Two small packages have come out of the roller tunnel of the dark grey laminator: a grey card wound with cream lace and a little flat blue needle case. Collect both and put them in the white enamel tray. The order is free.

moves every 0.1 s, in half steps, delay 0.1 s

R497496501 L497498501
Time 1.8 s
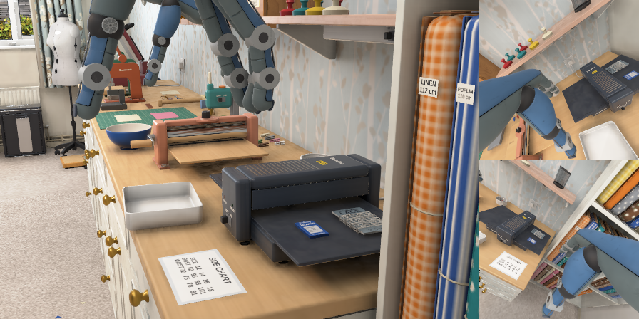C515 R481514398500600500595500533153t526483696i537667699m507668700r478668694e410412289 L474524540500600500405500468154t526517696i537333698m507332700r478331694e361387509

hold
Ri501500500m501500500r500484502
Ri503500500m502500500r500434490
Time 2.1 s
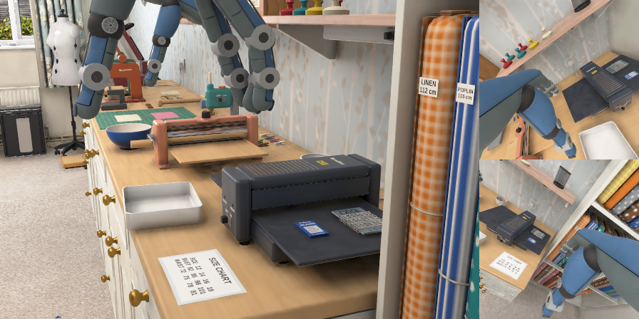C515 R481514398500600500595500533153t526483696i537667699m507668700r478668694e410412289 L474524540500600500405500468154t526517696i537333698m507332700r478331694e361387508

Ri504500500m503500500r502406454 L495496502
Rm503500500r504419417
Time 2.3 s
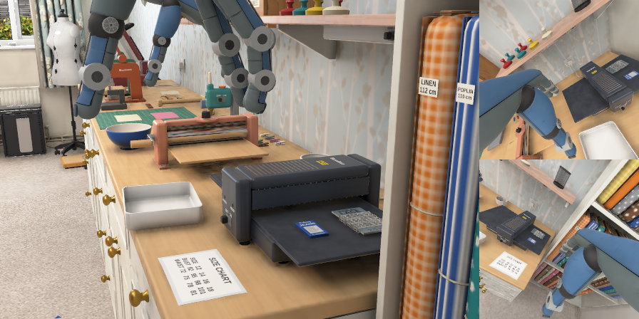C515 R481514398500600500595500533153t526483696i538667699m508668700r478645695e410412289 L474524540500600500405500468154t526517696i537333698m507332700r478331694e361387508

Ri502501500r504462425
hold
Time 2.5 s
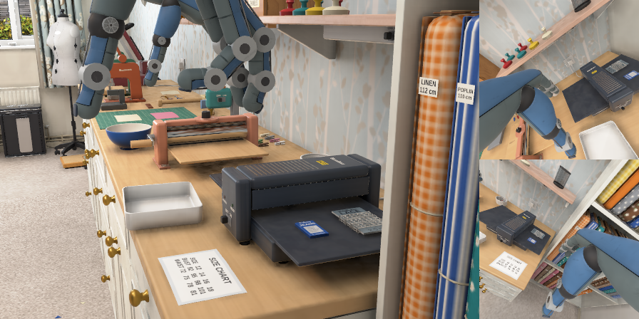C515 R481514398500600500595500532153t526483696i541667699m510668700r480572649e410412289 L474524540500600500405500468154t526517696i537333698m507332700r478331694e361387508

Rr500500488
Rt500501500i500496501m500499500
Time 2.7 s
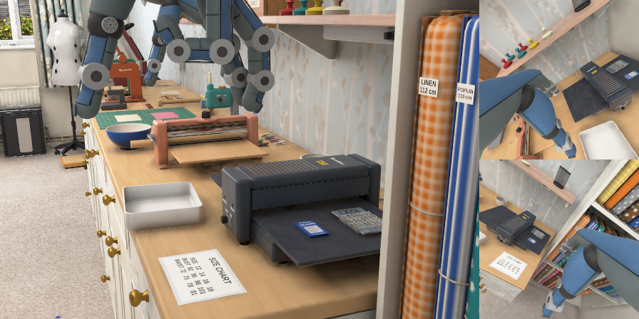C515 R481514398500600500595500532153t526482696i542668698m511668700r482565609e410412289 L474524540500600500405500468154t526517696i537333698m507332700r478331694e361387509

R502502507t500509502i500488501m500491500 L487496506
R510508514t500513502i500486501m500488500 L471492515
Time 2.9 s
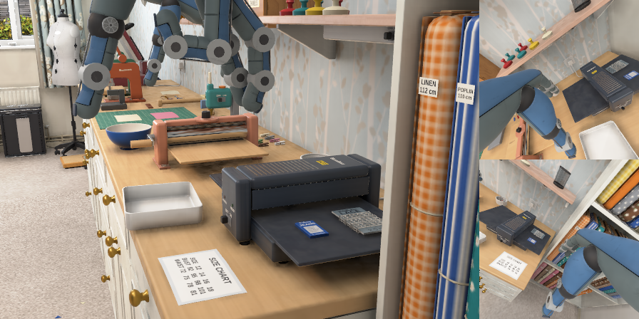C515 R481514398500600500595500532153t526482696i542667699m511668700r481565607e410412289 L474524540500600500405500468154t526517696i537333698m507332700r478331694e361387509

R521516525t500514502i500488500m500488500 L449484528
R532524535i500489500m500488500 L430480540
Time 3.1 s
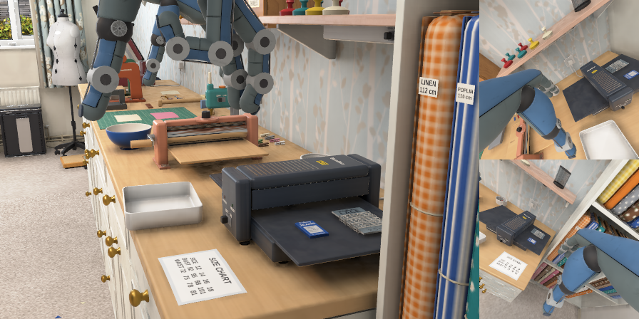C515 R482515399500600500595500533143t526489698i542656700m511660700r481564607e411412290 L473524541500600500405500468154t526517696i537333698m507332700r478331694e359387509

R540532547i500489500m500488500 L419478547
R550540555t500501498i500488500m500488500e566506576 L419478547
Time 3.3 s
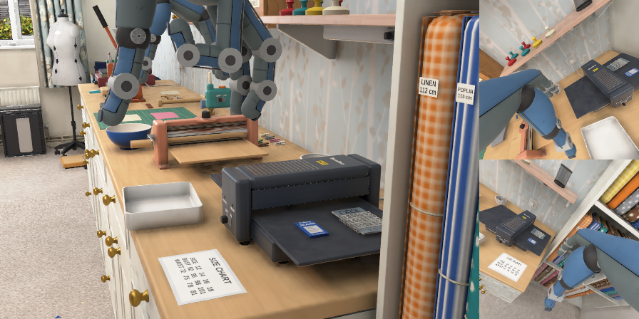C515 R484517401499600500595501533128t526497700i541650700m511653700r481564607e414411294 L467522544500600501405500468154t526517696i537333698m507332700r478331694e355384512

R559544560t500502498i500489500m500488500e570512582 L430482540
R564548562t500508499i500489500m500488500e573518585 L446484531
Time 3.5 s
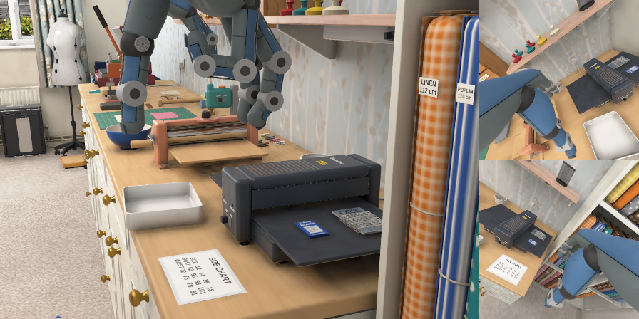C515 R489521406499600499595501533119t527499699i541642700m511645700r481564607e419411300 L460520548501600501405501468154t526517696i537333698m507332700r478331694e348382515

R565550565t500511500i500490500m500488500e570522586 L465490519
R565550565t500511500i500495500m500495500e567528585 L482492508
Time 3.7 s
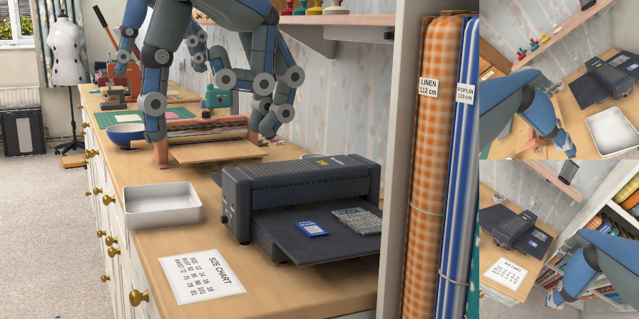C515 R494525412498600499595502532108t527502698i541635700m511638700r481564607e424412307 L455519551501600500405501468154t526517696i537333698m507332700r478331694e343381518

R564550562t500511500i500496500m501495500e563532583
R564548562t500511500m501496500e561536582 L496496499
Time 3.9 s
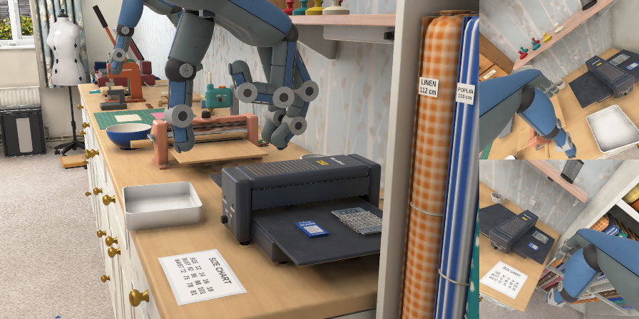C515 R500530417498600498595503533095t527509698i541630700m511631700r481564607e430413315 L453519552501600500405501468154t526517696i537333698m507332700r478331694e342380519

R564546564t500499500i500499500m500499500e559540582
R564548564t500506500i500495500m500495500r500500498e557546583
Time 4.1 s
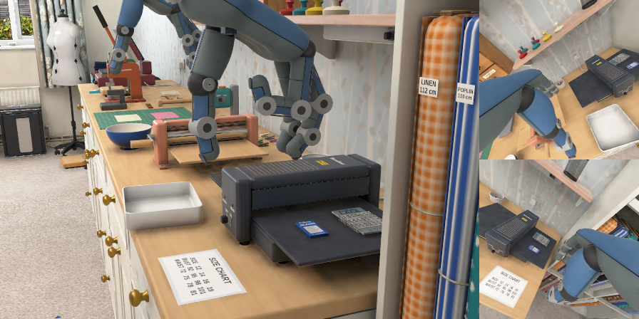C515 R506535423498600498594503533087t527516698i541628700m511630700r481564607e435416322 L453519552500600500405500468154t526517696i537333698m507332700r478331694e342380518

R564548564t500503500i501500500m500499500r500500499e553550582
R564548562e550554583
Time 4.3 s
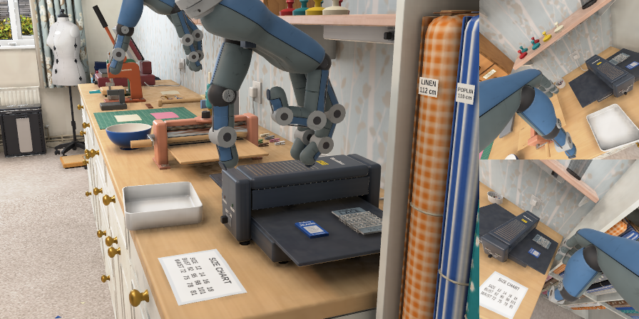C515 R512539429498600499594503533087t527515698i541627700m511629700r481565607e439419330 L453518552500600500405500467154t526517696i537333698m507332700r478331694e342380518

R565548565t500503500i500501500m500500499e547558581
R566548563i500501500m500501500r500500501e544562583
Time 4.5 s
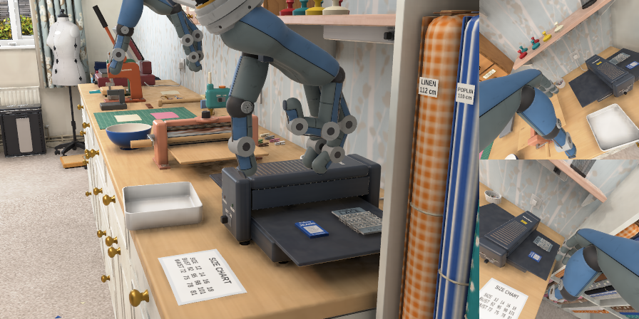C515 R518544435497600499594503533081t527520698i542627700m511627700r481565606e443423337 L453519552500600500405500468154t526517696i537333698m507332700r478331694e342380518

R566550563e542566582
R564548562e538570580
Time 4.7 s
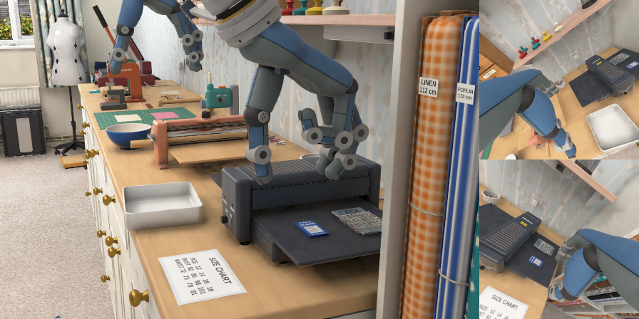C515 R524549440497600499594503533080t527521698i542627700m511627699r481564606e447427344 L453519552500600500405500468154t526517696i537333698m507332700r478331694e341380518

R564548562e536574582 L496496499
R564548562e532580580
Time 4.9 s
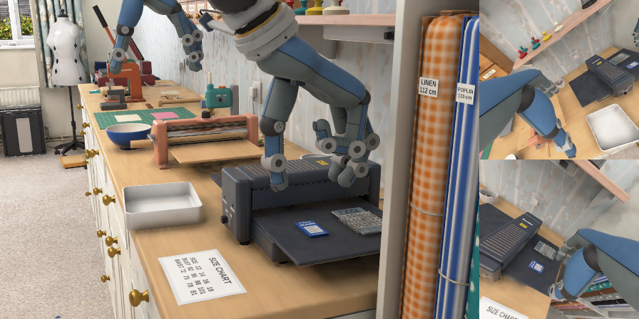C515 R529553446497600499594503533080t527522698i542628700m511628700r481564607e450432350 L453518552500600500405500468154t526517696i537333698m507332700r478331694e341380518

R567548561503500493500e529586581
R566546563
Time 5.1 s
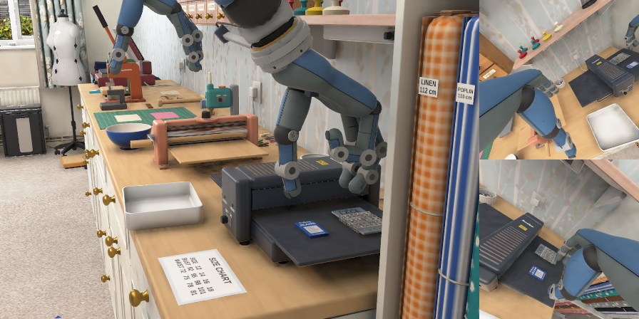C515 R535558452497600499594503533080t527522698i542628700m511628700r481565607e453439357 L453519552500600500405500468154t526517696i537333698m507332700r478331694e341380518

R564546558
R559542554
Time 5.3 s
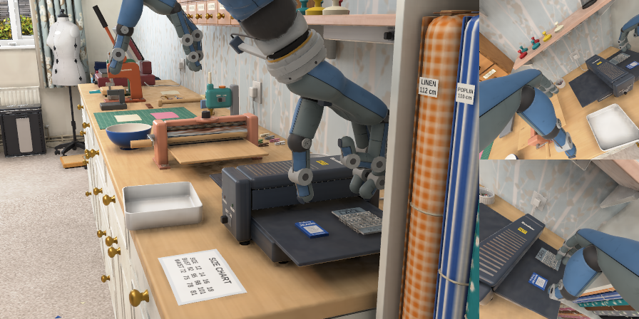C515 R541563458497600498594503533080t527522698i542628700m511628700r481565607e455446364 L453519552500600500405500468154t526517696i537333698m507332700r478331694e341380518

R551536547
R543530539
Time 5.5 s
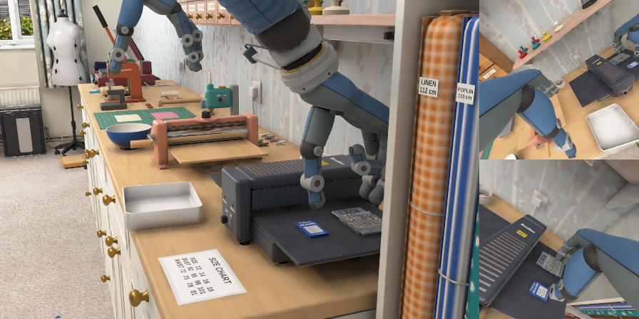C515 R546567463497600498594503533080t527522698i542628700m511628700r481565607e456453370 L453519552500600500405500468154t526517696i537333698m507332700r478331694e341380518

R536524530
R528516523
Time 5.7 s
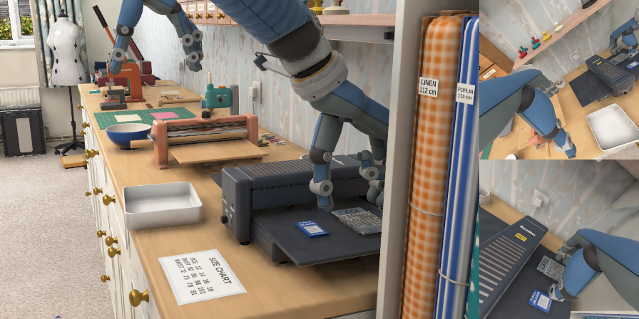C515 R551570467497600499594503533080t527522698i542628700m511628700r481565607e457459376 L453519552500600500405500468154t526517696i537333698m507332700r478331694e341380518

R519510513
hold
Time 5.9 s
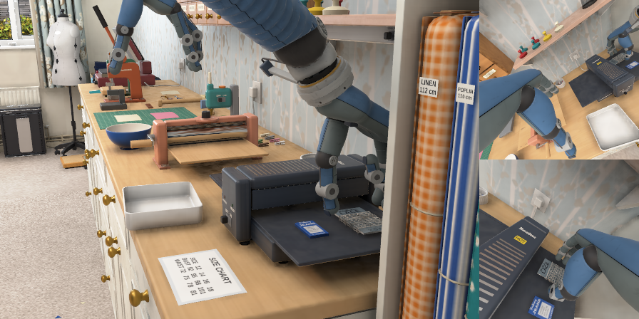C515 R554572470498600499594502533080t527522698i542628700m511628700r481565607e456463379 L453519552500600500405500468154t526517696i537333698m507332700r478331694e341380518

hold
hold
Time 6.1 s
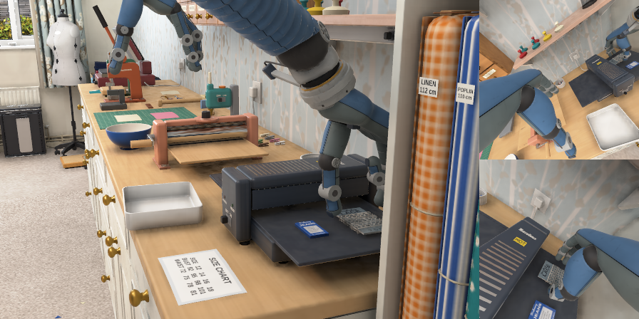C515 R555573471499600499594501533080t527522698i542628700m511628700r481565607e456464381 L453519552500600500405500468154t526517696i537333698m507332700r478331694e341380518

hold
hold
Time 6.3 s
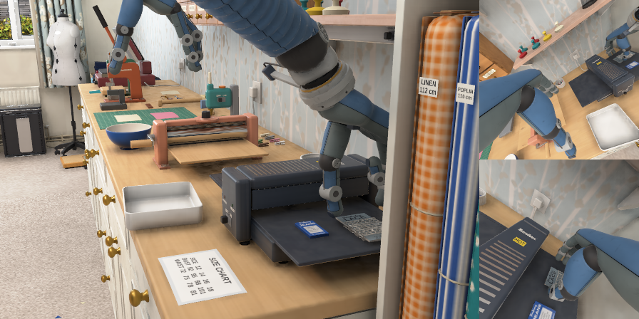C515 R555573471500600500594500533080t527522698i542628700m511628700r481565607e456464381 L452519552500600500405500468154t526517696i537333698m507332700r478331694e341380518

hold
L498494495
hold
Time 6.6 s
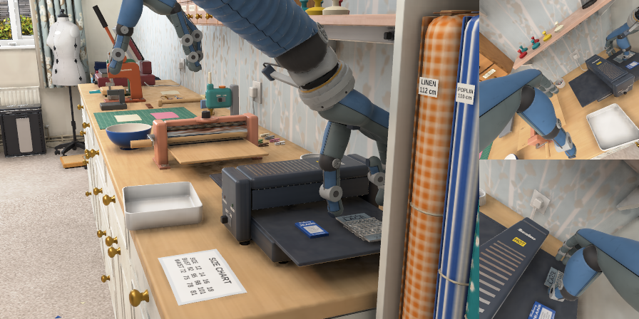C515 R555573471500600500594500533080t527522698i542628700m511628700r481565607e456464381 L453519552500600500405500468154t526517696i537333698m507332700r478331694e341380518

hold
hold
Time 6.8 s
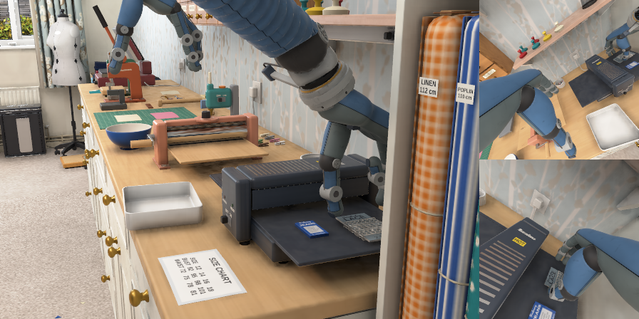C515 R555573471500600500594500533080t527522698i542628700m511628700r481565607e456464381 L452518552500600500405500468154t526517696i537333698m507332700r478331694e341379518

hold
R497496486
R497496473e509524488
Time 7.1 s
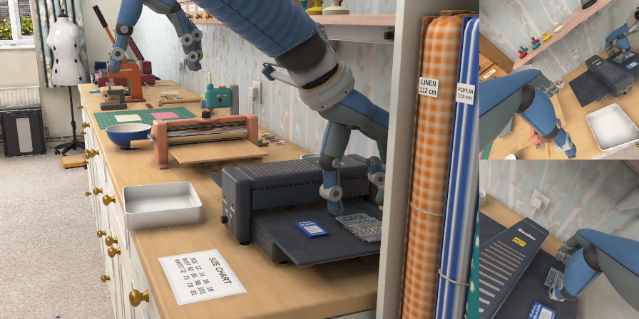C515 R555573471500600500594500533080t527522698i542628700m511628700r481565607e456464381 L452518552500600500405500468154t526517696i537333698m507332700r478331694e341379518

R499496461e508518478
R499496457502500501500
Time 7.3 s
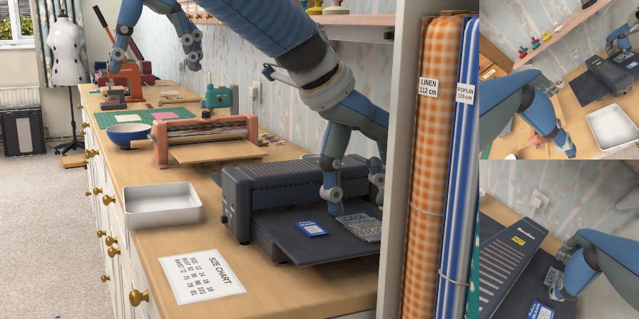C515 R555573469500600499594500533080t527522698i542628700m511628700r481565607e457463379 L452518552500600500405500468154t526517696i537333698m507332700r478331694e341379518

R500496460
R499496468
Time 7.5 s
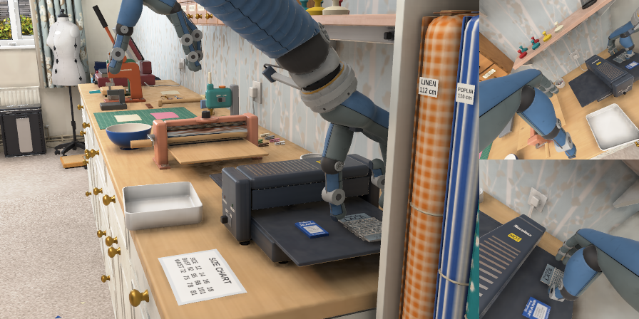C515 R555573466501600500594499533080t527522698i542628700m511628700r481565607e457462376 L452518552500600500405500468154t526517696i537333698m507332700r478331694e341379518

R496496482
L498496499
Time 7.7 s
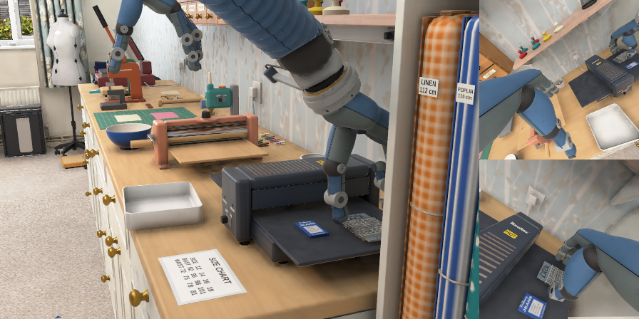C515 R556573463500600501594499533080t527522698i542628700m511628700r481565607e458461373 L452518552500600500405500468154t526517696i537333698m507332700r478331694e341379518

hold
hold
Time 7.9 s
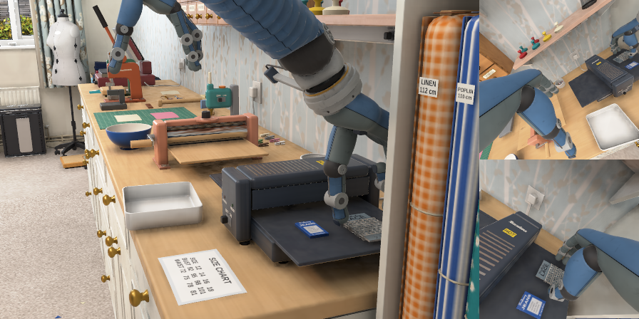C515 R556573462500600501594500533080t527522698i542628700m511628700r481565607e458461372 L452518552500600500405500468154t526517696i537333698m507332700r478331694e341379518

hold
R497498497
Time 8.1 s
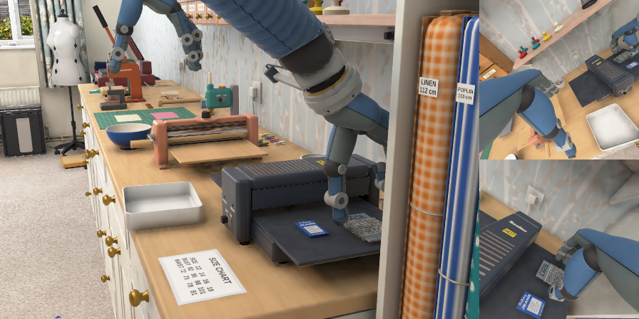C515 R556573462500600500594500533080t527522698i542628700m511628700r481565607e458461372 L452518552500600500405500468154t526517696i537333698m507332700r478331694e341379518

R497502497
R497506497
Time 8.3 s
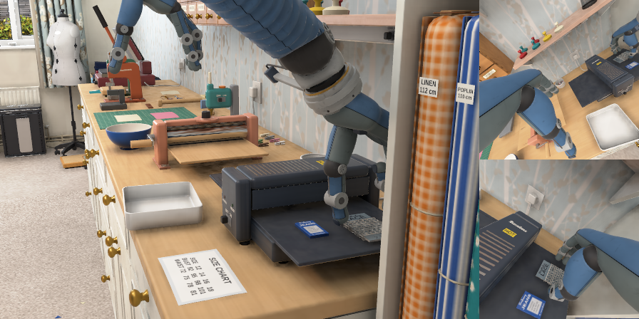C515 R556573462500600500594500533080t527522698i542628700m511628700r481565607e458461372 L452518552500600500405500468154t526517696i537333698m507332700r478331694e341379518

R496510499
R497510497
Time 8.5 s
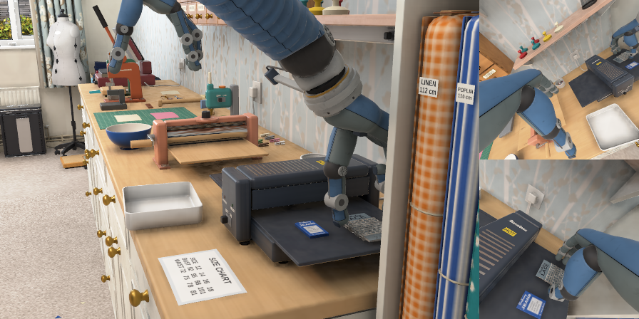C515 R556574462500600500594500533080t527522698i542628700m511628700r481565607e458462372 L452518552500600500405500468154t526517696i537333698m507332700r478331694e341379518

R497510497
R497510497
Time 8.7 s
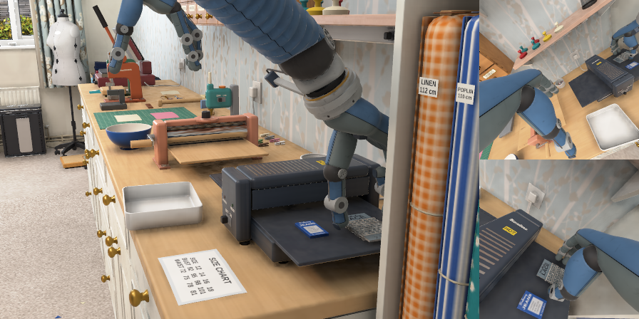C515 R556575462500600500594500533080t527522698i542628700m511628700r481565607e458462373 L452518552500600500405500468154t526517696i537333698m507332700r478331694e341379518

R496510499
R496512499
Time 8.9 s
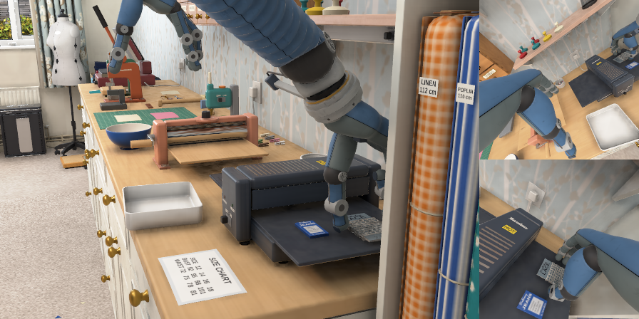C515 R556577462500600500594500533080t527522698i542628700m511628700r481565607e458463373 L452518552500600500405500468154t526517696i537333698m507332700r478331694e341379518

R497510497
R497510497
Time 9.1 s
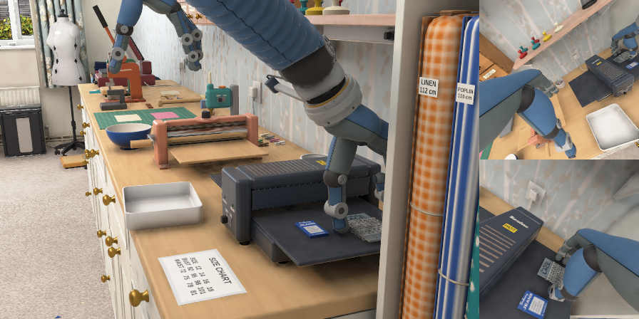C515 R556578462500600500594500533080t527521698i542628700m511628699r481565607e458464374 L452518552500600500405500468154t526517696i537333698m507332700r478331694e341379518

R495496496
hold
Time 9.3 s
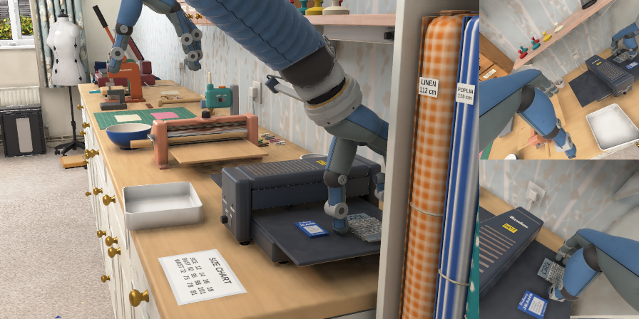C515 R556578462500600500594500533080t527521698i542628700m511628699r481565607e458464374 L452518552500600500405500468154t526517696i537333698m507332700r478331694e341379518

hold
hold
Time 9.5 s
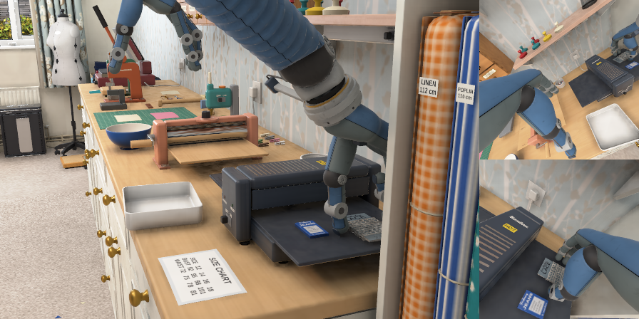C515 R556578462500600500594500533080t527521698i542628700m511628700r481565607e458464374 L453518552500600500405500468154t526517696i537333698m507332700r478331694e341380518

hold
hold
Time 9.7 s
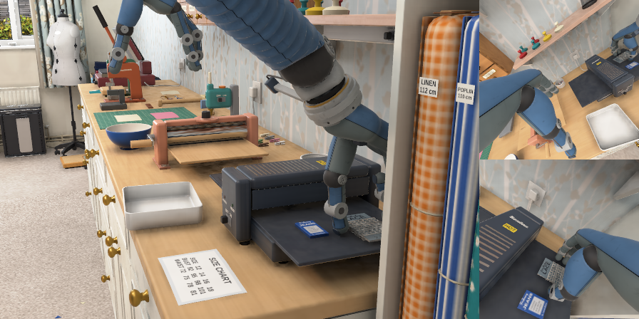C515 R556578462500600500594500533080t527522698i542628700m511628700r481565607e458464374 L453518552500600500405500468154t526517696i537333698m507332700r478331694e341380518

Rt500508500i500491500m500492500
Rt500512500i500488500m500488500
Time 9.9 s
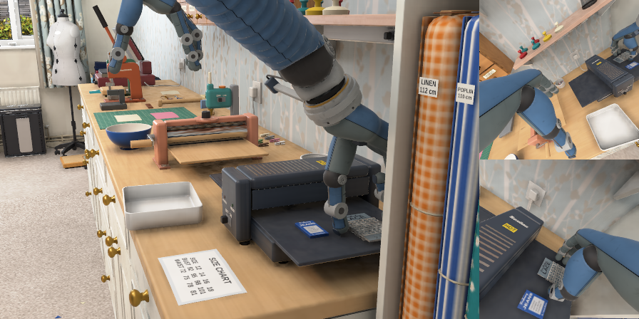C515 R556578462500600500594500533080t527522698i542628700m511628700r481565607e458464374 L452518552500600500405500468154t526517696i537333698m507332700r478331694e341379518

Rt500512500i500488500m500488500
Rt500511500i500494500m500489500
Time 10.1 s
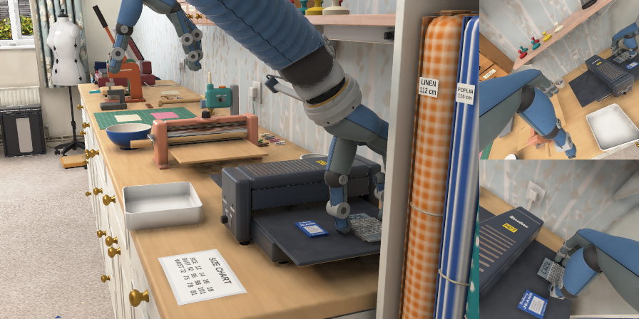C515 R556577462500600500594500533063t527529698i542619700m511619700r481565607e458464374 L452518552500600500405500468154t526517696i537333698m507332700r478331694e341379518

Rt500499500i500499500m500499500
Rt500502499i499498499m500499499r500500499
Rt500505498i499497499m500498498r500500495
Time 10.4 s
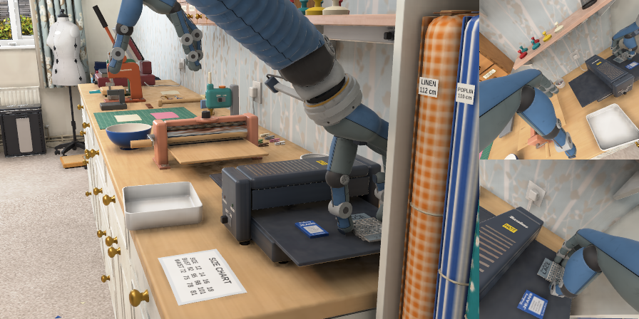C515 R556577462500600500594500533059t527531699i542617700m511616700r481565607e458464374 L452518552500600500405500468154t526517696i537333698m507332700r478331694e341379518

Rt500507499
Rt500508499i500496500m500496499r500500495
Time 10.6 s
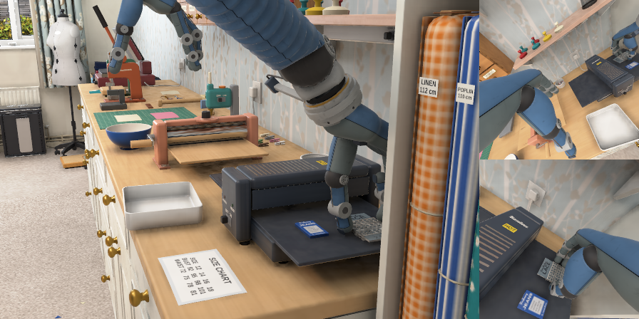C515 R556578462500600500594500533060t527530698i542616699m511616699r481565605e458464374 L452518552500600500405500468154t526517696i537333698m507332700r478331694e341379518

Rr500500495
R496494499
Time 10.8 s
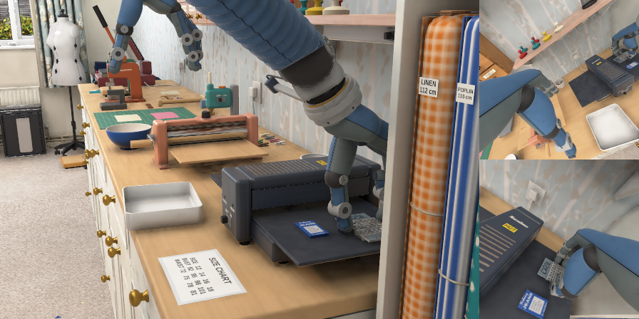C515 R556578462500600500594500533059t527531698i542616700m511616699r481565602e458464374 L452518552500600500405500468154t526517696i537333698m507332700r478331694e341379518

R496488499r500501495
R496478499
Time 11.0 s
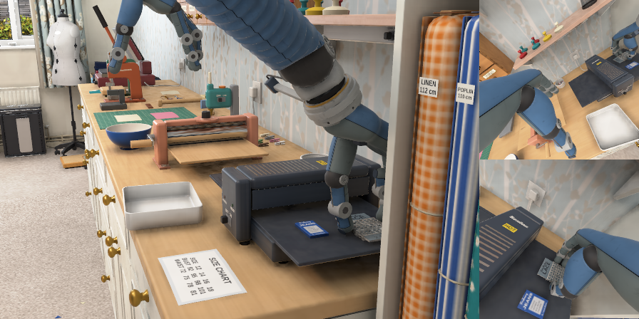C515 R556578462500600500594500533059t527531698i542616700m511616699r481565598e458464374 L452518552500600500405500468154t526517696i537333698m507332700r478331694e341379518

R497468497r500501496
R497456497r500501496
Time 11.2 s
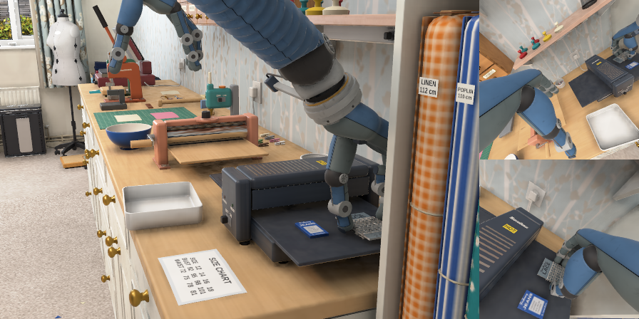C515 R556577462500600500594500533059t526531698i542616700m511616699r481565596e458463373 L453518552500600500405500468154t526517696i537333698m507332700r478331694e341379518

R497446497
R497438497r500502497
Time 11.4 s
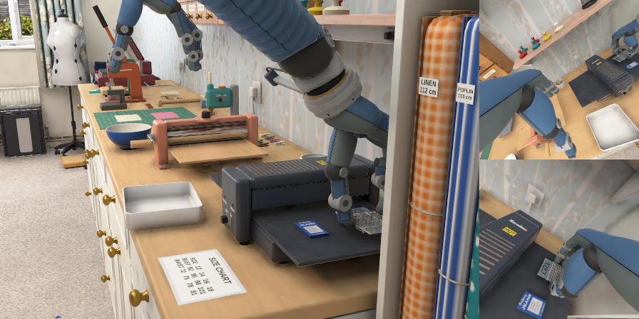C515 R556574462500600500594500533059t526531698i542616700m511616699r481566593e457461373 L452518552500600500405500468154t526517696i537333698m507332700r478331694e341379518

R497438497
R496452499e501508503
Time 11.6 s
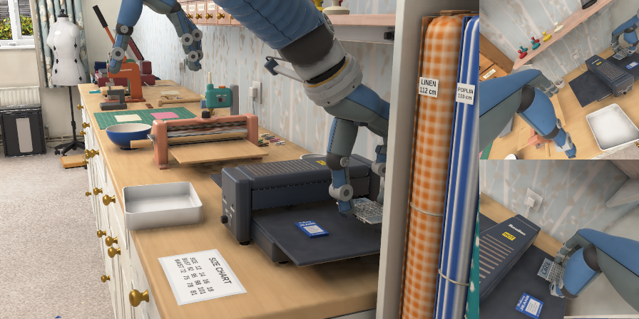C515 R556568462501600500594499533059t526531698i542616700m511616699r481567592e457457372 L452518552500600500405500468154t526517696i537333698m507332700r478331694e341379518

hold
R497490497
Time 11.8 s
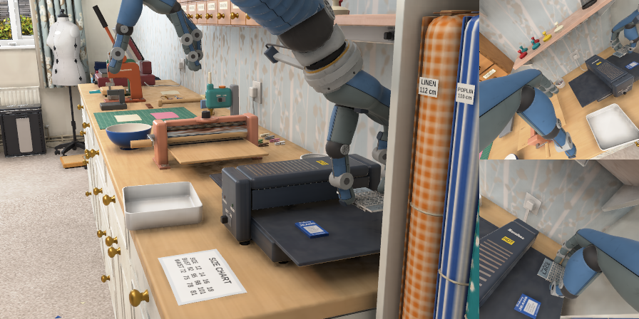C515 R556564462500600501594499533059t526531698i542616700m511616699r481568591e457455371 L452518552500600500405500468154t526517696i537333698m507332700r478331694e341379518

hold
hold
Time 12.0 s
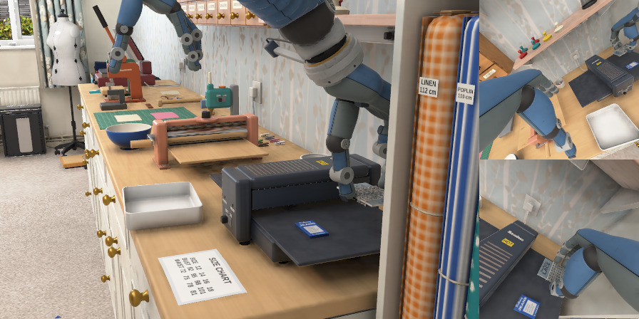C515 R556563462500600500594500533059t526531698i542616700m512616699r481568591e457455371 L452518552500600500405500468154t526517696i537333698m507332700r478331694e341380518

hold
hold
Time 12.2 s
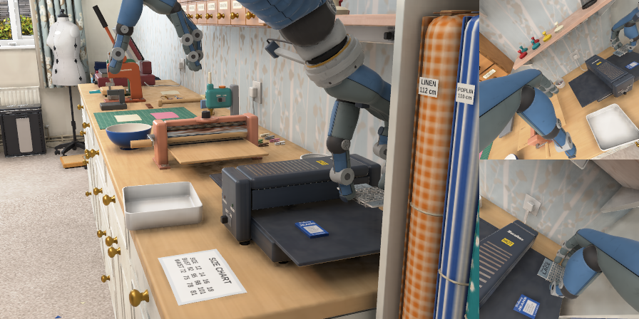C515 R556563462500600500594500533059t526531698i542616700m512616699r481568591e457456371 L453518552500600500405500468154t526517696i537333698m507332700r478331694e341380518

R494494498
R493494495
R493492495
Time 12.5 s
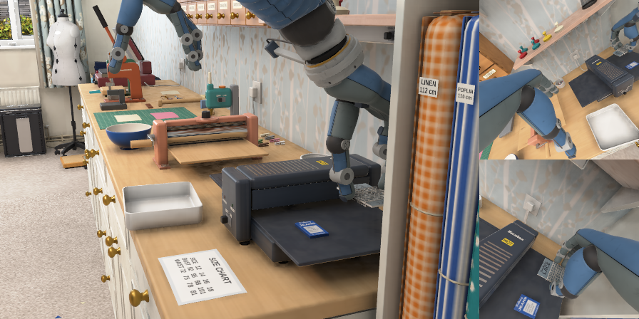C515 R556563462500600500594500533059t526531698i542616700m512616699r481568591e457455371 L452518552500600500405500468154t526517696i537333698m507332700r478331694e341379518

hold
hold
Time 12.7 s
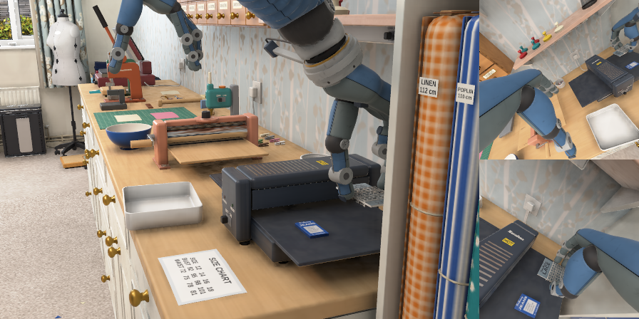C515 R555562462500600500594500533059t526531698i542616700m512616699r481568591e457455370 L452518552500600500405500468154t526517696i537333698m507332700r478331694e341379518

hold
hold
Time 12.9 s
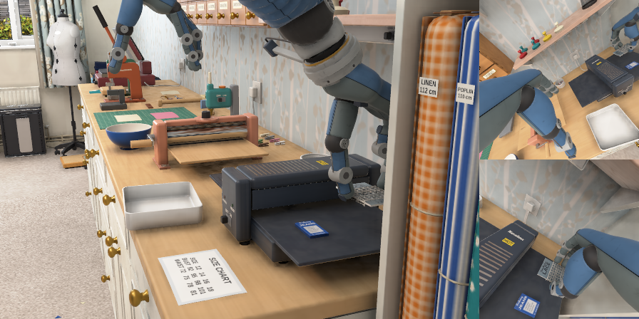C515 R555562462500600500594500533059t526531698i542616700m512616699r481568591e457455370 L452518552500600500405500468154t526517696i537333698m507332700r478331694e341379518

R491478501
R483460506
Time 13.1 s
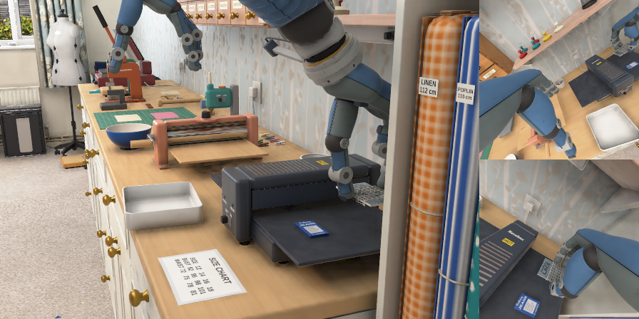C515 R555562462500600500594500533059t526531698i542616700m512616699r481568591e457455370 L452518552500600500405500468154t526517696i537333698m507332700r478331694e341379518

R458444521
R432444534
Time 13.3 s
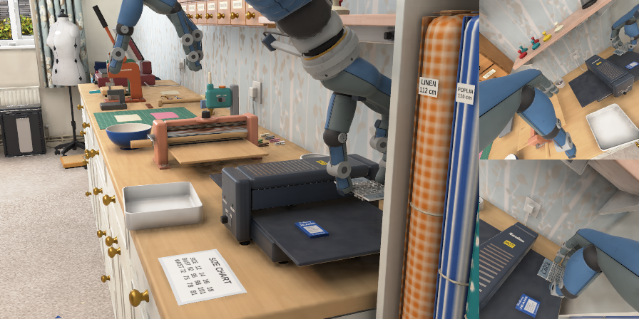C515 R554559462500600501594500533059t526531698i542616700m511616699r481568591e456453370 L453518552499600500405499468154t526517696i537333698m507332700r478331694e341380518

R404458552t502508499r500501499e484460526
R389470563
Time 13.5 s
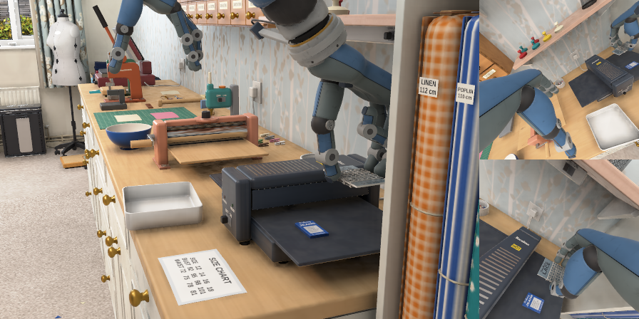C515 R548554466501600501594499533059t526531698i542616700m512616699r481568591e455447370 L452518552499600500405499468154t526517696i537333698m507332700r478331694e341379518

R381486569
R380494571497496503500
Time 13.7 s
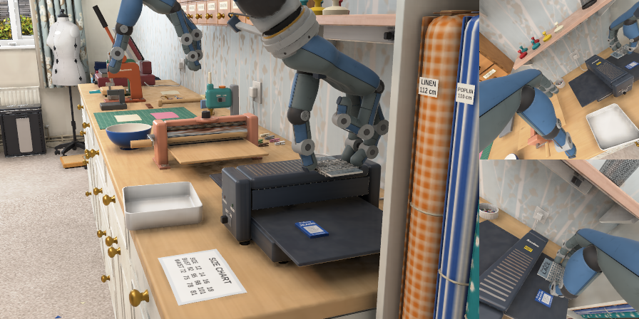C515 R538552472501600501595498533059t527531698i542616700m512616699r481569590e452441371 L452518552499600500405499468154t526517696i537333698m507332700r478331694e341379518

R381498569497484503500e485486539
R384498566497470503500e495500519
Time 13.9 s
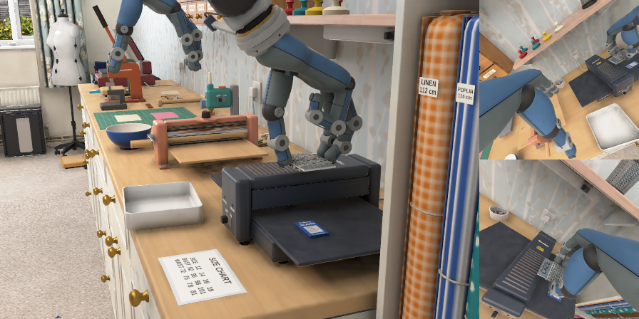C515 R528551478501600501594498534059t527531698i542616700m512616699r481569590e449436375 L452518552499600500405499468154t526517696i537333698m507332700r478331694e341379518

R393498558499458504500
R404496552500454504500
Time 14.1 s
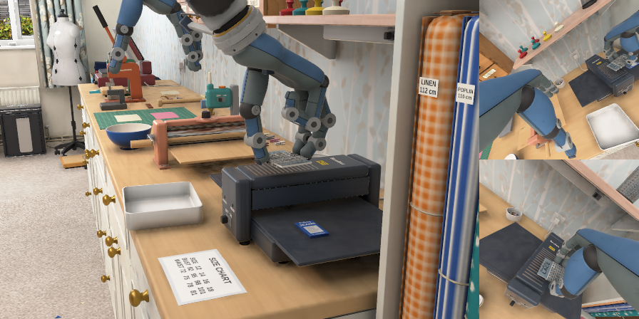C515 R518552484502600500590499543059t528531698i542616700m512616699r481569590e448434377 L452518552499600500405499468154t526517696i537333698m507332700r478331694e341380518

R415496545500452504500
R420496543501452503500
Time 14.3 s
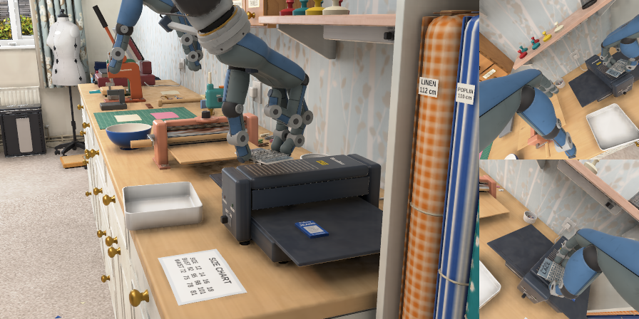C515 R510551488501600499583499555059t528531698i542616700m512616699r481569590e447433377 L452518552500600500405500468154t526517696i537333698m507332700r478331694e341380518

R425498540501452503500
R428498539501454503500e524546488
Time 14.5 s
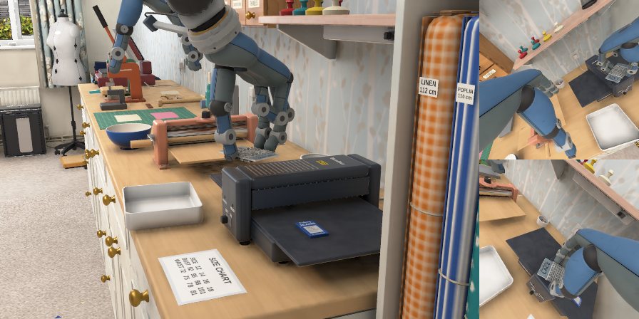C515 R503551492501600499574500567059t528531698i542616700m512616699r481569590e448433376 L452518552500600500405500468154t526517696i537333698m507332700r478331694e341380518

R431498536501454503500t500507499i500496499m499497500
R431498536501454503500
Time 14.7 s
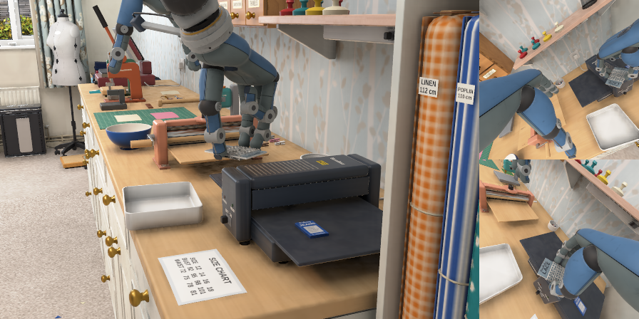C515 R499551495501600499567500574059t528531698i542616700m512616699r481569590e449434375 L452518552500600500405500468154t526517696i537333698m507332700r478331694e341380518

R434500535501452503500
R433498537503452503500
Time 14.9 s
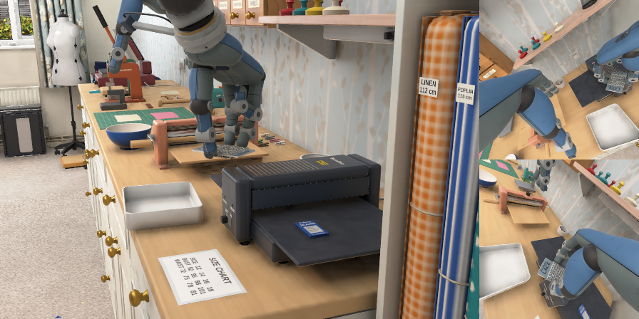C515 R491551499501600499553501585059t527531698i542616700m511616700r481569590e450437374 L452518552500600500405500468154t526517696i537333698m507332700r478331694e341380518

R433500537503454503500
R433502537503454503500e526582503
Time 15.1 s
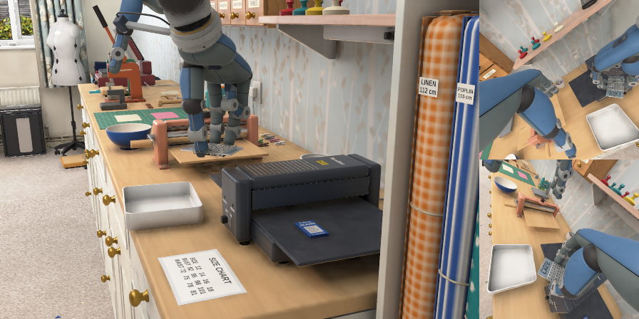C515 R487552502501600499543501590059t527531698i542616700m511616700r481569590e452441373 L452518552500600500405500468154t526517696i537333698m507332700r478331694e341380518

R431504536501454503500e524586511
R428508537501454503500e521590518
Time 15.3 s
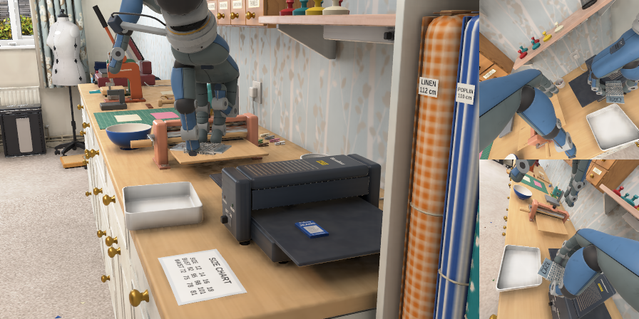C515 R480552506501600499526501597059t527531698i542616700m511616700r481569590e454446373 L452518552500600500405500468154t526517696i537333698m507332700r478331694e341380518

R426512539502454501500e516584527
R425518540502454501500e511586538
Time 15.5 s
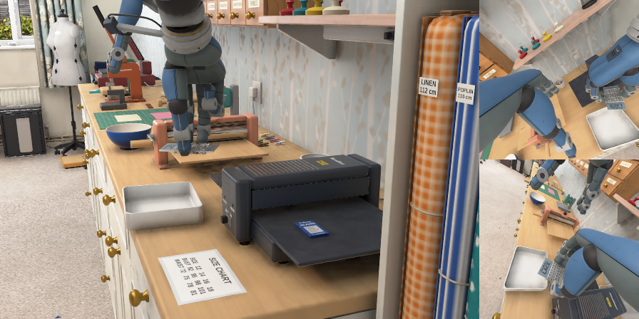C515 R474553510501600499512501599059t527531698i542616700m511616700r481569590e455452374 L452518552500600500405500468154t526517696i537333698m507332700r478331694e341380518

R423536542501454503500
R428554539501456503500
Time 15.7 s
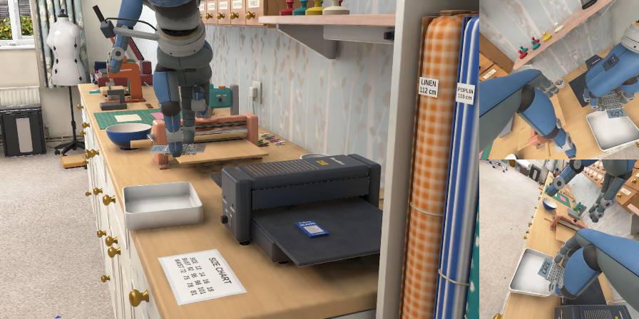C515 R467555513501600499497501600059t527531698i542616700m511616700r481569590e456458377 L452518552500600500405500468154t526517696i537333698m507332700r478331694e341379518

R442572530501466503500
R458576521504476501500
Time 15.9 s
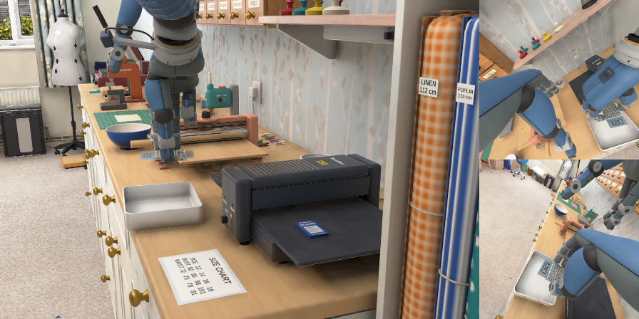C515 R461560517501600498483502599059t527531698i542616700m511616700r481569590e456465381 L452518552500600500405500468154t526517696i537333698m507332700r478331694e341379518

R478566509504488501500e499572521
R487552501e500560513
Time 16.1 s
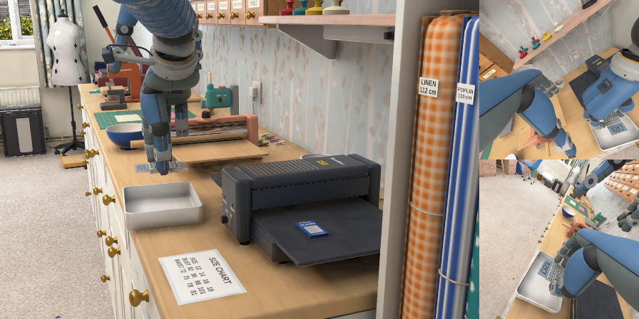C515 R457567519500600499476501597059t527531698i542616700m511616700r481569590e456471385 L452518552500600500405500468154t526517696i537333698m507332700r478331694e341379517

R495528496
R497510497
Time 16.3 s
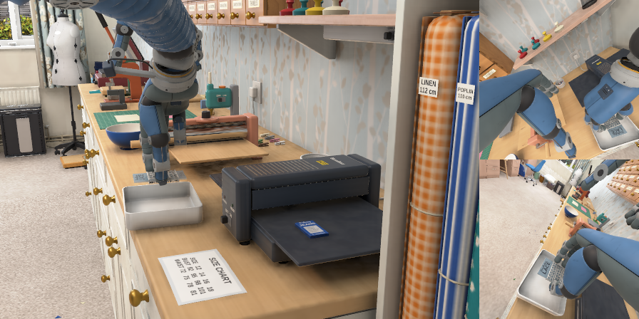C515 R457571519500600499475501597059t527531698i542616700m511616700r481569590e456476386 L452518552500600500405500468154t526517696i537333698m507332700r478331694e341380517

Rt499507499
hold
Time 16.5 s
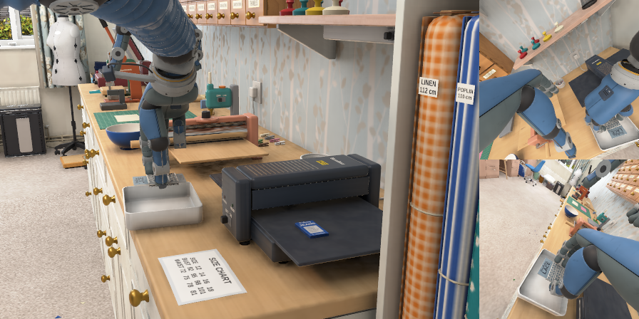C515 R457573519500600500476500597059t527531698i542616700m511616700r481569590e456477385 L452518552500600500405500468154t526517696i537333698m507332700r478331694e341380517

hold
hold
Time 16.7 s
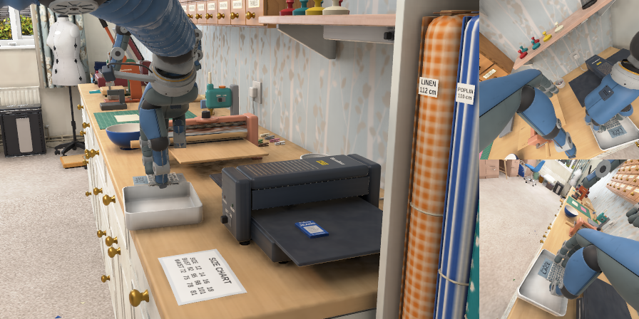C515 R457573520500600500476500597059t526531698i542615700m511616700r481569590e456477385 L452518552500600500405500468154t526517696i537333698m507332700r478331694e341380517

hold
R500496496
R501496496
hold
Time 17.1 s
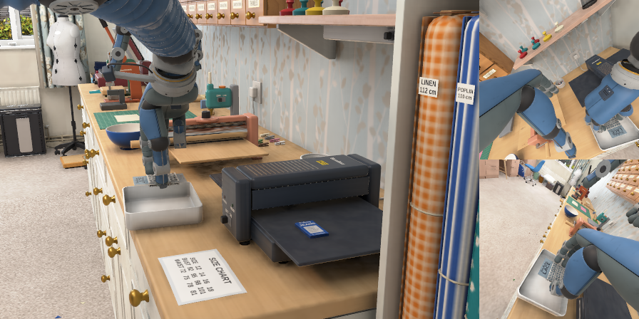C515 R457573519500600500476500597059t526531698i542615700m511616700r481569590e456477385 L452518552500600500405500468154t526517696i537333698m507332700r478331694e341380517

hold
hold
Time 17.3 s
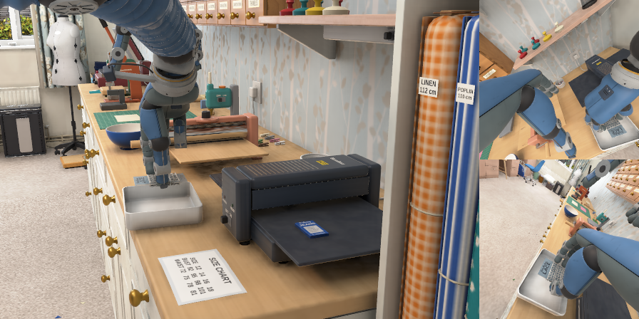C515 R457573519500600500476500597059t526531698i542615700m511616700r481569590e456477385 L452518552500600500405500468154t526517696i537333698m507332700r478331694e341380517

R496508499
R494522498
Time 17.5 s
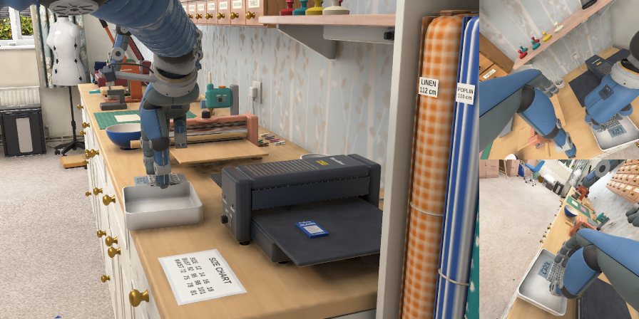C515 R457573519500600500476500597059t526531698i542615700m511616700r481569590e456477385 L452518552500600500405500468154t526517696i537333698m507332700r478331694e341380517

R494536498
R497544497501500498500
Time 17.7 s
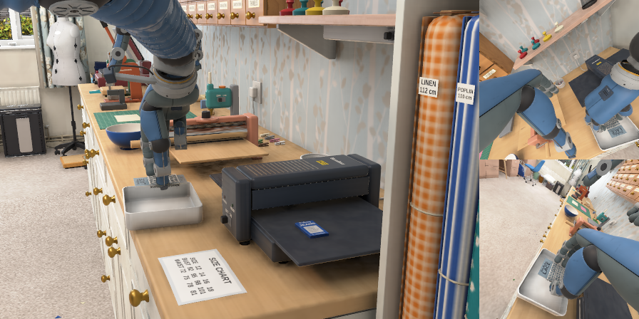C515 R457574520500600500476500597059t526531698i542615700m511616700r481569590e456478386 L452518552500600500405500468154t526517696i537333698m507332700r478331694e341380517

R499546497
R499546497
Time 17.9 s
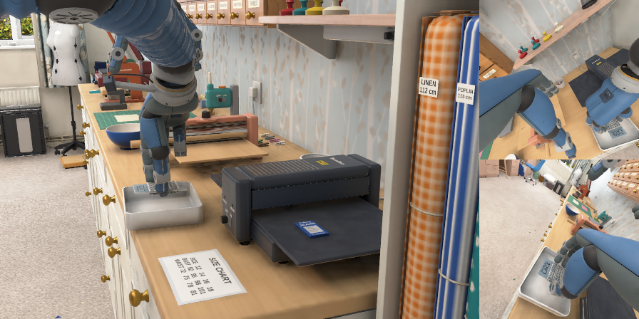C515 R457578520500600500476500597059t526531698i542615700m511616700r481569590e456480387 L452518552500600500405500468154t526517696i537333698m507332700r478331694e341380517

R499542497e495548513
R499536497
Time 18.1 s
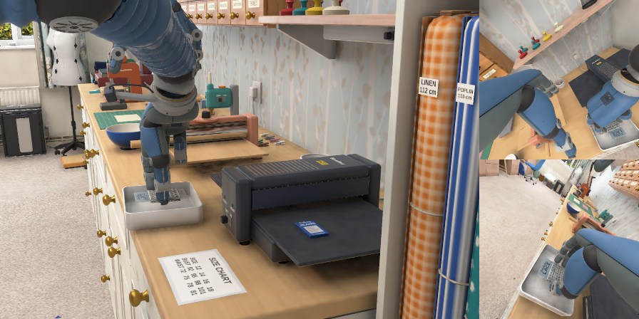C515 R457583520500600500476500597059t526531698i542615700m511616700r481569590e456482387 L452518552500600500405500468154t526517696i537333698m507332700r478331694e341380517

R497530497
R497520497
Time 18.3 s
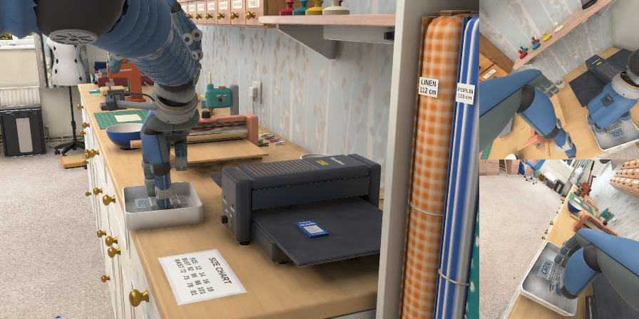C515 R457587520500600500476500597059t526531698i542615700m511616700r481569590e456485388 L452518552500600500405500468154t526517696i537333698m507332700r478331694e341380517

R497510497
R497504497
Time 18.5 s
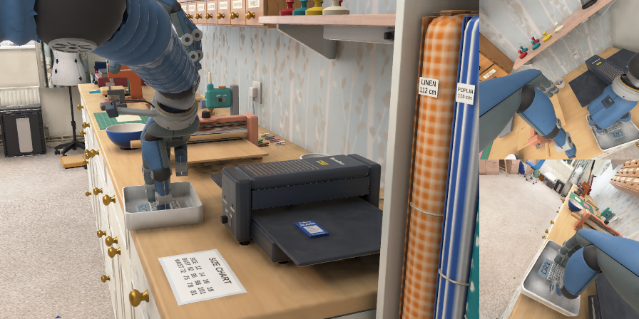C515 R457589520500600500476500597059t526531698i542615700m511616700r481569590e455487388 L452518552500600500405500468154t526517696i537333698m507332700r478331694e341379518

hold
hold
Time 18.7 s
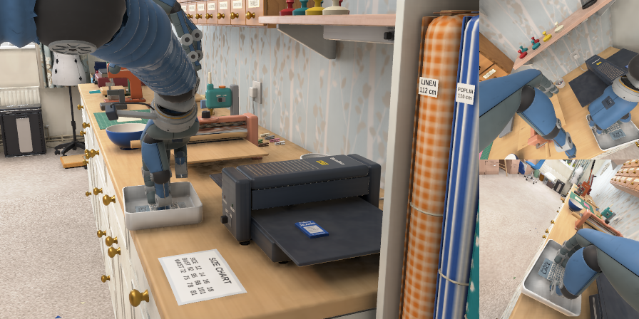C515 R457590520500600500476500597059t526531698i542615700m511616700r481569590e455487388 L452518552500600500405500468154t526517696i537333698m507332700r478331694e341379518

hold
Rt501505500i499497500m500497499
Rt500502500i500499500m500499500
Rt500499500i500501500m500501500
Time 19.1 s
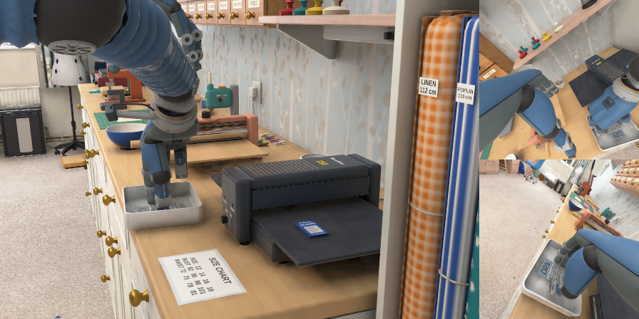C515 R457590520500600500476500597059t526531698i542615700m511616700r481569590e455487388 L452518552500600500405500468154t526517696i537333698m507332700r478331694e341380518

Rt500498500i500502500m500503500
Rt500497500i500504500m500504500
Ri500503500
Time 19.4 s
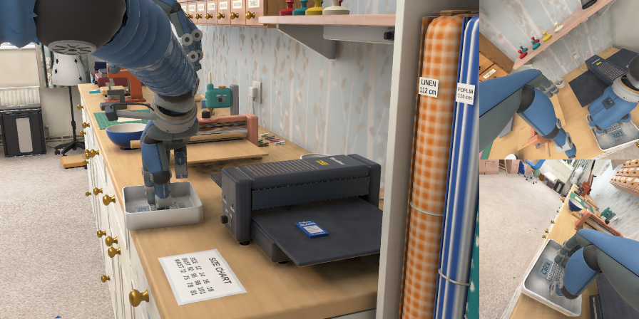C515 R457590520500600500476500597062t526529698i542617700m511617700r481569590e455487388 L452518552500600500405500468154t526517696i537333698m507332700r478331694e341380518

Rt500499500i500503500m500503500r500499502
Rt500501500r500498508
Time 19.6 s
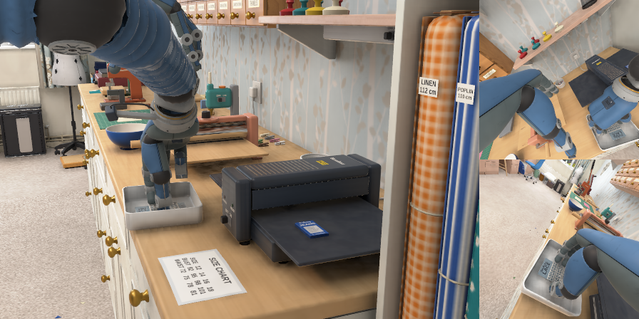C515 R457590520500600500476500597066t526528698i542619700m511620700r481569590e455487388 L452518552500600500405500468154t526517696i537333698m507332700r478331694e341380518

Rr500498508
R499486497r500499509
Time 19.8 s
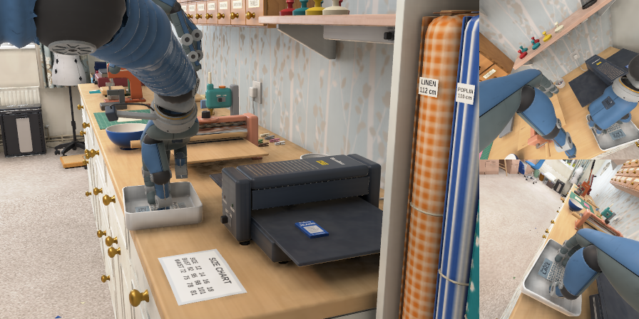C515 R457590520500600500476500597067t526528698i542620700m511621700r481568591e455487388 L452518552500600500405500468154t526517696i537333698m507332700r478331694e341380518

R500470496r500499508
R500446496m500499500r500498507
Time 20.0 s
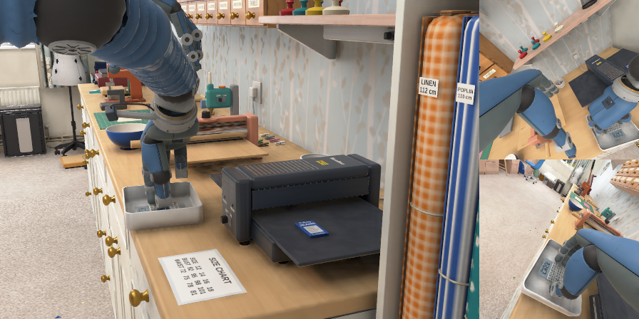C515 R457590520500600500476500597066t526529698i542620700m511621700r481567598e455487388 L452518552500600500405500468154t526517696i537333698m507332700r478331694e341380518

R500428496r500498505
R497404497r500499503e502466501
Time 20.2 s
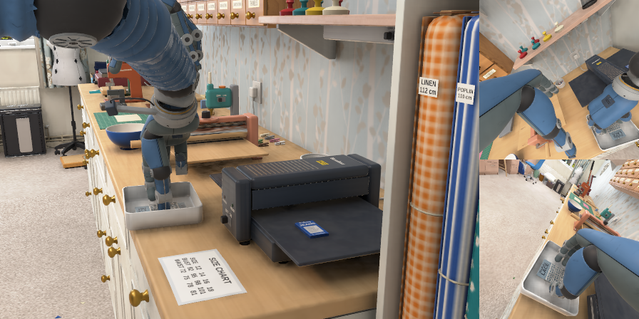C515 R457587519500600500476500597066t526529698i542620700m511621700r481566604e456485387 L452518552500600500405500468154t526517696i537333698m507332700r478331694e341380518

R500388496
R508376490499500502500
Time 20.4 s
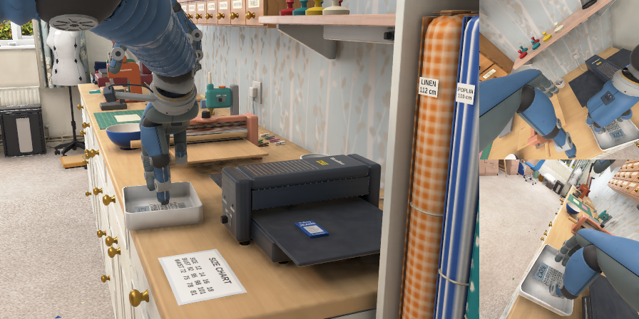C515 R457579519501600500476500597066t526529698i542620700m511621700r481564606e456480386 L452518552500600500405500468154t526517696i537333698m507332700r478331694e341380518

R520380482
R532404471
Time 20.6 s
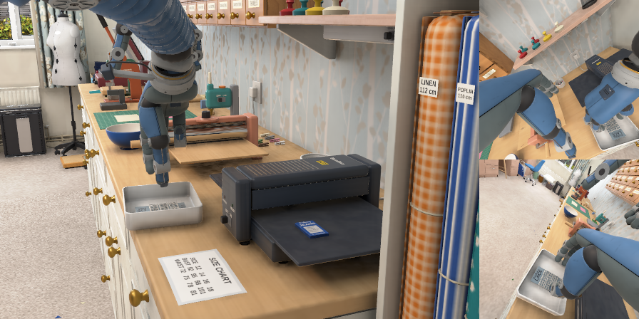C515 R457569519501600501476500597066t526529698i542620700m511621700r481565606e457474384 L452518552500600500405500468154t526517696i537333698m507332700r478331694e341380518

R538434467e504496482
R532466471
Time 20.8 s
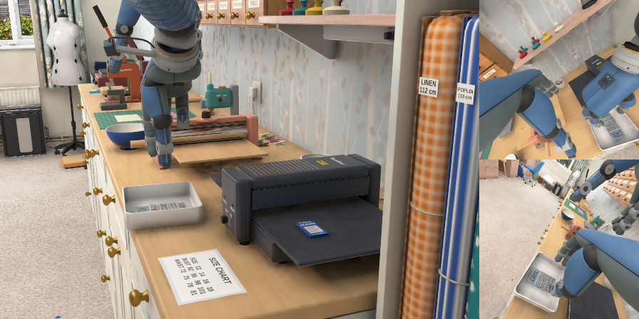C515 R459561518501600501476499597066t526529698i542620700m511621700r481565606e457469382 L452518552500600500405500468154t526517696i537333698m507332700r478331694e341380518

hold
hold
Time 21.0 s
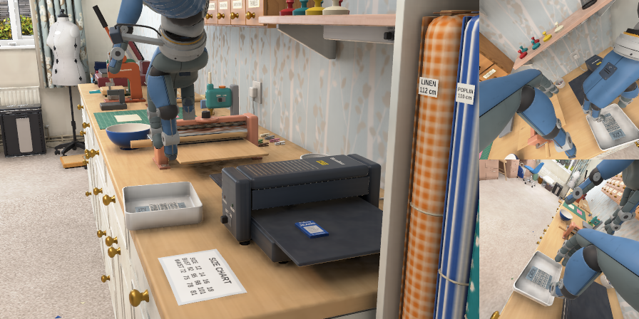C515 R463555515501600501476499597066t526529698i542621700m511620700r481565606e457469379 L452518552500600500405500468154t526517696i537333698m507332700r478331694e341380518

hold
hold
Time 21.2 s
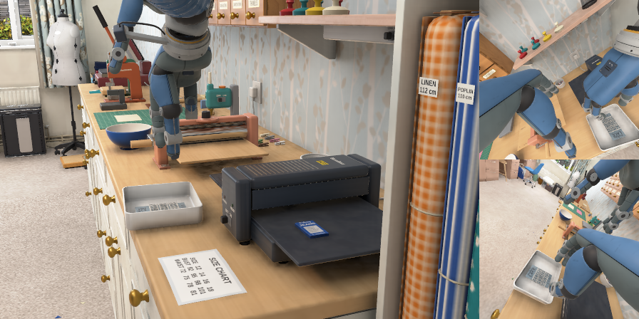C515 R464555514500600501476499597066t526529698i542621700m511621700r481565606e458470379 L453518552500600500405500468154t526517696i537333698m507332700r478331694e341380518

hold
Rt500495501i498507502m500494497
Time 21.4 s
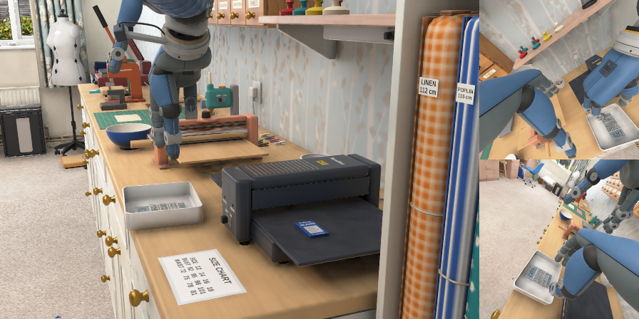C515 R464555514500600500476500597066t526529698i542621700m511621700r481565606e457469379 L452518552500600500405500468154t526517696i537333698m507332700r478331694e341379518

Rt500481502i494522503m498472480
Rt501471501i493536500m498453449
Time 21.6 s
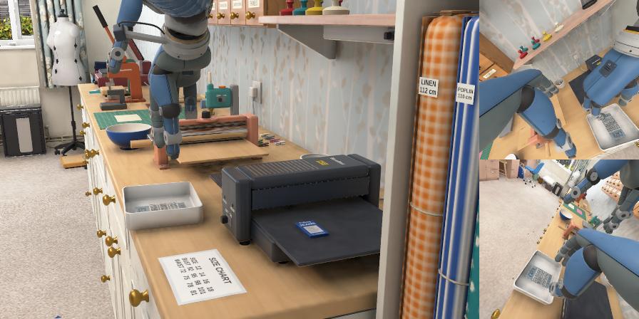C515 R464555514500600500476500597067t526528698i542622700m511619699r481565606e457469379 L452518552500600500405500468154t526517696i537333698m507332700r478331694e341379518

Rt500462498i490532498m500460434
Rt501472496i491520496m502479444
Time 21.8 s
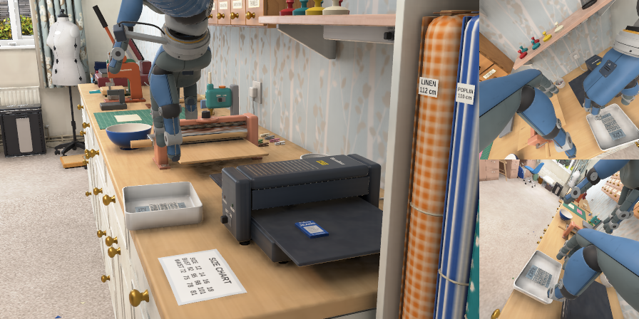C515 R464555514500600500476500597079t526512700i537643703m509591677r481565606e457469379 L452518552500600500405500468154t526517696i537333698m507332700r478331694e341379518

Rt500482497i492512497m501496476
Rm501498490
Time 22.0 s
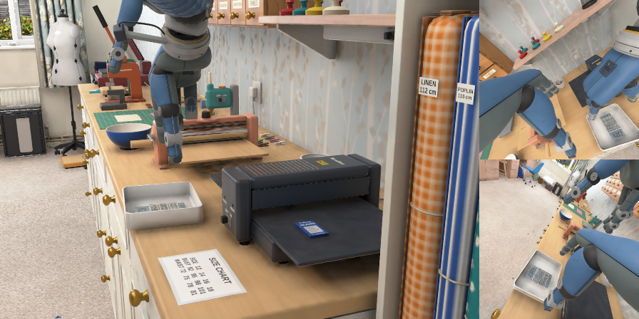C515 R464555514500600500476500597101t526489698i531660700m510571631r481565606e457469379 L452518552500600500405500468154t526517696i537333698m507332700r478331694e341379518

Rm500500495
Ri500501500
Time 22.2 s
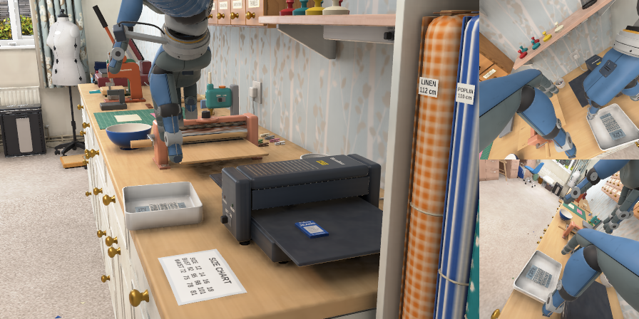C515 R464555514500600500476500597109t527483696i527666698m510570625r481565606e457469379 L452518552500600500405500468154t526517696i537333698m507332700r478331694e341379518

R500496496t500510502i500497501
R509496488t500519502i500489502
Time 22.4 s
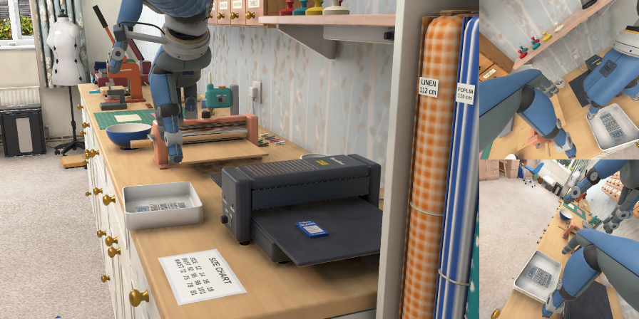C515 R464555514500600500476500597111t527482696i526667697m511570620r481565606e457469379 L452518552500600500405500468154t526517696i537333698m507332700r478331694e341379518

R521496478500502500500i500488502
R539496465500508500500t500512500i500489500
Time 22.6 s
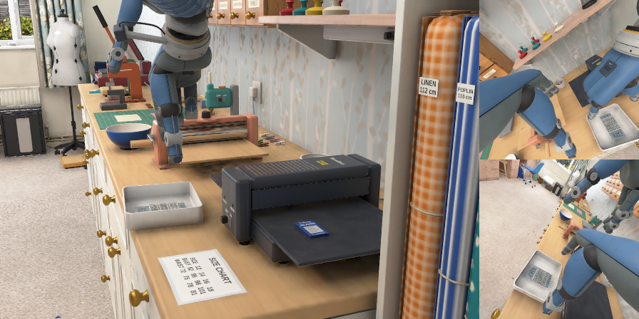C515 R464555514500600500476500597098t527492698i527661699m511570620r481565606e457469379 L452518552500600500405500468154t526517696i537333698m507332700r478331694e341379518

R551498455500518500500t500511500
R557498451500528500500t500512500
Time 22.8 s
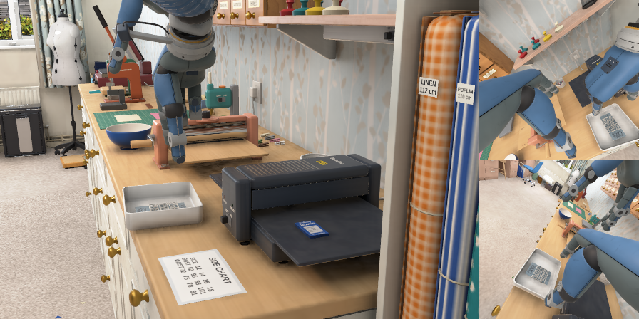C515 R467555512500600500477500597083t527501698i527650702m511570620r481565606e458469377 L452518552500600500405500468154t526517696i537333698m507332700r478331694e341379518

R557498451500534500500t500513500i500493499e505486463
R551494455500538500500t500511500i500488500e502480465
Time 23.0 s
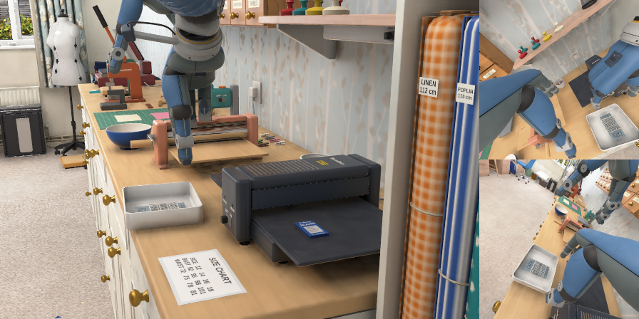C515 R473556507500600500485500599075t527508698i527649700m511570620r481565606e459467373 L453518552500600500405500468154t526517696i537333698m507332700r478331694e341379518

R547494460500538500500t500509500i500487500e500474472
R542496462500538500500t500509500i500488500e496464482
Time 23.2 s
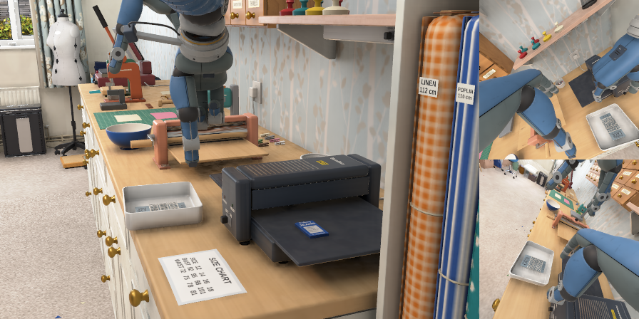C515 R478555504500600500496500600065t527516698i527643700m511570620r481565606e459465368 L452518552500600500405500468154t526517696i537333698m507332700r478331694e341380518

R543496465499538497500t500508499i500488500e493460489
R539496463499538497500t500508495i500488499
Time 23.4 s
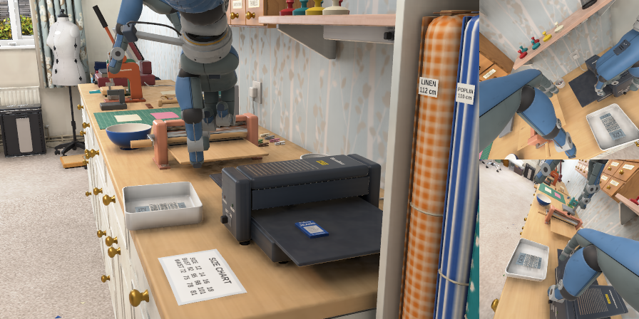C515 R482555500499600500508500600056t527521698i527635700m511570620r481565606e459461365 L452518552500600500405500468154t526517696i537333698m507332700r478331694e341379518

R539496463499538497500t501508490i501488492
R537494465500538500500t502508486i502489485
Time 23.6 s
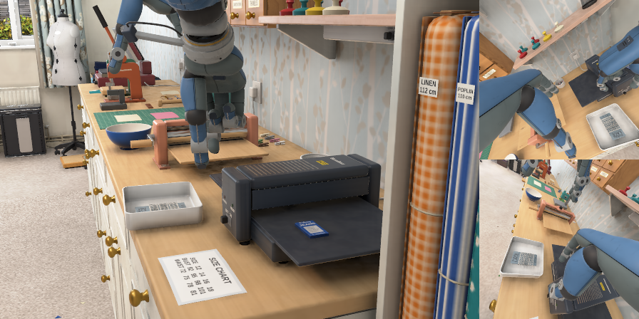C515 R485556498499600500520500598046t527526697i527627700m511570620r481565606e458456364 L452518552500600500405499468154t526517696i537333698m507332700r478331694e341380518

R536496466498538499500i503489481
R537496469499538497500t500500498i501497491
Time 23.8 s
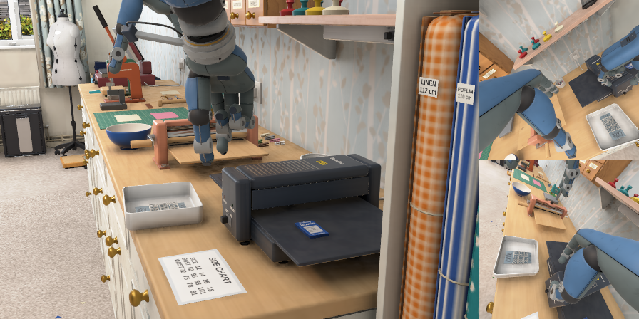C515 R489555495499600500532500595036t528532689i528618692m511570620r481565606e457451363 L452518552500600500405500468154t526517696i537333698m507332700r478331694e341380518

R535496468499538497500t500503495i501497494e487464519
R535496468499538497500t500504495i500500501
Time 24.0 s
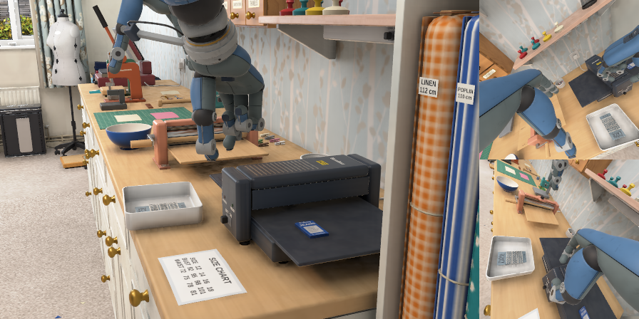C515 R493555492499600500543500590031t529534684i530613681m511570620r481565606e455446364 L452518552500600500405500468154t526517696i537333698m507332700r478331694e341380518

R536496466498538499500t501508494i501495499m500500497r500500498
R536498466498538499500t500502496i500499498m500499500r501500500
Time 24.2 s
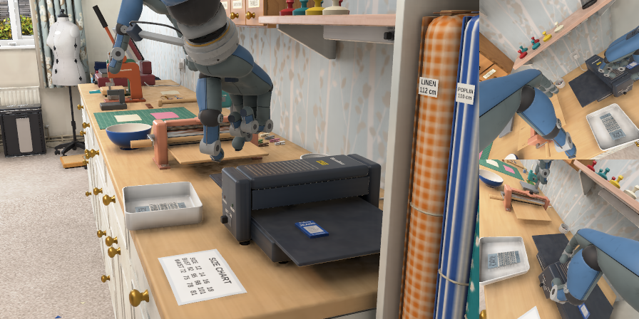C515 R496555490499600501554500584029t529537681i530612680m511570620r481565606e453442364 L452518552500600500405500468154t526517696i537333698m507332700r478331694e341380518

R536498466498538499500t500501501i500497498m500500499r500500499
R536498466498538499500t500496501i500501498m500500502r500500501e493490523
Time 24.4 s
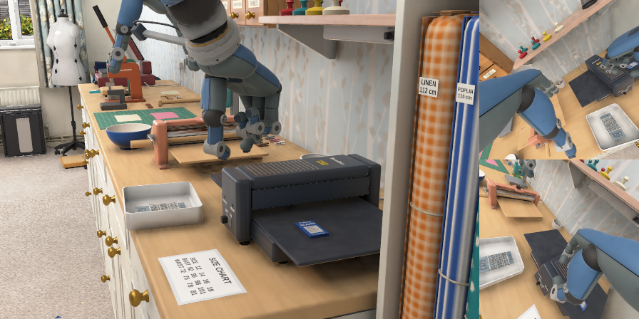C515 R500555487499600501563500577024t529540678i530610680m511570618r482565605e452438365 L452518552500600500405500468154t526517696i537333698m507332700r478331694e341380518

R539496465499538497500t501500498e496496522
R541496464499538497500t501500497e497500520
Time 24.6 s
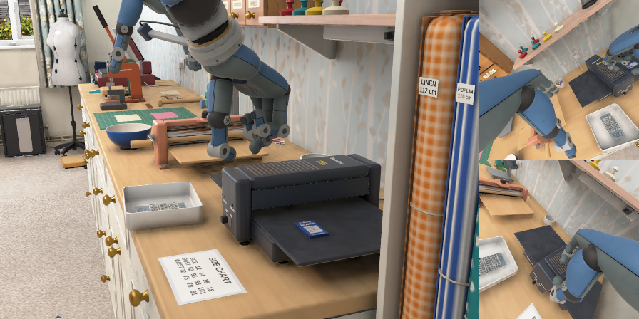C515 R502555485499600501570500571025t529539679i530610679m511570619r482565606e451436366 L452518552500600500405500468154t526517696i537333698m507332700r478331694e341380518

R543498460499538497500t500502497e499504521
R545498459498538499500e501508522
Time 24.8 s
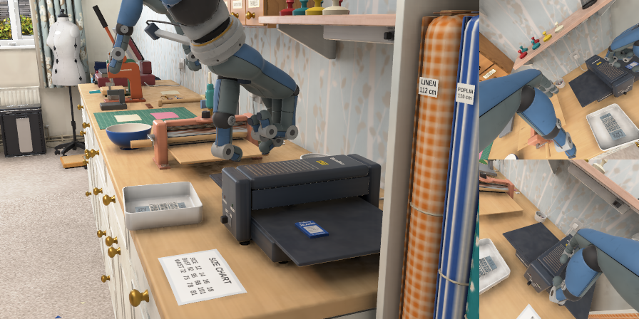C515 R507555481499600501580500560026t530538677i530611678m511570620r482565606e450435367 L452518552500600500405500468154t526517696i537333698m507332700r478331694e341380518

R551498455498538499500e502510522
R559504450498536499500e506518517
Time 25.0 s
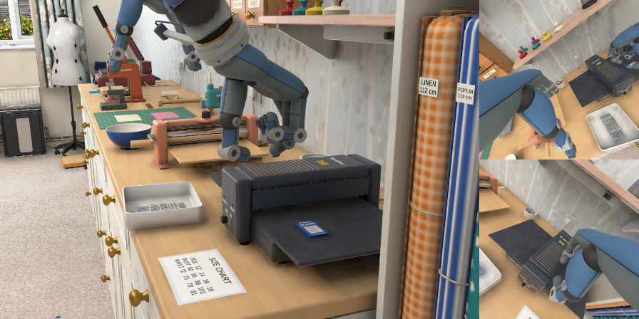C515 R511555478499600501586500550025t529539676i530611678m511570620r482565606e450434368 L452518552500600500405500468154t526517696i537333698m507332700r478331694e341380518

R568512444498530499500e512528509
R574530438498520499500e519544501
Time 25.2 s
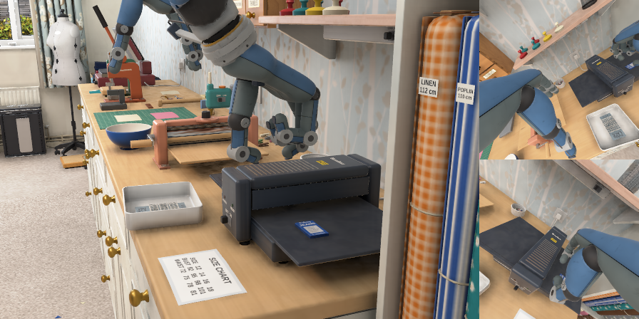C515 R516556474499600501592500540025t529539676i530611678m511570620r482565606e450434369 L452518552500600500405500468154t526517696i537333698m507332700r478331694e341379518

R572548437e524556492
R557568449e526566495
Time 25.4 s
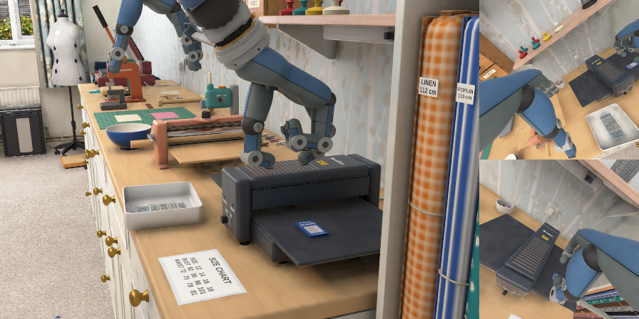C515 R523557469499600500595501533025t529539676i530611678m511570620r482565606e451436368 L452518552500600500405500468154t526517696i537333698m507332700r478331694e341379518

R539578463e524568505
R518578479e520564516
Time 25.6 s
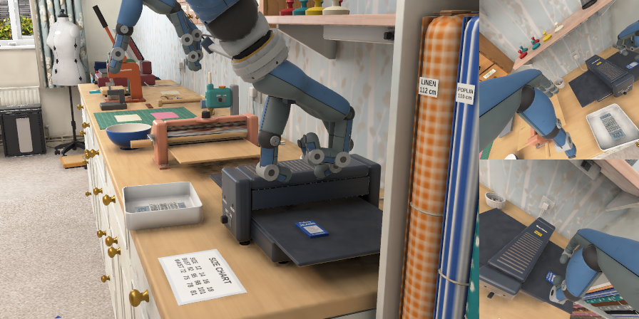C515 R528562465498600500595502532025t529539676i530611678m511570620r482565606e453441367 L452518552500600500405500468154t526517696i537333698m507332700r478331694e341379518

R505570491e515556523
R498554499e511548521
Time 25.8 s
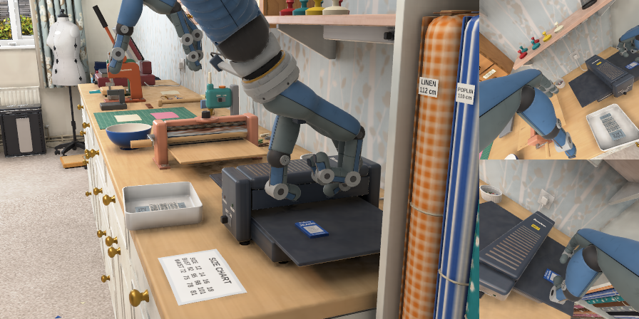C515 R532571462498600499595502532025t529539676i530611678m511570620r482565606e455446367 L453518552500600500405500468154t526517696i537333698m507332700r478331694e341380518

R494542500
R494524498
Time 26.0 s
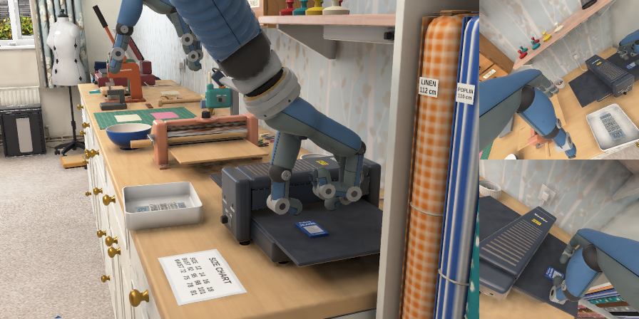C515 R532576462498600500595502532025t529539676i530611678m511570620r482565606e455449368 L452518552500600500405500468154t526517696i537333698m507332700r478331694e341379518

hold
R498500499
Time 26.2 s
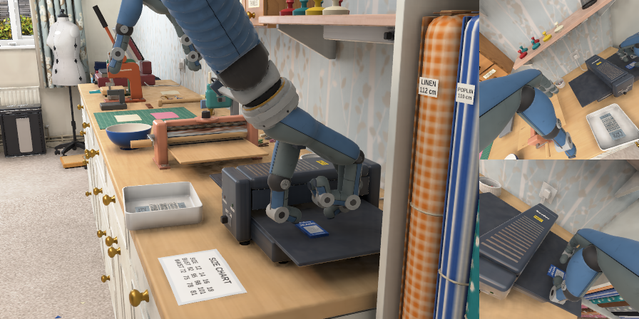C515 R532580462499600500595501532025t529539676i530611678m511570620r482565606e456451369 L452518552500600500405500468154t526517696i537333698m507332700r478331694e341380518

hold
hold
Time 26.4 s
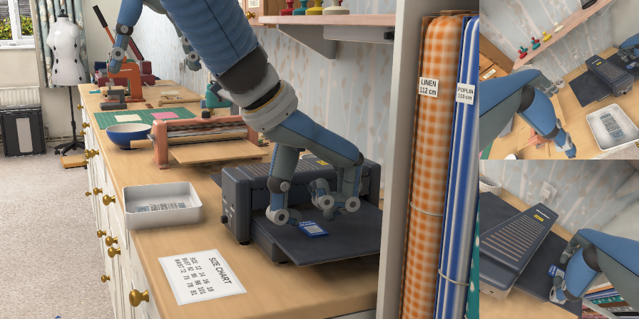C515 R532580462499600500595501532025t529539676i530611678m511570620r482565606e456451369 L452518552500600500405500468154t526517696i537333698m507332700r478331694e341380518

hold
R497496497
hold
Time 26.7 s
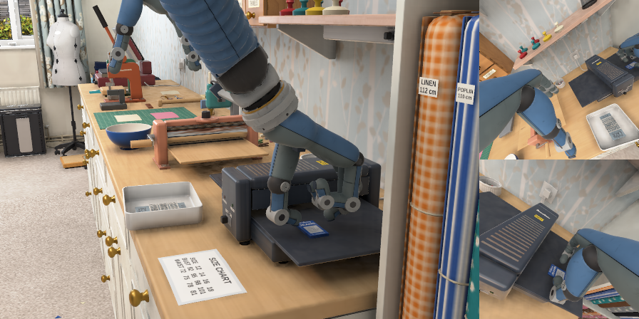C515 R532580462499600500595501532025t529539676i530611678m511570620r482565606e456451369 L452518552500600500405500468154t526517696i537333698m507332700r478331694e341380518

R495496496
hold
hold
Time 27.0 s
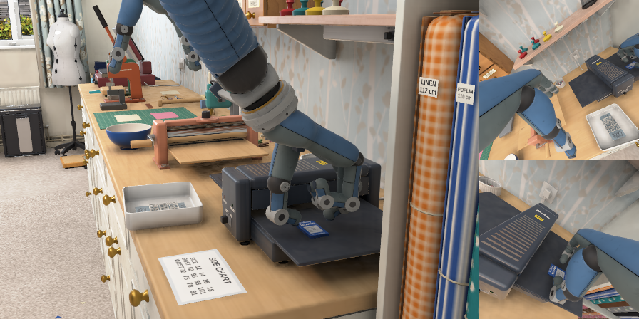C515 R532580462499600500595501532025t529539676i530611678m511570620r482565606e456451369 L452518552500600500405500468154t526517696i537333698m507332700r478331694e341380518

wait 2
R497502497
R497506497501498498500
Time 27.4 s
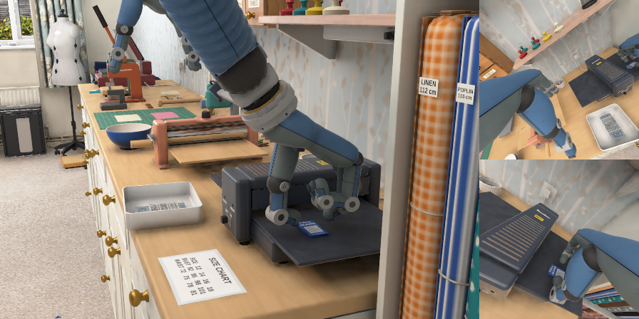C515 R532580462499600500595501532025t529539676i530611678m511570620r482565606e456451369 L452518552500600500405500468154t526517696i537333698m507332700r478331694e341380518

R497510497
R497510497
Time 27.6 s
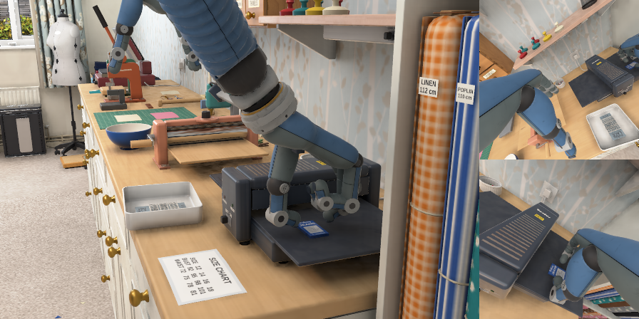C515 R532581462500600500595500532025t529539676i530611678m511570620r482565606e456451369 L452518552500600500405500468154t526517696i537333698m507332700r478331694e341380518

R497510497
R497512497
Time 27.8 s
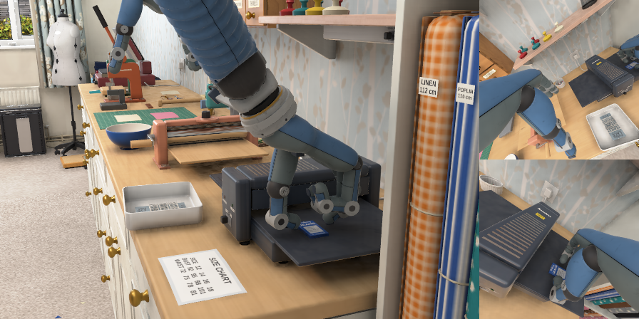C515 R532582462500600500595500533025t529539676i530611678m511570620r482565606e456451369 L452518552500600500405500468154t526517696i537333698m507332700r478331694e341380518

R497512497
R497510497
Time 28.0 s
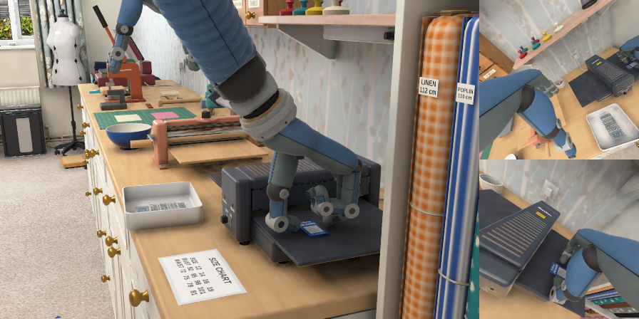C515 R532583462500600500595500533025t529539676i530611678m511570620r482565606e456452369 L452518552500600500405500468154t526517696i537333698m507332700r478331694e341380518

R497496497
hold
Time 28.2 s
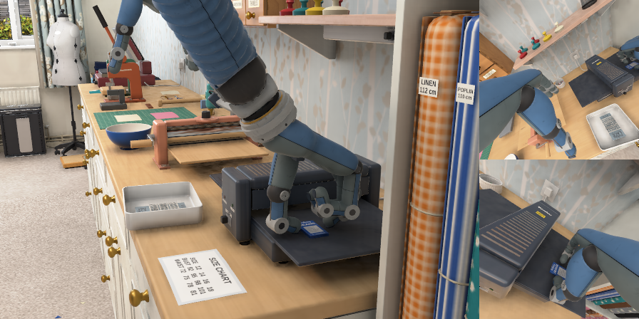C515 R532583462501600500595499533025t529539676i531610677m511570620r482565606e456453370 L452518552500600500405500468154t526517696i537333698m507332700r478331694e341380518

hold
hold
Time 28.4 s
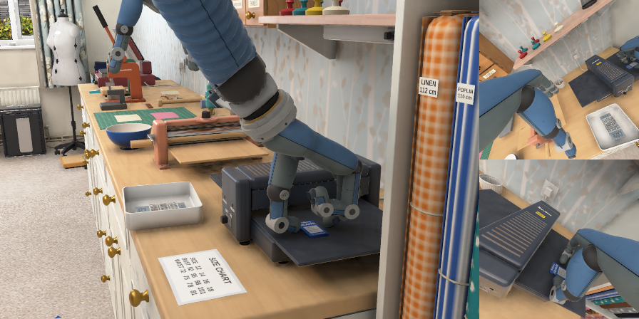C515 R532583462500600500595500533025t529539676i530611678m511570620r482565606e456452369 L452518552500600500405500468154t526517696i537333698m507332700r478331694e341380518

hold
Ri500501501
Rt500501500i500497500
Rt500510500i501489500
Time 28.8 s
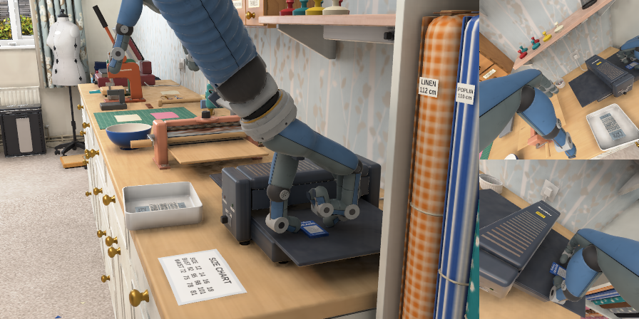C515 R532583462500600500595500533025t529539676i530611678m511570620r482565606e456452370 L452518552500600500405500468154t526517696i537333698m507332700r478331694e341380518

Ri501488500
Rt500504500i500498500
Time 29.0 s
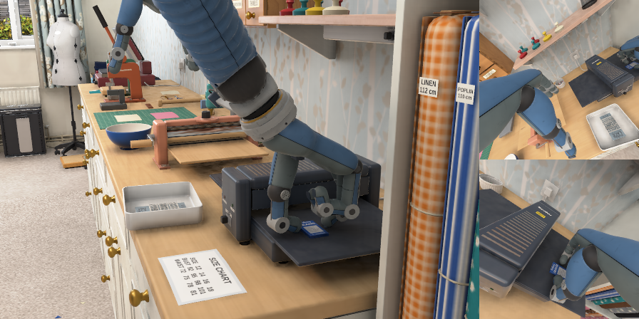C515 R532583462500600500595500533017t529544676i531605678m511570620r482565606e456452370 L452518552500600500405500468154t526517696i537333698m507332700r478331694e341380518

Rt500502499i500501499m500500498r500500499
Rt501503498i500499498m500499495r500500495
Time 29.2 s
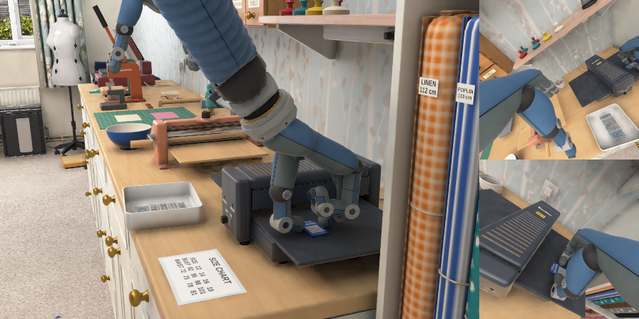C515 R532583462500600500595500533014t529547676i531603678m511570620r482565606e456452370 L452518552500600500405500468154t526517696i537333698m507332700r478331694e341380518

Rt501505498i501496498m500499495
Rm500499495r500500495
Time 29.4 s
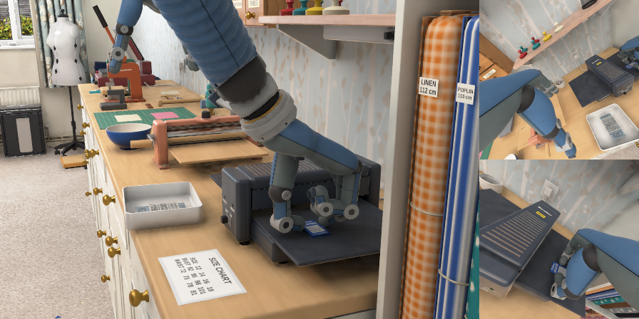C515 R532583462500600500595500533012t530548675i531603677m511570617r482565603e456452370 L452518552500600500405500468154t526517696i537333698m507332700r478331694e341380518

Rm500500495r500500495
R496492499i500496499m500500495
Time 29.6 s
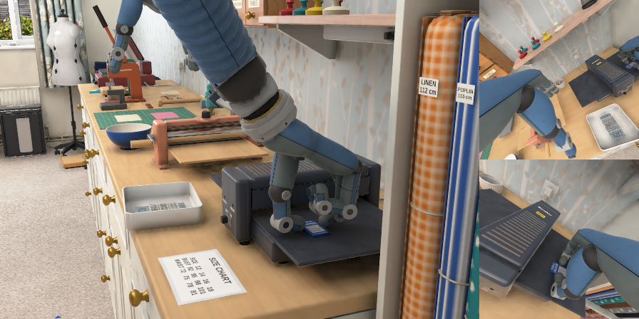C515 R532583462500600500595500533012t530548675i532603677m511569614r482565601e456452370 L452518552500600500405500468154t526517696i537333698m507332700r478331694e341380518

R496486499t500504499m500500495r500501496
R497474497m500500495r500501496
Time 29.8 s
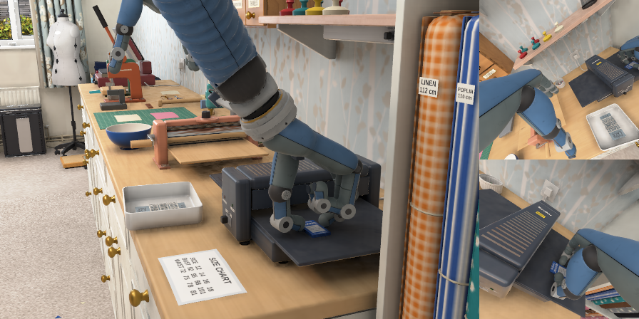C515 R532583462500600500595500533012t530548675i531603678m511569610r482565598e456452370 L452518552500600500405500468154t526517696i537333698m507332700r478331694e341380518

R497464497i501495499m500500495r500501496
R497450497m500500495r500501496
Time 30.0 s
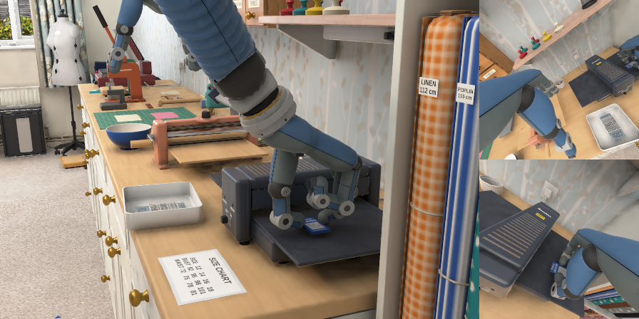C515 R531581462500600500595500533012t530548675i531603678m511569607r482566595e456451369 L452518552500600500405500468154t526517696i537333698m507332700r478331694e341380518

R497442497
R497440497t501505499m500502497r500502497
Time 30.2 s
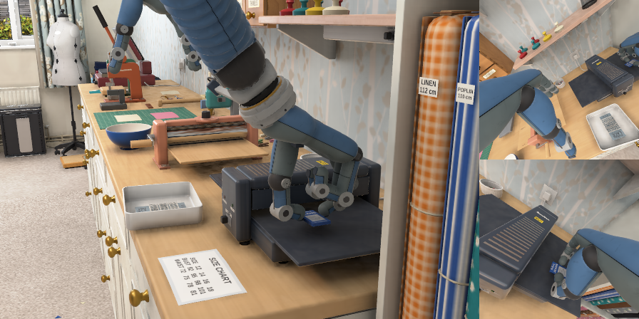C515 R531577462501600500595499533012t530548675i532603678m511569604r482566593e455449369 L452518552500600500405500468154t526517696i537333698m507332700r478331694e341380518

R499442497e498490495
R497452497
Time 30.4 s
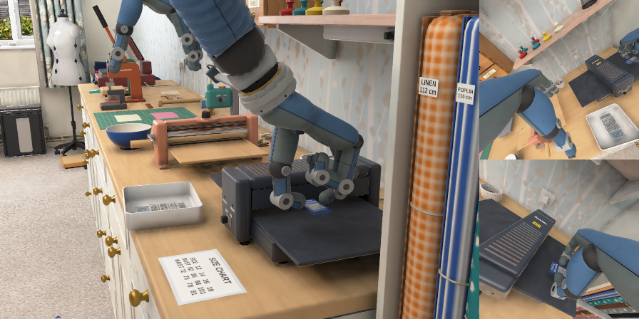C515 R531572462501600500595499533012t530548676i532603678m511570602r482567591e454445368 L452518552500600500405500468154t526517696i537333698m507332700r478331694e341380518

R499458497
R497474497
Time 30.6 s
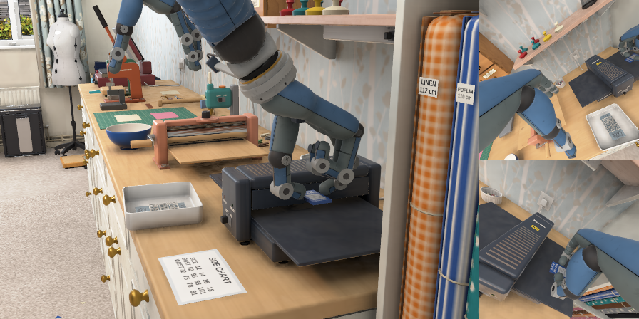C515 R531567462501600500595499533012t530548676i532603678m511571602r482568590e454443366 L452518552500600500405500468154t526517696i537333698m507332700r478331694e341380518

R497486497
hold
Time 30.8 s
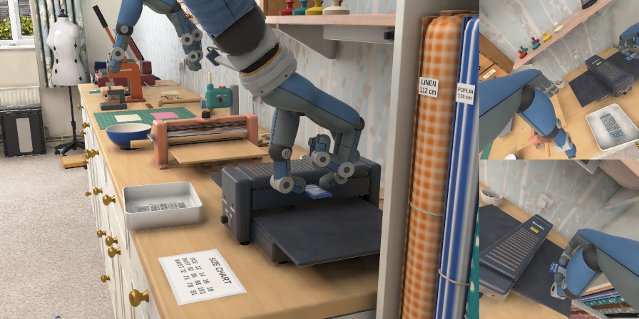C515 R531566462500600500595499533012t530548676i532603678m511571602r482568590e453442366 L452518552500600500405500468154t526517696i537333698m507332700r478331694e341380518

hold
R493480502
R486462508
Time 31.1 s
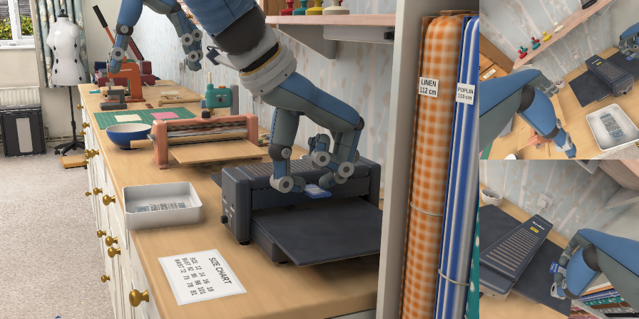C515 R531565462500600500595500533012t530548676i532603678m511571602r482568590e453441366 L452518552500600500405500468154t526517696i537333698m507332700r478331694e341380518

R466448523
R444448541e488478527
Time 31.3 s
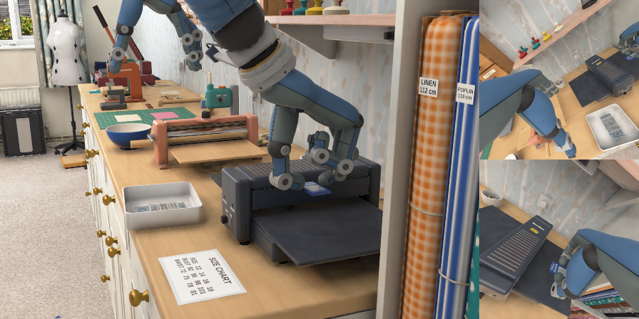C515 R531563462500600500595500533012t530548676i532603678m511571602r482568590e453440366 L453518552500600500405500468154t526517696i537333698m507332700r478331694e341380518

R418460561e486482544
R406472574e484484556
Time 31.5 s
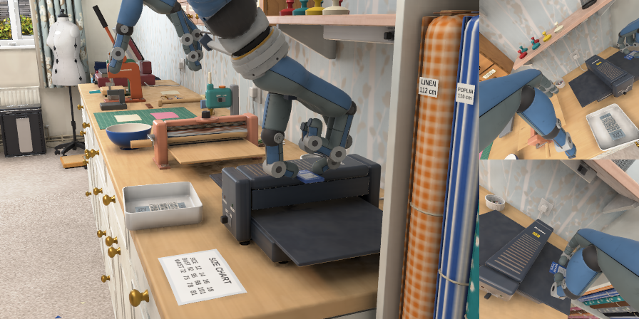C515 R527559465500600501595499533012t530548676i532603678m511571602r482568590e451436367 L452518552500600500405500468154t526517696i537333698m507332700r478331694e341380518

R397486581497494501500e483490564
R397494581497488501500e486496561
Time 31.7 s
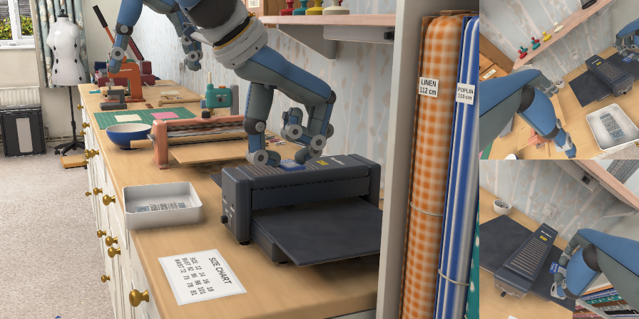C515 R519556472501600501595499532012t530548676i532603678m511571602r482568590e449433370 L452518552499600500405500468154t526517696i537333698m507332700r478331694e341380518

R402498574499476502500e492504544
R412498563499466502500e500510523
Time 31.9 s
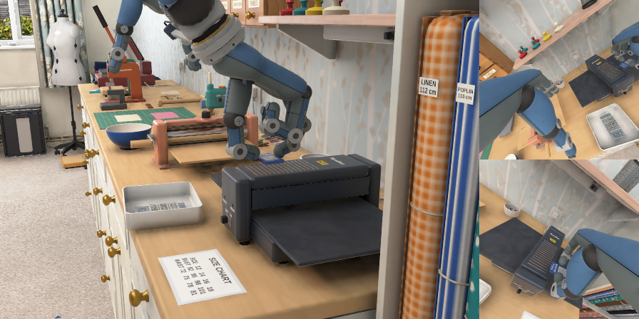C515 R513555477501600500594499534012t530548676i532603678m511571602r482568590e447431375 L452518552500600500405500468154t526517696i537333698m507332700r478331694e341380518

R427496552501458503500
R433496548501454503500
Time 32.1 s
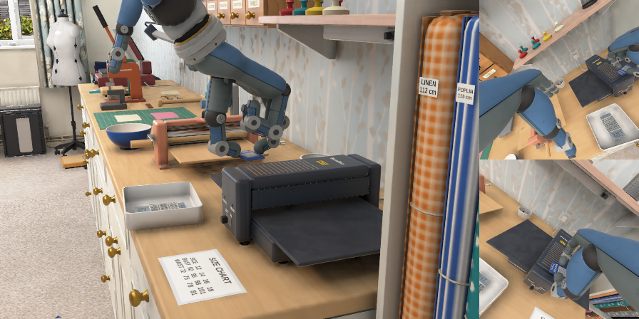C515 R502555485501600499590499543012t530548676i532603678m511571602r482568590e446430378 L452518552500600500405499468154t526517696i537333698m507332700r478331694e341380518

R442496542502454501500
R444498541502456501500
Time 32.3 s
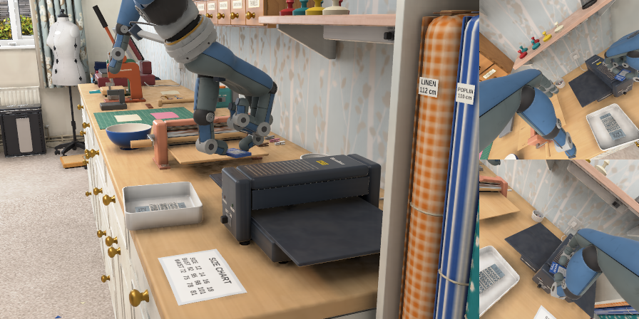C515 R496555490501600499583500555012t530548676i532603678m511571602r482568590e446431378 L452518552500600500405500468154t526517696i537333698m507332700r478331694e341380518

R447498540504456501500
R447498538503456503500e520538492
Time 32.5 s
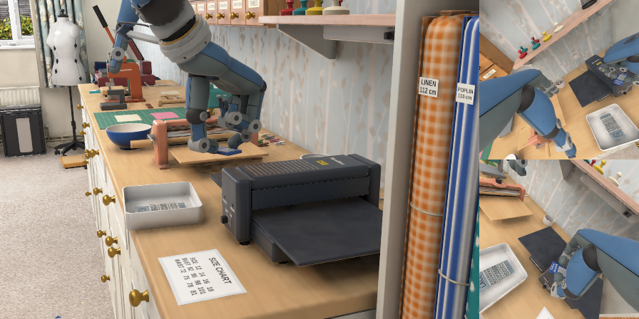C515 R492555494501600499575500566012t530548676i532603678m511571602r482568590e446431378 L452518552500600500405500468154t526517696i537333698m507332700r478331694e341380518

R449498534501454503500e522544491
R451498533501456503500e526554493
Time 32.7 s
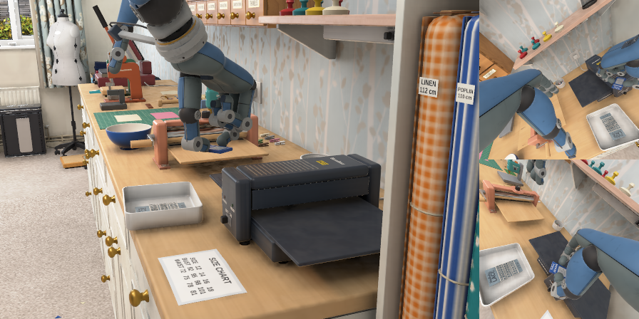C515 R487555498501600499565500576012t530548676i532603678m511571602r482568590e447432378 L452518552500600500405500468154t526517696i537333698m507332700r478331694e341380518

R453498534504456501500
R453498534504456501500
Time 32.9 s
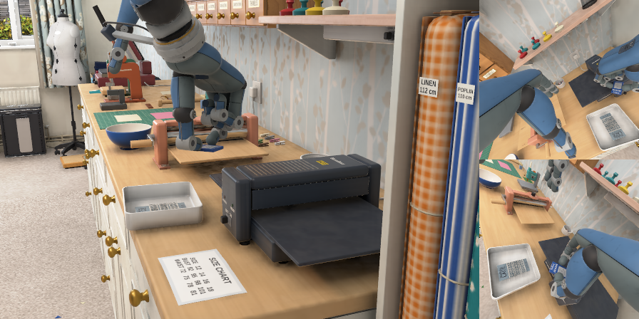C515 R483555500501600499557501582012t530548676i532603678m511571602r482568590e448435378 L452518552500600500405500468154t526517696i537333698m507332700r478331694e341380518

R451500535504456501500
R450502537502456501500
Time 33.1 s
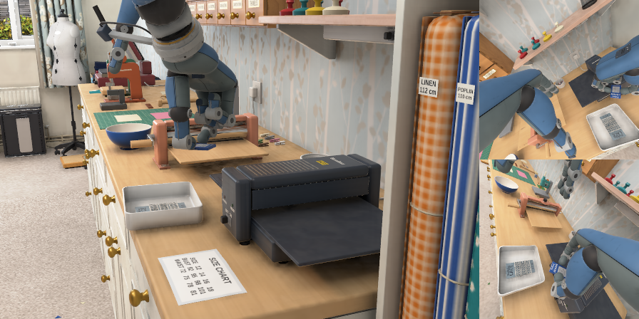C515 R478556504501600499542501591012t530548676i532603678m511571602r482568590e450439377 L452518552500600500405500468154t526517696i537333698m507332700r478331694e341380518

R450504537502456501500
R447508538503456503500
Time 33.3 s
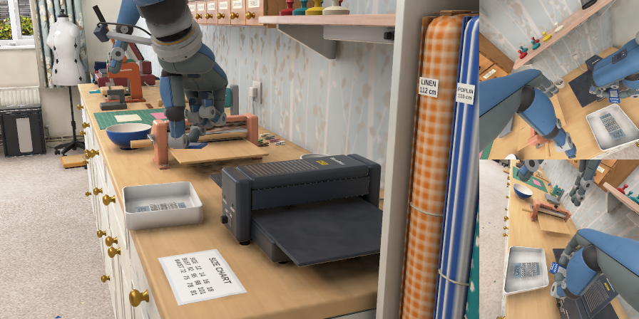C515 R474556508501600499529501596012t530548676i532603678m511571602r482568590e452444377 L452518552500600500405500468154t526517696i537333698m507332700r478331694e341380518

R447512538503456503500t500505499i501494498m500501499r500501500
R447518540503456503500e517606528
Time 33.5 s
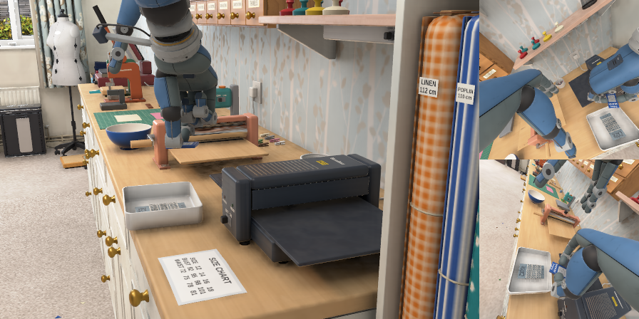C515 R470557511501600499516501599012t530548676i532603678m511571602r482568590e454450378 L452518552500600500405500468154t526517696i537333698m507332700r478331694e341380518

R447532540502456501500e511612538
R448548536502458501500
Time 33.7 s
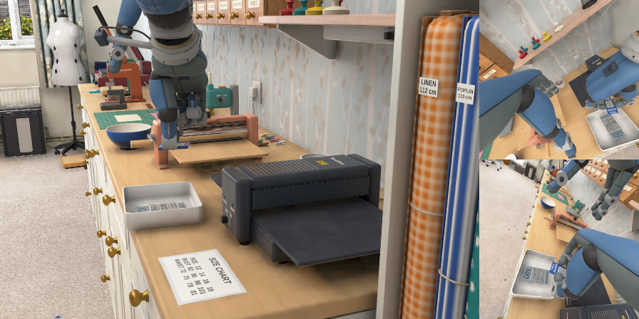C515 R465558515500600499502501600013t530548676i532602678m511572601r482569590e455457380 L452518552500600500405500468154t526517696i537333698m507332700r478331694e341380518

R457564529502466501500
R469570520502474501500
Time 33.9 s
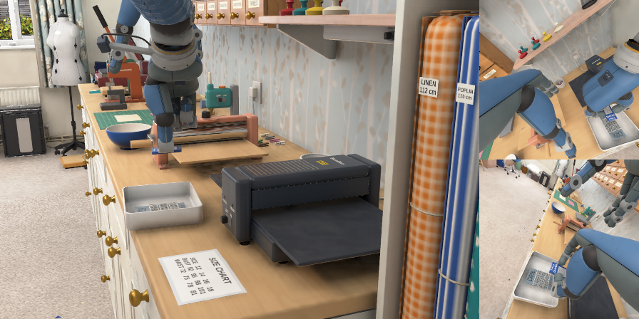C515 R460562519500600499488501599013t530548676i532602678m511572601r482569590e456466384 L452518552500600500405500468154t526517696i537333698m507332700r478331694e341380517

R481562510504486501500
R490548503
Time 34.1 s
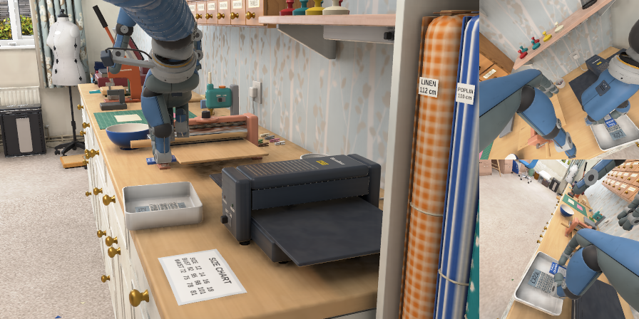C515 R457568521500600499479501598013t530548676i532602678m511572601r482569590e456473387 L452518552500600500405500468154t526517696i537333698m507332700r478331694e341380517

R496526499
hold
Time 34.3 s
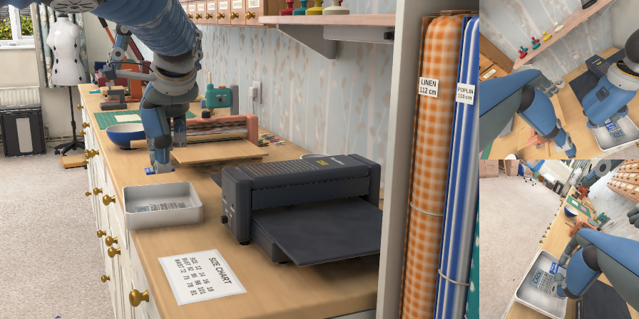C515 R457574522500600499476500597013t530548676i532602678m511572601r482569590e455477388 L452518552500600500405500468154t526517696i537333698m507332700r478331694e341380517

R497498497501500498500
hold
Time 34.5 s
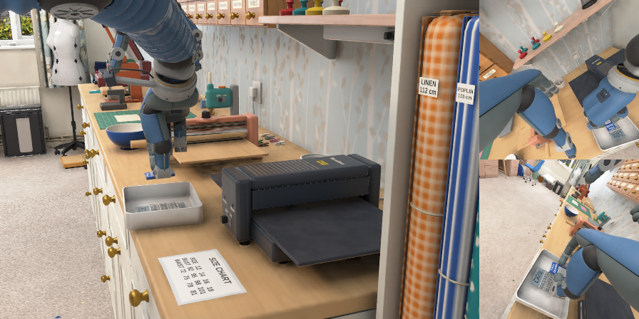C515 R456575522499600500476500597013t530548676i532602678m511572601r482569590e455478388 L452518552500600500405500468154t526517696i537333698m507332700r478331694e341380517

hold
R497508497
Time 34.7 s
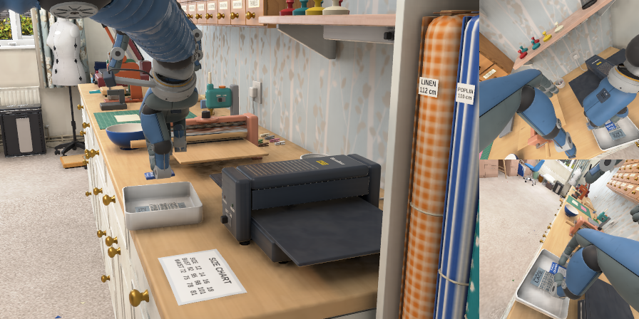C515 R456575522500600500476500597013t530548676i532602678m511572601r482569590e455478388 L452518552500600500405500468154t526517696i537333698m507332700r478331694e341380517

R497520497
R497536497e496542511
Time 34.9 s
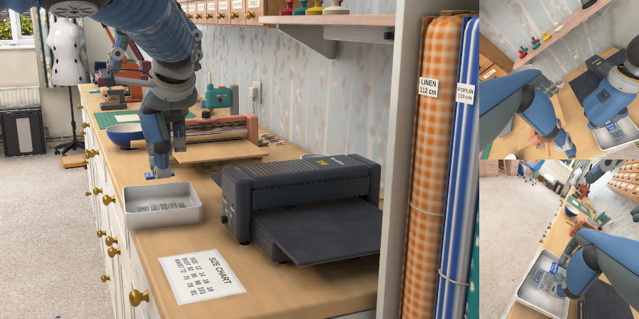C515 R456576522500600500476500597013t530548676i532602678m511572601r482569590e455478388 L452518552500600500405500468154t526517696i537333698m507332700r478331694e341380518

R499542497e496550511
R499546497
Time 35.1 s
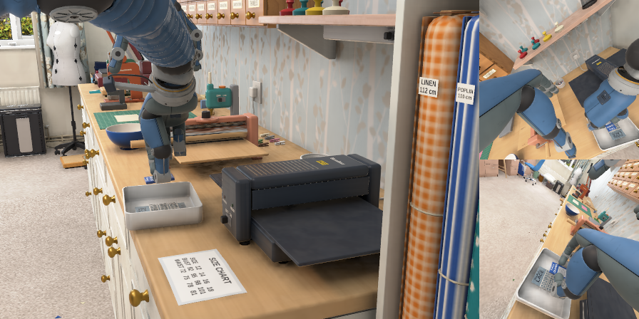C515 R456579522500600500476500597013t530548676i532602678m511572601r482569590e455480389 L452518552500600500405500468154t526517696i537333698m507332700r478331694e341380518

R499546497
R497542497
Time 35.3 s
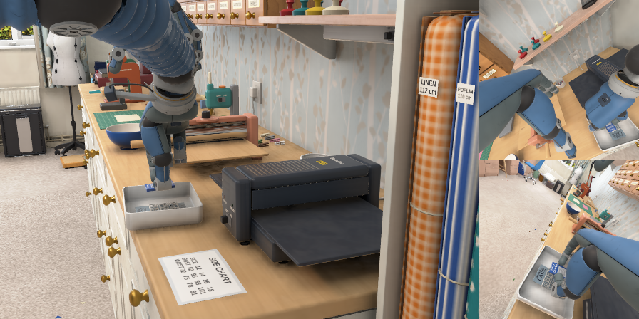C515 R456582522500600500476500597013t530548676i532602678m511572601r482569590e455484389 L452518552500600500405500468154t526517696i537333698m507332700r478331694e341380517

R497538497
R497528497
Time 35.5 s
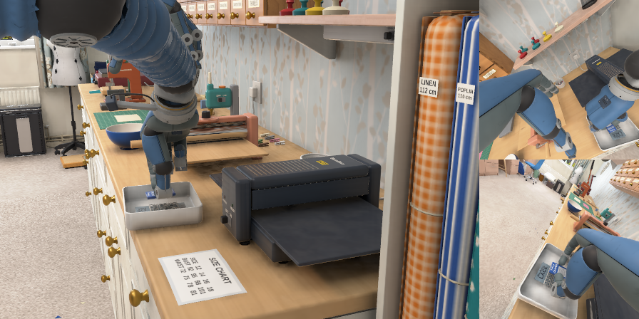C515 R456587522500600500476500597013t530548676i532602678m511572601r482569590e455486390 L452518552500600500405500468154t526517696i537333698m507332700r478331694e341380517

R498520495
R497510497
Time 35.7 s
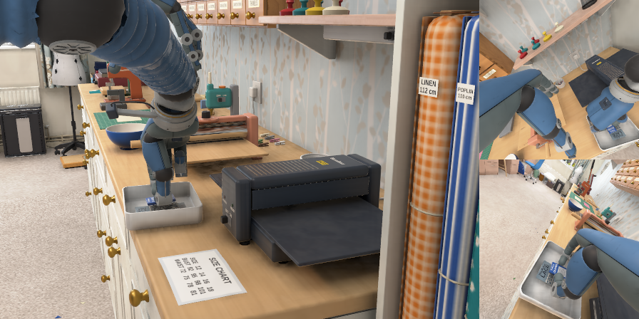C515 R456590522500600500476500597013t530548676i532602678m511572601r482569590e455488390 L452518552500600500405500468154t526517696i537333698m507332700r478331694e341380517

R499504497
R499500497
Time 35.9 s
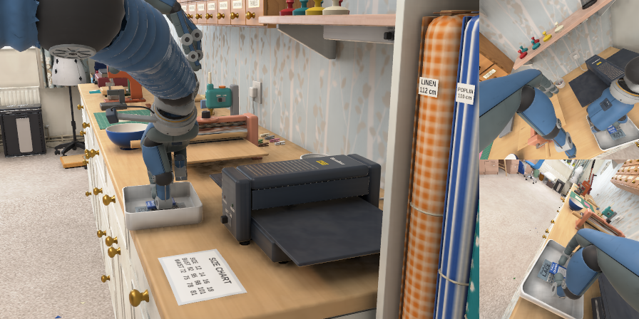C515 R456592522500600500476500597013t530548676i532602678m511572601r482569590e454489390 L452518552500600500405500468154t526517696i537333698m507332700r478331694e341380517

R499498497
hold
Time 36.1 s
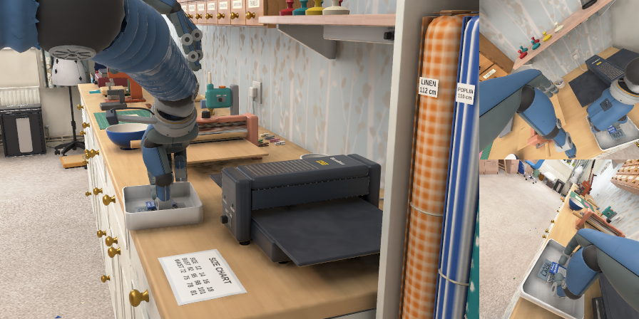C515 R456593522500600500476500597013t529548676i532602678m511572601r482569590e454489391 L452518552500600500405500468154t526517696i537333698m507332700r478331694e341380517

hold
Rt500503499i500498499
Rt500500501i500499500
Rt500498500i500502500
Rt500497500i500503500
hold
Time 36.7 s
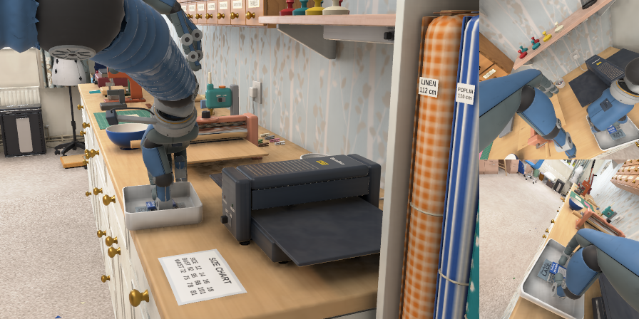C515 R456593522500600500476500597013t529548677i532602678m511572601r482569590e454489391 L452518552500600500405500468154t526517696i537333698m507332700r478331694e341380517

Rm500499506r500498505
R499490497m500499509r500496510
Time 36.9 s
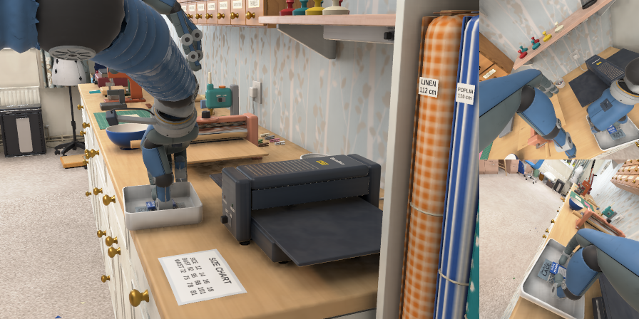C515 R456593522500600500476500597017t529546677i532605678m511572601r482569590e454489391 L452518552500600500405500468154t526517696i537333698m507332700r478331694e341380517

R499478497m500500509r500496511
R499458497m500500510r500499509
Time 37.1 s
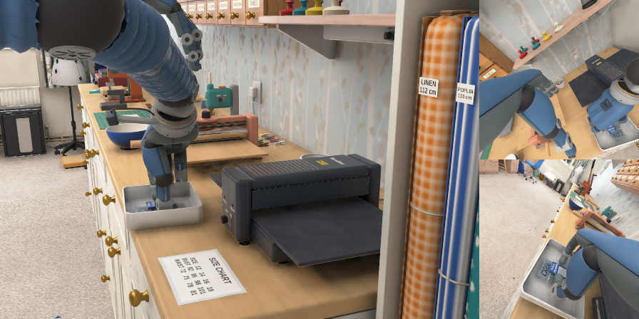C515 R456593522500600500476500597017t529545676i532605678m511571606r482567595e454489391 L452518552500600500405500468154t526517696i537333698m507332700r478331694e341380517

R497436497i499500500m500499509r500500506e501482496
R497412497m500499507r500500504
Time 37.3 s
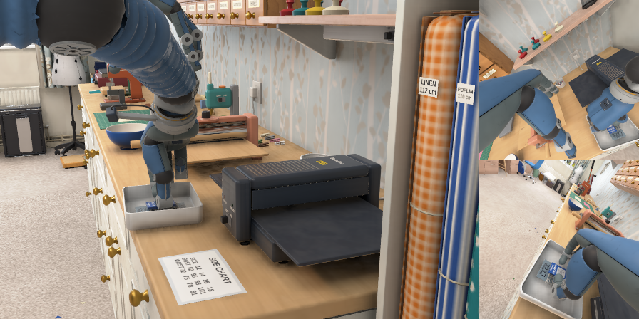C515 R456590522500600500476500597017t529545676i532605678m511571612r482565602e455487390 L452518552500600500405500468154t526517696i537333698m507332700r478331694e341380517

R497388497m500499504
R500372496t500492501i499508502m500500502
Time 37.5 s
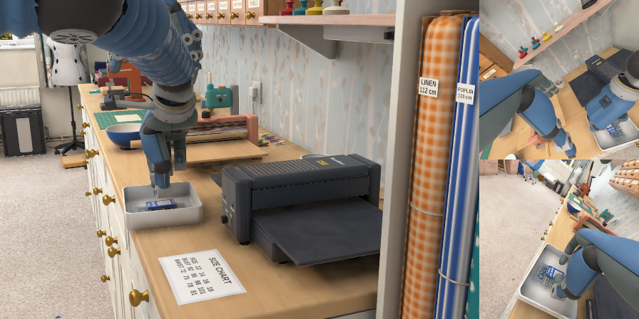C515 R456584522500600500476500597017t529545677i531605678m511570617r482565605e455483389 L452518552500600500405500468154t526517696i537333698m507332700r478331694e341380518

R497362497t499490509i496516517r500500501e498440493
R486366493t497479521i496516520e497442490
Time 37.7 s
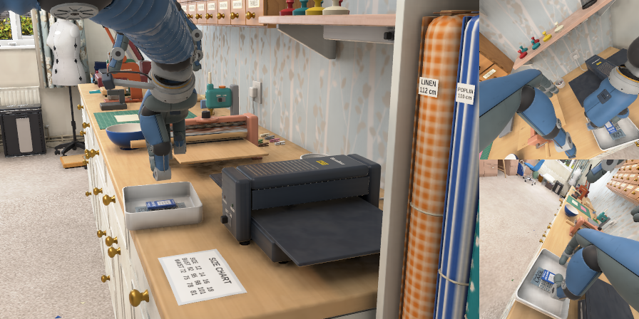C515 R456573522501600501476499597018t529544677i531606679m511570619r482565606e456476387 L452518552500600500405500468154t526517696i537333698m507332700r478331694e341380518

R464374487t500485518i498510514e496438488
R446400480t500490510i499506505e495438485
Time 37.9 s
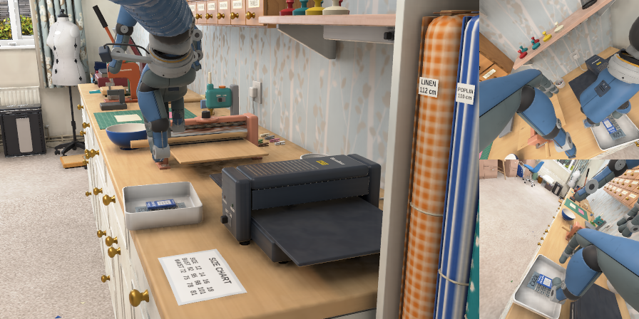C515 R456561522501600501476499597036t528534687i527621694m511570619r482565606e456470386 L452518552500600500405500468154t526517696i537333698m507332700r478331694e341380518

R433430475t499494503i500505502e496450483
R442460478t500496501
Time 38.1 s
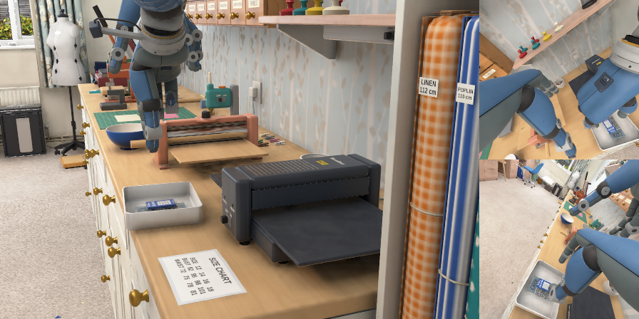C515 R452551520501600501476499597047t528524697i527624698m511570619r482565606e455463383 L452518552499600500405499468154t526517696i537333698m507332700r478331694e341380518

R465484485t500499500
R488494493t500501500
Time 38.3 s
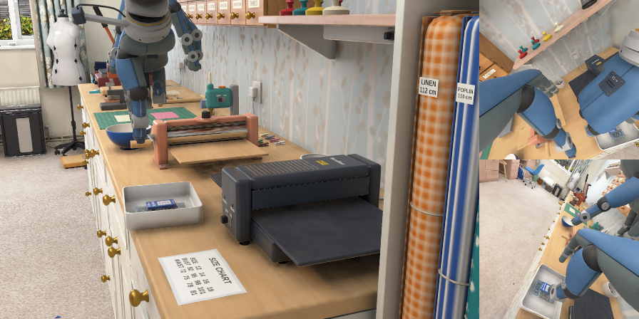C515 R446547518501600501476500597052t527521698i527628700m511570619r482565606e455458381 L452518552500600500405499468154t526517696i537333698m507332700r478331694e341380518

hold
R499498497t499500500
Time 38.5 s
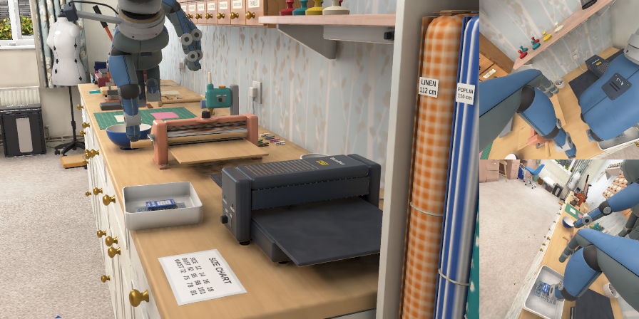C515 R444547518501600500476500597051t528522698i527628700m511570619r482565606e455457381 L452518552500600500405500468154t526517696i537333698m507332700r478331694e341380518

Rt499500500
hold
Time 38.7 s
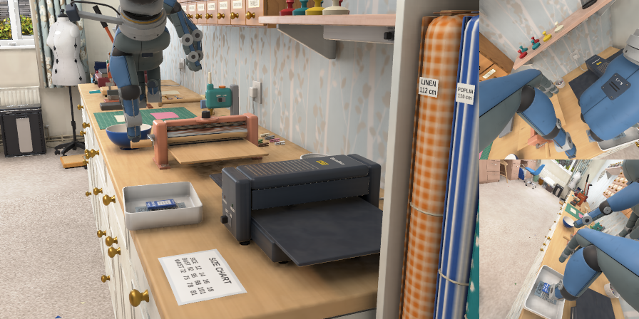C515 R444547518501600500476500597051t527522698i527628700m511570619r482565606e455457381 L453518552500600500405500468154t526517696i537333698m507332700r478331694e341380518

hold
hold
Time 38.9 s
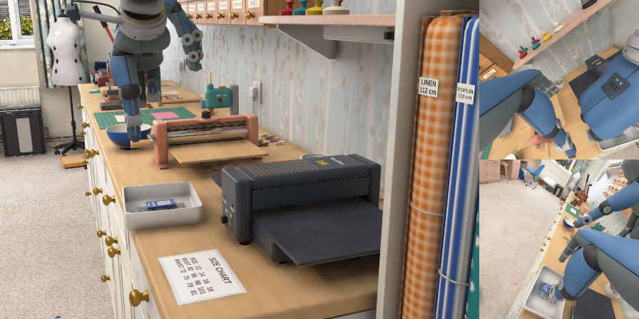C515 R444547518500600500476500597051t527522698i527628700m511570619r482565606e455457381 L452518552500600500405500468154t526517696i537333698m507332700r478331694e341380518

hold
hold
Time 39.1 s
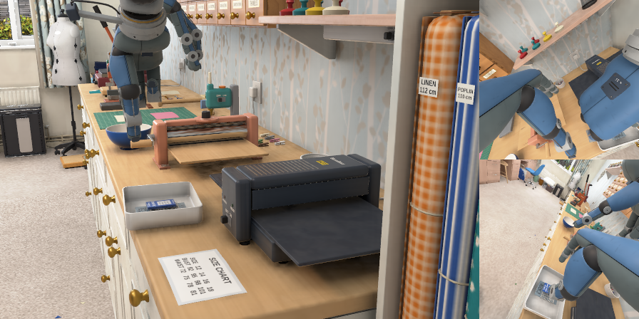C515 R444547518500600500476500597051t526522698i527628700m511570619r482565606e455457381 L452518552500600500405500468154t526517696i537333698m507332700r478331694e341380517

hold
hold
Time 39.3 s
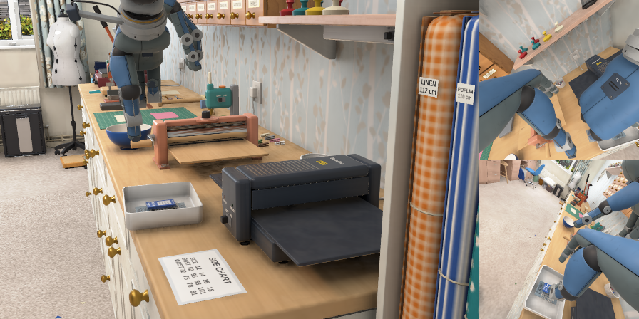C515 R444547518500600500476500597051t526522698i527628700m511570619r482565606e455457381 L452518552500600500405500468154t526517696i537333698m507332700r478331694e341380518

hold
hold
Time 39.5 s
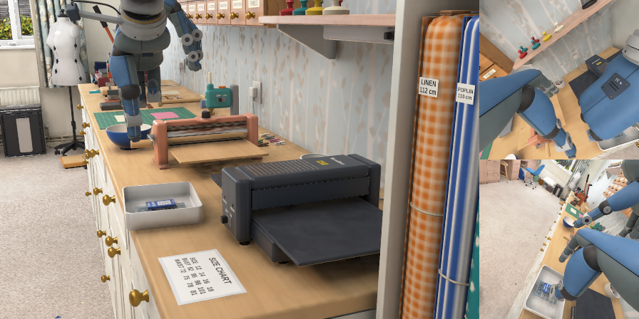C515 R444547518500600500476500597051t526522698i527628700m511570619r482565606e455457381 L452518552500600500405500468154t526517696i537333698m507332700r478331694e341380518

hold
hold
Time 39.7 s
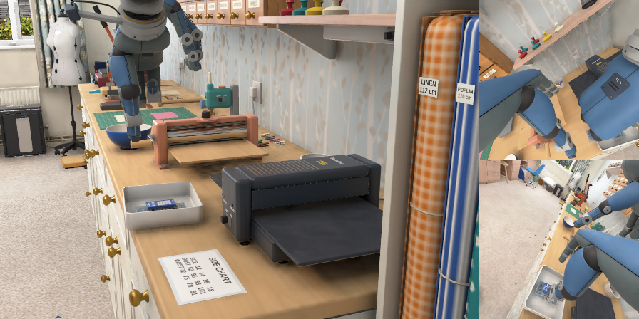C515 R444547518500600500476500597051t526522698i527628700m511570619r482565606e455457381 L452518552500600500405500468154t526517696i537333698m507332700r478331694e341380518

hold
hold
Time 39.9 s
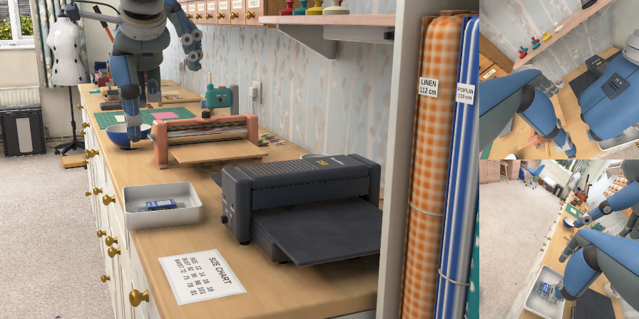C515 R444547518500600500476500597051t526522698i527628700m511570619r482565606e455457381 L452518552500600500405500468154t526517696i537333698m507332700r478331694e341380518

done
